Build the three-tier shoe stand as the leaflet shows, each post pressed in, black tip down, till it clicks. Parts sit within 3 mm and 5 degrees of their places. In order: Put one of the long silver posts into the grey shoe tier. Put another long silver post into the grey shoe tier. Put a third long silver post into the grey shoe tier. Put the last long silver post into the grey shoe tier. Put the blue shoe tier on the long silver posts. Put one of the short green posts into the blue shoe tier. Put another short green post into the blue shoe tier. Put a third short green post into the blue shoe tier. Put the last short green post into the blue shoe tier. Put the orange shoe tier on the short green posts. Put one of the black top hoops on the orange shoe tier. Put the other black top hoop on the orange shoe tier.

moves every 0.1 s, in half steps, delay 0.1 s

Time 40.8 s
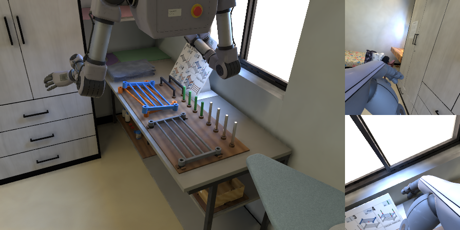C532 R556636661477563574593537497096t515488623i526605624m505606625r484606622l460602603e569623554 L357663591456562565588517544096t515512623i526395624m505394625r484394622l460398603e428622496

hold
R498500501499498498500t500503501i500497501m500496500r500496500l501497501 L501500502499502502500t500497501i500503501m500504500r500504500l501503501
R494500502498494499500t500507501i499493501m500493500r501493500l501495503 L503498503497504505500t500493501i499507501m500507500r501507500l501505503
R485502505494484495500t500510501i499490501m500490500r501490500l502493503 L507498508496508507500t500490501i499510501m500510500r501510500l502507503
R477502507489474493500t500511500i499490500m500489500r501490500l501494503 L512498513491514513500t500489500i499510500m500511500r501510500l501506503
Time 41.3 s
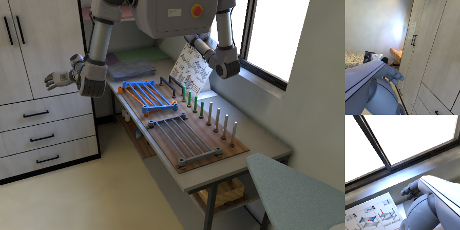C532 R554637661474565571593536502089t515495624i525598626m505600625r485599622l461597606e569623554 L357663592456562565589521541089t515505624i525402626m505401625r485401622l461403606e429622496

R469504507486466487500t500510500i499490500m500489500r501489500l501495502 L516496518489520520500t500490500i499510500m500511500r501511500l501505502
R461504509483456484500t500511500i499490500m500489500r501489500l501494502 L521496523485526527500t500489500i499510500m500511500r501511500l501506502
R453506510482450482500t500511500i499489500m500489500r501489500l502492502 L522496525484528530500t500489500i499511500m500511500r501511500l502508502
R451506510482446482500t500511500i499490500m500489500r501489500l502491502 L522494525482530530500t500488500i499510500m500511500r501511500l502509502
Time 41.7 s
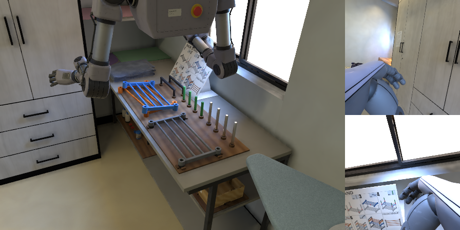C532 R546638662463576554593527525062t515508624i524585626m505586625r486585622l463589609e565624557 L361662597456561566589540522062t515492624i524415626m505415625r486414622l463411609e434623496

R449506511484444482500t500511500i499490500m500489500r501489500l502490501 L524494526480530531500t500489500i499510500m500511500r501511500l502510501
R451506510486444481500t500501500i500497500m500497500r500495500l502491500 L524494526480530531500t500499500i500503500m500503500r501506500l502509500
R449506511489444483500t500512499i500494499m500497499r500495500l502491500 L527494528482532530500t500489498i500507499m500503499r500505500l502509500
R448506509489444483500t500499500i500497500m500498500r500498500l500501500 L527494528484534530500t500501500i500503500m500502500r500501500l500499500
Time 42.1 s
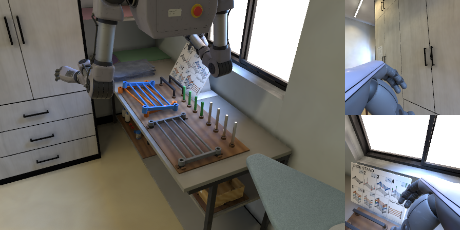C532 R535640663457585529579520558046t515516624i523577626m505577625r487576622l466577609e560625562 L366661603457561567580560496046t515483624i523423626m505423625r487424622l466423609e437624496

R448506507489442483500t500502500i500496500m500495500r500497500l500499500 L530496531485536527500t500498500i500504500m500505500r500503500l500501500
R450506506491442484500t500501500i500499500m500500501r500498500l501497500 L533496534488538522500t500498500i500502500m500501500l501503500
R448508507494442485500t501521496i499490498m500496499 L536494537491540517500t501477495i499511497m500504498
R449510505495442485500t500501500i500499500m500498500l500500499 L538494537494542514500t500500501i500501500m500501500l500500499
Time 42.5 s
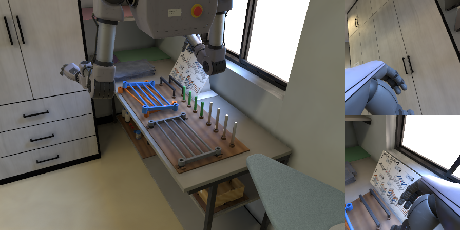C532 R525642664461592506551517584034t515523624i523571625m505574625r487573622l466574610e554625568 L374660610466561572564571470033t515476623i523430625m505427625r487427622l466426610e437624496

R449508505498440486500t500502500i500498500l500499500 L539494541497546509500t500499500i500501500l500501500
R449510505498442486500t499491502i500504501 L542496542499548504500t499510502i500495501
R449510505498442486500 L543494541499548502500
R447510503500440487500 L545494541499548502500
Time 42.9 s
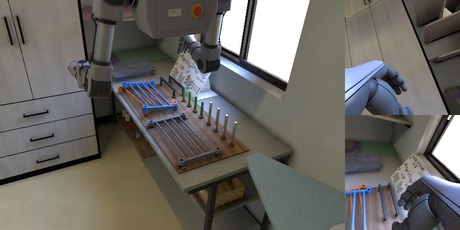C532 R515644664472595490514515598034t515522624i523571625m505572625r487573622l466573610e547625573 L383659618487561578546573450034t515477624i523429625m505427625r487427622l466427610e434623498

R449510503503440489500t500499500 L545496539497548505500
R450512500503442489500 L542498536495544510500
R450512500503440491500 L539498532494542516500
R450512500505440490500 L538498530494540523500
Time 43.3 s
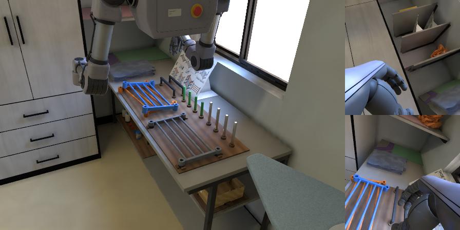C532 R504646664486597482473513595035t515521624i523572625m505572625r487573622l466573610e540624577 L393659626507564577522574437036t515478624i523428625m505427625r487427622l466427610e429623505

R452512500506442492500 L533500526491536528500
R451514498507442494500 L530500524491532532500
R453516497509440495500 L528502523492530536500
R451516498511442495500 L527504521492530536500
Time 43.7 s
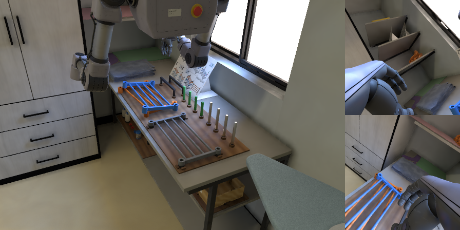C532 R495649664499599484436511576035t515521624i523572625m505572625r487573622l466573610e534622581 L400660631509570571490571431036t515478624i523428625m505427625r487427622l466427610e429623512

R451516498512442497500 L528502523492530536500
R451514498512440499500 L528504523490530536500
R455516497515440500500 L530504523489530534500
R457518496515442500500 L530506523489532534500
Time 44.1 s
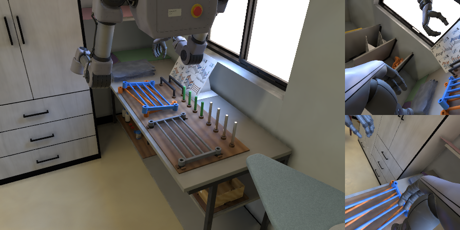C532 R485653664506600495410507544035t515521624i523572625m505572625r487573622l466573610e528620584 L406661635505577564457560432036t515478624i523428625m505427625r487427622l466427610e431623521

R460518497516442499500 L530506523489532534500
R465518500517444501500 L532506522489532533500
R466520499518442503500 L533504521486532531500
R469520501520444503500 L533504520484532530500
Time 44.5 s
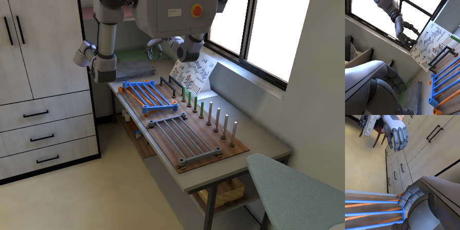C532 R477657664505599509400504504035t515521624i523572625m505572625r487573622l466573610e524618587 L412662639500582557430541441036t515478624i523428625m505427625r487427622l466427610e435622531

R466520499520444505500 L533504520484534530500
R463520496521444506500 L532504518483534528500
R460520491520444511500 L534502515481534527500
R455516488519446513500 L533500513480534525500
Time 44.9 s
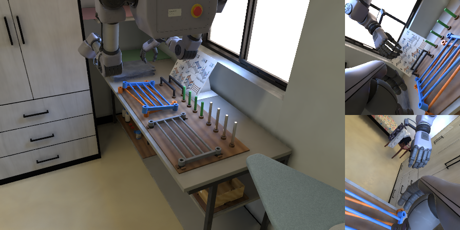C532 R469661663493597523406502465035t515521624i523572625m505572625r487573622l466573610e521616589 L419664642495588548411518457036t515478624i523428625m505427625r487427622l466427610e440619544

R455512488516454512500 L530498510481530520500
R459510487514460511500 L525496507484526517500
R467506489511470509500 L518496503487518512500
R479504492506482507500 L511498501492512509500
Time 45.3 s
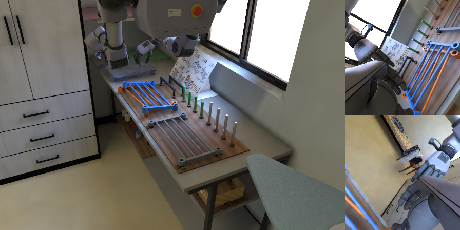C532 R460663661478593529421500439035t515521624i523572625m505572625r487573622l466573610e518614591 L424663644491592539404502474036t515478624i523428625m505427625r487427622l466427610e444614553

R488502495503490503500 L506500500495506504500
hold
R500500500
hold
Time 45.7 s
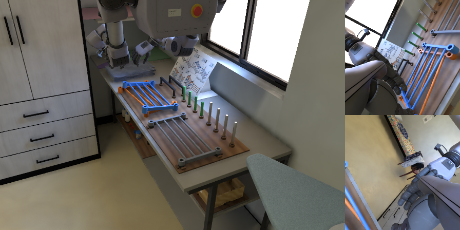C532 R459663661476592529423500436035t515521624i523572625m505572625r487573622l466573610e517613592 L424663644491593537403500476036t515478624i523428625m505427625r487427622l466427610e445613555

hold
B500500498
B499502493
B498504486
B497506479
B497508472
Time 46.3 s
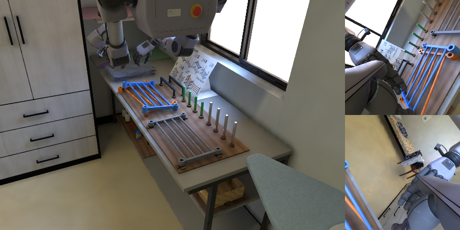C532 R461663661476592530422500438035t515521624i523572625m505572625r487573622l466573610e519613590 L427663645492593537402500479036t515478624i523428625m505427625r487427622l466427610e445613556

B496510465
B495511459
B494513452
B494515446
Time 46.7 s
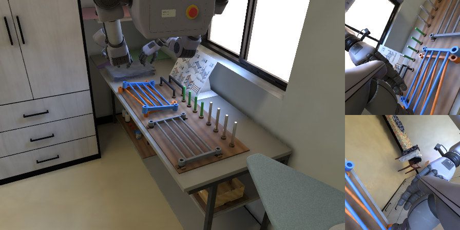C532 R473663661480592532415500447035t515521624i523572625m505572625r487573622l466573610e523613584 L437663649496593538401500489036t515478624i523428625m505427625r487427622l466427610e445613559

B494517441
B493518435
B493519431
B492520427
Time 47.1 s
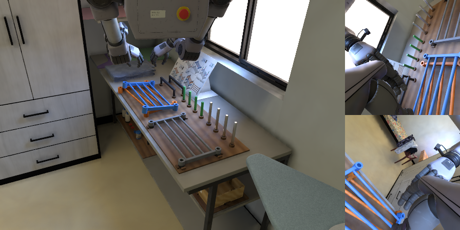C532 R492663659486592535407500462035t515521624i523572625m505572625r487573622l466573610e528613574 L454663654503593538400500507036t515478624i523428625m505427625r487427622l466427610e447613564

B492522424
B491523420
B491524415
B491523415
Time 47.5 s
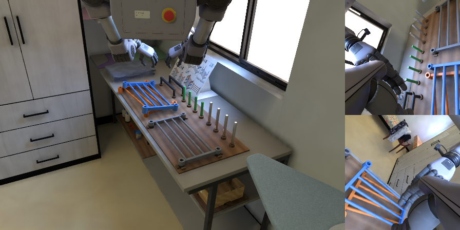C532 R515663652494592538401500484035t515521624i523572625m505572625r487573622l466573610e531613561 L477663655511593536404500529036t515478624i523428625m505427625r487427622l466427610e450613569

B491524412
B491525412
B491526411
B491525412
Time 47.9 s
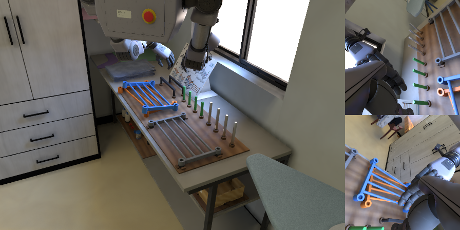C532 R539663638504592538400500509035t515521624i523572625m505572625r487573622l466573610e530613545 L502663650520593532415500552036t515478624i523428625m505427625r487427622l466427610e454613574

B491525412
B491524413
B491524414
B491523416
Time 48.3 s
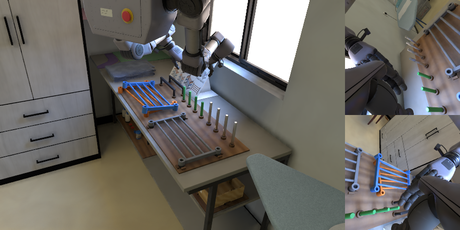C532 R557663618513592536406500534035t515521624i523572625m505572625r487573622l466573610e527613531 L525663639527593526430500572036t515478624i523428625m505427625r487427622l466427610e460613577

B492522420
B492521424
B492520430
B493519434
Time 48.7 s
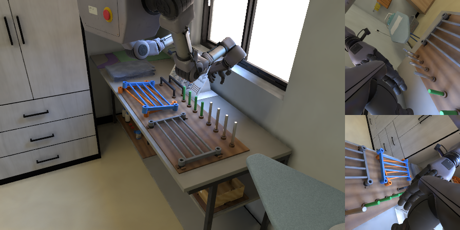C532 R570663597521592532416500555035t515521624i523572625m505572625r487573622l466573610e520613519 L543663624532593520449500586036t515478624i523428625m505427625r487427622l466427610e465613579

B494517439
B494516443
B494514450
B495512456
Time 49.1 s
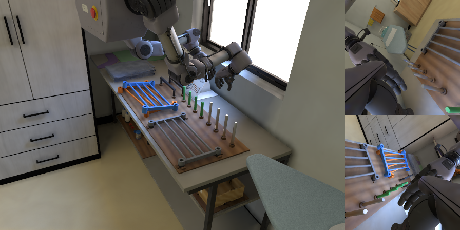C532 R576663579526592528427500568035t515521624i523572625m505572625r487573622l466573610e514613511 L555663611535593514464500593036t515478624i523428625m505427625r487427622l466427610e470613580

B496510463
B496508469
B497507476
B498505483
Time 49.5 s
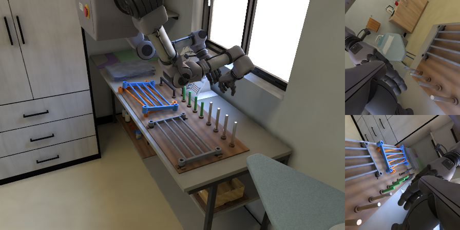C532 R578663568529592525434500575035t515521624i523572625m505572625r487573622l466573610e510613508 L560663602537593510474500597036t515478624i523428625m505427625r487427622l466427610e472613580

B499503490
hold
hold
hold
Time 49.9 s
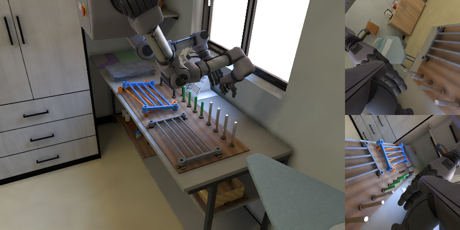C532 R578663566529592524436500577035t515521624i523572625m505572625r487573622l466573610e509613507 L561663600537593509477500597036t515478624i523428625m505427625r487427622l466427610e472613580

R500502500 L500502500
R500512500e500512500 L500512500e500512500
R500528500e500530500 L500528500e500530500
R500544500e500544500 L500544500e500544500
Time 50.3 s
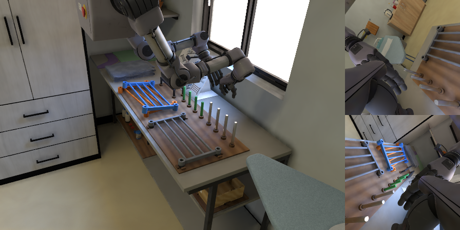C532 R578666566529592524436500577035t515521624i523572625m505572625r487573622l466573610e509616507 L561666600537593509477500597036t515478624i523428625m505427625r487427622l466427610e472616580

R500554500e500546500 L500554500e500546500
R500554500e501544498 L500554500e501544502
R500550500e499544498 L500550500e500542500
R500544500e500544500 L500544500e500544500
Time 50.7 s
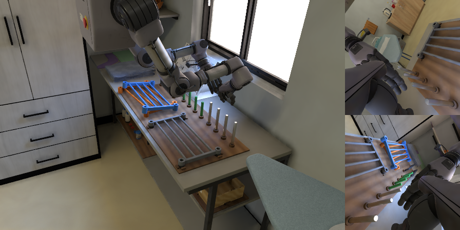C532 R578677566529592524436500577035t515521624i523572625m505572625r487573622l466573610e509625507 L561677600537593509477500597036t515478624i523428625m505427625r487427622l466427610e472626580

R500540500e500544500 L500540500e500544500
R500542500e500544500 L500542500e500544500
R500536500e498544501 L500536500e499542498
R500522500e498534501 L500522500e499534498
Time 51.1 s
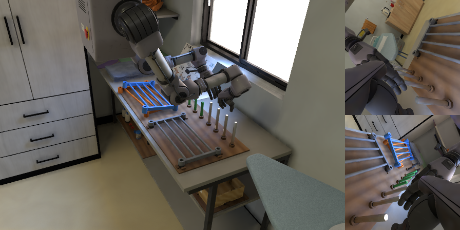C532 R578685566529592524436500577035t515521624i523572625m505572625r487573622l466573610e509634507 L561686600537593509477500597036t515478624i523428625m505427625r487427622l466427610e472635580

hold
hold
R500500500
hold
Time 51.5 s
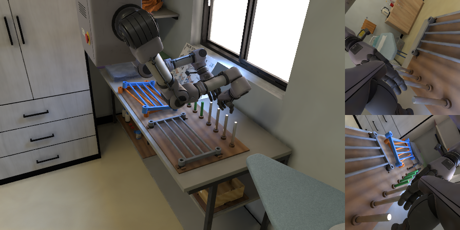C532 R578686566529592524436500577035t515521624i523572625m505572625r487573622l466573610e509637507 L561686600537593509477500597036t515478624i523428625m505427625r487427622l466427610e472637580

hold
R501512498t500503500i500498500m500499500r500498500l500498500 L500512500t500499500i500499500r500502500l500502500
R503526497t501509498i500495499m500498499 L501526498t501492499i500503500m500502500
R503546497t500503500i500498500m500499500 L501546496t500498500i500500501m500501500l500501500
R501560498t500499500m500499500 L501558498t500495499i500502500m500501500
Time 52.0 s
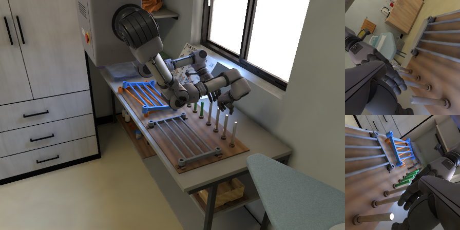C532 R578690565529592524436500577028t515526624i522569625m505571625r487571622l467572610e510636506 L561690599537593509477500597031t515475624i523429625m505428625r487429622l467428610e473637580

R499566498i500502501 L500566500t500503500m500501500
R499568498i500501500 L498568501i500501500
R500562500 L498562499t500503501
R500554500t500501500i500497499m500499500r500498500l500499500 L499554498t500500501i500501500m500501500r500502500l500501500
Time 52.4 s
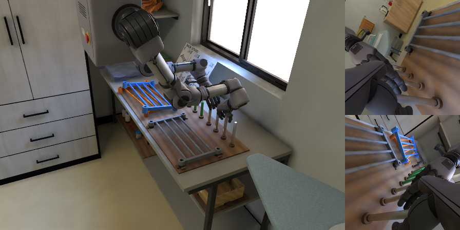C532 R579704565529593524436500577031t515524624i523570626m505570625r487571622l467571610e513635506 L561704599537593509477500597032t515476624i523430625m505429625r487429622l467428610e474635583

R500540500t500504500i500495500m500495500r500495500l501495500 L500538500t500497500i500505500m500504500r500505500l501505500
R499522498r500495500 L500522500t500495500i499505500m500504500
R500508500t500504500i500496500m500495500r500495500l501495500 Lt500495500i500505500m500505500r500505500l501505500
Rt500504500i500495500m500495500r500495500l501494500 Lt500496500i499506500m500505500r500505500l501505500
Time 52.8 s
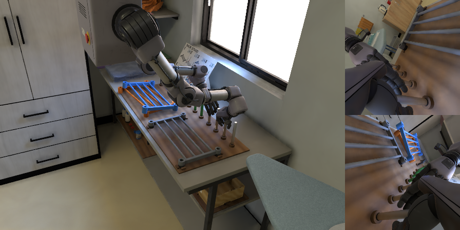C532 R579711565529592524436500577024t515527624i522566625m505566625r488566622l468567610e516634506 L561711599537593509477500597025t515473624i522434626m505433625r488434622l468433610e476634585

R500500500i500495500m500495500r500495500l501494500 Lt500496500i499505500m500505500r500505500l501506500
Rt500504500i500495500m500495500r500495500l501494500 Lt500496500i499506500m500505500r500505500l501506500
Rt500504500i500495500m500495500r500495500l501494500 Lt500496500i499506500m500505500r500505500l501506500
Rt500504500i500495500m500495500r500495500l501494500 Lt500496500i499506500m500505500r500505500l501506500
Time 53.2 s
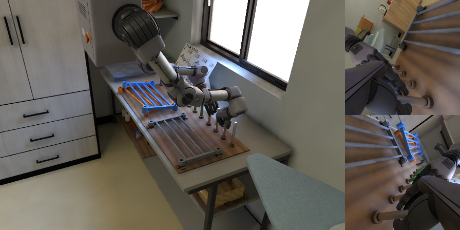C532 R579711565529592524436500577014t515531624i522560625m505560625r488560622l469560610e516634506 L561711599537593509477500597014t515468624i522441626m505439625r488440622l469439610e476634585

Rt500502500i499495500m500495500r500494500l501494500 Lt500501500i500503500m500505500r500505500l501506500
Rt501508498i500496498m500498499r500495500 Lt500498500i500503499m500501500r501506500l501505500
Rt503525490i499488495m500495497 Lt502481494i499510496m500503498
Rt505540479i498481490m500491494 Lt504464484i499518492m500507496
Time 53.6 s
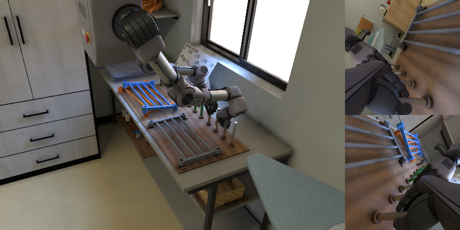C532 R579711565529592524436500577010t515532625i521557625m505557626r489554622l471554610e516634506 L561711599537593509477500597011t515469625i521444626m505442626r489446622l471446610e476634585

Rt506541477i498477489m500488494 Lt506456475i498523488m500511494
R501494502t505533483i498479490r500499500 L501494502t506460477i498524488m500514493r500501500
R502486501t504526488i498481492m500488494 L501486502t507461477i498525487m500516492r500502500l500501500
R500470500 L501470502t508462478m500519491l500502500
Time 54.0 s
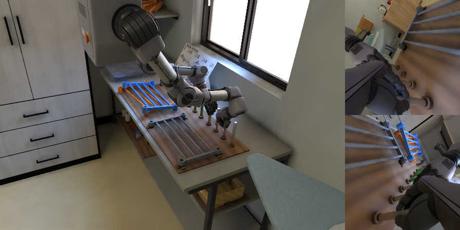C532 R578710565529592524436500577007t515537623i521558625m505559626r489553622l471553610e515634506 L561710599537593509477500597005t513462623i521445625m505439626r489448622l471447610e476634584

R495456497t504527488 L496456499
R480446489t505529486i498480491m500487494 L478446490
R458446479t505533484i498478490m500486494 L456446478
R434454459t506536480i498476488m500485492 L428454469
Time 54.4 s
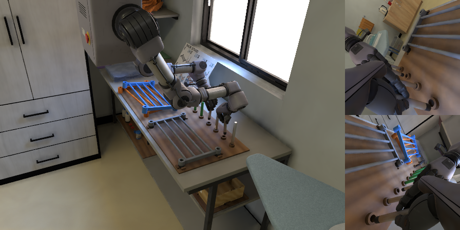C532 R576700564530592524436500577007t515537623i521558625m505559626r489552622l471553610e506639504 L559700598537592509476500597004t513462623i521446625m505439626r489450622l471449610e469639578

R420468447501502502500t506538479i498475488m500484492 L406468471498500501500i498523489m500520490
R415482429501502504500 L389484476
R416496419t507537479 L381496485497500503500
R417502410499500504500 L380502489497498503500
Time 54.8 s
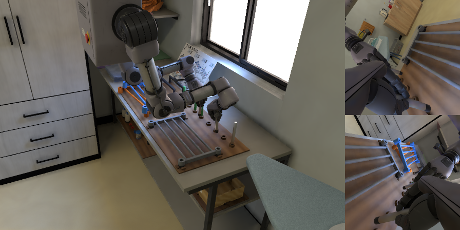C532 R560694551529592525437499578006t514537623i521557625m505559626r489552622l471553610e487646494 L539694593537592509476501597004t513462623i521447625m505439626r489450622l471449610e449646569

R417504408500502506500 L375504493497498503500t510462478m500521489
R417506408 L372506492495498504500
R417506408499502504500 L373506494
R417506410500502506500 L377506494497500503500
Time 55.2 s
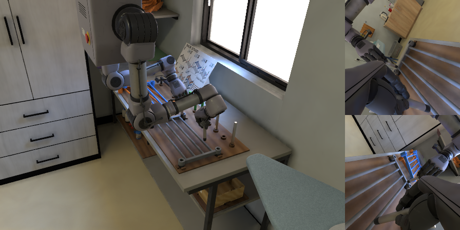C532 R543695532527593524438498578006t514537623i521557625m505559626r489552622l471553610e470649477 L513695591535593507475503597004t513462623i521447625m505439626r489450622l471449610e425649567

R418504407 L376504495497500503500
R421504411499500504500 L381504493495498504500t510463479i498521489
R428504419501502504500 L390504495
R445502439501502504500 L415502496
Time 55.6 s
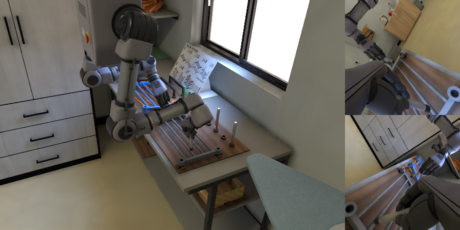C532 R526695514524594524439496579006t514537623i521557625m505559626r489552622l471553610e457643452 L488696590533594505474504596004t514462623i521447625m505439626r489450622l471449610e397643572

R463502459t508536480i498475487m500483491 L444502496498500501500t508469484i499518491m500519490
R487500483 L477500500t507474488i499515493m500517491
R496500495
hold
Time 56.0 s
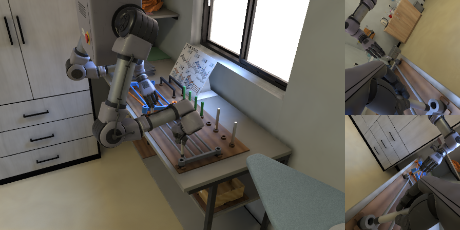C532 R519696506523594524440495580006t515537623i521557625m505559626r489552622l471553610e453640444 L477696589533594504473505596004t516462623i521447625m505440626r489450622l471449610e388639575

hold
Lt501475487i499517492m500502501r500499500l500499500
Lt502472484i498521490m500499502
Lt498505503i500503500m500493506
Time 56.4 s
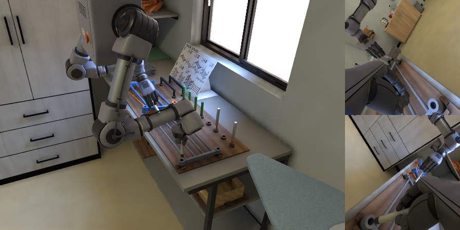C532 R519696506523594524440495580006t515537623i521557625m505559626r489552622l471553610e453640444 L478696589533594504473505596000t517454621i521447625m505454620r489449622l471449610e388639575

Lt499505504m500496505
Lt499503503m500497504
Lt500488496i499510496m500501500
Lt502481492i499512495m500504497
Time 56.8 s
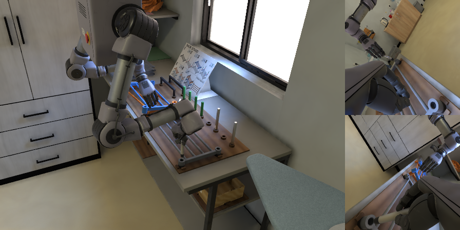C532 R519696506523594524440495580006t515537623i521557625m505559626r489552622l471553610e453640444 L478696589533594504473505596000t516458624i521447626m505449625r489449622l471448610e388639575

Lt501491497i499507498m500502499
Lt500498500i500504499m500500501
R500502500m500482490 Lt500499500i500504499m500500501
R501506498501500502500
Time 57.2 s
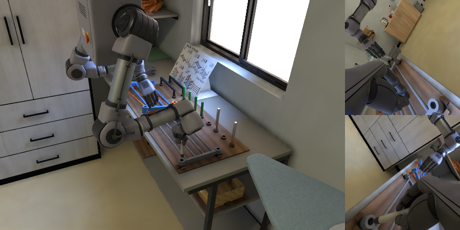C532 R519696506523594524440495580006t515537623i521557625m505559626r489552622l471553610e453640444 L478696589533594504473505596000t515457624i521448626m505449625r489449622l471448610e388639575

R501506498 Lt500498499i500503499m500501499
hold
R500500500502500499500
Lt500497499
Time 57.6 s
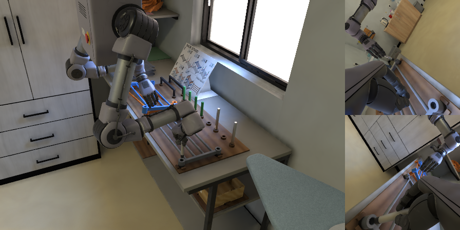C532 R519697506522594524440494580006t515537623i521557625m505559626r489552622l471553610e454640443 L478696589533594504473505596000t515458624i521448626m505450625r489449622l471448610e388639575

hold
hold
R500502500
R499506498501500502500
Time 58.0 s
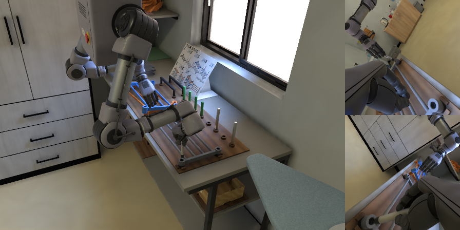C532 R519697506523594525440494580006t515537623i521557625m505559626r489552622l471553610e454639443 L478696589533594504473505596000t515458624i521448626m505450625r489449622l471448610e388639575

R501512498499500504500
R501516498499500504500
R500520500
R500522500
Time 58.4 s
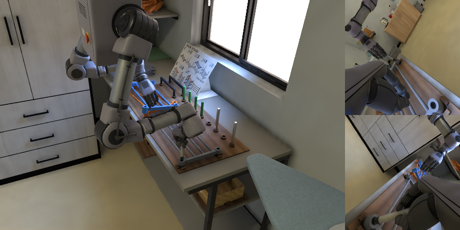C532 R519700506520595525440492580006t515537623i521557625m505559626r489552622l471553610e456640443 L478696589533594504473505596000t515458624i521448626m505450625r489449622l471448610e388639575

R500518500
R500512500
R500506500
Rt507536481i498474487m500482490
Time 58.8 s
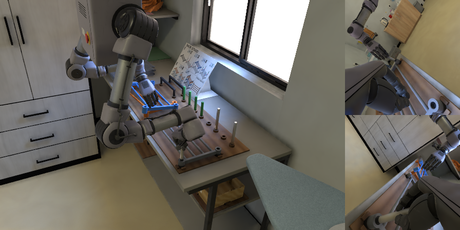C532 R519703506520595525440492580006t515537623i521557625m505559626r489552622l471553610e456640444 L478696589533594504473505596000t515458624i521448626m505450625r489449622l471448610e388639575

R500500500
Lt501496499
R500502500
R500508500
R499516498
R499520498 Lt500497499
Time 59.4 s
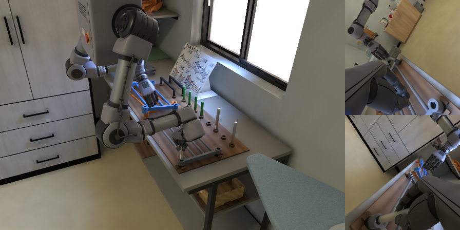C532 R519704506520595525440492580006t515537623i521557625m505559625r489552622l471553610e456641445 L478696589533594504473505596000t515458624i521448626m505450625r489449622l471448610e388639575

R500520500
R498520501500500500500
R498520499
R498520499t506539477i498476488m500487494
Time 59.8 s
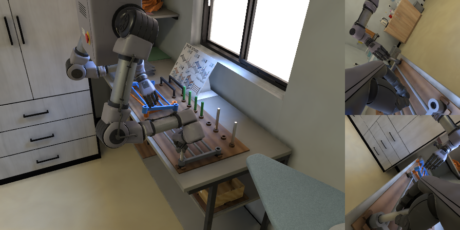C532 R519706506521594525440492580006t514537623i521557625m505558625r489552622l471553610e456641445 L478696589533594504473505596000t515458624i521448626m505450625r489449622l471448610e388639575

R498518499
R498510499
R498502501
R498496501
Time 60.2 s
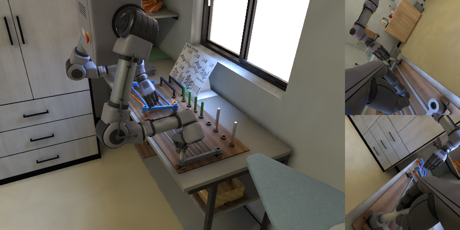C532 R519706505521595525440492580006t513538623i521558625m505560626r489552622l471553610e456641445 L478696589533594504473505596000t515458624i521448626m505450625r489449622l471448610e388639575

R498490501
R501490502
hold
R500498500
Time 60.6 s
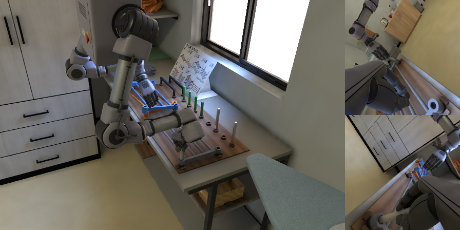C532 R519704506520595525440492580006t513538623i521558625m505560626r489552622l471553610e456641445 L478696589533594504473505596000t515458624i521448626m505450625r489449622l471448610e388639575

hold
hold
hold
hold
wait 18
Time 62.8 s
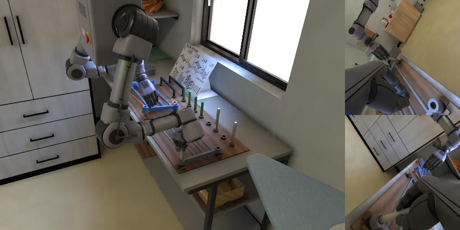C532 R519704506520595525440492580006t513538623i521558625m505560626r489552622l471553610e456641445 L478696589533594504473505596000t515458624i521448626m505450625r489449622l471448610e388639575

hold
hold
Rt507538478m500484492
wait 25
Lt500498499
hold
hold
R500500500 L508500506499496502500t500501499i500499499m500497500r500497500l499497500
R500502500t506533483i498479491m500486494 L519500515497492505500t500509500i501487502m500490501r499491500l499493500
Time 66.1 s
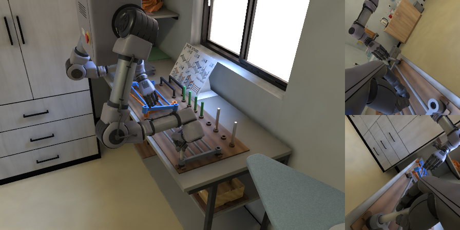C532 R519704505520595525440492580006t513538623i521558625m505560626r489552622l471553610e456641445 L478696589533594504473505596000t515458624i521448626m505449625r489448622l471448610e389639575

R502504499t502515495i499491497m500494498 L539502534497486509500t500516500i501484500m500484501r498483501l497484500
R502504499t500499500i500500499m500501500 L556502548494478514500t500516500i501485500m500485500r499487500l498488500
R502504499i500500499r500501500l500501500 L568502559492474517500r499491500l499493500
Ri500501500r500502500 L571502563492472517500t500504500i500497499l499496500
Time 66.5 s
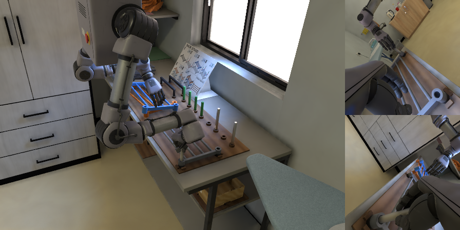C532 R519705505521595525440492580010t513535623i522559625m505561626r489552622l471553610e456641445 L488697599523597504459506591028t515474624i522431626m505433625r487433622l468434610e400644582

Rt500500499m500501499l500502500 L573502564492470517500
Rt500499500i500502500m500502500r500503500l499503500 L575502563493470519500i500501500
Rt500494500i501506500m500506500r499507500l499507500 L573502562493472519500t500499501i500501500
R500496500t501489501i501510499m500508500r499508499l498511500 L573502564493470519500
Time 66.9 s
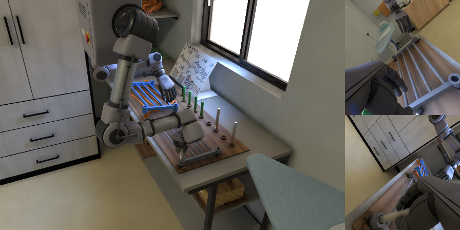C532 R519705505521595525440492580015t513533623i522562626m505564626r488556622l470557610e456641445 L502697612509600501440505580029t515475624i522431626m505431625r487431622l467431610e418647591

R501480502t501488501i501511500m500509499r499512500l497515500 L573504564493470519500
R500462500r499510500 L570506561494472516500
R499442498t501496501m500503500r499510500l498508500 L567516557496476514500
R500428500 L560528553497482511500
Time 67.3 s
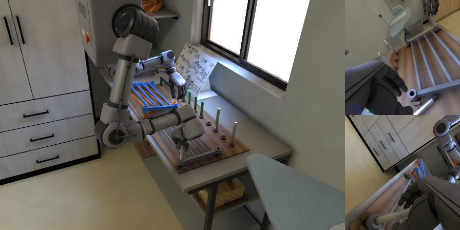C532 R519698505521595525440492580036t514522624i523572625m505573625r487569621l467572610e455639442 L517699624497600497425500566028t515474625i522432625m505431625r487431622l467431610e437645598

R501422502 L551544545498490507500
R500424500m500499500 L540554538
R499440498 L529550527502498499500
R500460500 L520534517
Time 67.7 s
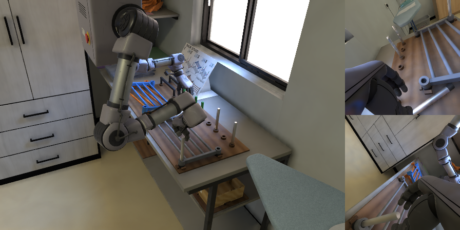C532 R519683505521595525440493580036t515521625i523573626m505572625r487572621l466573610e457637436 L526709633494600495422498562028t515474625i522432625m505431625r487431622l467431610e452641604

R499482502 L509518508
R499492502
hold
hold
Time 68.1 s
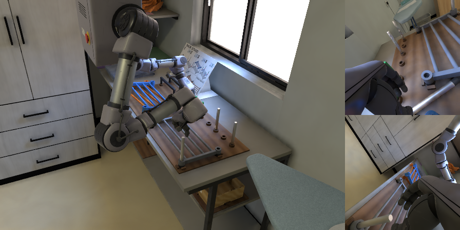C532 R519680506520595525440492580036t515521625i523573626m505572625r487572621l466573610e458637435 L527711634494600495422498562028t515474625i522432625m505431625r487431622l467431610e454640604

L500506500499500498500
L500516500
L500528500499500496500
L500538500496500495500
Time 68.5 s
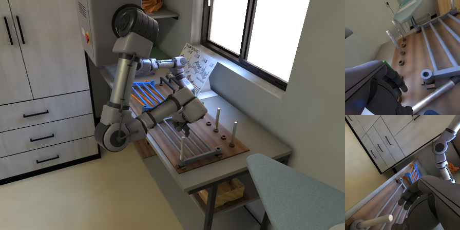C532 R519680506520595525440492580036t515521625i523573626m505572625r487572621l466573610e458637434 L527714633496600495422500562028t515474625i522432625m505431625r487431622l467431610e455639605

L500544500
L500542500
L501538498
L500534500
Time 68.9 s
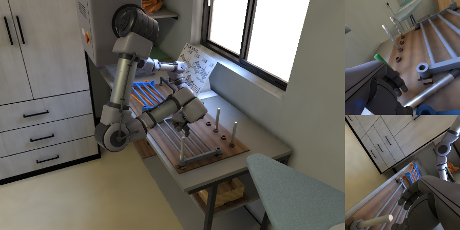C532 R519681506521595525440492580036t515521625i523573626m505572625r487572621l466573610e458637435 L527723633497600493422502562028t515474625i522432625m505431625r487431622l467431610e460636607

L501530502
L501524502
L500514500
L500508500
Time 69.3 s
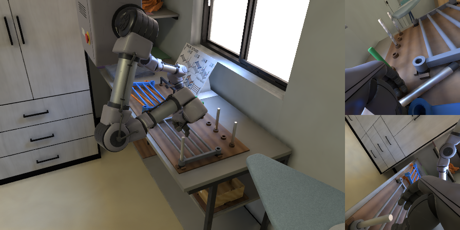C532 R519680506521595525440492580036t515521625i523573626m505572625r487572621l466573610e458637435 L527728634497600493422502562028t515474625i522432625m505431625r487431622l467431610e466632609

hold
hold
hold
Lt500496500i500504500m500503500r500504500l501504500
Lt500494500i500505500m500504500r501506500l501506500
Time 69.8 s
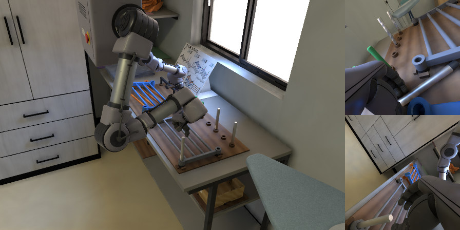C532 R519681506520595525440492580036t515521625i523573626m505572625r487572621l466573610e458637434 L527728634497600494422502562028t515474625i522432625m505431625r487431622l467431610e466632609

Lt500494500i499505500m500504500l501506500
Lt500494500i499506500m500504501r501506500l501506500
Lt500494500i499505500m500504501r501506500l501506500
Lt500494500i499506500m500505500r501506500l501507500
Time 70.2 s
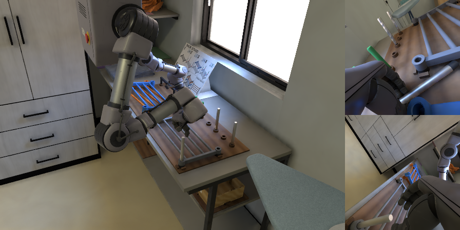C532 R519681506520595525440492580036t515521625i523573626m505572625r487572621l466573610e458637434 L527728634497600494422502562016t515468625i522438626m505436626r488439622l469439610e466632609

Lt500499499i500501499m500506499r501506499l501507499
Lm500506499r501506499l501506499
Lt501487497i499508498m500503499r500503500l500502500
Lt504469488i499516495m500505497
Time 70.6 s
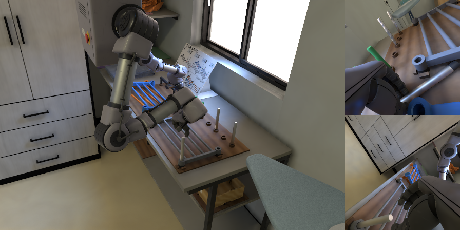C532 R519681506520595525440492580036t515521625i523573626m505572625r487572621l466573610e458637434 L527728633497600494422502562013t515469625i522440625m505441626r489446621l471447609e466632609

Lt506456477i498523490m500509495
Lt507455473i498527487m500512493
Lt508457475m500514493
Lt509459476m500516493
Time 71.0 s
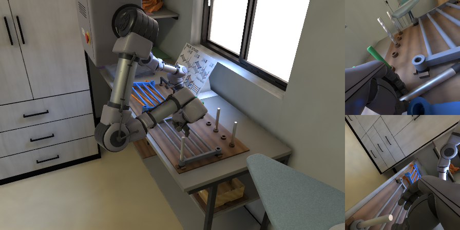C532 R519681506520595525440492580036t515521625i523573626m505572625r487572621l466573610e458637434 L527728634497600494422502562009t512463624i522440626m505437626r489446622l470446610e466632609

L499502498m500517492
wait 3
L500500500500502500500
L500496500500504500500
L502492499500504500500t511459476i498528486
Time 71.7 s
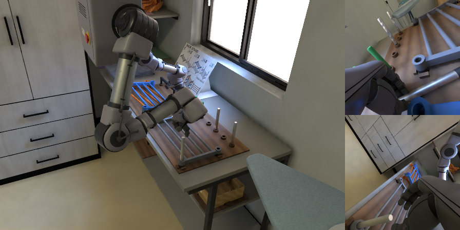C532 R519681506520595525440492580036t515521625i523573626m505572625r487572621l466573610e458637434 L527728634497600494422502563009t512462624i522440626m505437626r489446622l470446610e466632610

L501484502
L501474502500502500500
L500458500
L500444500
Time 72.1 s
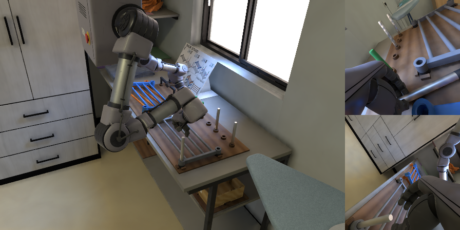C532 R519680506520595525440492580036t515521625i523573626m505572625r487572621l466573610e458637434 L527724634497600494424502564009t513463624i522440626m505437626r489446622l470446610e461636607

L498436501
L500432500t511459476
L500448500
L500466500
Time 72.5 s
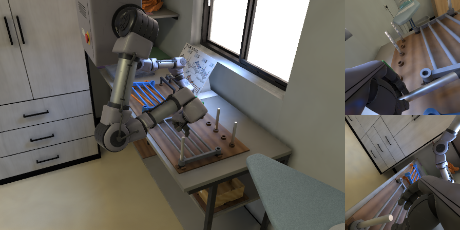C532 R519681506520595525440492580036t515521625i523573626m505572625r487572621l466573610e458636434 L527711634497600494424502564009t513463624i522440626m505438626r489446622l470446610e453639605

L500484500
hold
hold
Lt511459477i498529486m500517492
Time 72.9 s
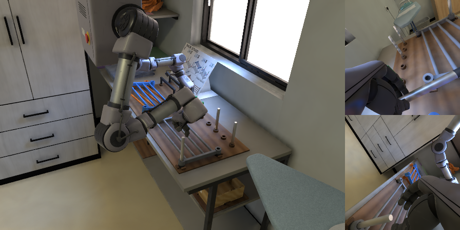C532 R519681506520595525440492580036t515521625i523573626m505572625r487572621l466573610e458637434 L527708634497600494424502564009t513463624i522440626m505438626r489446622l470446610e452640606

L500498500
L499494498501500498500
L497490497505500496500
L493486496510498491500
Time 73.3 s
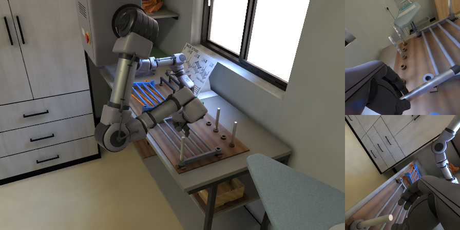C532 R519680506520595525440492580036t515521625i523573626m505572625r487572621l466573610e458637434 L527707634498600494424502564009t515463624i522439626m505439626r489446622l470446610e451640605

L489478493517498487500
L484468488522498483500
L483460484525496480500
L477456484529492477500
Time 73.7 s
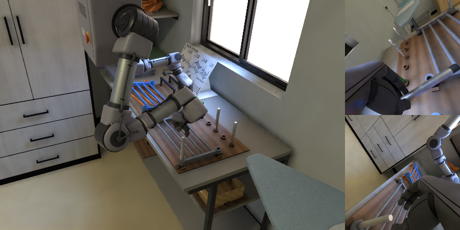C532 R519680506520595525440492580036t515521625i523573626m505572625r487572621l466573610e458637434 L525701632508599508423501563009t516463624i522439626m505439626r489446622l470446610e438645598

L470454484530488474500
L459454483530484474500
L453456483531480476500t508459477i498530485m500515493
L449460482529474477500
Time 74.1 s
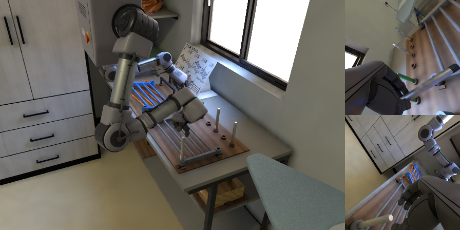C532 R519681506520595525440492580036t515521625i523573626m505572625r487572621l466573610e458637434 L519691630523592530417503556009t516463624i522439626m505439626r489446622l470446610e420648585

L445464483527470478500
L441466484525468478500
L439468485525468480500
L436472488526468482500
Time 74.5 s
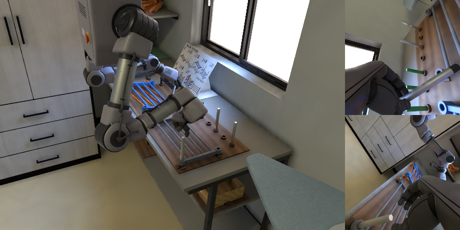C532 R519681506520595525440492580036t515521625i523573626m505572625r487572621l466573610e458637434 L507683627528581552408508538009t515463624i522439626m505439626r489446622l470446610e405645564

L435474490528472483500
R500500500 L435478492529478485500
L439480491529486485500
L442488486528492483500
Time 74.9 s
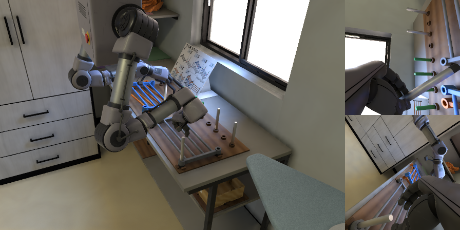C532 R519680506520595525440492580036t515521625i523573626m505572625r487572621l466573610e458636434 L494677626526565571404513523009t515463624i522439626m505439626r489446622l470446610e395637547

R500500500 L449494482526500482500
L452502470522504481500
L456508463517506480500
L460514456513510480500t508460477i498531484
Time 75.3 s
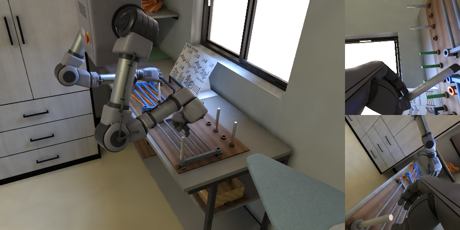C532 R519681506520595525440492580036t515521625i523573626m505572625r487572621l466573610e458636434 L483675622533549581406522525009t515463624i522439626m505439626r489446622l470446610e385629540

L464518450513514480500
L470520448516518483500
L480520445517524489500
L488518445519532492500
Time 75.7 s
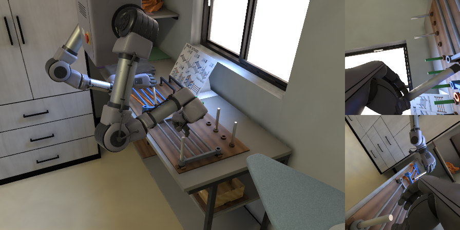C532 R519681505520595525440492580036t515521625i523573626m505572625r487572621l466573610e458636434 L477677611547535581413530538009t515463624i522440626m505439626r489446622l470446610e380625539

L492518446519536494500
L498516452520540496500
L501514460520542498500
L501512466519544501500t508461478
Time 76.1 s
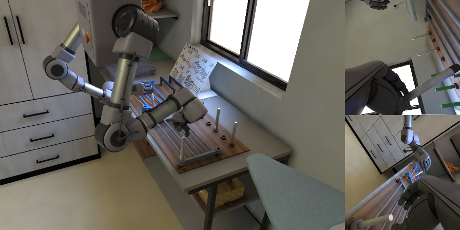C532 R519680505520595525440492580036t515521625i523573626m505572625r487572621l466573610e458636434 L477680600568522570427526563009t515463624i522440626m505439626r489446622l470446610e376625545

L500512471517544501500
L498512473517544501500
L498512478517540501500
L498510480515536502500
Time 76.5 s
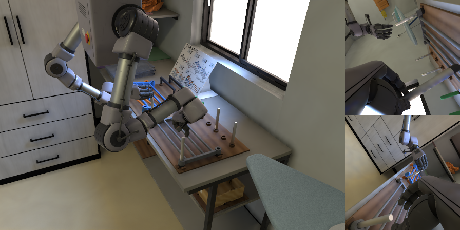C532 R519680506520595525440492580036t515521625i523573626m505572625r487572621l466573610e458636434 L477682593586515549449516585009t515463624i522440626m505439626r489446622l470446610e373626556

L497508484511530501500
L499506490506522500500
L499504496504512501500
L501500498502506499500
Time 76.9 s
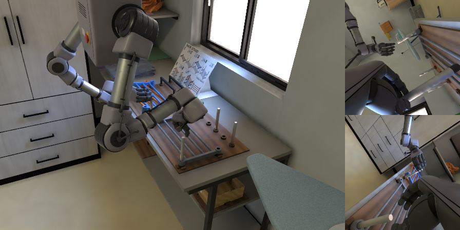C532 R519681506520595525440492580036t515521625i523573626m505572625r487572621l466573610e458636434 L477683589594512533466510594009t515463624i522440626m505439626r489446622l470446610e372628563

hold
hold
hold
L500502500
L500506500502500501500
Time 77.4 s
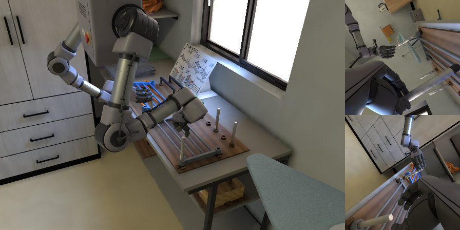C532 R519681505520595525440492580036t515521625i523573626m505572625r487572621l466573610e458636434 L477683589594512531468509594009t515463624i522440626m505439626r489446622l470446610e373628563

L500510500507500502500
L498514501509500503500
L498516501509500503500
L498514501507500504500
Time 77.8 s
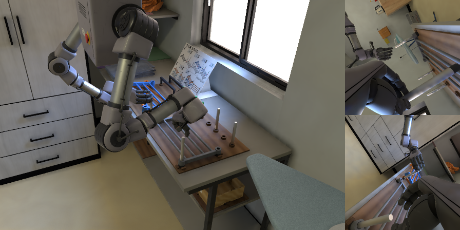C532 R519680505520595525440492580036t515521625i523573626m505572625r487572621l466573610e458636434 L476686589594512532468503595009t515463624i522440626m505439626r489446622l470446610e373628563

L500510500505500503500t508461479i497532483
L499508498504500501500
hold
hold
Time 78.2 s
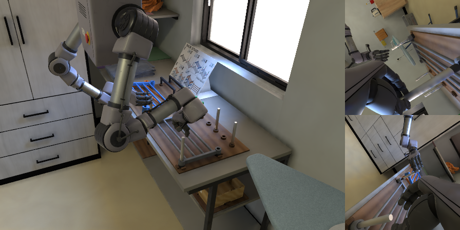C532 R519680505520595525440492580036t515521625i523573626m505572625r487572621l466573610e458636434 L476688588594512532468500595009t515463624i522440626m505439626r489446622l470446610e374629563

hold
L500504500
L498510501
L500514500
L500516500
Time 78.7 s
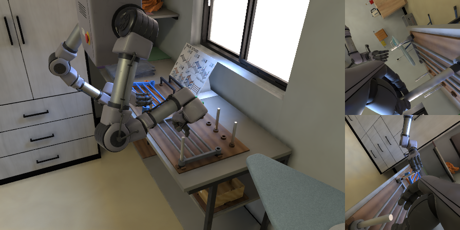C532 R519680505520595525440492580036t515521625i523573626m505572625r487572621l466573610e458636434 L476689589594512532468500595009t515463624i522440626m505439626r489446622l470446610e374629563

L500516500
L500516500
L500516500
L500516500
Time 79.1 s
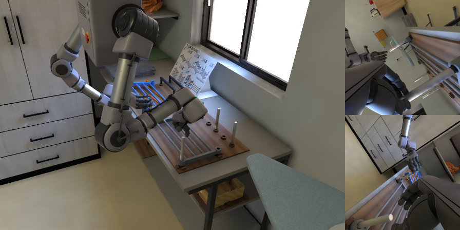C532 R519680505520595525440492580036t515521625i523573626m505572625r487572621l466573610e458636434 L476692588594511532468500595009t515463624i522440626m505439626r489446622l470446610e376631563

L500516500
L501516502
L498518501
L496518499
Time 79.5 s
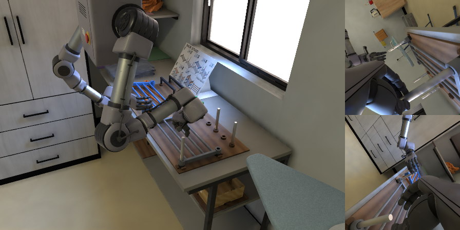C532 R519680506521595525440492580036t515521625i523573626m505572625r487572621l466573610e458636434 L477694589594510532468501595009t514463624i522440626m505439626r489446622l470446610e378632563

Lt508457474i498527487m500514493
hold
L496508499
L496500499
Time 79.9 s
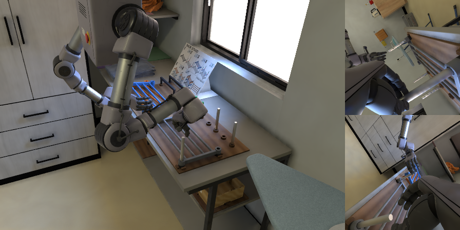C532 R519681506520595525440492580036t515521625i523573626m505572625r487572621l466573610e458636434 L477694589594510532468501595009t512463624i522440626m505439626r489446622l470446610e378632563

L496494499
L498488501
hold
L501494502
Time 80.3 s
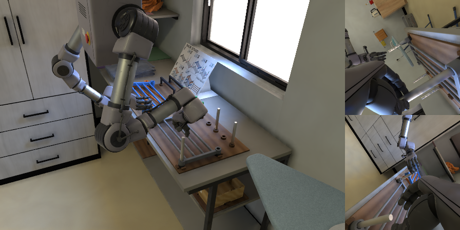C532 R519680505520595525440492580036t515521625i523573626m505572625r487572621l466573610e458636434 L476693588594512532468500595009t513462624i522439626m505438626r489446622l470446610e376631563

Lt508459475
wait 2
L500500500
L500502500
L500504500
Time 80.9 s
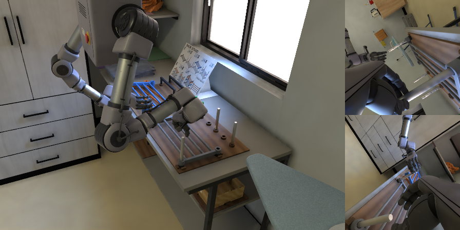C532 R519680505520595525440492580036t515521625i523573626m505572625r487572621l466573610e458636434 L476693588594512532468500595009t513462624i522439626m505438626r489446622l470446610e376631563

L501504502t505468484i498522491m500512495
L500504500t501488496i499508498m500504499
L500504500t500501500i500499500m500499500
Lr500499500l500499500
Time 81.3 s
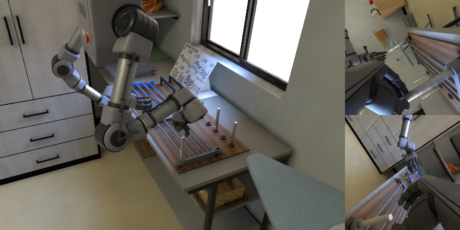C532 R519680506520595525440492580036t515521625i523573626m505572625r487572621l466573610e458636434 L476694589594512532468500595011t513463624i522438627m505438626r489446622l470446610e377631563

L500498500i500499500m500499500r500498500l500498500
L500484500t500500499m500499500
L500470500500498500500t500502499i500497499m500497499r500496500l499496500
L503456503498492499500t500507500i501494499m500494500r499492500l498492500
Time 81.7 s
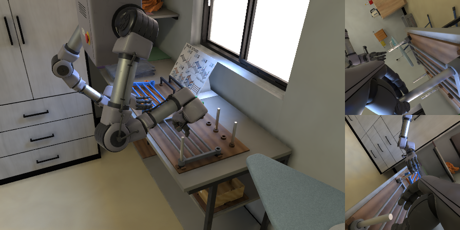C532 R519680505520595525440492580036t515521625i523573626m505572625r487572621l466573610e458636434 L476692589594512532468500595015t513466624i522436627m505436626r488445622l470444610e375630563

L506450507498484499500t501512500i501492499m500492499r499491499l497488500
L512454513494470495500t502512501i501492500m500491500r499487500
L518464524492458494500i500496500r499489500l498492500
L523472541494448495500m500498500l499493500
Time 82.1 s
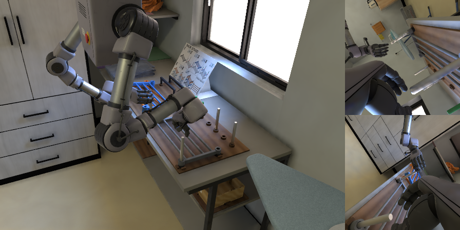C532 R519681506520595525440492580036t515521625i523573626m505572625r487572621l466573610e458636434 L478682591588511546453504588035t514477624i523428626m505427626r487432622l468432610e373626554

L527472563497446497500t500501500m500501500
L533468584501448502500m500502500
L541462598504454507500
L553450603507460510500
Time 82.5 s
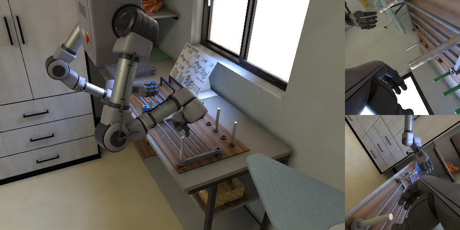C532 R519681505520595525440492580036t515521625i523573626m505572625r487572621l466573610e458636434 L483676607566512574425505566037t515479624i523427626m505427626r487427622l466427610e380628547

L562444598505468511500
R505500503 L568436597505470511500
R511500509 L568432595503470510500
R523502522 L567428593500470508500
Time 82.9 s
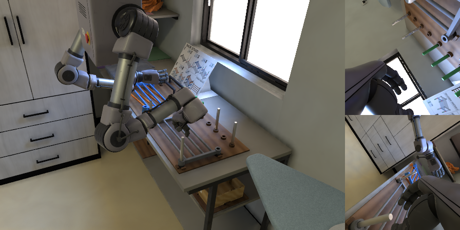C532 R520680506521595525440492580036t515521625i523573626m505572625r487572621l466573610e459637436 L495664628547513588412497547037t515479624i523427626m505427626r487427622l466427610e391637552

R533504534499500498500 L563430586497472509500
R548504548499498496500 L559436581491472513500
R559504558499498496500 L559448572486474515500
R567502564 L556482550477484521500
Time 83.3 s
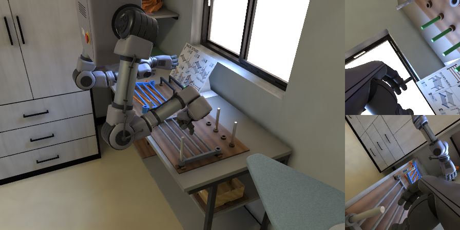C532 R528681514522594525439493579036t515521625i523573626m505572625r487572621l466573610e464645453 L506652645527520594405491529037t515479624i523427626m505427626r487427622l466427610e411646560

R567504566499500498500 L554520526470496526500
R567504564499498496500 L554556492463510530500
R565504564 L557578467461520530500
R567504564499500496500 L561584446460528528500
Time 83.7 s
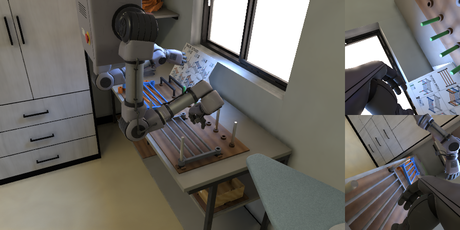C532 R542682527523594525438495578036t515521625i523573626m505572625r487572621l466573610e476649473 L517658648521544587408480532037t515479624i523427626m505427626r487427622l466427610e427649567

R567504566498500494500 L567584437462532526500
R567504566 L571572431463536521500
R565504564501498496500 L574562426464538519500
R566504562501498496500 L579550422465542517500
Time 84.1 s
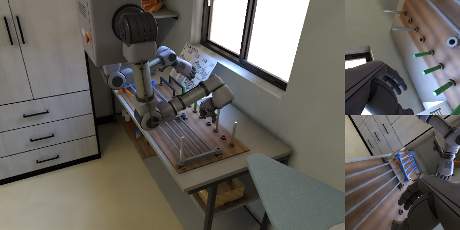C532 R556683541525594524438496578036t515521625i523573626m505572625r487572621l466573610e488647489 L532676634529569566422476559037t515479624i523427626m505427626r487427622l466427610e441648570

R567504564501500496500 L586542416465546517500
R567502566499500496500 L588530416467548514500
R567502566499500496500 L587520414467550514500
R562502561501498496500 L578510419469546513500
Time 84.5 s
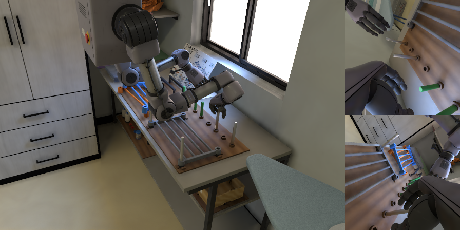C532 R570684554527593524437498578036t515521625i523573626m505572625r487572621l466573610e502642500 L550684615537585537449485585037t515479624i523427626m505427626r487427622l466427610e459643575

R553504551501498496500 L568504428472542512500
R540502536499500496500 L547504449479532508500
R526502524 L532502466485520505500
R510502512 L514500483492510502500
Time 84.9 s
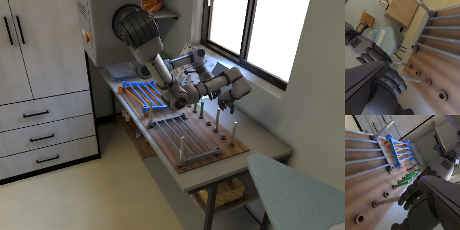C532 R580685564529592524436500577036t515521625i523573626m505572625r487572621l466573610e511636506 L562685601537592512474498597037t515479624i523427626m505427626r487427622l466427610e473636579

R501502504
hold
hold
hold
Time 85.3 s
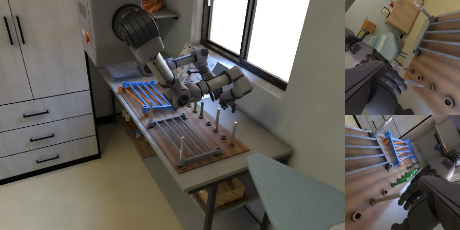C532 R581685565530592524436500577036t515521625i523573626m505572625r487572621l466573610e511636507 L563685599537592509477500597037t515479624i523427626m505427626r487427622l466427610e474635580

B499493500
B498479501
B498464501
B497457501
B497461501
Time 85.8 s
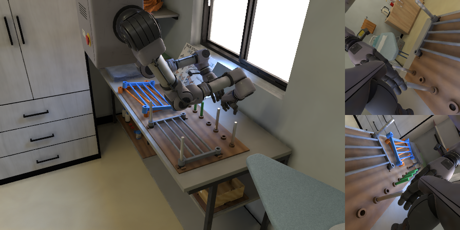C532 R584685556530592524436500577036t515521625i523573626m505572625r487572621l466573610e516636496 L567685590537592509477500597037t515479624i523427626m505427626r487427622l466427610e479635569

B498474501
hold
hold
hold
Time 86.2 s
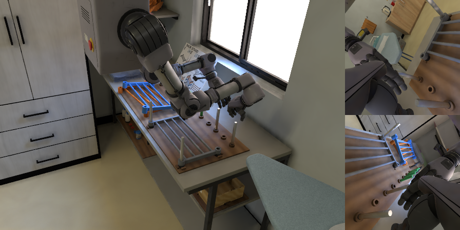C532 R588685548530592524436500577036t515521625i523573626m505572625r487572621l466573610e518636489 L571685582537592509476500597037t515479624i523427626m505427626r487427622l466427610e481635563

hold
hold
hold
hold
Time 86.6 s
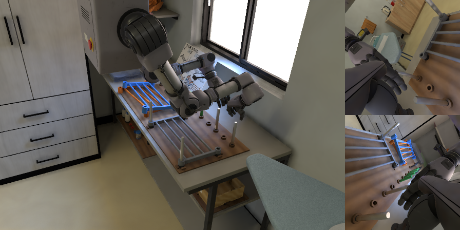C532 R587685548529592524436500577036t515521625i523573626m505572625r487572621l466573610e518636490 L570685583537592509476500597037t515479624i523427626m505427626r487427622l466427610e481635563

hold
R500512500t500502500i500499500m500499500r500498500l500498500 L500512500t500499500i500502500m500501500r500502500l500502500
R500528500t500507498i500496499m500498499 L499528498t501492499i500505499m500503499
R499550498t500502500i500498500m500498500r500500501l500500499 L499548498t500499500i500502500m500502500l500500499
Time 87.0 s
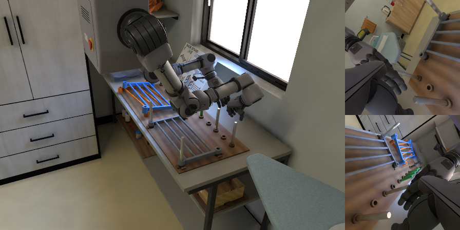C532 R587688548529592524436500577033t515524624i523571625m505571625r487571621l467572610e518636489 L570688583537592509476500597034t515477624i523429625m505428625r487429622l467428610e481635563

R499562498m500499500r500500501l500499500 L499560498t501494499i500504499m500502499l500501500
R500570500 L500568500t500502500i500499500m500501500
R500570500t500499500r500499500l500499500 L500570500
R500566500 L500564500
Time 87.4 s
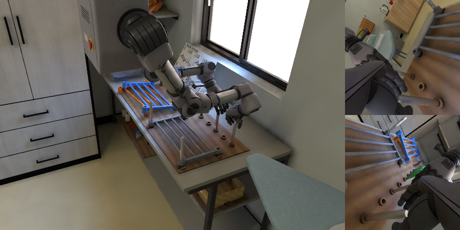C532 R587702548529592524436500577032t515524625i523571625m505570625r487571622l467571610e521635489 L570702582537593509476500597030t515475624i522431625m505430625r487429622l467429610e483634566

R500556500t500502500i500498500m500498500r500497499l500499500 L500556500t500500501i500501500m500501500r500502500l500501500
R500538500t500505500i499495500m500495500r501494500l501496500 L500538500t500497500i500504500m500504500r500505500l501504500
R500522500i499495500l501495500 L500522500t500496500m500505500l501505500
R500510500t500505500i499494500m500495500r500495500l501495500 Lt500495500i500504500r500505500l501505500
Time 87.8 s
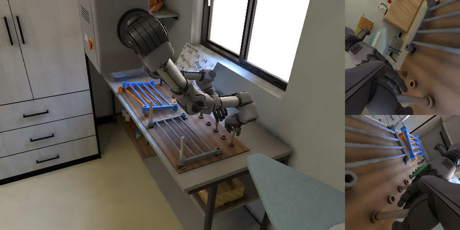C532 R587710548529592524436500577024t515527624i522567626m505566625r488566622l468568609e525632490 L570710582537592509476500597026t515474624i522433625m505433625r487433622l468432610e485632568

Rt500504500i499494500m500495500r501494500l501495500 Li500504500m500505500r500505500l501506500
Rt500504500i499494500m500495500r501494500l501495500 L500500500t500497500i500504500m500505500r500505500l501506500
Rt500504500i499494500m500495500r500494500l501495500 Lt500496500i500504500m500505500r500505500l501506500
Rt500504500i499494500m500495500r501494500l501495500 Lt500496500i500504500m500505500r500505500l501506500
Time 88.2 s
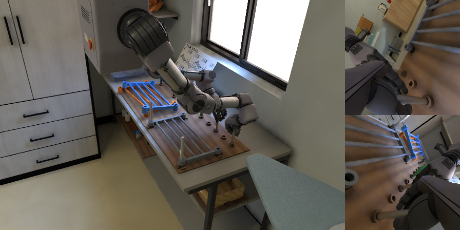C532 R588711548530592524436500577014t515532624i522560626m505560625r488559622l469562609e525632490 L570711582537592509476500597016t515470624i522438625m505439625r488439622l469439610e485632568

Rt500499500i500499500m500495500r501494500l501495500 L500500500t500496500i500504500m500505500r500505500l501506500
Rm500495500r501494500l501495500 Lt500496500i500504500m500505500r500505500l501506500
Ri500500499m500495500l501495500 Lt500501500i500505500m500501500r500505500l501505500
Rt500501500m500494500l501495500 Lt501484495i499507498m500504498l500501500
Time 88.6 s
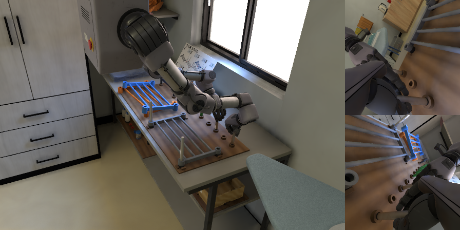C532 R588711548529592524436500577012t515530625i521559626m505555626r489552622l470556609e525632490 L570711582537592509476500597011t515468625i521441626m505443626r489445622l470446610e485632568

Rt502518495i499490497m500497498r500498499l501496500 Lt504467485i499515493m500508495
Rt503525492i499487496m500496497 Lt504464482i499516492m500509495
R500496500t503526490i499487495m500496496r500499500 L500494500t504471487i499516493m500509496
R500492500t503527488i499484493m500492495 L500484500i498519492m500512495r500501500l500501500
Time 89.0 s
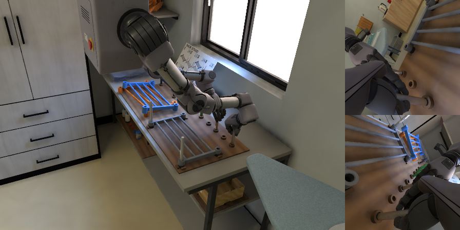C532 R587711548529592524436500577007t515534624i521559626m505555626r489550621l471552609e525632490 L570710582537592509476500597007t514463623i522440625m505442625r489447622l470445610e485632568

R500484500t504529486i498480491m500490494 L498468501
R502476499t504528487 L495454497
R500466500m500490495 L475444486
R498458499t504530486i498479491m500489495 L455442480t505468485i498521491m500513494
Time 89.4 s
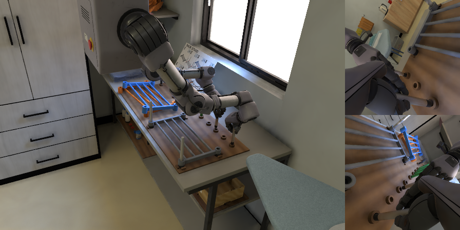C532 R588706548530592525436500577007t514536623i521559626m505556625r489550622l471552609e522634489 L568701581537592509476500597007t515463623i522441625m505442626r489448622l471446610e480636564

R481458491t506533483i498477489m500488494 L428456490498496501500t506465482i498523490m500514493
R469458486t506532484i498477490 L414468511498492501500t507461478i498525488m500516492
R454468478t507533483i498476489m500487493 L409486544497486503500t507462478
R448472472t507536480i498474487m500486492 L409498575495480504500
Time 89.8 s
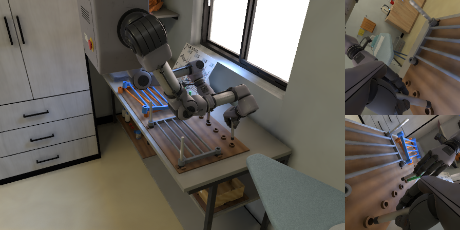C532 R582697545530592524436500577006t513536623i521559626m505556626r489550622l471552609e513639487 L552694583536593510471501596006t514462623i522441625m505442626r489448622l471446610e464644559

R446482464501500504500t508538479i498473487m500485492 L413504592495476504500
R447490455500500506500 L413504594494476502500
R454500445498500509500 L414504590494478502500t506469484i498522490m500515492
R457504446499500511500 L419504586495480504500t505472487i498520491m500514493
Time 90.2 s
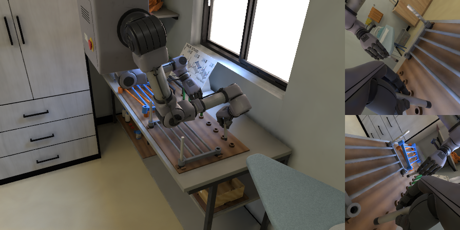C532 R571694536527593524436498577006t513537623i521559626m505556626r489550622l471552609e502644480 L534695602533594512455504589006t515462623i522441625m505442626r489448622l471446610e444647575

R469506457500500508500 L438504566497484503500t505473487m500513493
R481504470502500506500 L462502542496490501500t505474489i498519492
R492502486t508534482i498474487m500486492 L485500519t505474488m500513494
Rt507527488i498478490m500488494 L494500508500498500500t505473488
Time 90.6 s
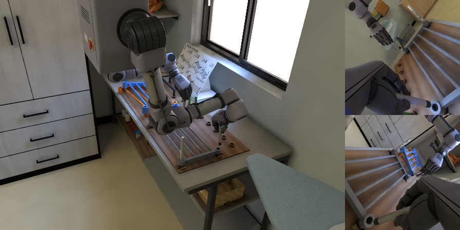C532 R566695529523594525437495577006t513537623i521559626m505556626r489550622l471552609e498646474 L524695612530594512448505585007t515463624i522441625m505443625r489448622l471446610e433645584

Rt507525489m500489494
Rt506526489
R500502500 L502500499
R502504499499500502500 L502504499
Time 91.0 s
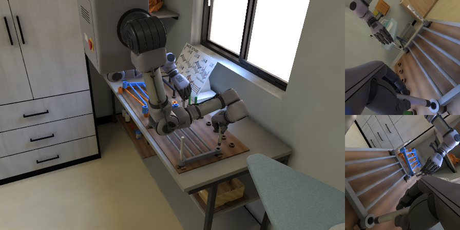C532 R566696530523594525437495577006t515536623i521559626m505555625r489550622l471552609e498646474 L524695612530594513448505585007t516463624i522441625m505443626r489448622l471446610e433645584

R502508499497500505500 L500508500
R502516499498500509500 L500516500
R502522499500500508500 L500524500502500501500
R502526499500500506500 L500526500
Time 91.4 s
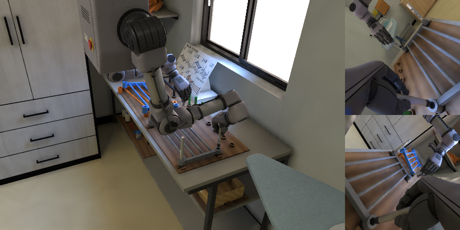C532 R566699530518595524437492577006t515536624i521559626m505555625r489550622l471552609e501646474 L524699612530594514448504585007t516463624i522441625m505443626r489448622l471446610e434645583

R502526499 L499526498
R500520500 L500518500
R500512500 L500512500
L500506500
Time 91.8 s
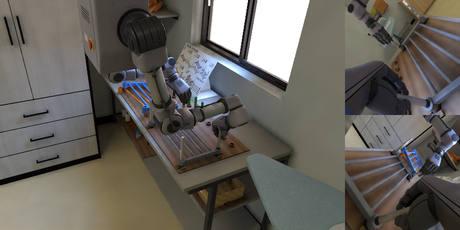C532 R566703529517596524437492577006t514536624i521559626m505555625r489550622l471552609e502646474 L524703612530594514448504585007t516463624i522441625m505443626r489448622l471446610e435645582

Lt503473488
hold
R500500500
R500502500
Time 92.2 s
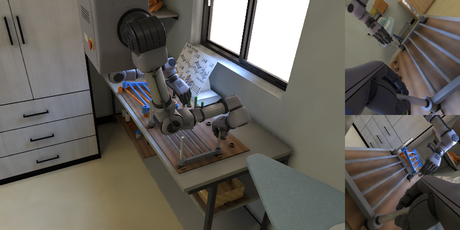C532 R566703529517596524437492577006t514536624i521559626m505555625r489550622l471552609e502646474 L524703612530594514448504585007t516463624i522441625m505443626r489448622l471446610e435645582

R500508500498500501500 L500508500499500498500
R500516500498500499500 L500516500
R498520501 L500522500
R498520501 L500520500
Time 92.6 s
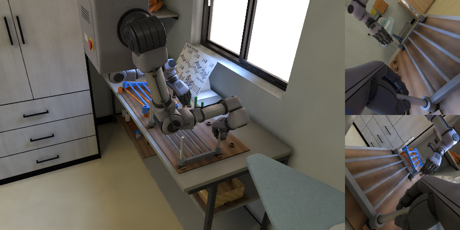C532 R566705530517596523437493577006t514536623i521559626m505555625r489550622l471552609e503646474 L525705612531594514448505585007t515463623i522441625m505443626r489448622l471446610e435645582

R497520497t507528487i498477489 L498520499t504472487i498520491m500513493
R494522495t507532484i498475488m500488494 L493522496t505468484i498523490m500514492
Rt506538479i498476489 L495520497t506462479m500513494
R494518495t507540477i498475488 Lt506460477i498524489m500513494
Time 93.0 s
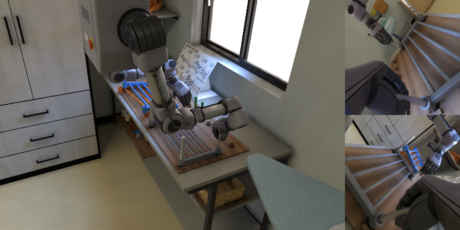C532 R567706530518596523437493577005t514536623i521558625m505555625r489550622l471552609e503645474 L525706613531594514448505585006t515463623i521441625m505443625r489448622l471446610e435645582

R494512495 L495512497
R494504495 L494504495
R495496497 L497496497
R496490499 L497492497
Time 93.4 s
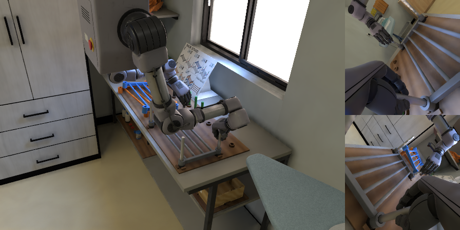C532 R566705529517596523437493577005t513537623i521559626m505555625r489550622l471552609e503646474 L524705612531594514448505585006t514462623i522441625m505442626r489448622l471446610e435646582

R498490501 L501490498
L502494499
hold
L502498499
R501498502
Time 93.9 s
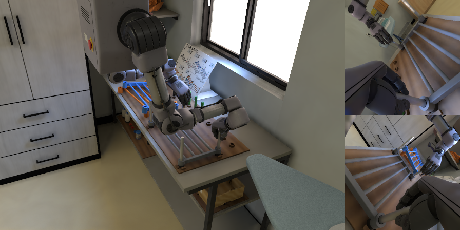C532 R566705529517596523437493577005t514537623i521559626m505555625r489550622l471552609e502646474 L524704612531594514448505585006t514462623i522441625m505442626r489448622l471446610e435645582

L502500499
R501500502 L502502499t505470485i498519492m500511495
R500504500 L502504499t501489496i499507498m500504498
R500504500t505530486i498480492m500491495 L500506500t500501500i500499500m500499500
R500504500t502511497i499493498m500497499 Lr500499500l500499500
Rt500499500i500501500m500501500 Li500499500m500499500r500498500l500498500
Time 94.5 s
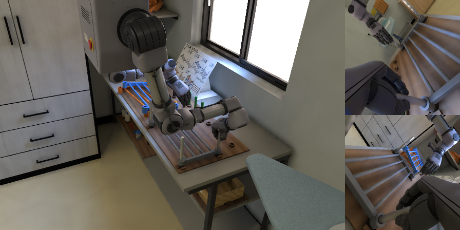C532 R566705529517596523437493577006t513537623i522559626m505556625r489550622l471552609e503646474 L524705612531594514448505585010t515465624i522439626m505441626r489448622l471446610e435645582

Rr500501500l500501500 L499502498t500500499m500499500
Rt500500499r500502500l500502500 L499498498t500502500i500498500m500497500r500496500l499496500
R499502498t500500499i500500499m500501499 L499482498t500506500i501494499m500493499r499492500l499495500
Rt500498500i500502500m500503500r500504500l499504500 L498462501t500511501i501491500m500490499r499486500l498491500
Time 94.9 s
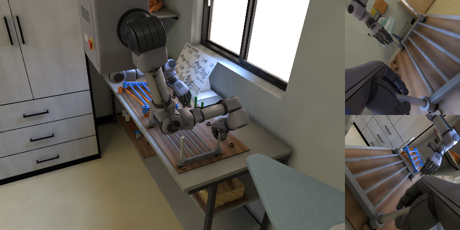C532 R566705529517596523437493577010t513534623i522561626m505557626r489552622l471553609e503646474 L524705612531594514448504585014t514467623i522438626m505439626r488445622l470443610e435645582

Rt500494500i501506499m500509499r499508500l499505500 L501436502t500512501i501489500m500490499r499489500l497488500
Rt501490501i501510499m500513499r499511500l498509500 L499416502t500502501i500499500m500500499r500495500l499494500
R500496500t501489501i501510500m500513500r499513500l497513500 L495408506498496501500t501501500i500499500m500499500r500496500l499494500
R501488502m500508500r499510500 L489416514497490503500t501502500i500497500m500497500r499494500l499493500
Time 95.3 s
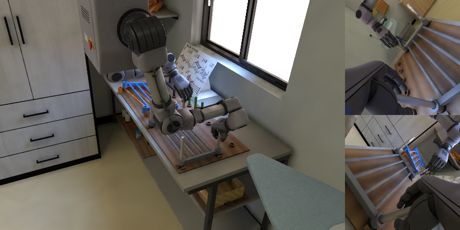C532 R566706529517596523437493577026t514527624i522568625m505568625r488561622l469560609e502646474 L524690612531594514448504585031t514476625i523429626m505431625r487433622l468433610e430644586

R498474501i500502501m500502501r499510500l498509500 L474444533493476506500t500508500i501492500m500492500r499491500l498490500
R500458500l499506500 L461468551488462508500t500510500i501490500m500490500r499489500l498489500
R498448501 L448500565484450511500t500512500i501489500m500490500r499489500l498491500
R501444502r500501500 L448522570485446513500t500512500i501489500m500489500r499489500l498490500
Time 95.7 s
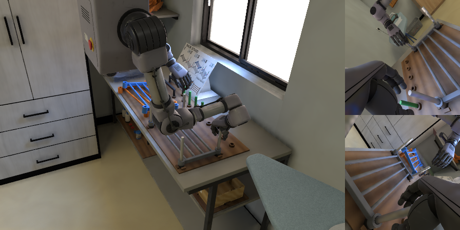C532 R566699529517596523437493577036t514521624i523572626m505572626r487572622l467572610e501646474 L517680620523596514431506572047t515483625i523421626m505422625r486422622l465421610e419638596

R502440499t501500500 L446536570485444513500t500512500i501489500m500489500r499489500l498490499
R502440499 L445542568484444511500t500511500i501490500m500489500r499490500l498491498
R499444496 L444544571484444511500t500507500i501495500m500493500
R500446487499504498500 L444546571485442513500
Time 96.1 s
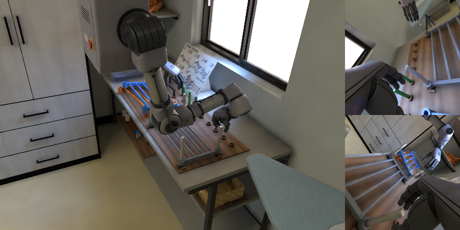C532 R566687529517596523437493577036t515521624i523572626m505572626r487573622l467573609e501646475 L506688634510599509408506539075t515498625i525407626m505408625r485409622l463409608e409632602

R501452468499508496500 L446546570485444513500
R502460451497512497500 L445546568485444513500
R503464439498516494500 L444546571486444515500
R504466434498518492500 L444546573486444515500
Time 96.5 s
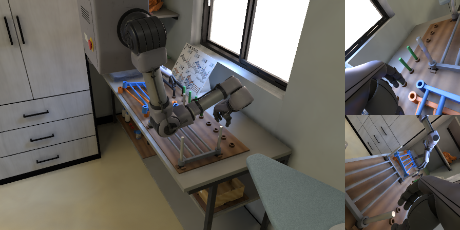C532 R566677522521596520442496581036t515521624i523572626m505572626r487573622l467573609e499647467 L494697648499600498400499499078t515500625i525407626m505407625r485407622l462408608e407629605

R503468432498518492500 L446544570485446513500
R503470439498516494500 L450540563487450512500
R502478451499514496500 L460530549490460509500
R503486468499508496500 L476522530495474506500
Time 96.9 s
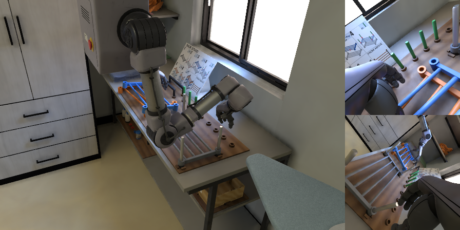C532 R567670508529594516452500588036t515521624i523572626m505572626r487573622l467573609e497648451 L483705662493599485408488463078t515500625i525407626m505407625r485407622l462408608e409628607

R502494487 L488510516499488504500
R501498496
hold
hold
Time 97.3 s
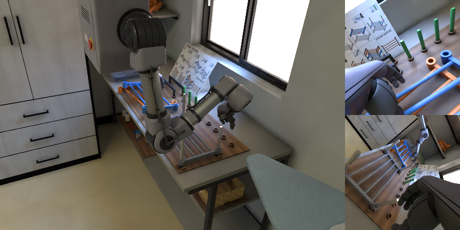C532 R567669505530594515454500589036t515521624i523572626m505572626r487573622l467573609e497648448 L480707665492598483411485456078t515500625i525407626m505407625r485407622l462408608e410628607

R500500500500502500500 B496502500
B487507500
B478511500
B476512501
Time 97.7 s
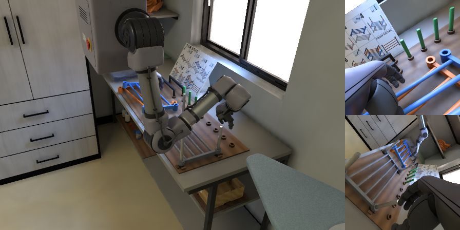C532 R563669505530594515455500589036t515521624i523572626m505572626r487573622l467573609e492648449 L476707665492598483411485456078t515500625i525407626m505407625r485407622l462408608e405629607

B485507501
L504500501
hold
hold
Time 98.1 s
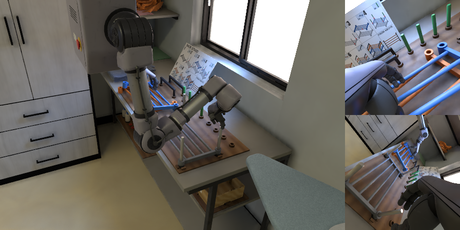C532 R558669505530594515455500589036t515521624i523572626m505572626r487573622l467573609e488648449 L471707665492598483411486456078t515500625i525407626m505407625r485407622l462408608e400628607

hold
hold
hold
L502508499
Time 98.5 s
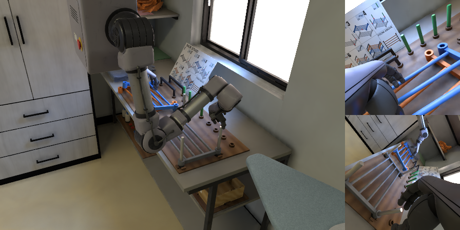C532 R558669505530594515455500589036t515521624i523572626m505572626r487573622l467573609e488648449 L471707665492598483411485456078t515500625i525407626m505407625r485407622l462408608e401628607

L502520499
L504532499
L504538499
L500538500
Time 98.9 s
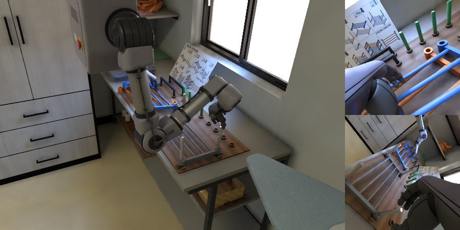C532 R558669505530594515455500589036t515521624i523572626m505572626r487573622l467573609e488648449 L471713664492598483411485456078t515500625i525407626m505407625r485407622l462408608e405631606

L499530498t500499500m500502500r500501500l500501501
L498522499t500496500i500504500m500505500r500505500l501504502
L498512499m500505500
L498506501500498500500t500496500i500504500m500505500r500505500l501505501
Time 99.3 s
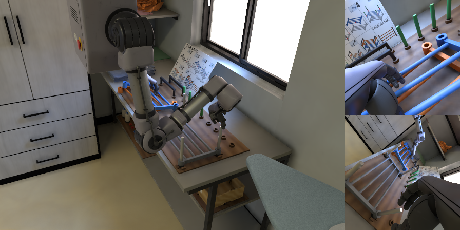C532 R558669505530594515455500589036t515521624i523572626m505572626r487573622l467573609e488648449 L471718664492598483411485456072t515497625i524410626m505411625r485411622l463411609e408633605

Lt500496500i500504500m500505500r500505500l501504500
Lt500496500i500504500m500505500r500505500l501503499
Lt500496500i500504500m500505500r500505500l500500499
Lt500496500i500504500m500505500r500505500
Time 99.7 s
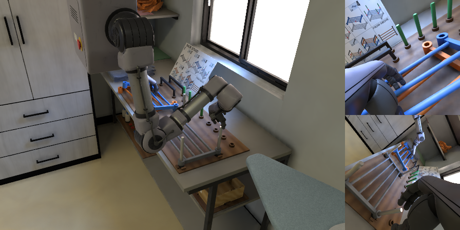C532 R558669505530594515455500589036t515521624i523572626m505572626r487573622l467573609e488648449 L471718664492598483412485455063t515493625i524414626m505417625r486416622l465418610e408633604

Lt500496500i500504500m500505500r500505500l500502499
Lt500501500i500504500m500499500r500500499l501504500
Li500505500m500499500r500499500
Ll501505500
Lt501491500m500504500r500501500l501503500
Lt501480498i499508499m500506499r500502500
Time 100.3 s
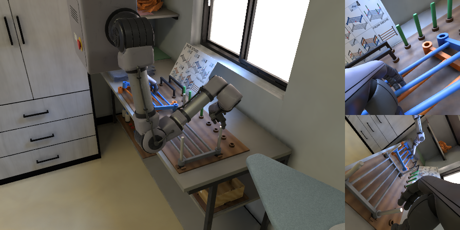C532 R558669505530594515455500589036t515521624i523572626m505572626r487573622l467573609e488648449 L471718664492598483412485455060t515493625i524419626m505418625r486417622l466423609e408633604

L500496500t502472496i499512498m500508498r500503500
L500488500i499513498r500504500l500501500
L501470502t502473496i499516498m500510499
L502452501l500502500
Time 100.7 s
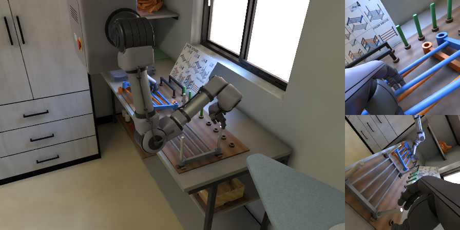C532 R558669505530594515455500589036t515521624i523572626m505572626r487573622l467573609e488648449 L471716664492598483412485455056t515490624i524419625m505419625r486418622l466423609e406632605

L508430500501500498500l500501500
L516418497503500495500m500510498
L527408494504500493500
L536404489505500488500
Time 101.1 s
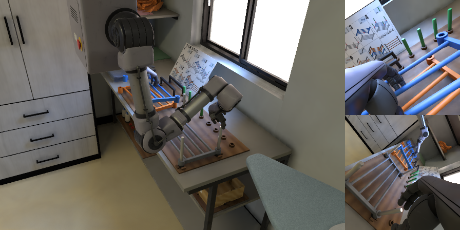C532 R558669505530594515455500589036t515521624i523572626m505572626r487573622l467573609e488648449 L474700664495599486411489455056t515490624i524420626m505419626r486419622l466424609e397626608

L542404488504502486500
L541410482505502488500
L544424464503500491500
L545442439502500493500
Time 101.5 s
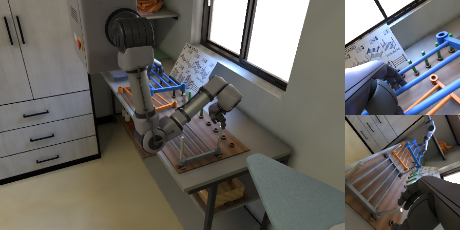C532 R558669506530594515455500589036t515521624i523572626m505572626r487573622l467573609e488648449 L483681659503599490411498455056t515490624i524420626m505419626r486419622l466424609e391619612

L546468409501500496500
L546484388
L547494378
L548494380
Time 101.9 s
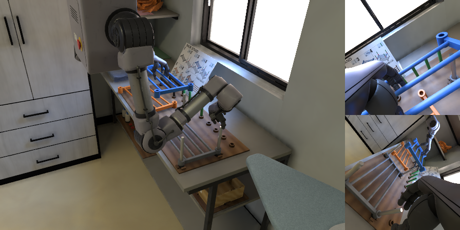C532 R558669505530594515455500589036t515521624i523572626m505572626r487573622l467573609e488648449 L493677638505599490411500455056t515490624i524420626m505419626r486419622l466424609e394632598

L548494381
L546494380
L546494380
L542494389
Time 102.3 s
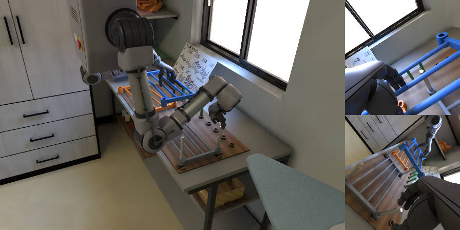C532 R558669505530594515455501589036t515521624i523572626m505572626r487573622l467573609e488648449 L502676613505599490411500455056t515490624i524420626m505419626r486419622l466424609e411647566

L533494420
L522496448
L510498476
hold
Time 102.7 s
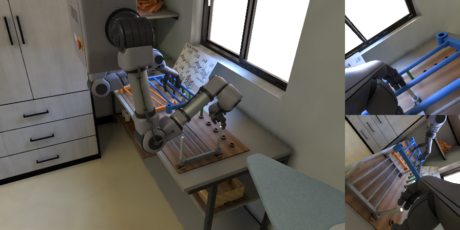C532 R558669505530594515455500589036t515521624i523572626m505572626r487573622l467573609e488648449 L507676600505599490411500455056t515490624i524420626m505419626r486419622l466424609e422648546

L500498500
hold
B500499500
B499492500
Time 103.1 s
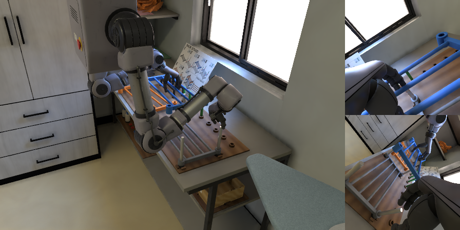C532 R558669505530594515455500589036t515521624i523572626m505572626r487573622l467573609e488648449 L507676600505599490411500455056t515490624i524420626m505419626r486419622l466424609e422648546

B498479500
B497463500
B496450500
B494442500
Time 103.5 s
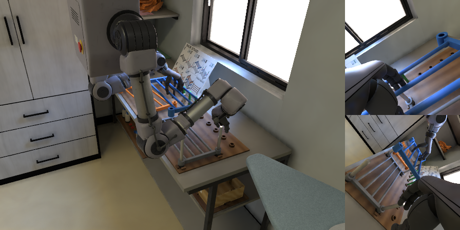C532 R563669494530594515455500589036t515521624i523572626m505572626r487573622l467573609e493648437 L512675588505599490411500455056t515490624i524420626m505419626r486419622l466424609e427648534

B494439500
B494441500
B495448500
B496461500
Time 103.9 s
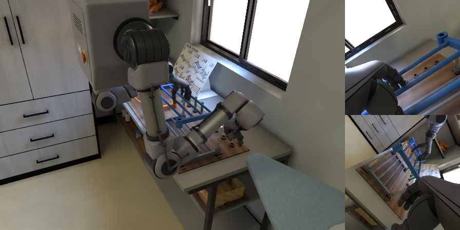C532 R572669470530594515455501589036t515521624i523572626m505572626r487573622l467573609e501648414 L521676564505599490411500455056t515490624i524420626m505419626r486419622l466424609e436648511

B498475500
hold
hold
hold
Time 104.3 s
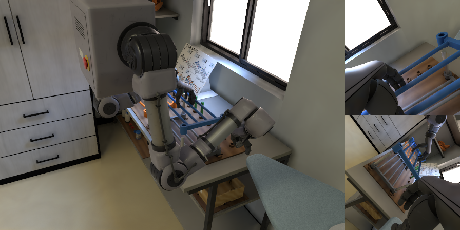C532 R574669464530594515455500589036t515521624i523572626m505572626r487573622l467573609e504648408 L523676559505599490411500455056t515490624i524420626m505419626r486419622l466424609e438648505

hold
hold
hold
hold
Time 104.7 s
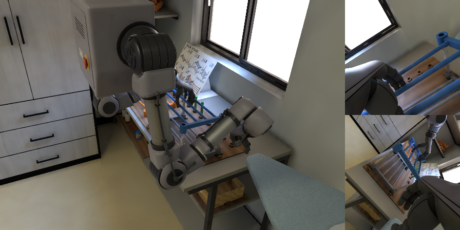C532 R574669465530594515455500589036t515521624i523572626m505572626r487573622l467573609e504648408 L523676559505599490411500455056t515490624i524420626m505419626r486419622l466424609e438648506

hold
L500502500
L500508500
L499516498502500499500
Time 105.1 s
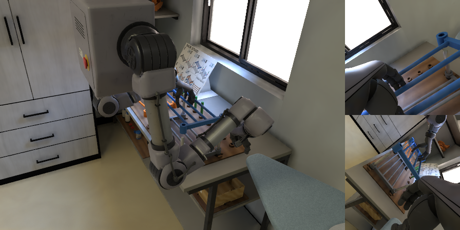C532 R574669465530594515455500589036t515521624i523572626m505572626r487573622l467573609e504648408 L523676559505599490411500455056t515490624i524420626m505419626r486419622l466424609e438648506

L501524496
L501526498502500501500
L500524500
L501524502
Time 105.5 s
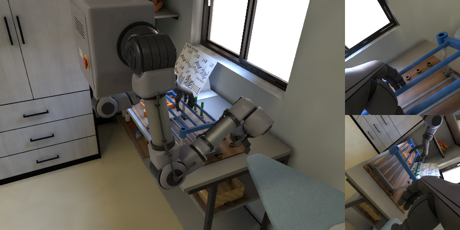C532 R574669465530594515455500589036t515521624i523572626m505572626r487573622l467573609e504648408 L523682559505600491411500455056t515490624i524420626m505419626r486419622l466424609e437648504

L498524501
L500518500
L500510500
hold
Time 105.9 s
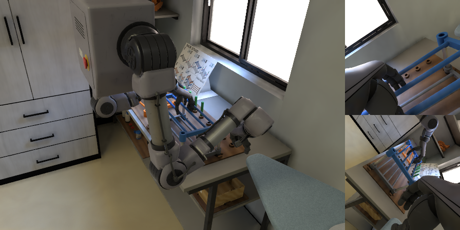C532 R574669465530594515455500589036t515521624i523572626m505572626r487573622l467573609e504648408 L523686559505600491411500455056t515490624i523420626m505419626r486419622l466424609e436648504

hold
R501502504 Lt501479497i499511498m500507498l500501500
R503504510500498500500 Lt500493500i500504500m500502500r500501500
R506508519 L500500500t500501500i500499500m500499500r500499500l500499500
R510510526500496500500
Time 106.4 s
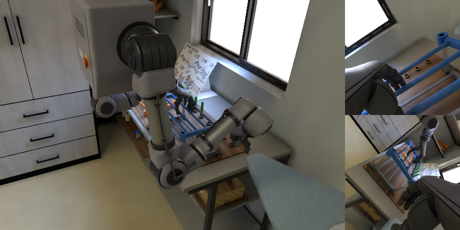C532 R574670466530594515454500589036t515521624i523572626m505572626r487573622l467573609e504648411 L523686559505600491411500455058t515492624i524419626m505419626r486419622l466425609e436648504

R511512530502494499500 L500498500i500499500m500499500r500499500l500498500
R511512530501494498500 L500492500t500501500i500499500m500499500r500498500l500498500
R511512530 L500476500t500502500i500497500m500497500r500497500l499496500
R512512532499496498500 L502456501499502498500t500499500i500501500m500502500r500502500l500501500
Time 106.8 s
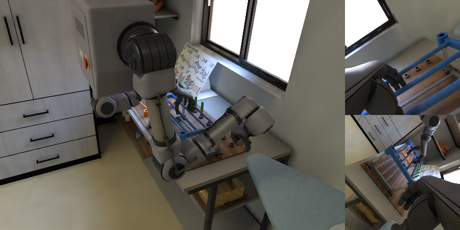C532 R577672472530594517451500587036t515521624i523572626m505572626r487573622l467573609e505648420 L523685559504600491411500455061t515493624i524417626m505417626r486417622l466422609e436648504

R512512532500494500500 L510446499503512497500t500499500i499506500m500507500r501507500l501504500
R510514533502494499500 L521448494508522498500t500499500i499510500m500511500r501510500l501504500
R512514532501496498500 L535462490512536497500i500505500m500506500r500505500l501504500
R512512532499496498500 L546480486513548494500i500505500m500505500r500505500
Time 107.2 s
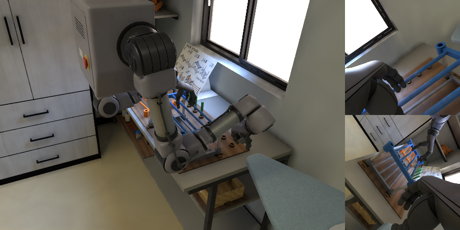C532 R579675479530594519448500585036t515521624i523572626m505572626r487573622l467573609e507647427 L526674558505600495406503465054t515493624i523424626m505425626r487424622l466425610e442648505

R512512534500494500500 L550490487514554492500t500493500i500503499m500502499
R512512532 L550496487514554492500t501483499i499508499m500504499
R511512530501496498500 L552500485515556494500t500498500i500501500m500501500
R509512531501494498500 L550500487517556493500t500499500
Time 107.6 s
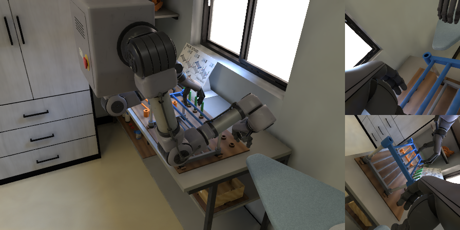C532 R581678486530593519445500584036t515521624i523572626m505572626r487573622l467573609e509646434 L537672556510599503401510504039t515483624i523430625m505429625r487427622l467427610e449648510

R511512530 L550500487516556491500t499500500m500499500
R512514532502496499500 L550500487514556492500t500494500
R512512532502496499500 L550500487515556494500t500494500
R512512532499494498500 L552502487517556493500t501490499i500505499m500502500
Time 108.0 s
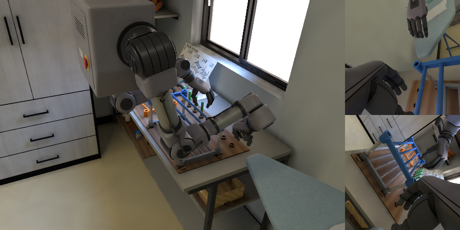C532 R584681492530593522442500582036t515521624i523572626m505572626r487573622l467573609e512644439 L547672553517598509411512543039t515482624i523428625m505428625r487427622l467427610e458647516

R512512532499494498500 L550512487516556491500t500498500i500501500m500499500
R510514533502494499500 L547526488514556492500i500499500m500499500
R510514533502496499500 L543546489515556494500m500499500
R511512530499496498500 L541560490516556491500
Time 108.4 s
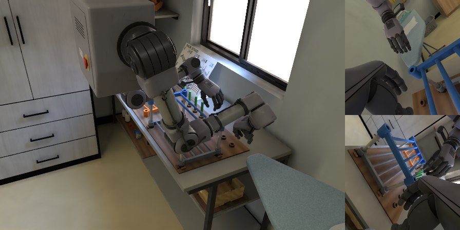C532 R586683499529593523439500579036t515521624i523572626m505572626r487573622l467573609e515641444 L558676551527596511436509576035t515478624i523429625m505428625r487427622l467427610e469645521

R511512530499496498500 L537568491516554491500
R508510529502496499500 L533562492515550494500
R509508522502496499500 L527548492511538495500
R506506513 L517530495507526496500
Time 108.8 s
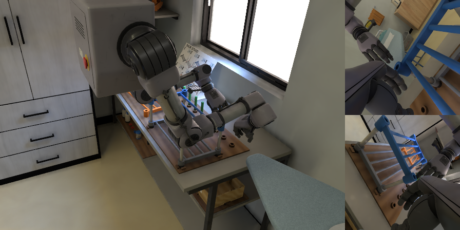C532 R588686505529592524437500578036t515521624i523572626m505572626r487573622l467573609e518639448 L566689549535593510469502595036t515478624i523428625m505428625r487427622l467427610e478640525

R502502506 L506516498
hold
hold
hold
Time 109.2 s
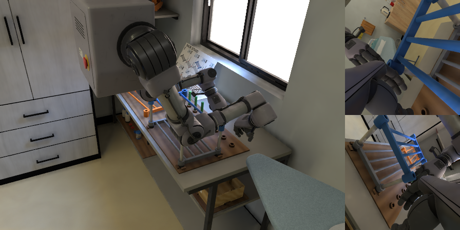C532 R589686507530592524436500577036t515521624i523572626m505572626r487573622l467573609e519639448 L567692548537592509476500597036t515478624i523428625m505428625r487427622l467427610e480640526

B500502500
B501508500
B503517500
B504527500
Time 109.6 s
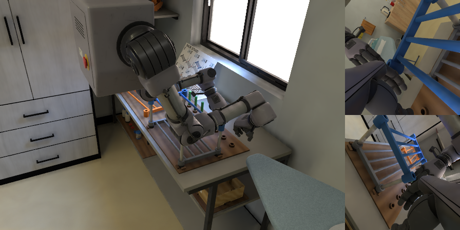C532 R588686509530592524436500577036t515521624i523572626m505572626r487573622l467573609e518639451 L566692551537592509476500597036t515478624i523428625m505428625r487427622l467427610e479640529

B506536500
B507543500
B508550500
B509557500
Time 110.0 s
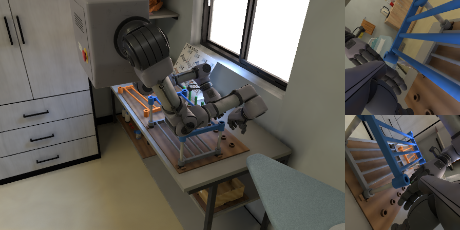C532 R583686526530592524436500577036t515521624i523572626m505572626r487573622l467573609e513639468 L561692567537592509476500597036t515478624i523428625m505428625r487427622l467427610e473640546

B509562500
B510566500
B511569500
B512572500
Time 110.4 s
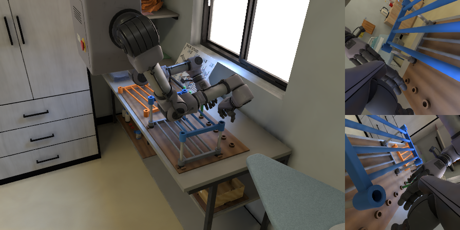C532 R574686552530592524436500577036t515521624i523572626m505572626r487573622l467573609e504639494 L553692594537592509476500597036t515478624i523428625m505428625r487427622l467427610e465640572

B511571500
B511572499
L500500500 B511570500
B511569500
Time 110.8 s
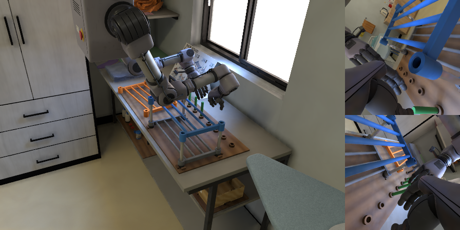C532 R565686581530592524436500577036t515521624i523572626m505572626r487573622l467573609e495639523 L543692622537592509476500597036t515478624i523428625m505428625r487427622l467427610e456640601

B510563500
B509558500
B508553500
B507545500
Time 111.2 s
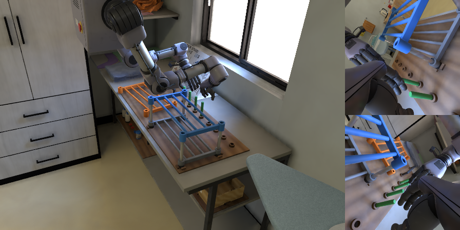C532 R557686605530592525436500577036t515521624i523572626m505572626r487573622l467573609e487639546 L536692647537592509476500597036t515478624i523428625m505428625r487427622l467427610e448640624

B506538500
B505528500
B503520500
B502511500
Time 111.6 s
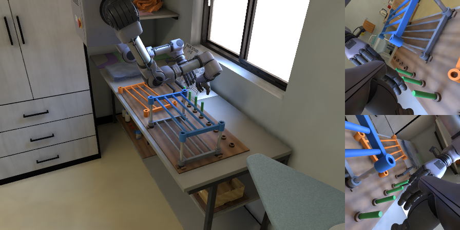C532 R553686618530592525436500577036t515521624i523572626m505572626r487573622l467573609e483639559 L532692659537592509476500597036t515478624i523428625m505428625r487427622l467427610e444640637

hold
hold
hold
hold
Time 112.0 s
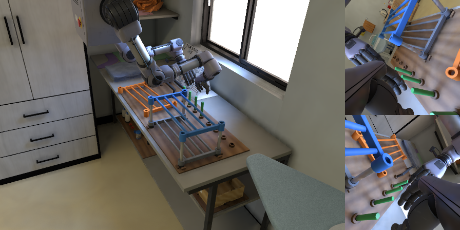C532 R553686618530592524436500577036t515521624i523572626m505572626r487573622l467573609e483639560 L532692660537592509476500597036t515478624i523428625m505428625r487427622l467427610e444640638

hold
hold
R500512500t500501500i500498499m500498499r500498500l500498500 L504508493t500498500i500501500m500501500r500502500l500501500
R500526500t500502500i500497499 L508516483t500496500i500502500l500502500
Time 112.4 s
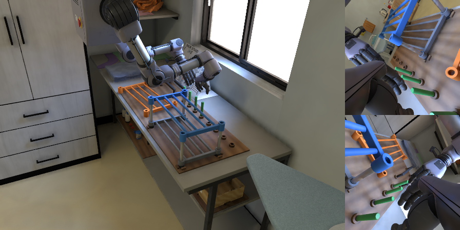C532 R553687618530592525436500577036t515521624i523572626m505572625r487572622l467573609e483639560 L532693660537592509476500597036t515478624i523428625m505428625r487428622l467427610e444640637

R499548498t500509499i499493499m500497499 L514530469t501487497i500506499m500503499
R499566496t500502500i500500501m500500501 L518542461t500498500i500501500m500501500
R499572496t500507499i500497500m500498500 L515550466t500503500
R499570498t500497501i500503500m500501500 L508554479
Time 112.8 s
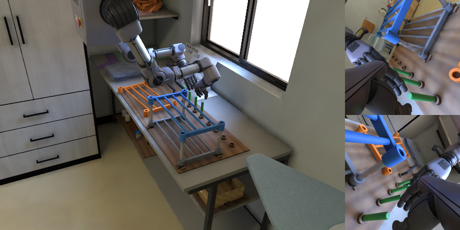C532 R553699618529592524436500577028t515526624i522568626m505570625r487571622l467571609e485638559 L535701653537592509476500597028t515473624i523430625m505430625r487429622l467429610e447638634

R500564500 L503556491
R500558500 L501552498
R500550500 L501548502
R500544500t500502500i500499500m500499500r500498500l500498500 L498542501t500499500i500501500m500501500r500502500l500502500
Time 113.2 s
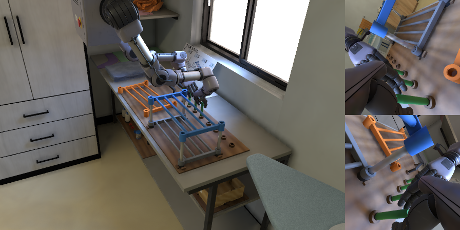C532 R553712618529592524436500577032t515524625i523570625m505571625r487571622l467571609e489637559 L536712652537592509476500597032t515477624i523430625m505429625r487429622l467429610e450636636

R500530500t500506500i500496500m500496500r500495500l501495500 L498530501t500496500i500505500m500504500r500505500l501505500
R500518500r500495500 L500516500m500504500r500505500
Rt500505500i500496500m500496500r500495500l501495500 Lt500496500i500505500m500504500r500506500l501505500
Rt500504500i500496500m500496500r500495500l501495500 L501500502t500497500i500505500m500504500r500506500l501505500
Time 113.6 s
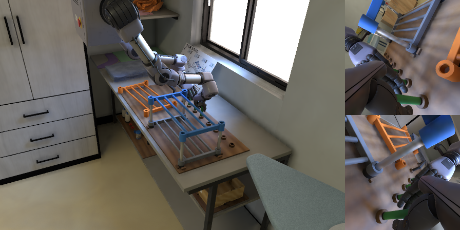C532 R553716618530592524436500577022t515530625i522566625m505567625r488566622l468566610e491635559 L536716652537592509476500597024t515473624i522434625m505433625r488435622l468434610e452635638

Rt500504500i500496500m500496500r500495500l501494500 Lt500497500i500505500m500504500r500506500l501506500
Rt500505500i500495500m500496500r500495500l501494500 Lt500497500i500505500m500505500r501506500l501506500
R500500500t500505500i500495500m500496500r500495500l501494500 Lt500497500i500505500m500505500r501506500l501506500
Rt500505500i500495500m500496500r500495500l501494500 Lt500497500i500505500m500505500r501506500l501506500
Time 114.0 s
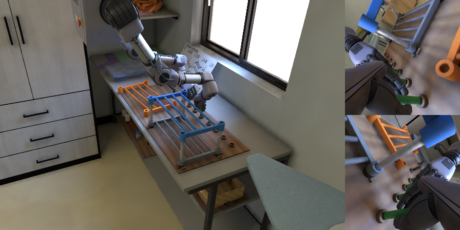C532 R553716618530592524436500577013t515534625i522562626m505562625r488560622l469559610e491635559 L535716652537592509476500597015t515469624i522440625m505439625r488442622l469441610e452635638

Rt500500499i500500499m500496501r500495500l501494500 Lt500496500i500505500m500505500r501506500l501506500
Rt500500499i500501499m500496500r500494500l501495500 Lt500501500i500501500m500505500r500505500l501505500
Rm500495500r500494500 Lm500505500
Rm500499499r500500499l500502500 Lt501491498i500506498m500501499
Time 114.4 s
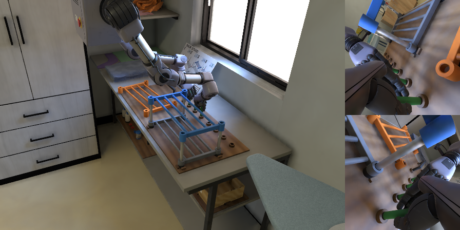C532 R553716618530592524436500577011t515533624i522562625m505558626r489553622l471553610e491635559 L535716652537592509476500597012t515470624i521442626m505444626r489449622l471447610e452635638

Rt502516495i499493498m500497498r500502500 Lt502474491i499514495m500504497
R500494500t502523491i499489497m500495497 L500496500t503469488i499516494m500505497
R500486500t502523491i499489496m500494497 L500486500t504469486i498519492m500508496
R502466499t503524490i499486495m500491496 L501466502i498520491m500510495
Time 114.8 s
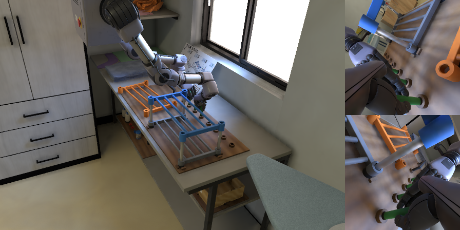C532 R553715618530592524436500577007t515538623i522562625m505558625r489555622l470555610e490636559 L535715652537592509476500597008t515465623i521442626m505442626r489449622l471448610e451636637

R503446497t504527487i499483493m500490495 L499444504t504470486i498522490m500512494r500501500l500501500
R504420493t504529486i499482493m500489495 L498420507t505468485i498524489m500513494
R505400488t505533483i498480492m500488495 L497400509t506465482i498526488m500515493
R509388483t506535480i498477490m500487493 L492390517t507461478i498528486m500516492
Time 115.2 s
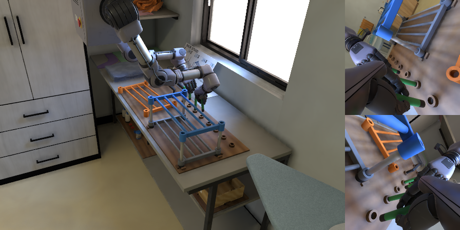C532 R553699616530592525436500577006t514539623i522562625m505558625r489555622l470555610e485639557 L535699653537592509476500597007t514464623i521443626m505442626r489450622l471449610e447639634

R513384480t507537479i498476489m500486493 L490382522
R515378475t508537479i498475489m500484493r500499500l500499500 L487378527
R512384469m500484492 L485384527t508462479
R500398458 L468398524
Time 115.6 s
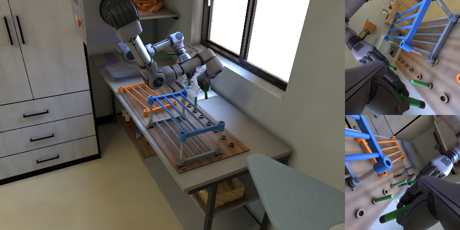C532 R556675611530592525437500577005t513540623i522562625m505559626r489554622l470555610e485639555 L532675658538592509476500597006t513464623i521443626m505442626r489450622l471449610e445639635

R480422445499502504500 L445420518499498502500
R450454429500504506500t509536479i498474488 L413454503495496504500
R430476417500506506500 L390478495495494504500
R417494410500506508500 L376494489493492504500
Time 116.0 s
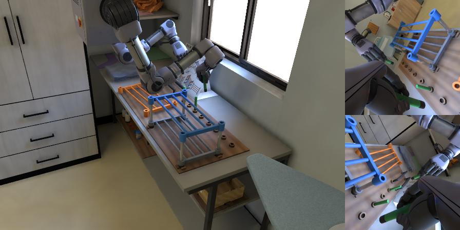C532 R547663597529593524439499579005t513540623i522562625m505558626r489554622l470555610e480644545 L516663660536593509473501596006t513464623i521443626m505442626r489450622l471449610e433644637

R415496408500508508500 L376496489493492504500
R417498408500508506500 L378496488493494504500
R421498417500506506500 L386498490495494504500
R440498436502504506500 L412498491495496504500
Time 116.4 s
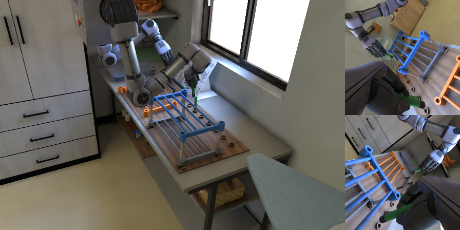C532 R530662579526594522443497582005t513540623i522562625m505558626r489554622l470555610e467648520 L491662657534594508468504595006t513464623i521443626m505442626r489450622l471449610e406648642

R460498457502502506500 L442498494497498503500
R484498482t510535480i498473488 L477498499t509462480m500517491
Rt509529485i498477490m500485493
Rt508524489i498480492m500487494
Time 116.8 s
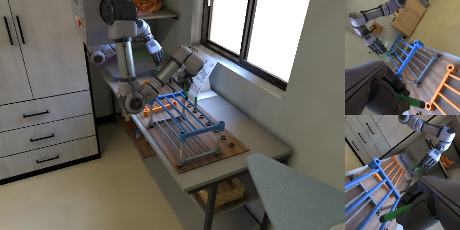C532 R525662573524594523444495583005t515540623i522562625m505557626r489554622l470555610e464646508 L483662656533594507467505594006t514464623i521443626m505442626r489450622l471449610e395647646

R500502500i498479492
Rt504525488m500491495 B500499500
B497494500
B491485500
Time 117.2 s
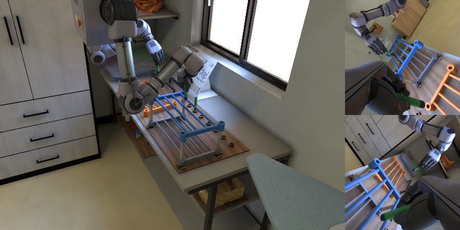C532 R525662573524594523444494583005t517539623i522563626m505555625r489554622l470555610e464646507 L483662656533594507467505594006t515464623i521443626m505442626r489450622l471449610e396647645

L499502496 B484473500
B477463500
B472454500
Rt502525489i498478491m500493496 B468447500
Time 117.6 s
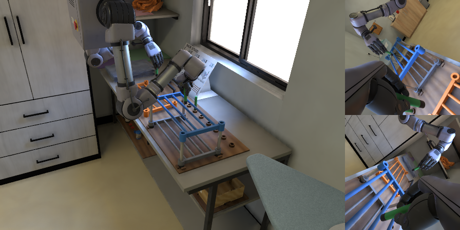C532 R523662557524594523444494583005t517539623i522563626m505555625r489554622l470555610e463646491 L482662640532594507467505594006t515464623i521443626m505442626r489450622l471449610e394646629

B467444500
B466443500
B466443500
B467446500
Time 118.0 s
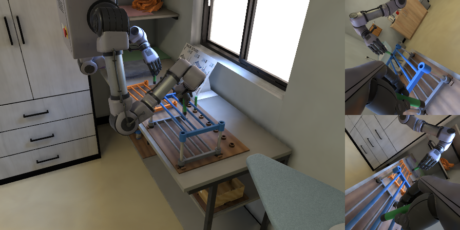C532 R521662529524594523444495583005t516539623i522562626m505555625r489554622l470555610e461646464 L480662612532594506467505594006t515464623i521443626m505442626r489450622l471449610e392647601

B471452500
B476460500
B482469500
B488480499
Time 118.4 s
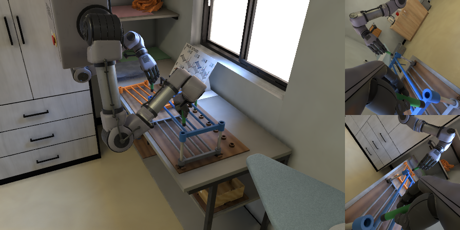C532 R520662508524594523444495583005t516539623i522562626m505555625r489554622l470555610e460646443 L478662591533594506467505594006t515464623i521443626m505442626r489450622l471449610e391647581

Lt508463480i498529485m500517490 B494491500
hold
hold
hold
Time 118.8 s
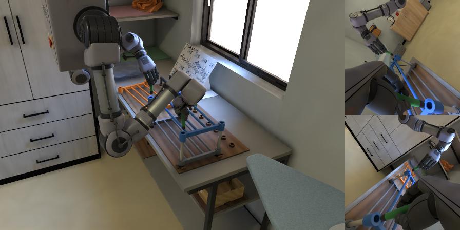C532 R519662506524594523444494583005t516539623i522562626m505555625r489554622l470555610e459646441 L478662589533594507467505594006t515464623i521443626m505443625r489450622l471449610e390647578

hold
Rt502525488i498478490
hold
hold
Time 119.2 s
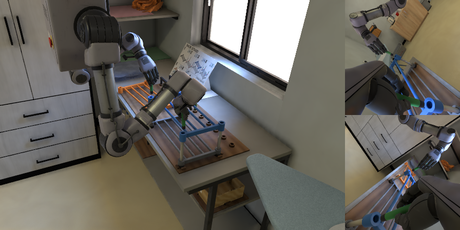C532 R520662506524594523444495583005t515539623i522562625m505556625r489554622l470555610e459646441 L478662589533594507467505594006t515464623i521443626m505443625r489450622l471449610e390647578

R502504499499500502500 L500504500499500502500
R502508501496500507500 L500508500499500504500
R505516503495500512500 L500514500498500507500
R507522502493500512500 L498520501498500507500
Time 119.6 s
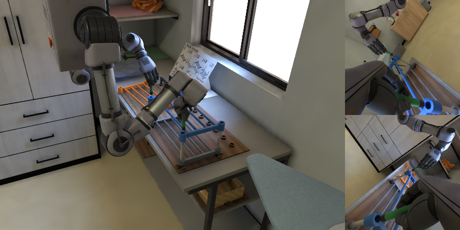C532 R520664506520596521444494583005t514539623i522561625m505556625r489554622l470555610e461646442 L478664589530595506467505594006t515464623i521443626m505443625r489450622l471449610e392647578

R504526501495500510500 L498526501
R501524502 L498526501499500502500
R500520500 L500520500
R500512500 L500512500
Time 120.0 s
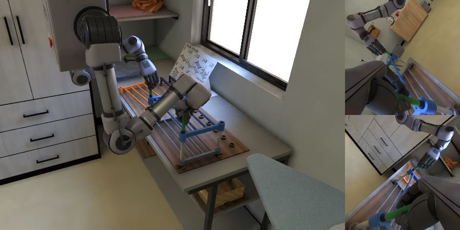C532 R520669506515597518445493583005t514539623i522561625m505556625r489554622l470555610e461647445 L478668589528596505467505594006t516464623i521443626m505443625r489450622l471449610e392647576

R500506500 L500506500
L500502500
hold
hold
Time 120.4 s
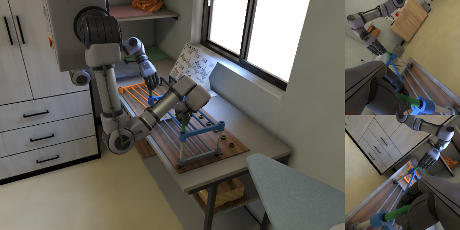C532 R520670506516597518445493583005t514539623i522561625m505556625r489554622l470555610e461647445 L478669589528596505467505594006t516464623i521443626m505443625r489450622l471449610e392647576

R499508498499500498500 L500508500
R498516499501500496500 L500516500
R498522499t504525489m500492496 L500522500
R498520499 L500520500
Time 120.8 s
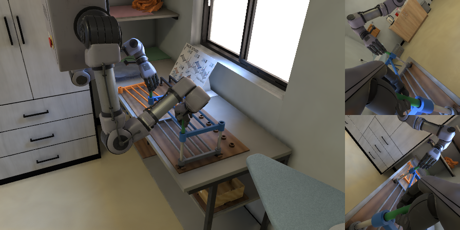C532 R520672506518597519444494583005t514539623i522561625m505556625r489554622l470555610e459647446 L478671589528596505467505594006t515464623i521443626m505443625r489450622l471449610e392647575

R499520498t505527487i498478490 L498520501t506463481i498529484
R497522497t506531485i498475489m500491496 L496522499
Rt507538478i498478491m500489495 Lt506460477i498526487m500513494
Rt507539476i498477490
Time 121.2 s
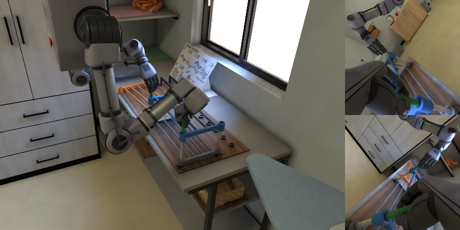C532 R520672506518596520444494583005t514539623i522561625m505556625r489554622l470555610e458647445 L478672589528596505467505594006t515464623i521443626m505443625r489450622l471449610e391647574

R497512497 L498512499
R498504499 L498504499
R498496499 L498496499
R498492499 L498490499
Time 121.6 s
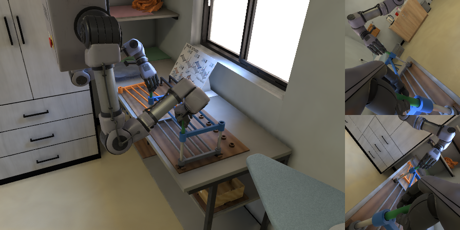C532 R520672506517597519445494583004t514540623i522562625m505556625r489554622l470555610e459647445 L478672589528596505466505594006t514464623i521443626m505442626r489450622l471449610e391647575

R498492501
R501494502 L502494499
hold
hold
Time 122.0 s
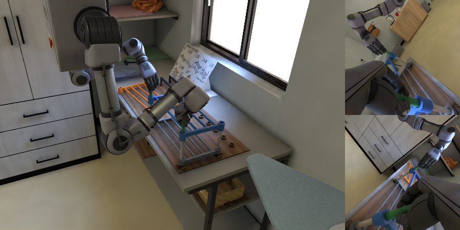C532 R520671506517597519445494583005t514540623i522562625m505556625r489554622l470555610e459647445 L478671589528596505466505594006t514464623i521443626m505442626r489450622l471449610e391647576

R498500501
R500502500t505530485i498481493m500491495 L500502500t504469486i498520491m500511495
R500504500t502511496i499494498m500497498 L500504500t501489497i499507498m500504499
R500506500500500500500t500499500i500501500m500501500 L500504500t500501500i500499500m500499500
Rr500501500l500501500 L500504500r500499500l500499500
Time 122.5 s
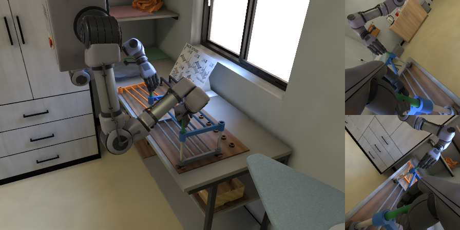C532 R520672506517597519445494583007t514539623i522563625m505557625r489554622l470555610e459647445 L478671589528596505467505594009t515465624i521442626m505442626r489450622l471449610e391647575

Rt499499500m500501500r500502500l500502500 Lt500500499m500499499r500498500l500498500
Ri500500499 Lt500500499i500500499
R500498500t500498500i500502500m500503500r500504500l499504500 L500498500t500502500i500497500m500497500r500496500l499496500
R500486500t500491500i501507500m500509500r499508500l498508500 L500488500t500505500i501492499m500494500r499492500l498492500
R500470500t501487500i501511500m500514499r499509499l497513500 L502470499t501509500i501490499m500491499r499489500l498490500
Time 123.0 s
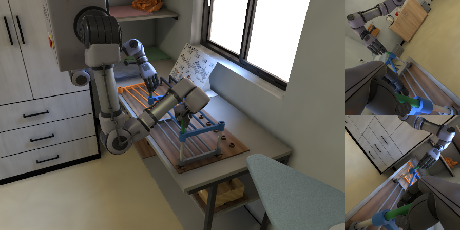C532 R520671506517597519445494583012t514536623i522566625m505560625r488557622l470558610e459647445 L478671589528596505467505594014t514468623i522439626m505439626r489447622l470446610e391647575

R501446498t501487501i501511500m500513500r499511500 L500446500t501510501i501490500m500490500r499487500l497487500
R502424501i501506500m500507500r499511500l498508500 L502426499i501493500m500493500l498490500
R510418514i500501500l499505500 L515420500r499490500l498492500
R521434529501498498500i500498500m500499500 L534432501500502500500i500499500l499494500
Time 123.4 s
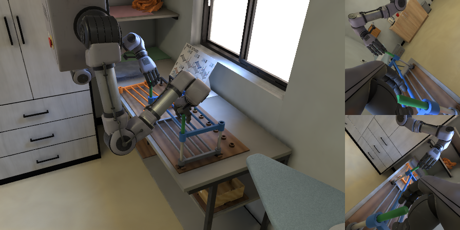C532 R520659506518597519445494583038t515522624i523577625m505573625r487570622l467570610e466646444 L478659589528596505467505594035t515478624i523428625m505428625r487433622l467432610e395646581

R538466551503496495500i500497500 L563464500501504498500
R550502571502494493500i500497500 L587496499503504495500
R558532585502494491500i500497500 L603526497505506494500
R560552589502494491500 L610544497507506494500
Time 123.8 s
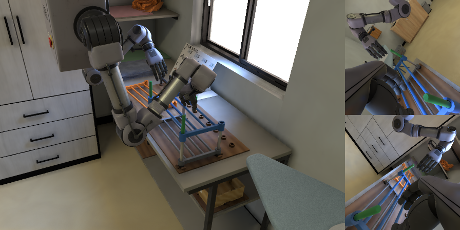C532 R529654518521596521442495581036t515522624i523574625m505572625r487573622l467573610e471646467 L492653589530595505469505595036t515479625i523428626m505428625r487427622l466427610e417647572

R559560587501494489500 L607554496507506494500
R559562587501494489500 L609556495507506494500
R558560585503494489500 L606554498507506494500
R554556578503496489500 L597550496507506494500
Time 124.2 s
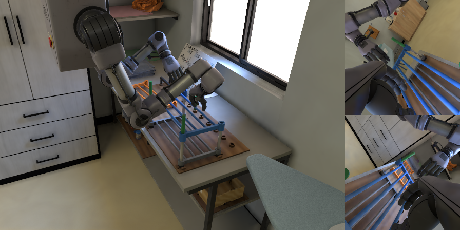C532 R541666536525594523438497578036t515522624i523572625m505572625r487573622l467573610e476642485 L515664588534594507474502596036t515479625i523428626m505428625r487427622l466427610e436642565

R542544558502496491500 L572540497505504494500
R528528538500498494500 L546526499505502494500
R513516517 L523514500
hold
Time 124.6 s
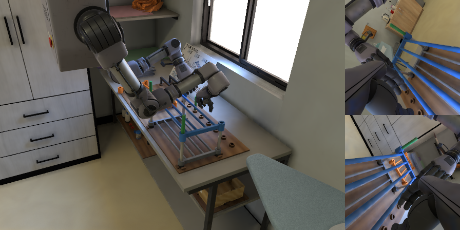C532 R549674547529593524436500577036t515522624i523572625m505572625r487573622l467573610e480638491 L529671588537593509477500597036t515479625i523428626m505428625r487427622l466427610e443638565

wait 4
R500500500
L501500502
hold
L501500502
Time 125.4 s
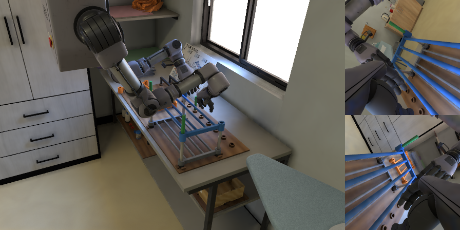C532 R549674547529592524436500577036t515522624i523572625m505572625r487573622l467573610e480638491 L529671588537592509476500597036t515479625i523428626m505428625r487427622l466427610e443638565

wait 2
B501503500
B504510500
L499500502 B509520500
B514530500
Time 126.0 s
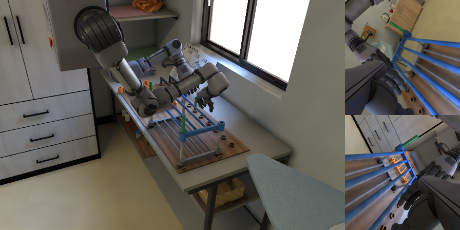C532 R549674549529592524436500577036t515522624i523572625m505572625r487573622l467573610e479638495 L529671590537592509476500597036t515479625i523428626m505428625r487427622l466427610e443638570

B518539500
B522547500
B525554500
B527559500
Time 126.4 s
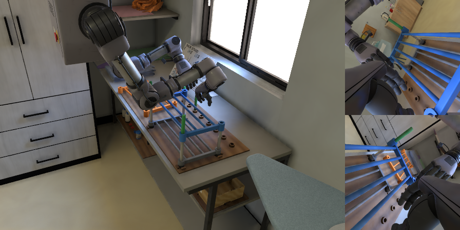C532 R549674568529592524436500577036t515522624i523572625m505572625r487573622l467573610e479638516 L528671609537592509476500597036t515479625i523428626m505428625r487427622l466427610e442638590

B528562500
B529564499
B529563499
B528560500
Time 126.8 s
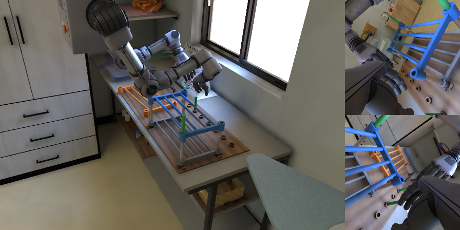C532 R548674597529592524436500577036t515522624i523572625m505572625r487573622l467573610e478638545 L527671638537592509477500597036t515479625i523428626m505428625r487427622l466427610e441638619

B525554500
B522548500
B519541500
B514532500
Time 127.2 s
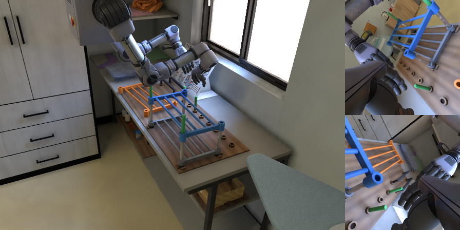C532 R547674621529592524436500577036t515522624i523572625m505572625r487573622l467573610e477638568 L526671663537592509477500597036t515479625i523428626m505428625r487427622l466427610e440638642

B510522500
B505512500
hold
hold
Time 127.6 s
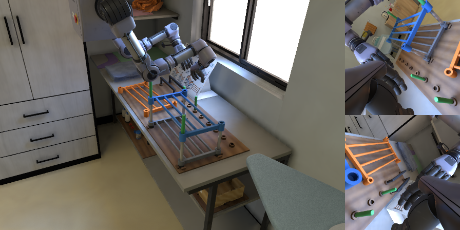C532 R546674631529592524436500577036t515522624i523572625m505572625r487573622l467573610e477638575 L526671672537592509477500597036t515479625i523428626m505428625r487427622l466427610e440638649

hold
hold
hold
hold
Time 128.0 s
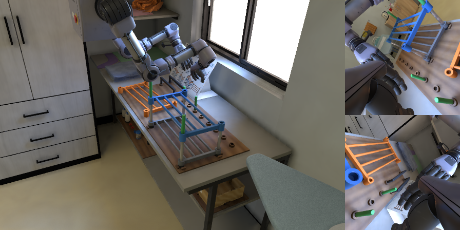C532 R546674630529592524436500577036t515522624i523572625m505572625r487573622l467573610e477638574 L526671671537592509477500597036t515479625i523428626m505428625r487427622l466427610e440638648

R500502500l500501500 L500502500t500498500i500501500m500501500r500501500
R499512502t500501500r500498500l500499500 L500512500t500496500i500502500r500502500l500502500
R497528505t501508499i500497500m500498500 L501530498t500491498i500504499m500502499
R494552508t500501500i500499500m500499500r500499500l500500499 L502556493t500499500i500501500m500501500
R493572511t501505499i500498500m500499500r500499500l500499500 L504578493t500502500
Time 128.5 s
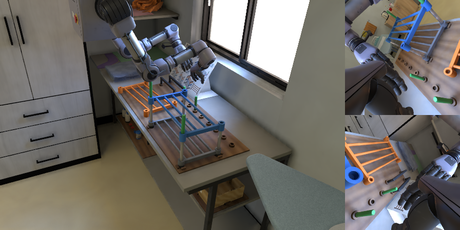C532 R546678631529592524436500577031t515525624i523571625m505571625r487571622l467572610e476639574 L526675671537592509477500597028t515473624i522431625m505429625r487429622l467428610e439638648

R491586513t500497500l500499500 L503592491
R494588514 L502594493
R495584512 L502590493
R496576507 L503582495
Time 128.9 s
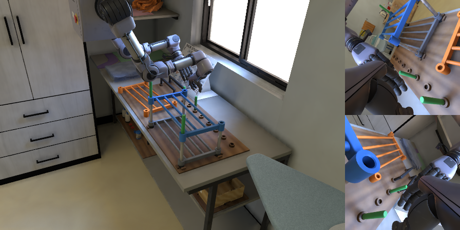C532 R545696634529593524436500577031t515524624i523570625m505571625r487571622l467571610e477638575 L527694669537593509477500597032t515476624i523430625m505429625r487429622l467429610e439638649

R497568505 L503574495
R499564502 L499568498
R500554500 L500558500
R499546498t500501500i500499500m500499500r500498500l500499500 L498550501t500499500i500502500m500502500r500502500l500501500
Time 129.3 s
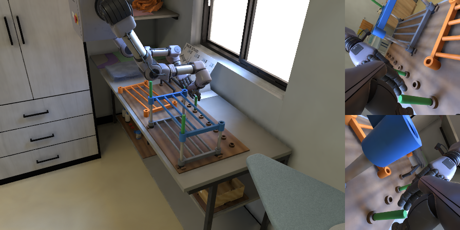C532 R544710634529593524436500577032t515523624i523570625m505571625r487571622l467571610e481636575 L527710669537592509477500597032t515477624i523430625m505429625r487429622l467429610e442637652

R500532500t500504500i500496500m500496500r500495500l501495500 L500534500t500496500i499505500m500505500r500506500l501504500
R500520500m500496500 L500520500i499505500m500505500
Ri500496500m500496500r500495500l501495500 Lt500496500i499506500m500505500r501506500l501505500
Rt500503500i500496500m500496500r500495500l501494500 Lt500496500i499506500m500505500r501506500l501505500
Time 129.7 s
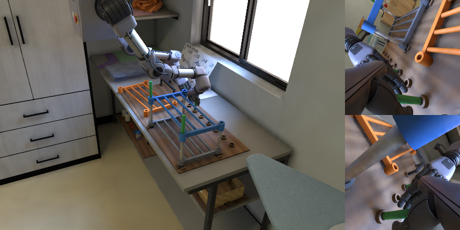C532 R544716634529592524436500577025t515527624i522566625m505567625r488566622l468567610e483635576 L527716669537592509477500597024t515473624i522434626m505434625r488435622l468432610e444635654

Rt500503500i500496500m500496500r500495500l501494500 Lt500496500i499506500m500505500r501506500l501506500
Ri500496500m500495500r500495500l501494500 Lt500496500i499506500m500505500r501506500l501506500
Rt500503500i500496500m500495500r500495500l501494500 L500502500t500496500i499506500m500505500r501506500l501506500
Rt500503500i500496500m500495500r500495500l501494500 Lt500496500i499506500m500505500r501506500l501506500
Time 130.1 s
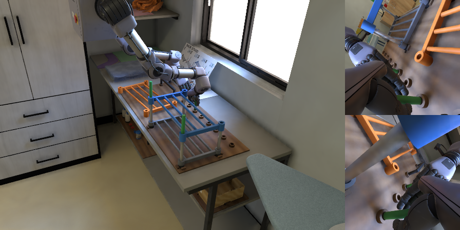C532 R544716634530592524436500577017t515529624i522562625m505562625r488560622l469560610e483635576 L527716669537592509477500597014t515469624i521441626m505440626r488442622l469439610e444635654

Rt500504500i500496500m500495500r500495500l501494500 Lt500501500i500501499m500506500r501506500l501506500
Rt500504500i500495500m500495500r500495500l501495500 Lm500506500l501506500
Rt500499500i500500499m500495500r500495500 Lt500496499i500504499m500501499r500504499l501505499
Rt500501500i500499500m500499500r500497500l500499500 Lt502478494i499513497m500502498l501504499
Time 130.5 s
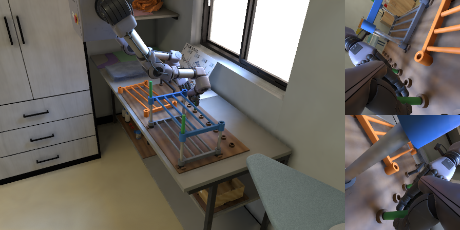C532 R544716634529592524436500577011t515531624i521558626m505557626r489554622l471553610e483635576 L527716669537592509477500597012t515471625i521443625m505446626r489448622l471446610e444635654

Rt502518494i499491497m500497498 Lt504466486i498519493m500505496
Rt504534485i499483493m500494496 Lt504466485i498521491m500508496r500501500
Ri499483493m500492496 L500500500i498523490m500511495r500502500l500501500
Rt504530487i498481492m500490495r500499500 L502498499t505469486i498524489
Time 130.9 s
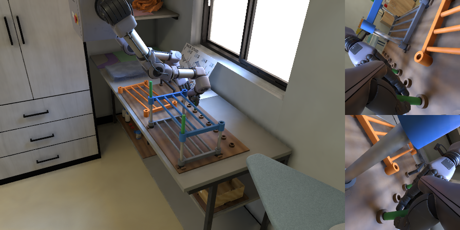C532 R544716634529592524436500577007t515535623i521559626m505557625r489552622l471553610e483635576 L527716668537592509477500597007t514465624i521442627m505443626r489451621l471449609e444635654

Ri498479491m500489495 Li498525489m500512494
Rt505530487 Lt506468485
Rt505530485i498478490m500488494 Lt506467484i498525488m500512494
Rt505531485 Lt506466484i498526488
R502498499t505532484i498477490 L500498500t507465483m500513494
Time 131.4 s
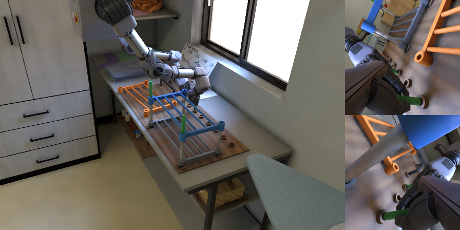C532 R544716634529592524436500577007t515536623i521559626m505557626r489551622l471553610e483635576 L527716668537592509477500597007t514465624i521443627m505444626r489452621l471450609e444635654

R502492499t505533484m500487494 L500494500t507464482i498527487m500513493
R502480499t506533483i498476489m500487493 L500486500t507463481
R502462499t506534482 L501476502i498528486
R503440497t506535482i498475488 L501464504t507462480m500513493
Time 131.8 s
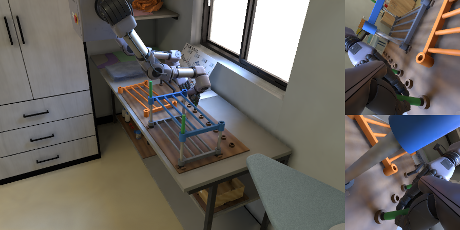C532 R544712634529592524436500577007t515536623i521559626m505557626r489551622l471553610e481636575 L527713668537592509477500597007t514465624i521443627m505444626r489452621l471450609e442636653

R505420494t506537480i498474487m500486493 L499450504i498529486
R505404490t507538478i498473486m500485492 L497438505t508460477i498530484m500515492
R508396485 L497428505t509459477i498531484
R511390480t507538479 L497422509
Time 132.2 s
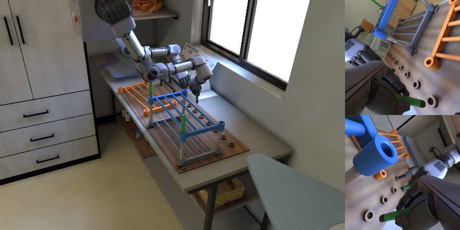C532 R545693632530592524436500577006t514537623i521559626m505557626r489551622l471553610e476639573 L526701669537592509476500597006t513465624i521443627m505444626r489452621l471450609e439638650

R514388475 L496418514
R516392470 L492418517
R521398467501502502500 L491418519
R535420456501508504500 L491418519
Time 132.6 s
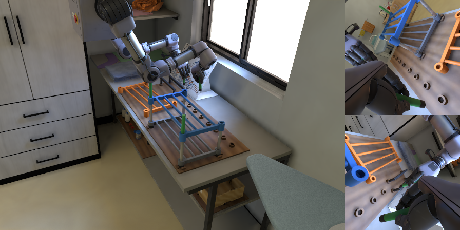C532 R548671626530592524437500578006t514537623i521558626m505557626r489551622l471553610e479639571 L525684672537592509476500597007t514465624i521443627m505444626r489452621l471450609e437639650

R552446443500514506500 L490418522
R569472430500518506500 L498424521
R577486423502522506500 L506430521497500503500
R579492420502524506500 L527444519493498504500
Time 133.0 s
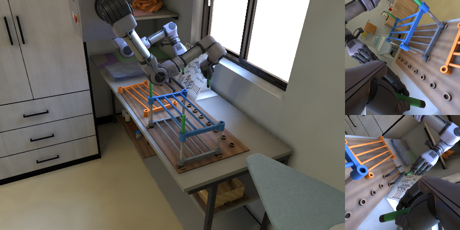C532 R561663612529593521447497585006t514537623i521558626m505557626r489551622l471553610e490637558 L524668677537593509476500597007t514465624i521443627m505444626r489452621l471450609e439638654

R579494420502526506500 L548460521491498505500
R566494435502520506500t508537479 L555478515491498505500
R547496453501514504500 L545488510493498504500
R526498474501508502500 L524496505497498503500t510460478i497532483
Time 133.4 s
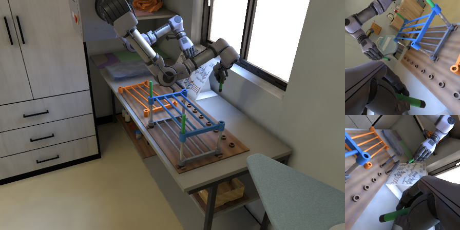C532 R575662598528594518460495591006t514537623i521558626m505557626r489551622l471553610e499632547 L534662680534594504475505597007t514465624i521443627m505444626r489452621l471450609e448631661

R509500489500504500500 L509498503
hold
hold
hold
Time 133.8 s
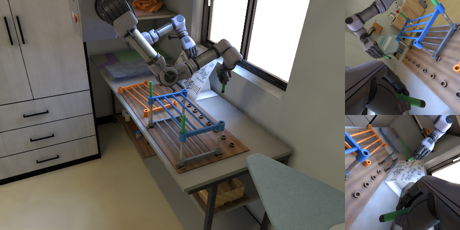C532 R576662597528594517462494592006t514537623i521559626m505557626r489551622l471553610e500632546 L535662680533594504474505597007t515465624i521443627m505444626r489452621l471450609e449630661

B498497500
B493490500
B486480500
B479470500
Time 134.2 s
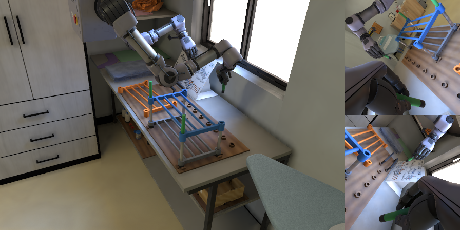C532 R575662593528594517462495592006t514537623i521559626m505557626r489551622l471553610e499632541 L534662676533594504474505597007t515465624i521443627m505444626r489452621l471450609e449630657

B472460500
B467453500
Rt509537480i498472486m500484491 B463449500
B462447500
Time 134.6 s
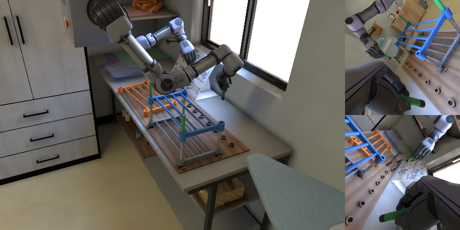C532 R572662570528594517462495592006t515537623i521559626m505557625r489551622l471553610e496632519 L531662653533594504474505597007t515465624i521443627m505444626r489452621l471450609e445630634

B461445500
B462447500
B465451500
Rt505537480m500487493 B469456501
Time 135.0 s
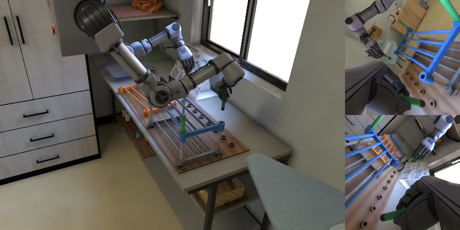C532 R568662544528594517462495592006t518536623i521559626m505555625r489551622l471553610e491632492 L526662627533594504474505597007t515465624i521443627m505444626r489452621l471450609e441630607

Rt503531485i498475488m500489494 Lt508460479i497533482 B475465500
Rt502525489i498478490m500490495 B482475500
B488484500
L501500502
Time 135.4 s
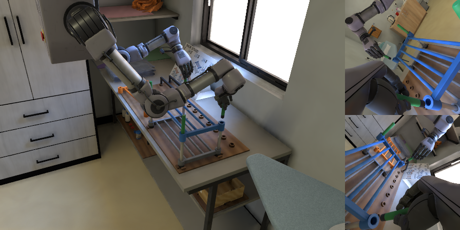C532 R565662529528594517462495592006t517536624i521559626m505555625r489551622l471553610e489632478 L524662612533594504474505596006t515465624i521443627m505444626r489452621l471450609e439630593

hold
hold
hold
hold
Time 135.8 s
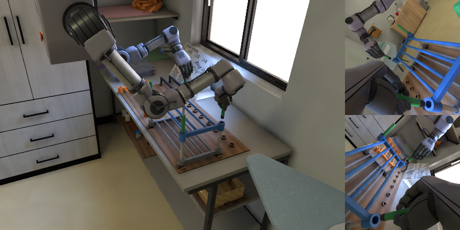C532 R566662529528594517462495592006t517536624i521559626m505555625r489551622l471553610e489632478 L524662613533594504474505596006t515465624i521443627m505444626r489452621l471450609e439630593

hold
R501504502498500501500 L500504500
R501508502494500502500 L502510499
R501516502492500500500t501526489 L502518499501500502500
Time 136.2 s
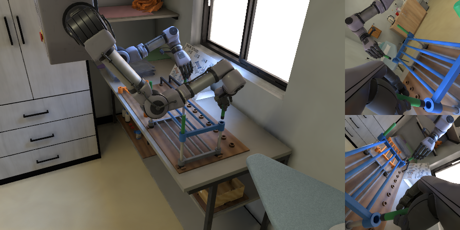C532 R566663529528595516462496592006t517536624i521559626m505555625r489551622l471553610e489632479 L524663612533594504474505596006t515465624i521443627m505444626r489452621l471450609e439630593

R501520502492500500500 L502522499
R501524502494500500500 L501524498501500502500
R500524500 L499526498
R500520500498500501500t504528488 L500520500t507461479i497534481m500514493
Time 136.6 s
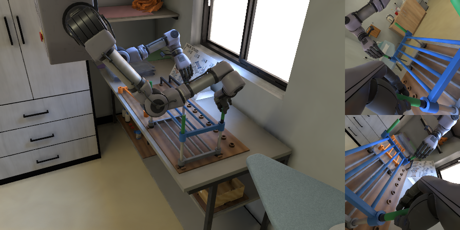C532 R566668530527595512461500592007t515535624i521558625m505556625r489551622l471553610e489632482 L525668612532595504474505596006t515465624i521443627m505444626r489452621l471450609e439630593

R500514500 L500514500
Rt504530486i498478489
Rm500489494
Rt505531486i498477489
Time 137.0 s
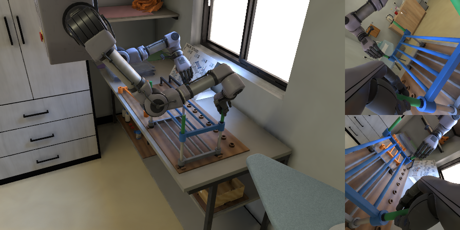C532 R566669530527596511462500592007t514535624i521558625m505556625r489551622l471553610e489632482 L525670612532595504474505596007t515465624i521443627m505444626r489452621l471450609e439630593

Rt505532485
Ri498477489m500488494
Rt506533484
Rt506534483i498476488m500488493
Rt506535482 L499500502
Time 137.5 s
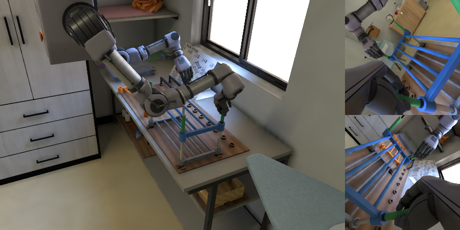C532 R566669530527596511462500592007t515535624i521558625m505556625r489551622l471553610e489632482 L525669612532595504474505596006t515465624i521443627m505444626r489452621l471450609e439630593

Ri498475487m500487493
Rt506536481i498474487
Rt506537481
Rt507537480i498473486
R500504500499500498500t507538480 L500504500t508462480i497534480
R498512501 L500512500
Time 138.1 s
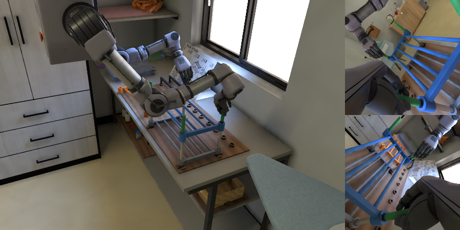C532 R566670530527596511462500592006t515535624i521558625m505556625r489551622l471553610e489632482 L524670612532595504474505596007t515465624i521443627m505444626r489452621l471450609e439630593

R496520501501500498500 L498518501
R498522499 L499520502498500501500
R499520498499500498500 L501518502t508464482i497533482m500513493
R498522499 L498522501500500500500t508463482
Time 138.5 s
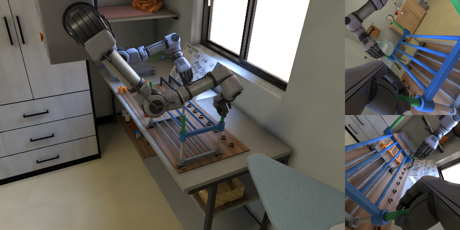C532 R566672530529595512461500592006t514535624i521558625m505556625r489551622l471553610e487633482 L525672613532595503474506596006t515465624i521444626m505444626r489452621l471450609e439630594

R495522497 L494522500t508461480i497534481
Rt507540477i498476489m500488494 Lt506458476i498528486
R493516496 L493516498
R493508496 L493508498
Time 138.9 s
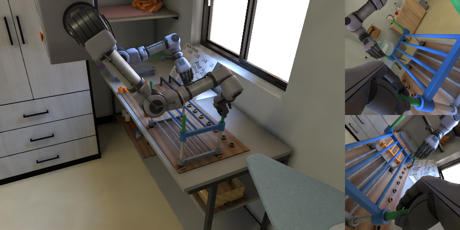C532 R566672530530595512462501592006t514536623i521558626m505556625r489551622l471553610e487633482 L525672613533594503474506596006t514465624i521443627m505444626r489452621l471450609e438630593

R495502497 L496500499
R498494499 L498494501
R498492501 L500490500
hold
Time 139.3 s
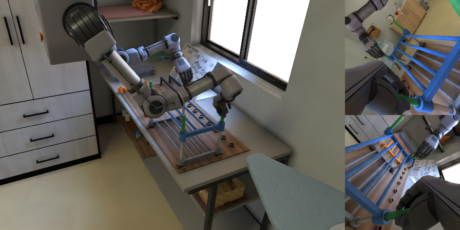C532 R565671529529595511462501592006t514536623i521558626m505556625r489551622l471553610e488633482 L524671612532595503474506596006t514464624i521443627m505443626r489452621l471450609e438630593

R501496502
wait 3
R501500502 L502500501t505468485i498523490m500511494
R500502500 L501504502t502488496i499508497m500504498
R500504500t505531486i498481492m500490495 Lt500501500i500499500m500499500
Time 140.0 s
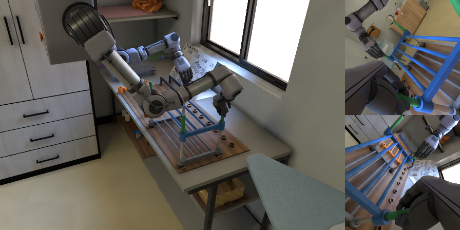C532 R565671529529595511462501592006t514536623i521558626m505556625r489551622l471553610e487633481 L524671612532595503474506596007t514465624i521442627m505443626r489452621l471450609e438630593

R500504500t501511497i499493498m500496499 L500504500r500499500l500499500
Rt500499500i500501500m500501500 Lt500501500r500498500l500498500
R499502498r500501500l500501500 Li500500499m500499500
Rt500500499r500502500l500502500 L498496501t500502499i500498499m500497499r500496500l499496500
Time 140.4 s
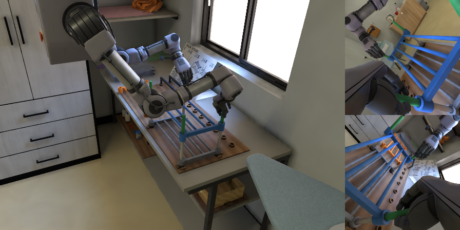C532 R565671529529595511462501592010t514534624i522560626m505558626r489551622l471553610e487633482 L524672612532595503474505596012t514467624i522440627m505441627r489451621l471449609e438630593

Rt500500499i500501500m500501500 L498480501t500505500i501493499m500493499r499491500l498492500
Rt500498500i500502500m500503500r500504500l499504500 L498458501t501509500i501490498m500490498r499486501l498489500
Rt500494500i501506499m500507499r499508500l499505500 L500432500t501510501i501491499m500491499r499484500l497485501
R500500500t501491501i501509499m500511499r499511500l498509500 L496418501498498501500t501501501i500500499m500499500r499492500l498493500
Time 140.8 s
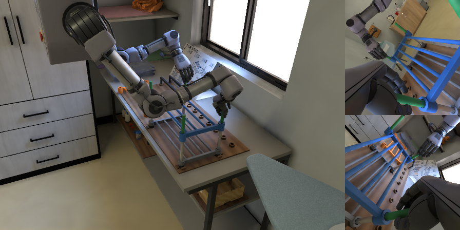C532 R565672529529595511462501592016t514531624i522563626m505561626r488556622l470557610e487633481 L524664612532595503474505596029t515475624i522431625m505432625r488437622l469437609e439630593

R500492500t501490500i501510499m500512499r499514500l497512500 L484422509497486503500t500501500i500500501m500500501r499494500l499494500
R501482502t501493500i501507500m500508500 L466442518493474504500t500503500i500498500m500497500r499494500l499494500
R500468500t500496500r499509500l498508500 L447484524489460505500t500508500i501492500m500492500r499491500l498491500
R498454501l499506500 L440520530488450508500t500511500i501490500m500490500r499490500l498490500
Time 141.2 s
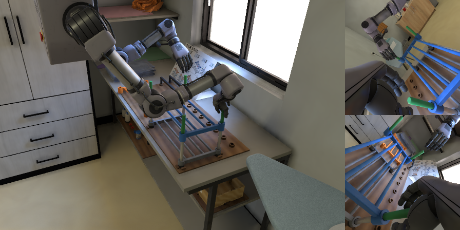C532 R565668529529595511462501592036t515522624i523572625m505573625r487570622l467569610e488633481 L518651616530595505458509590035t515478624i523429625m505428625r487428621l467428609e433633595

R499444498 L440552530486444508500t500512500i501489500m500489500r499489500l498489500
R500440500 L442570530485440506500t500512500i501489500m500489500r499489500l498490500
R496442499 L443578527485442506500t500512500i501489500m500489500r499489500l498492500
R486444496 L443580527486442508500t500511500i501489500m500489500r499489500l499493500
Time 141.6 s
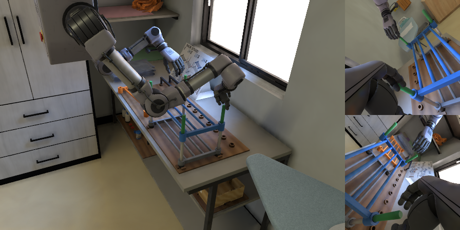C532 R565656529529595511462501592037t515521624i523573625m505573625r487573622l466573610e490631481 L505664622522597505424514564063t515493625i524415625m505415625r486415622l464415609e415643594

R472450490500498500500 L445578527488442508500i501492500m500492500r499492500l499495499
R455456482 L443580527487442506500
R441462478502496499500 L443580527487442506500t500501500l499497499
R435464477 L444578529488442508500l499497499
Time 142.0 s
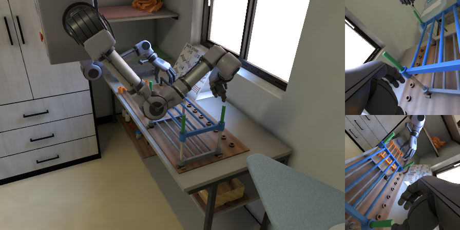C532 R556646526530595512460501592037t515521624i523573625m505573625r487573622l466573610e487633474 L493681628515599503404514526078t515500624i525407625m505407625r485407622l463410608e398647590

R434464476502496499500 L446578528486442508500
R434466476502496499500 L446580528488442508500
R432466476502496499500 L444582529488442508500
R432464474500496500500 L443580527488442508500
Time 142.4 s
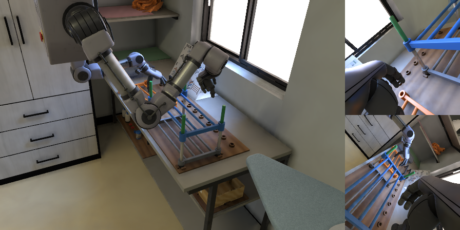C532 R543639521531594514458501591037t515521624i523573625m505573625r487573622l466573610e482636462 L482697633509600497402509484078t515500624i525407625m505407625r485407622l462407608e388648586

R434464476501496502500 L445578527488442508500
R441468478502496501500 L449572525488446508500
R458476483 L464554519491460505500
R472484490500498500500 L475536514495474504500
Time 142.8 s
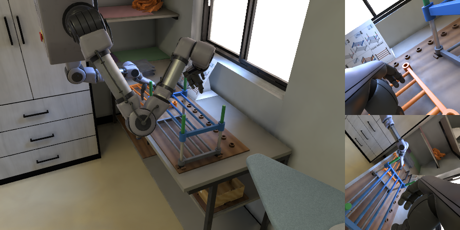C532 R530632516531594515456500590037t515521624i523573625m505573625r487573622l466573610e479633448 L471711638507599491414501449078t515500624i525407625m505407625r485407622l462407608e383649584

R486492496500498500500 L487518506
L497506503501496502500
hold
L502500499
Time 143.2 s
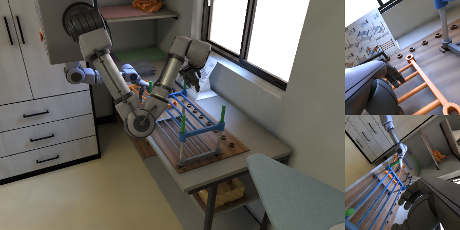C532 R529631516531594515455500589037t515521624i523573625m505573625r487573622l466573610e479632445 L470713639507599490417500444078t515500624i525407625m505407625r485407622l462407608e383649584

hold
hold
B502504500
B505515500
B510531500
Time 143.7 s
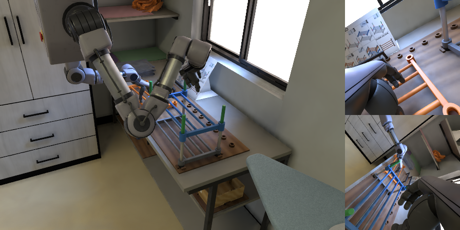C532 R529631517531594515455500589037t515521624i523573625m505573625r487573622l466573610e479632447 L470713639506599490417500444078t515500624i525407625m505407625r485407622l462407608e382649586

B515544500
B517551500
B518552500
B515545500
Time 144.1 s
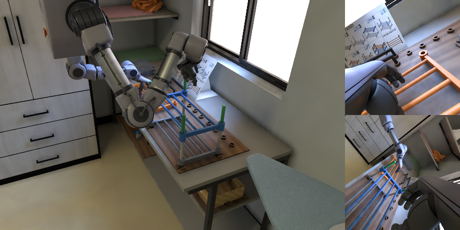C532 R526631536531594515455500589037t515521624i523573625m505573625r487573622l466573610e476632468 L467713659507599490417500444078t515500624i525407625m505407625r485407622l462407608e380649606

B511533500
B506517500
hold
hold
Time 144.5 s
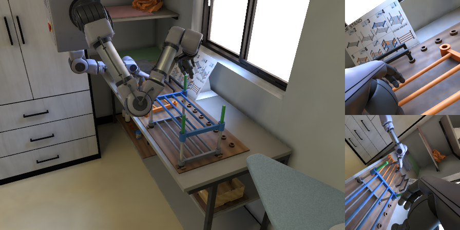C532 R524631549531594515455500589037t515521624i523573625m505573625r487573622l466573610e475632478 L465713672506599490417500444078t515500624i525407625m505407625r485407622l462407608e378649616

hold
hold
hold
hold
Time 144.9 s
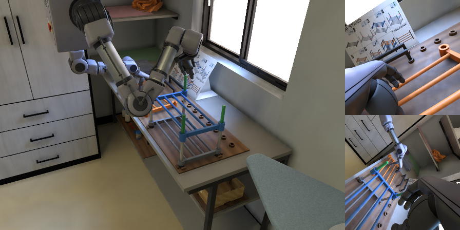C532 R524631548531594515455500589037t515521624i523573625m505573625r487573622l466573610e475632477 L466713671506599490417500444078t515500624i525407625m505407625r485407622l462407608e378649615

L500510500
L500520500
L500532500
L499540498
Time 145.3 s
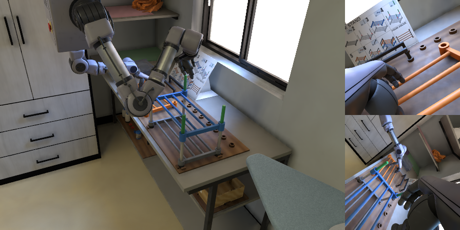C532 R524631548531594515455500589037t515521624i523573625m505573625r487573622l466573610e475632477 L466717671506599490417500444078t515500624i525407625m505407625r485407622l462407608e379649615

L499540498
L500532500t500499500i500502500m500502500r500502500l502507502
L501522502t500496500i500505500m500505500r500505500l502510502
L498514501
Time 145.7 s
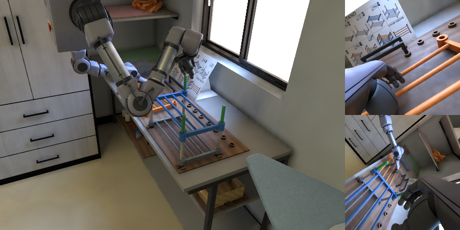C532 R524631548531594515455500589037t515521624i523573625m505573625r487573622l466573610e475632477 L466724671506599490417500444075t515499624i525409625m505409625r485409622l464413609e382649616

Lt500496500i500505500m500505500r500505500l501505500
L500502500t500496500i500505500m500505500r500505500l501504500
Lt500496500i500505500m500505500r500505500l501504500
Lt500496500i500505500m500505500r500505500l501504500
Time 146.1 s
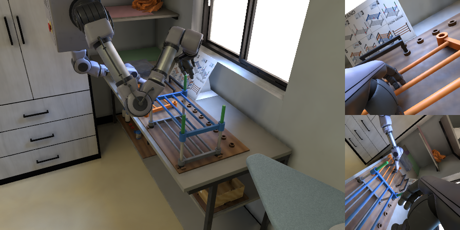C532 R524631548531594515455500589037t515521624i523573625m505573625r487573622l466573610e475632477 L465725671506599490417500444064t515494624i524415625m505415625r486415622l465420610e382649616

Lt500496500i500505500m500505500r500505500l501504500
Lt500496500i500505500m500505500r500505500l501504500
Lt500499500i500501500m500501500r500505500l500499500
Lt501489500i500504500m500502500r500501500l500499500
Lt501478498i499508499m500504499r500502500l499500500
Lt502471496i499512498m500506498r500503500
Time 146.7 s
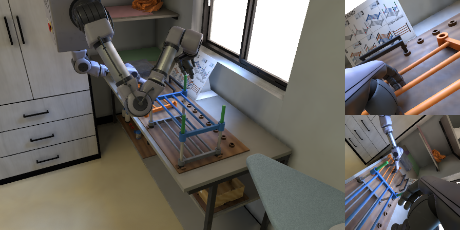C532 R524631548531594515455500589037t515521624i523573625m505573625r487573622l466573610e475632477 L465725671506599490417500444058t515492625i524419625m505419626r486419622l466422610e382649616

L500500500t502473496i499512498
Lt502472495i499515498m500509498
L500496500
L500492500
L500480500t502473496r500504499
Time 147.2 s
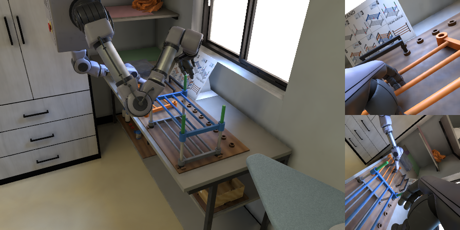C532 R524631548531594515455500589037t515521624i523573625m505573625r487573622l466573610e475632477 L465724671506599490417500444056t515490624i524419625m505419625r486419622l466422609e382649616

L502464501
L504444501
L510424497500502500500
L515414494500504500500
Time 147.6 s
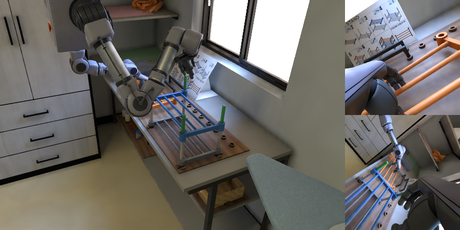C532 R524631548531594515455500589037t515521624i523573625m505573625r487573622l466573610e475632477 L466714670506599491417500444056t515490624i524420625m505419625r486419621l466423609e379649615

L522404489500506500500
L528402488500506500500
L531398487500506500500
L529400485498506501500
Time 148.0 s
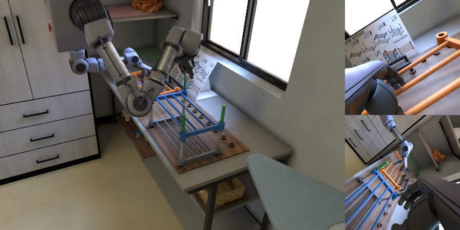C532 R524631548531594515455500589037t515521624i523573625m505573625r487573622l466573610e475632477 L471694668506599491415500448056t515490624i524420625m505419625r486419621l466423609e381649614

L529398485498506501500
L531402487500506500500
L531398487500506500500
L531400485500506500500
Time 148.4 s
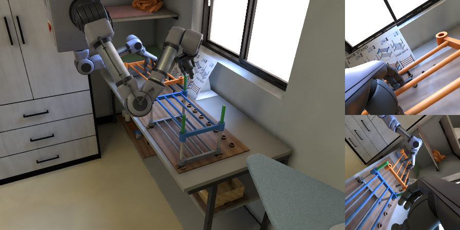C532 R524631548531594515455500589037t515521624i523573625m505573625r487573622l466573610e475632477 L477674665506599490413500451056t515490624i524420625m505419625r486419621l466423609e390649613

L529398485500506500500
L533402486498506501500
L536408487498506501500
L538422489
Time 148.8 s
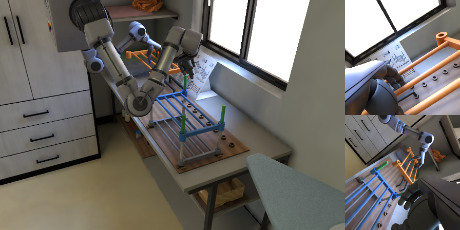C532 R524631548531594515455500589037t515521624i523573625m505573625r487573622l466573610e475632477 L483654662505599490411500455056t515490624i524420625m505419625r486419621l466423609e404646613

L533446490500502500500
L521472494501502502500
L510488497
hold
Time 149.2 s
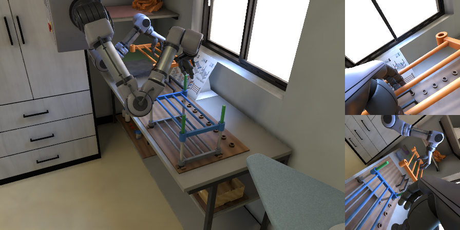C532 R524631548531594515455500589037t515521624i523573625m505573625r487573622l466573610e475632477 L488647660505599490410500456056t515490624i524420625m505419625r486419621l466423609e413643612

hold
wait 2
B500499500
B499495500
B498487500
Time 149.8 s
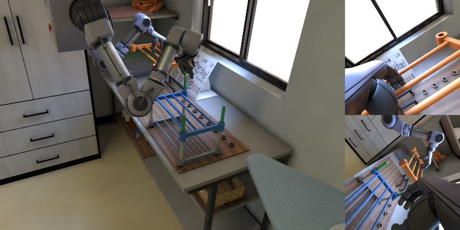C532 R524631548531594515455500589037t515521624i523573625m505573625r487573622l466573610e475632477 L488647660505599490410500456056t515490624i524420625m505419625r486419621l466423609e413643612

B497477500
B496466500
B494457500
B493450500
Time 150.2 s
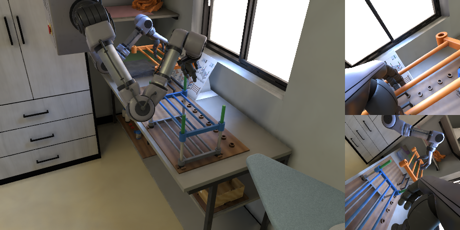C532 R529631535531594515455500589037t515521624i523573625m505573625r487573622l466573610e479632465 L492647648505599490410500456056t515490624i524420625m505419625r486419621l466423609e417643600

B492444500
B492439500
B491433500
B491430500
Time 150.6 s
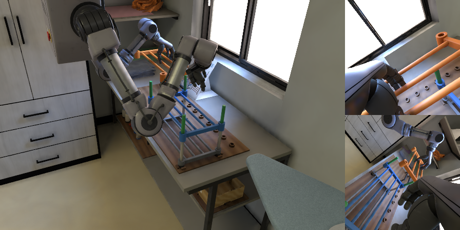C532 R537631512531594515455500589037t515521624i523573625m505573625r487573622l466573610e487632441 L500647624505599490410500456056t515490624i524420625m505419625r486419621l466423609e426643576

B490427500
B490429500
B490429500
B491432500
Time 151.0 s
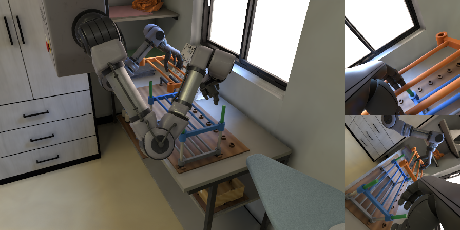C532 R547631483531594515455500589037t515521624i523573625m505573625r487573622l466573610e497632412 L510647595505599490410500456056t515490624i524420625m505419625r486419621l466423609e435643547

B492436500
B492440500
B493448500
B494455500
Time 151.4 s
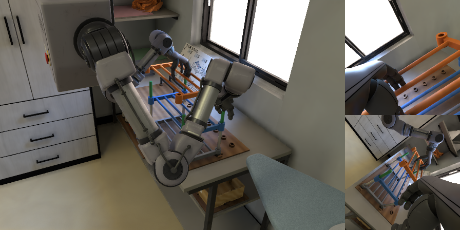C532 R555631459531594515455500589037t515521624i523573625m505573625r487573622l466573610e505632388 L519647571505599490410500456056t515490624i524420625m505419625r486419621l466423609e444643523

B495464500
Lt501472495i499514498m500508499l500501500 B496472500
B498482500
B499491500
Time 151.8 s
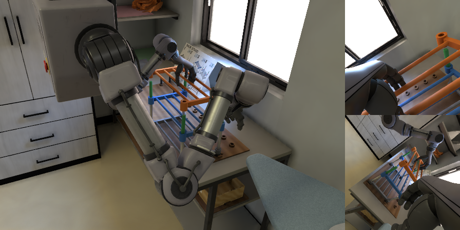C532 R559631447531594515455500589037t515521624i523573625m505573625r487573622l466573610e509632376 L523647559505599490410500456056t515490624i524420625m505419625r486419621l466423609e448643511

hold
hold
hold
hold
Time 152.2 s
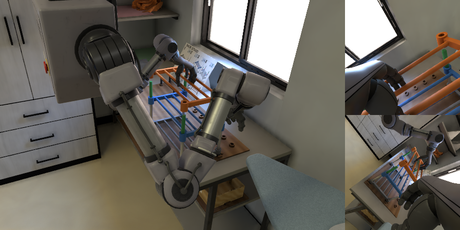C532 R559631447531594515455500589037t515521624i523573625m505573625r487573622l466573610e509632376 L523647559505599490410500456056t515490624i524419625m505419626r486419621l466423609e448643511

hold
hold
L500502500
L501508502
L501518502
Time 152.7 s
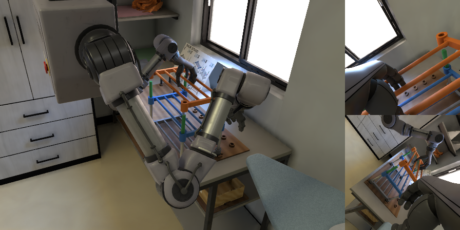C532 R559631446531594515455500589037t515521624i523573625m505573625r487573622l466573610e510632376 L523648559505599490410500456056t515490624i524419625m505419626r486419621l466423609e448644511

L501524502502500499500
L501526502
L500526500
L501524502
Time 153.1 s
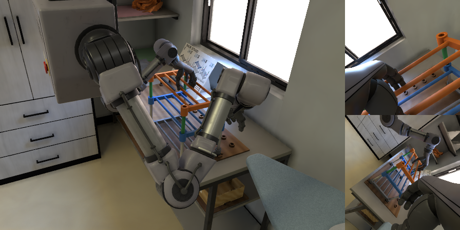C532 R559631446531594515455500589037t515521624i523573625m505573625r487573622l466573610e510632376 L523653559505599490410500456056t515490624i524419625m505419626r486419621l466423609e445645510

L500522500
L500516500
L500510500
hold
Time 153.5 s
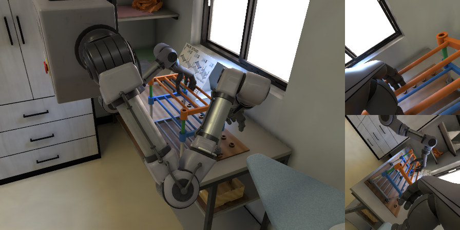C532 R559631447531594515455500589037t515521624i523573625m505573625r487573622l466573610e510632376 L523657559505599491410500456056t514490624i524420625m505419626r486419621l466423609e443645509

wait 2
Lt501486499i500507499m500504499r500502500
Lt500501500i500501500m500501500r500501500l500501500
L500500500i500499500m500499500r500499500l500499500
Li500499500
L500498500t500499500i500499500m500498500r500498500l500498500
L500494500t500501500i500499500r500498500l500498500
L500478500t500504500i500495500m500495500r500495500l499495500
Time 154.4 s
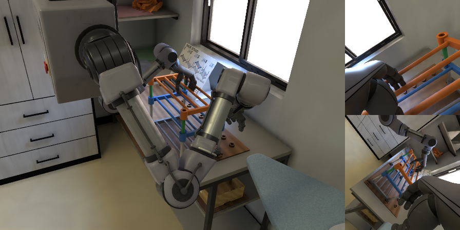C532 R559631447531594515455500589037t515521624i523573625m505573625r487573622l466573610e510632376 L523656559505599490410500456060t515493624i524418625m505418626r486418621l465422609e443645509

L498460501t500499500i500501500m500502500r500502500l500501500
L486450510505500503500i499506500m500507500r501507500l501504500
L469452524512500507500t501499500i499511500m500511500r501511500l501504500
L443468542520500511500t501493500i500502500m500501499r500505500
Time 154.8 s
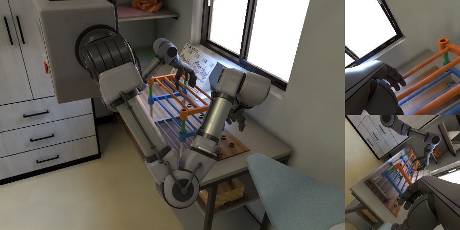C532 R559631447531594515455500589037t515521624i523573625m505573625r487573622l466573610e510632376 L521648561504600493410500456058t515493624i523420625m505421626r486420621l466423609e446644512

L423484556527500515500t501481499i500506500m500502499r500504500l500502500
L410496564530500516500t500497500i500502500m500503500
L418498560529500514500t500499500i500505500r500503500l501503500
L436500546522500512500t499501500m500504500
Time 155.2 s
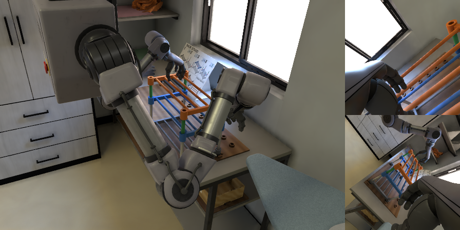C532 R559631447531594515455500589037t515521624i523573625m505573625r487573622l466573610e510632376 L505645573494599512410500456043t515483624i523426625m505425625r487426622l466425609e433646521

L458500529515498508500t500495500
L479500514m500501500l500501500
L493500506502500501500i500501500
Lt501488498i500506499m500503499
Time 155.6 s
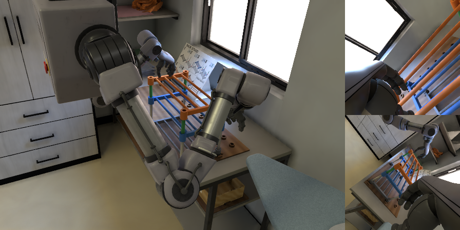C532 R559631446531594515455500589037t515521624i523573625m505573625r487573622l466573610e510632376 L497645579490597521411500455038t515481624i523428625m505428625r487427621l466427609e427647524

L502500499t500499500i500499500m500500501
Lt499500500i500498500m500499500 B500501500
Lt499504501 B502504500
B506511500
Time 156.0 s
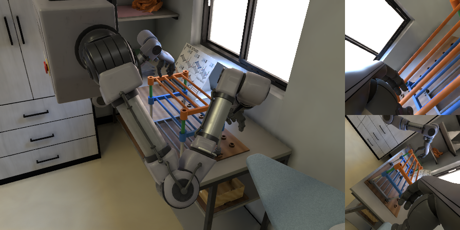C532 R559631447531594515455500589037t515521624i523573625m505573625r487573622l466573610e509632376 L497645579489597521411500455035t515478624i523428625m505428625r487427621l466427609e428647524

B510519500
B514527500
B517533500
B521540500
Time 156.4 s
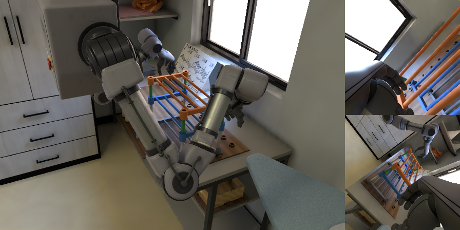C532 R559631456531594515455500589037t515521624i523573625m505573625r487573622l466573610e510632388 L497645588489597521411500455036t515479624i523428625m505427625r487427621l466427609e428647536

B524546500
B527551501
B529556501
B531559500
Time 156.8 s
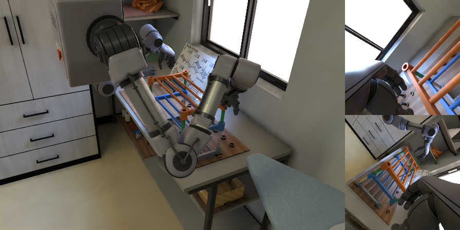C532 R560631479531594515455500589037t515521624i523573625m505573625r487573622l466573610e510632411 L497645611489597521411500455036t515479624i523428625m505427625r487427621l466427609e428647559

B533563500
B534564500
B535566500
B534566500
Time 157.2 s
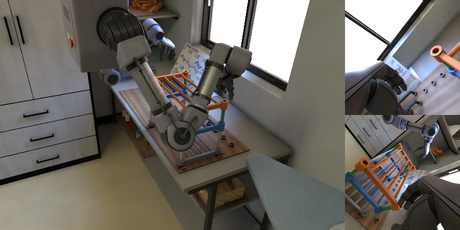C532 R560631508531594515455500589037t515521624i523573625m505573625r487573622l466573610e511632441 L498645640489597521411500455036t515479624i523428625m505427625r487427621l466427609e429647589

B534565501
B532562501
B531559500
B528554500
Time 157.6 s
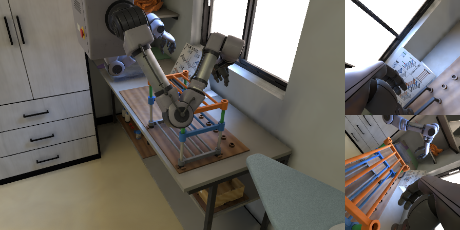C532 R561631539531594515455500589037t515521624i523573625m505573625r487573622l466573610e511632471 L498645671489597521411500455036t515479624i523428625m505427625r487427621l466427609e429647619

B527550500
B524544500
B521539500
B517533500
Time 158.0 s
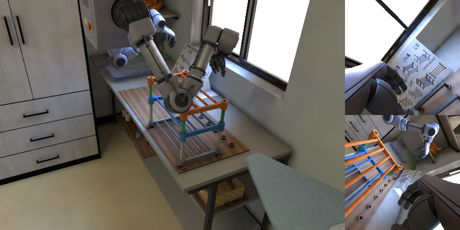C532 R561631561531594515455500589037t515521624i523573625m505573625r487573622l466573610e512632493 L499645693489597521411500455036t515479624i523428625m505427625r487427621l466427609e429647640

B512525500
B508517500
B505509500
hold
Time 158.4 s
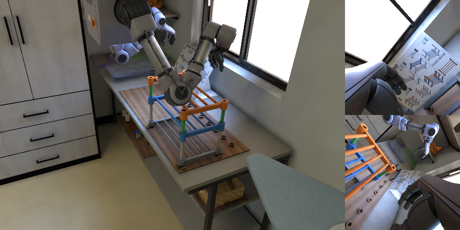C532 R561631572531594515455500589037t515521624i523573625m505573625r487573622l466573610e512632502 L498645704489597521411500455036t515479624i523428625m505427625r487427621l466427609e429647649

hold
hold
hold
hold
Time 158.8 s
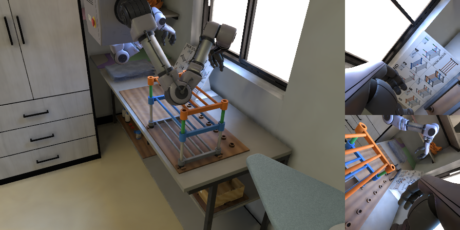C532 R561631572531594515455500589037t515521624i523573625m505573625r487573622l466573610e512632501 L499645704489597521411500455036t515479624i523428625m505427625r487427621l466427609e430647649

L500518500
L500540500
L501574498
L502602499
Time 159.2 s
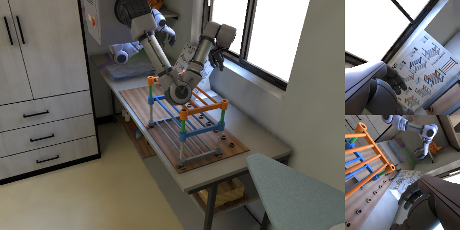C532 R561631572531594515455500589037t515521624i523573625m505573625r487573622l466573610e512632501 L499650704489597521411500455036t515479624i523428625m505427625r487427621l466427609e426648646

L502618499
L502626499
L502630499
L501628498
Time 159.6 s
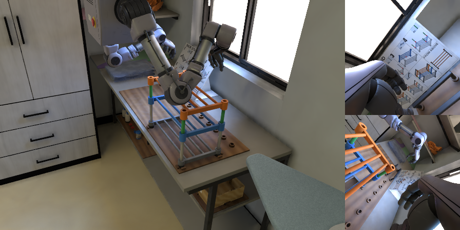C532 R561631572531594515455500589037t515521624i523573625m505573625r487573622l466573610e512632501 L499675704489597521411499455036t515479624i523428625m505427625r487427621l466427609e419649639

L502624499
L502616499502500499500
L502590499
L502558499
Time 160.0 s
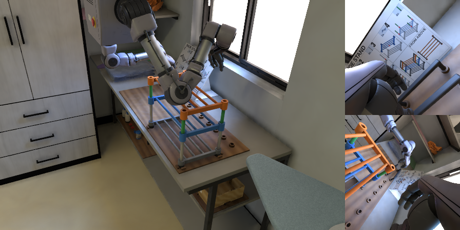C532 R561631572531594515455500589037t515521624i523573625m505573625r487573622l466573610e512632502 L500700704488597521411499455036t515479624i523428625m505427625r487427621l466427609e418649637

L502528499
hold
hold
hold
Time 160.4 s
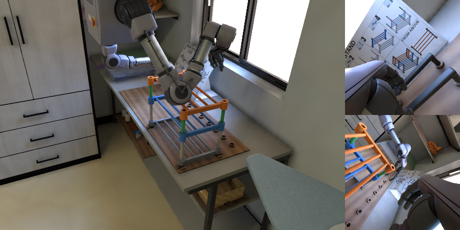C532 R561631572531594515455500589037t515521624i523573625m505573625r487573622l466573610e512632501 L500705704489597522411500455036t515479624i523428625m505427625r487427621l466427609e419649636

L500508500
L500520500
L500532500
L500538500
L499538498
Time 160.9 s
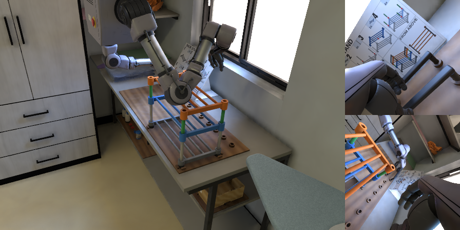C532 R561631572531594515455500589037t515521624i523573625m505573625r487573622l466573610e512632501 L500710704489597522411500455036t515479624i523428625m505427625r487427621l466427609e420649637

L499532498t500498500i500501500m500501500r500501500l500501500
L500522500t500495500i500504500m500505500r500505500l501504500
L501512502t500495500
L500506500t500495500i500504500m500505500r500505500l501505500
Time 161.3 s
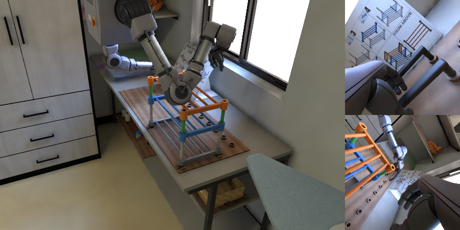C532 R561631572531594515455500589037t515521624i523573625m505573625r487573622l466573610e512632501 L500716704489597522411500455031t515476624i523430625m505430625r487430621l467429609e421649637

Lt500496500i500504500m500505500r500505500l501505500
Lt500496500i500504500m500505500r500505500l501505500
Lt500496500i500504500m500505500r500505500l501505500
Lt500496500i500504500m500505500r500505500l501506500
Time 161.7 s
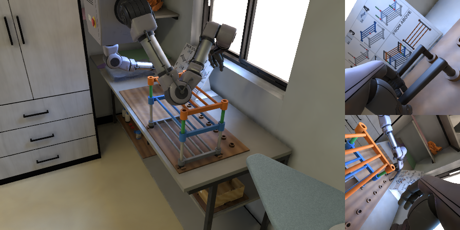C532 R561631572531594515455500589037t515521624i523573625m505573625r487573622l466573610e512632501 L500716704489597522411500455020t515471624i522435625m505436625r488436621l468435610e421649637

Lt500496500i500504500m500505500r500505500l501506500
Lt500496500i500504500m500505500r500505500l501506500
Lt500501500i500504500m500500499r500502500l501506500
Li500504500m500499499r500499500l501506500
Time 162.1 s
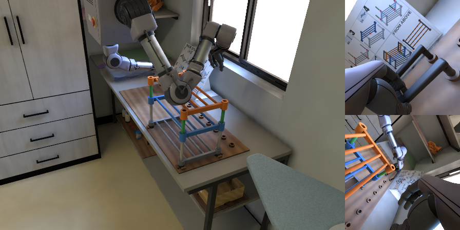C532 R561631572531594515455500589037t515521624i523573625m505573625r487573622l466573610e512632501 L500716704489597522411500455014t515469625i522439625m505441626r488441622l470442610e421649637

Lt500500499i500504500l501505500
Lt500494498i500501499m500501500r500501500l500499500
Lt501485496i500504498m500503499r500502499
Lt502478493i499508496m500505498r500503499
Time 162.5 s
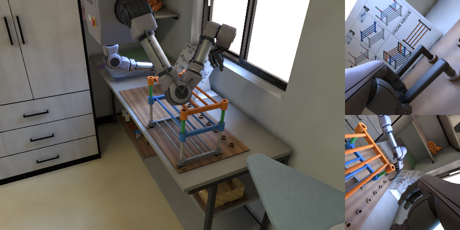C532 R561631572531594515455500589037t515521624i523573625m505573625r487573622l466573610e512632501 L500716704489597522411500455014t515469624i522441625m505440625r488441622l470446610e421649637

Lt503478493i499511496m500505498r500504499
L500500500m500506498r500503499
Lr500504499
Li499512496
hold
L500498500
L499494498
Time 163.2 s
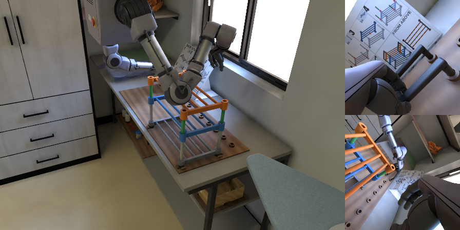C532 R561631572531594515455500589037t515521624i523573625m505573625r487573622l466573610e512632501 L500716704489597522411500455011t515466624i522441625m505440625r488441622l470444610e421649637

L500482500
L500468500
L500452500500502500500
L500436500
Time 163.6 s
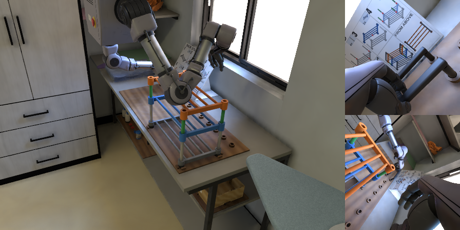C532 R561631572531594515455500589037t515521624i523573625m505573625r487573622l466573610e512632501 L500711704489597522411500455011t515466624i522441625m505441625r488441622l470444610e419649636

L501422498500510500500
L504414493500522500500
L504410486500536500500
L505408482498548501500
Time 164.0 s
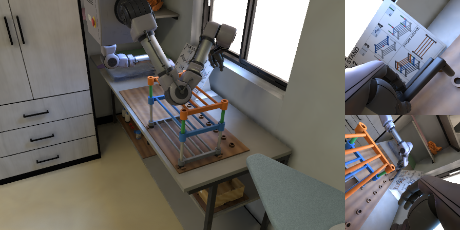C532 R561631572531594515455500589037t515521624i523573625m505573625r487573622l466573610e512632501 L500695702492597523406501465011t515466624i522441625m505441625r488441622l470444610e415649638

L505408482498556501500
L507404481500558500500
L507404481500558500500
L507404481498558501500
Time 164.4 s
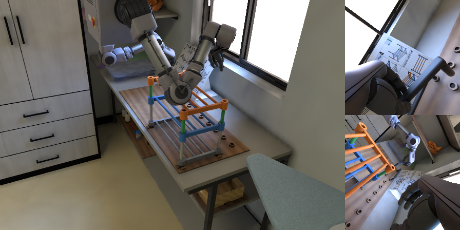C532 R561631572531594515455500589037t515521624i523573625m505573625r487573622l466573610e512632501 L502676699501597525400500503011t515466624i522441625m505441625r488441622l470444610e411647649

L506404484498558501500
L506406484498558501500
L507406481498558501500
L508406483498556501500t501480493r500504499
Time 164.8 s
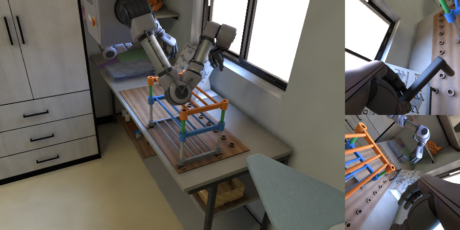C532 R561631572531594515455500589037t515521624i523573625m505573625r487573622l466573610e512632501 L503656695511597523410500543011t515466624i522441625m505441625r488441622l470444610e410640669

L508406483498556501500
L506410484498556501500
L506424486498548499500
L506444492498534501500
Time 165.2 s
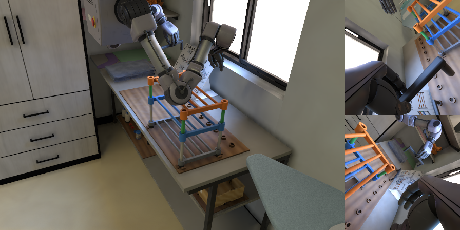C532 R561631572531594515455500589037t515521624i523573625m505573625r487573622l466573610e512632501 L505638691518597518433499574011t515466624i522441625m505441625r488442622l470444610e416630685

L503468495498518501500
hold
L500496500498502501500
hold
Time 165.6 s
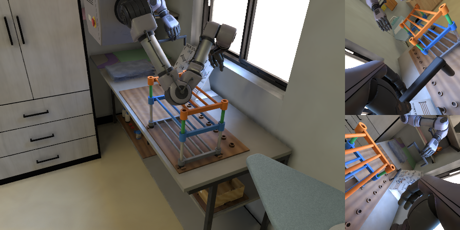C532 R561631572531594515455500589037t515521624i523573625m505573625r487573622l466573610e512632501 L505632689520597515442500582011t515466624i522441625m505441625r488442622l470444610e418628688

hold
B499498500
B498494499
B497487498
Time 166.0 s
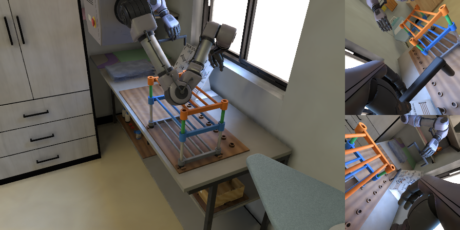C532 R561631572531594515455500589037t515521624i523573625m505573625r487573622l466573610e512632500 L505632689520597514443500582011t515466624i522441625m505441625r488442622l470444610e419628687

B495480497
B492473496
B490467495
B489460494
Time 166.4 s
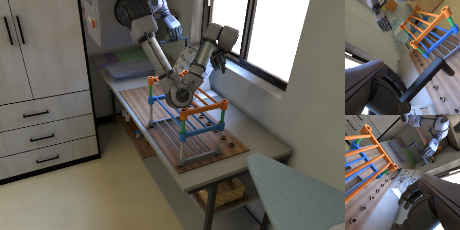C532 R563631562531594515456500590037t515521624i523573625m505573625r487573622l466573610e513632489 L508632680520597514443500582011t515466624i522441625m505441625r488442622l470444610e422628677

B488454494
B486448493
B484444492
B483439491
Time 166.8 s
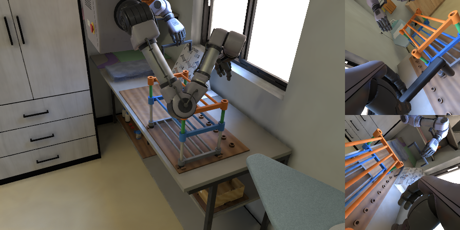C532 R567631539531594514458500591037t515521624i523573625m505573625r487573622l466573610e515632466 L514632658520597514445500583011t515466624i522441625m505441625r488442622l470444610e428628656

B482437491
Lt501481493m500506497r500505498 B481433491
B480431490
B479428490
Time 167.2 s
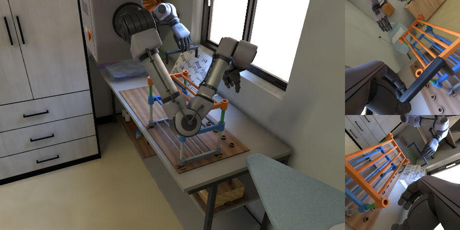C532 R571631509532594514460500592037t515521624i523573625m505573625r487573622l466573610e518632436 L521632629521597513447500585011t515467624i522441625m505441625r488442622l470444610e436628628

B480428490
B480428490
B479428489
B479429490
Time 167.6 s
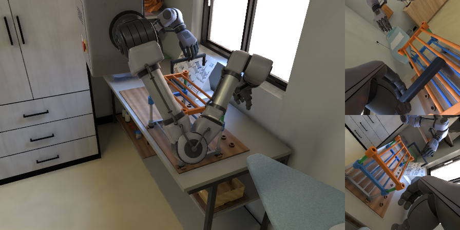C532 R575631473532594513463500593037t515521624i523573625m505573625r487573622l466573610e519632403 L529632595521597512450500586011t515467624i522441625m505441624r488442622l470444610e443628597

B480430490
B481432490
B482436491
B483439492
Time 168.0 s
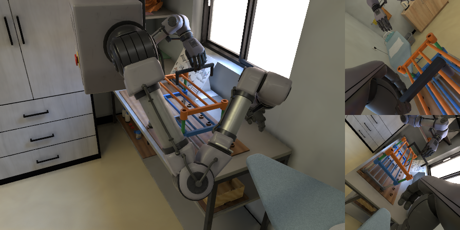C532 R577631439532594512465500594037t515521624i523573625m505573625r487573622l466573610e520632371 L535632562522597512452500588011t515467624i522441625m505441624r488442622l470444610e449628568

B484443492
B485447492
B486452493
B488456494
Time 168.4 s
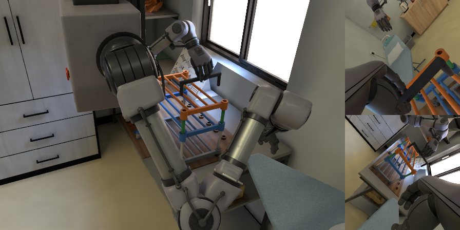C532 R578631413533594511468500595037t515521624i523573625m505573625r487573622l466573610e519632347 L539632537522597511454500589011t515467624i522441625m505441624r488442622l470444610e453628545

B490463495
B492470496
B493477496
B495483497
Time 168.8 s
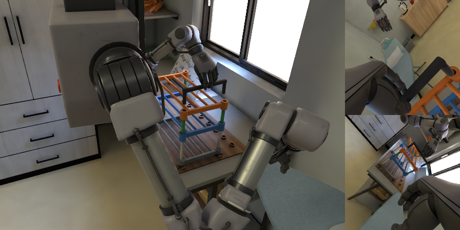C532 R579631396533594510469500595037t515521624i523573625m505573625r487573622l466573610e519632332 L541632520522597511456500590011t515467624i522441625m505441624r488442622l470444610e455628531

B497490498
L501500502
hold
hold
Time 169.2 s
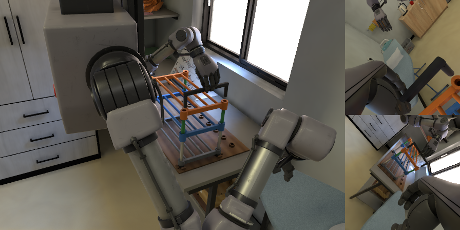C532 R579631391533594510469500595037t515521624i523573625m505573625r487573622l466573610e519632329 L542632516522597511456500590011t515467624i522441625m505441624r488442622l470444610e456628528

hold
L500502500
L501506504501502502500
L502514506503504503500
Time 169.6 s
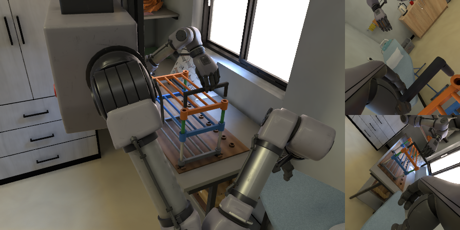C532 R579631391533594510469500595037t515521624i523573625m505573625r487573622l466573610e519632329 L542633516522597511456500590011t515467624i522441625m505441624r488442622l470444610e456628528

L502518506503506503500
L500522506502506501500
L500522506502504501500
L499524502502502501500
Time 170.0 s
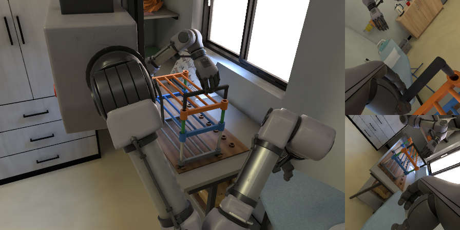C532 R579631391533594510469500595037t515521624i523573625m505573625r487573622l466573610e519632329 L542637518521597512460497591011t515467624i522441625m505441624r488442622l470444610e457630525

L500522500
L500522500
L500520500
L500516500
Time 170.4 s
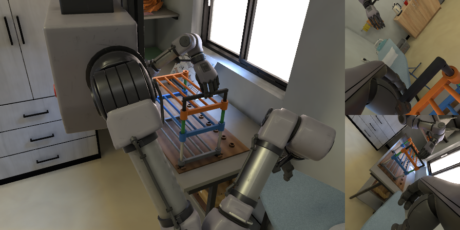C532 R579631391533594510469500595037t515521624i523573625m505573625r487573622l466573610e519632329 L542641518520597512460497592011t515467624i522441625m505441624r488442622l470444610e456632523

L500510500
L500504500t501482494i499512495
hold
hold
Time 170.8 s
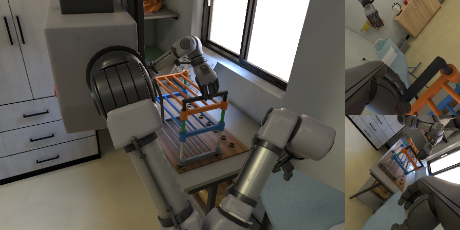C532 R579631391533594510469500595037t515521624i523573625m505573625r487573622l466573610e519632329 L542643518520597513460497592011t515467624i522441625m505441624r488443622l470444610e456633522

Lt501490497i500506498m500503499r500502499
R501500498 L500500500t500499500i500500501m500500501r500499500
R501500496 Lt500501500i500499500m500499500l500499500
R502500493 L500500500i500499500r500499500
R502500491 L500498500t500500499m500499499r500499500l500498500
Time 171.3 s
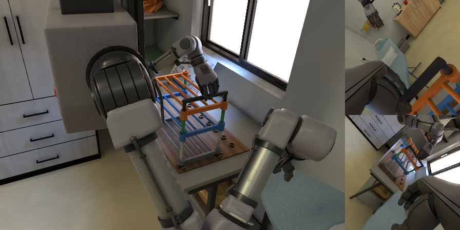C532 R579631391533594510469500595037t515521624i523573625m505573625r487573622l466573610e519631328 L542643518520597513460497592015t515469625i522439625m505440625r488441622l470443610e456633522

R503500491 L500492500t500501500i500499500m500498500r500498500l500498500
R502500493 L500472500t500504500i501495500m500495500r500495500l499495500
R502500493 L499454502500498500500t500508500i501491500m500491501r499490500l498491500
R502500493 L498448509500486500500t500509500i501490500m500490501r499489500l497486500
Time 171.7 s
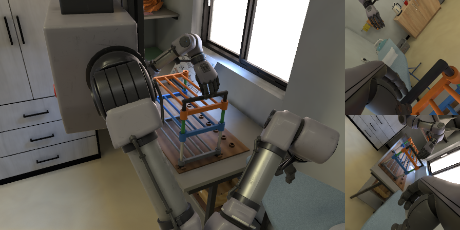C532 R579631389533594510469500595037t515521624i523573625m505573625r487573622l466573610e519629324 L542638518520597513460496591023t515473624i522435625m505435625r488436622l469438610e457630525

R504500493 L496454516500474500500t500506500r499491500
R504500493 L493470525499458498500
R502500493 L491486532499448498500
R502500491 L489498533499442498500
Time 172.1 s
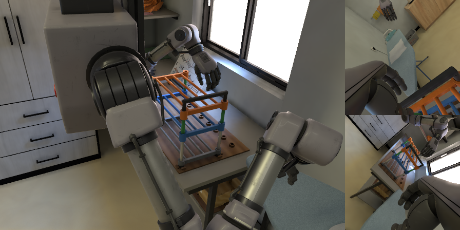C532 R580631388533594510469500595037t515521624i523573625m505573625r487573622l466573610e519627322 L540631523516597518437497577036t515479624i523428625m505428625r487427622l467427610e451625532

R503500491 L489500534499440498500
R504500493 L489500534499440498500
R502502493 L490502536499440498500
R502500491 L492508536501440498500
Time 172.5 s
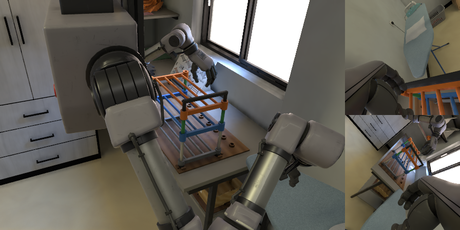C532 R581631386533594510469500595037t515521624i523573625m505573625r487573622l466573610e519625319 L538631530509597522410498543036t515479624i523428625m505428625r487427622l467427610e444625532

R503500491 L491514534501440498500
R504500493 L491528528499440498500
R502500493 L493542525500440500500
R502500491 L494552523500442500500
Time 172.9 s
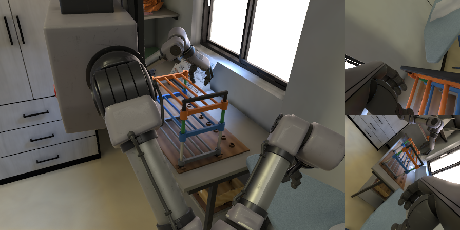C532 R581631384533594510469500595037t515521624i523573625m505573625r487573622l466573610e519623316 L536636537500597523400500501036t515479624i523428625m505428625r487427622l467427610e446635519

R504500493 L495552518502446499500
R503500497 L494542516502458501500
R501500498 L498528509502474501500
R499500498 L499514504502488501500
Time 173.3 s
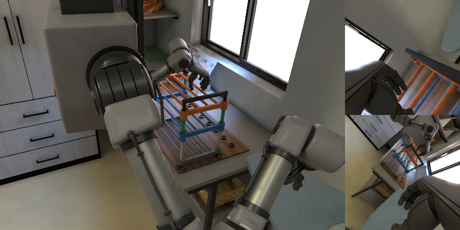C532 R582631383533594510469500595037t515521624i523573625m505573625r487573622l466573610e518622314 L535644540494597523404501471036t515479624i523428625m505428625r487427622l467427610e451643504

L498506501501496502500
hold
hold
hold
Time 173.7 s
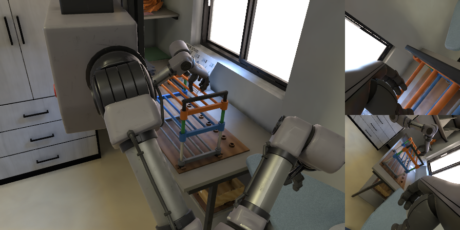C532 R582631383533594510469500595037t515521624i523573625m505573625r487573622l466573610e518621314 L535645540493597523405500469036t515479624i523428625m505428625r487427622l467427610e452643503

hold
B501502500
B502506501
B504512502
B507519503
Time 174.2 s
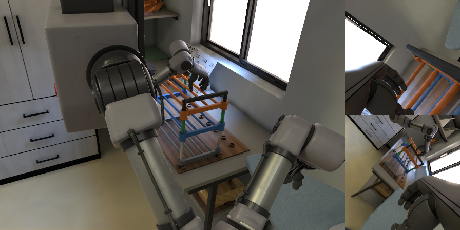C532 R582631386533594510469500595037t515521624i523573625m505573625r487573622l466573610e519621316 L535645543492597523405500469036t515479624i523428625m505428625r487427622l467427610e452643505

B510526503
B512532504
B514537505
B516542507
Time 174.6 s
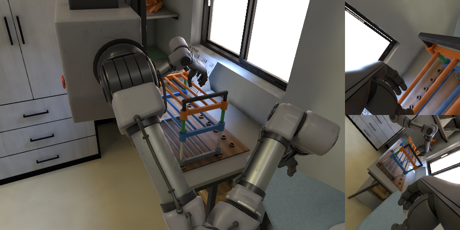C532 R583631400533594511468500595037t515521624i523573625m505573625r487573622l466573610e520621330 L534645557492597523405500468036t515479624i523428625m505428625r487427622l467427610e451643519

B519549507
L501498504 B520553508
B522558508
B523560509
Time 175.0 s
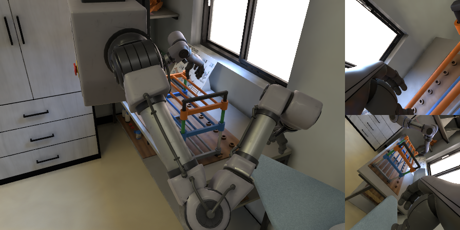C532 R584631427532594511466500594037t515521624i523573625m505573625r487573622l466573610e523621355 L532645582492597523406500466036t515479624i523428625m505428625r487427622l467427610e450643542

B524563509
B524566509
B526570510
B527572510
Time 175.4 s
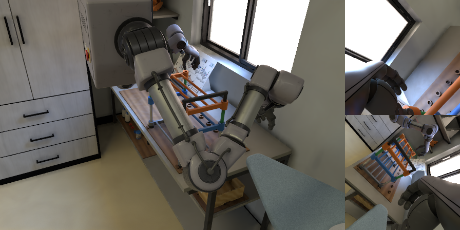C532 R585631459532594512463500593037t515521624i523573625m505573625r487573622l466573610e526621386 L528645613491597522407500463036t515479624i523428625m505428625r487427622l467427610e448643571

B527571510
B526571510
B526571510
B526570510
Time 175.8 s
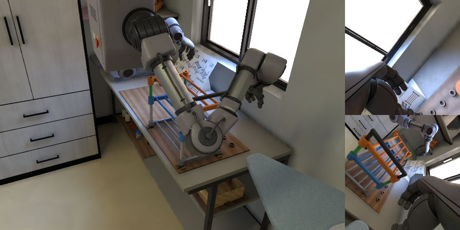C532 R585631495532594513461500592037t515521624i523573625m505573625r487573622l466573610e528621420 L524645647490597522408500461036t515479624i523428625m505428625r487427622l467427610e445643603

B525567510
B524565509
B524563509
B523559509
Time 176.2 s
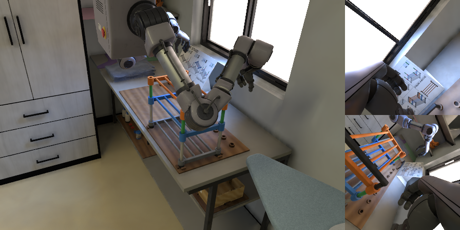C532 R584631528531594514458500591037t515521624i523573625m505573625r487573622l466573610e529621451 L519645678490597522409500458036t515479624i523428625m505428625r487427622l467427610e441643631

B521556508
B519551507
B517547506
B515540506
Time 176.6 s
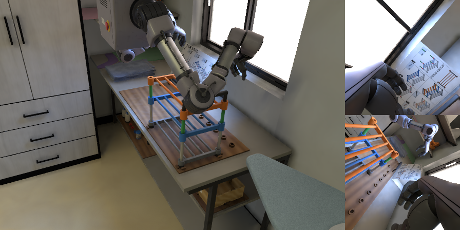C532 R582631554531594515456500590037t515521624i523573625m505573625r487573622l466573610e530621476 L514645703489597522410500456036t515479624i523428625m505428625r487427622l467427610e437643654

B513535505
B512529504
B509523503
B506516503
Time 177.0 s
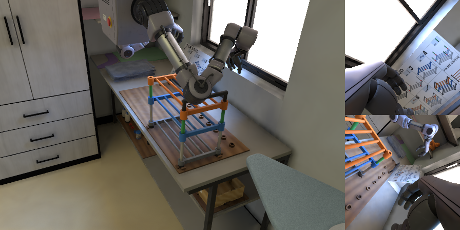C532 R582631569531594515455500589037t515521624i523573625m505573625r487573622l466573610e530621491 L511645717489597521411500455036t515479624i523428625m505428625r487427622l467427610e435643668

B504510502
hold
hold
hold
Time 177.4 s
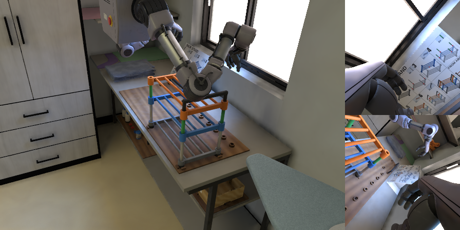C532 R581631572531594515455500589037t515521624i523573625m505573625r487573622l466573610e530621494 L511645720489597521411500455036t515479624i523428625m505428625r487427622l467427610e434643670

hold
hold
hold
L501518498
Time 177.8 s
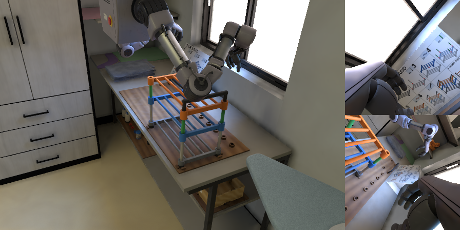C532 R581631572531594515455500589037t515521624i523573625m505573625r487573622l466573610e530621494 L510645720489597521411500455036t515479624i523428625m505428625r487427622l467427610e434643670

L503540495
L505574488
L510600485
L511622482
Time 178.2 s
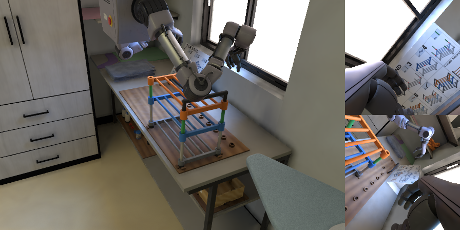C532 R581631572531594515455500589037t515521624i523573625m505573625r487573622l466573610e530621494 L512659718489597521411500455036t515479624i523428625m505428625r487427622l467427610e433646661

L511626482
L509628483
L509628483
L509626481
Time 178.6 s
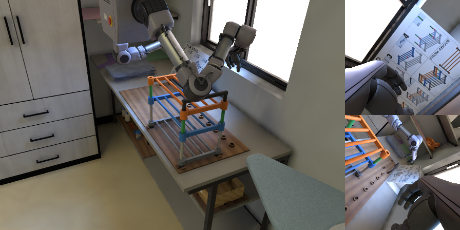C532 R581631572531594515455500589037t515521624i523573625m505573625r487573622l466573610e530621494 L514685714489597521411499455036t515479624i523428625m505428625r487427622l467427610e432648649

L509616483
L509588487
L506558492
L503528497
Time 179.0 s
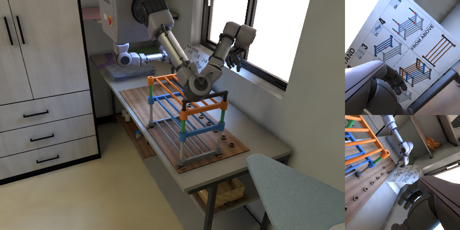C532 R581631572531594515455500589037t515521624i523573625m505573625r487573622l466573610e530621494 L516704712489597521411499455036t515479624i523428625m505428625r487427622l467427610e434649644

hold
hold
hold
hold
L500508500
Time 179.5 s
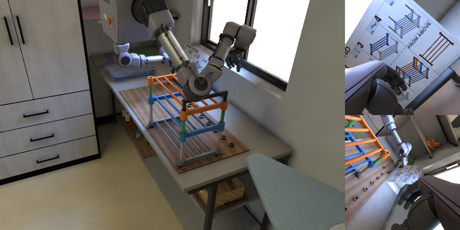C532 R581631572531594515455500589037t515521624i523573625m505573625r487573622l466573610e530621494 L516705711489597521411500455036t515479624i523428625m505428625r487427622l467427610e434649644

L500520500
L500532500
L501540502502502499500
L501538502
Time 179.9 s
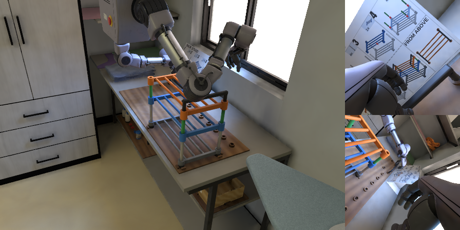C532 R581631572531594515455500589037t515521624i523573625m505573625r487573622l466573610e530621494 L516711712489597522411500455036t515479624i523428625m505428625r487427622l467427610e435649644

L500532500t500497500i500501500m500502500r500502500l500501500
L499522498t500494500i500505500m500505500r500505500l501504500
L500514500t500494500m500505500
Lt500495500i500505500m500505500r500505500l501504500
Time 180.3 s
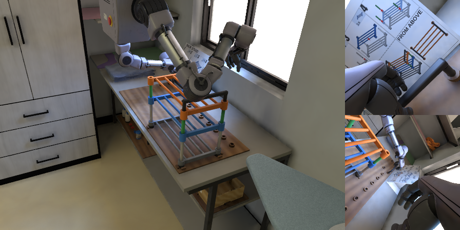C532 R581631572531594515455500589037t515521624i523573625m505573625r487573622l466573610e530621494 L516716712489597522410500456027t515474624i522432625m505432626r487431622l467430610e436649644

Lt500496500i500505500m500505500r500505500l501505500
Lt500496500i500505500m500505500r500505500l501506500
Lt500496500i500505500m500506500r500505500l501506500
Lt500496500i500505500m500506500r500505500l501506500
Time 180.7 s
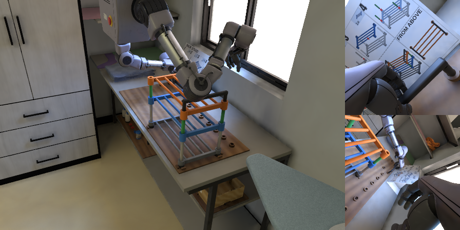C532 R581631572531594515455500589037t515521624i523573625m505573625r487573622l466573610e530621494 L516716712489597522410500456017t515469624i522437625m505438626r488437622l469437610e437649645

Lt500496500i500505500m500506500r500505500l501506500
Lt500501500i500505500m500501500r500505500l501506500
Lt500497499i500501500m500502499r501506500l501505500
Lt501489496i500503498m500503498
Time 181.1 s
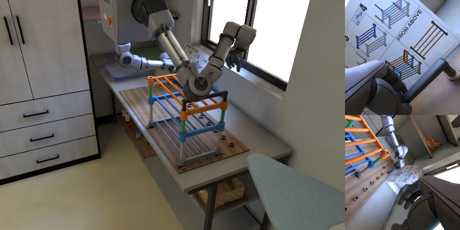C532 R581631572531594515455500589037t515521624i523573625m505573625r487573622l466573610e530621494 L516716712489597522410500456014t515470625i521441626m505441626r488442622l470444610e437649645

Lt502479493i500507497m500505497r500502499
Lt503476491i499510496m500506497r500504498
L500496500t502477492
L500488500r500504498
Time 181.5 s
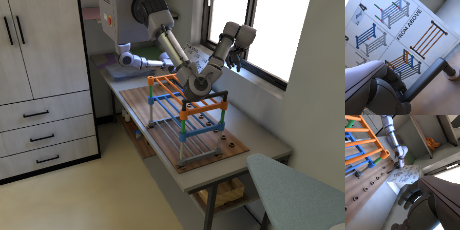C532 R581631572531594515455500589037t515521624i523573625m505573625r487573622l466573610e530621494 L516716712489597522410500456011t515467624i521441625m505441625r488442622l470445610e436649645

L500472500
L500456500
L499438498500502500500r500503499
L501426496500506500500
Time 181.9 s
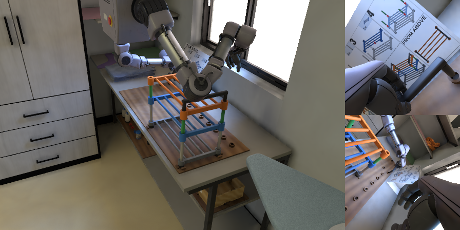C532 R581631572531594515455500589037t515521624i523573625m505573625r487573622l466573610e530621494 L516708712490597522410500456011t515467624i521441625m505441625r488442622l470445610e434649644

L502414493500520500500
L502410487498536501500
L501408483498548501500
L503406480500556500500
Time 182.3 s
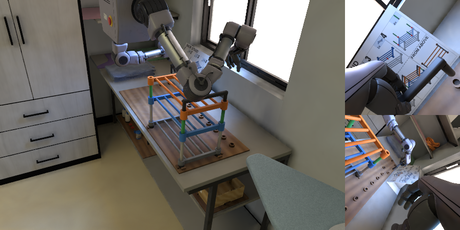C532 R581631572531594515455500589037t515521624i523573625m505573625r487573622l466573610e530621494 L516689709495597524403501477011t515467624i521441625m505441625r488442622l470445610e429648647

L505408480500560500500
L504408478498562501500
L505408480498560501500
L505406480498560501500
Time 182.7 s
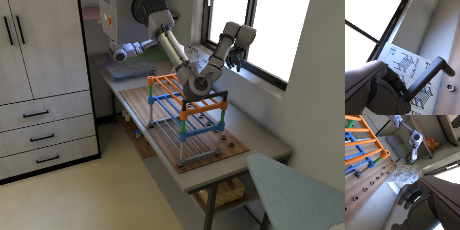C532 R581631572531594515455500589037t515521624i523573625m505573625r487573622l466573610e530621494 L517670705505597525402500520011t515467624i521441625m505441625r488442622l470445610e424645661

L505406480498560501500
L503406480498562501500
L503406480498562501500
L505406480498560501500
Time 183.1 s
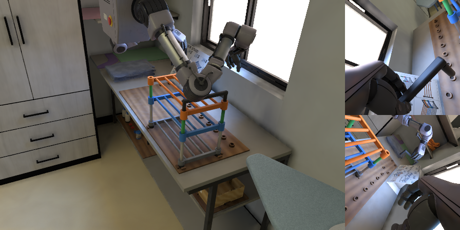C532 R581631572531594515455500589037t515521624i523573625m505573625r487573622l466573610e530621494 L518651700515597521419500559011t515467624i521441625m505441625r488442622l470445610e424637682

L505408482498558501500
L505416482498554501500
L503438489498542501500
L504458493498528501500
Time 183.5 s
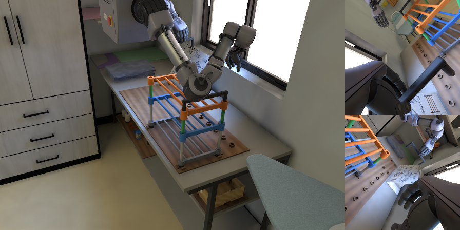C532 R581631572531594515455500589037t515521624i523573625m505573625r487573622l466573610e530621494 L519635696521597515446499584011t515467624i521441625m505441625r488442622l470445610e431628695

L501480498
L502492499498504501500
Lt503479493r500504498
hold
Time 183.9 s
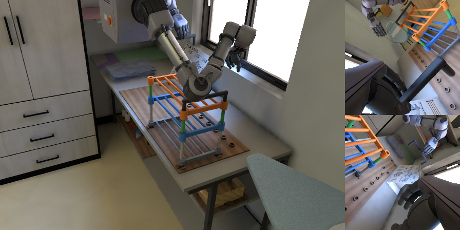C532 R581631572531594515455500589037t515521624i523573625m505573625r487573622l466573610e530621494 L519632696522597512451500587011t515467624i521441625m505441625r488442622l470445610e433627697

L500500500 B500499500
B496496500
B491489499
B483480497
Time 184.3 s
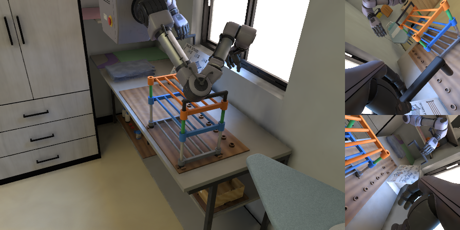C532 R581631570531594515455500589037t515521624i523573625m505573625r487573622l466573610e529621491 L519632694521597512451500587011t516467624i522441625m505441625r488443621l470445610e432626695

B477472496
B470465496
B466460496
B460453495
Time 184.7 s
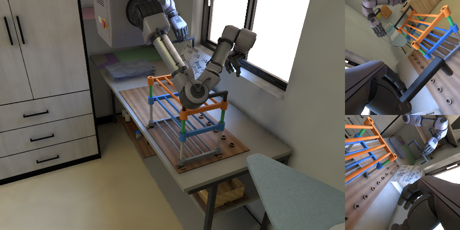C532 R577631551531594515456500590037t515521624i523573625m505573625r487573622l466573610e524621473 L516632676522597512452500588011t516467624i522441625m505441625r488443621l470445610e430626678

B458450494
Lt501479492r500502499 B455447494
B455447494
B454446493
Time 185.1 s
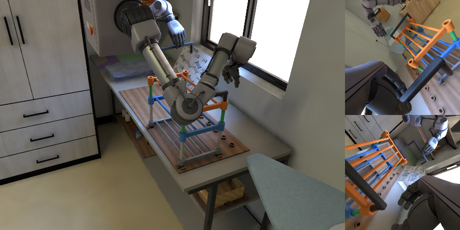C532 R569631521531594514457500590037t515521624i523573625m505573625r487573622l466573610e515621445 L511632647522597512454500589011t515467624i522441625m505441625r488442621l470445610e425626651

B455447493
B457450494
B460453495
B465458495
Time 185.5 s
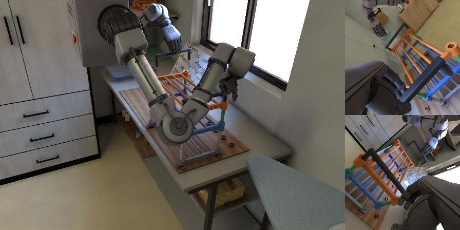C532 R561631492531594514459500591037t515521624i523573625m505573625r487573622l466573610e506621416 L505632618522597511455500590011t515467624i522441625m505441625r488442621l470445610e419626624

B471465496
B475471497
B482479498
B489487498
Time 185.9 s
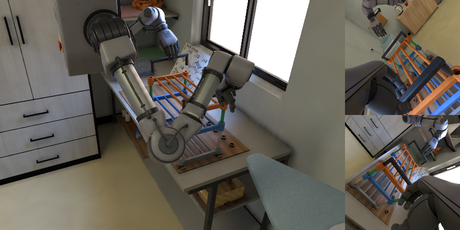C532 R557631474532594513460500592037t515521624i523573625m505573625r487573622l466573610e501621400 L502632601522597511456500590011t515467624i522441625m505441625r488442621l470445610e416627608

hold
Lt500480493i499511496
hold
hold
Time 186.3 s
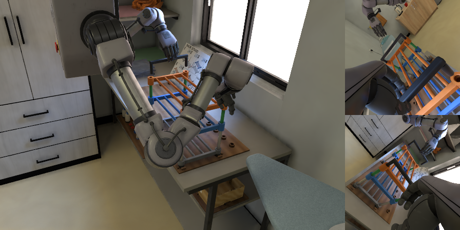C532 R556631473532594514460500592037t515521624i523573625m505573625r487573622l466573610e500621398 L502632600522597511457500590011t515467624i522441625m505441625r488442621l470445610e416626607

hold
L500504500
L498508501501502502500
L498516499501504504500
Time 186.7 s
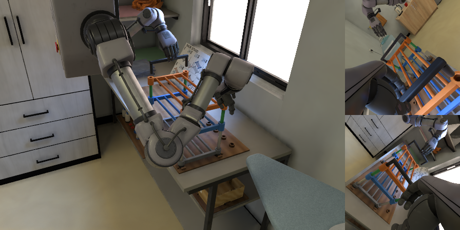C532 R556631473532594513460500592037t515521624i523573625m505573625r487573622l466573610e500621398 L501633600522597511457499590011t515467624i522441625m505441625r488442621l470445610e416627606

L498520499503506503500
L498524499
L498524499501502502500
L498524501
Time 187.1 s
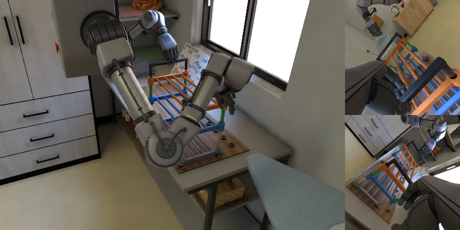C532 R556631473532594513460500592037t515521624i523573625m505573625r487573622l466573610e500621398 L501638600520597512460498591011t515467624i522441625m505441625r488442621l470445610e416630603

L500522500
L500522500
L499520498
L500514500
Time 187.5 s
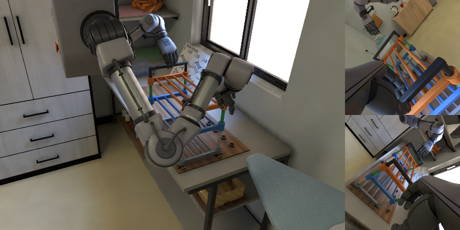C532 R556631473532594513460500592037t515521624i523573625m505573625r487573622l466573610e500621398 L501642600520597511460498591011t515467624i522441625m505441625r488442621l470445610e416632601

L500508500
L500504500
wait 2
Lt501490497i500506498m500503499r500501500
L500502500t500501500i500501500m500501500r500501500
L500500500i500499500m500499500r500499500l500499500
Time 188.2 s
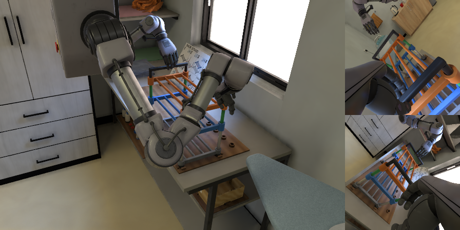C532 R556631473532594513460500592037t515521624i523573625m505573625r487573622l466573610e500621398 L501643600520597512460498591012t515468624i522441625m505441625r488442622l470445610e416632600

hold
L498498501t500500499i500499500m500498500r500498500l500498500
L500494500i500499500r500498500l500498500
L500476500t500504500i501495500m500495500r500495500l499495500
L499458502t500508500i501491500m500492500r499491500l498489500
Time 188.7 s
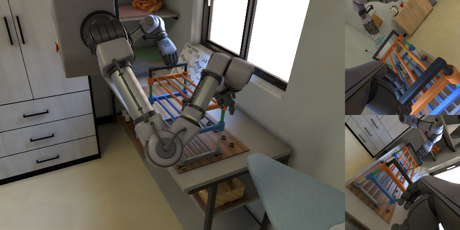C532 R556631473532594513460500592037t515521624i523573625m505573625r487573622l466573610e500621398 L501642600520597511460498591016t515469624i522439625m505439625r488440621l470443610e416631601

L490446522501502498500t500509501i501489500m500489500r499489500l497485500
L481446543501506496500i501493500
L468458574500510494500t500503500m500496500l499493499
L457470596501514489500
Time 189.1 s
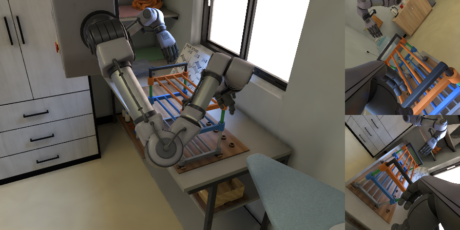C532 R556631473532594514460500592037t515521624i523573625m505573625r487573622l466573610e500621398 L498631606522597512462498593035t515478625i523428625m505428625r487428621l467428610e408617616

L450478606500514487500l500499500
L453482603500514487500
L467486579499510490500
L479490550500506494500
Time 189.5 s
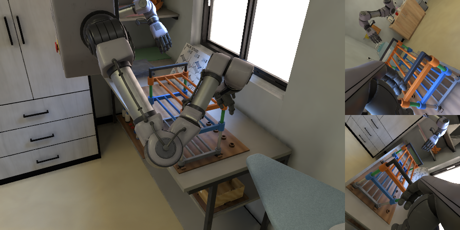C532 R556631473532594514460500592037t515521624i523573625m505573625r487573622l466573610e500621398 L489627627531594510471500596036t515478624i523428625m505428625r487428621l466427610e392589628

L490496524
hold
hold
hold
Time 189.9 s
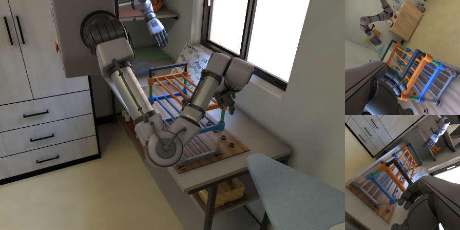C532 R556631473532594513460500592037t515521624i523573625m505573625r487573622l466573610e500621398 L488626631533594509473500596036t515478624i523428625m505428625r487428621l466427610e391586628

hold
hold
hold
hold
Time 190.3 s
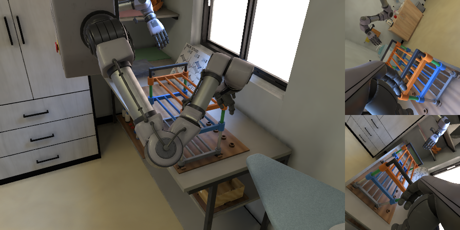C532 R556631473532594513460500592037t515521624i523573625m505573625r487573622l466573610e500621398 L488626631533594509473500596036t515478624i523428625m505428625r487428621l466427610e391586628

hold
hold
hold
hold
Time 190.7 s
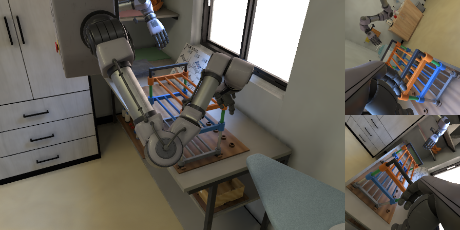C532 R556631473532594513460500592037t515521624i523573625m505573625r487573622l466573610e500621398 L488626631533594509473500596036t515478624i523428625m505428625r487428621l466427610e391586628

done
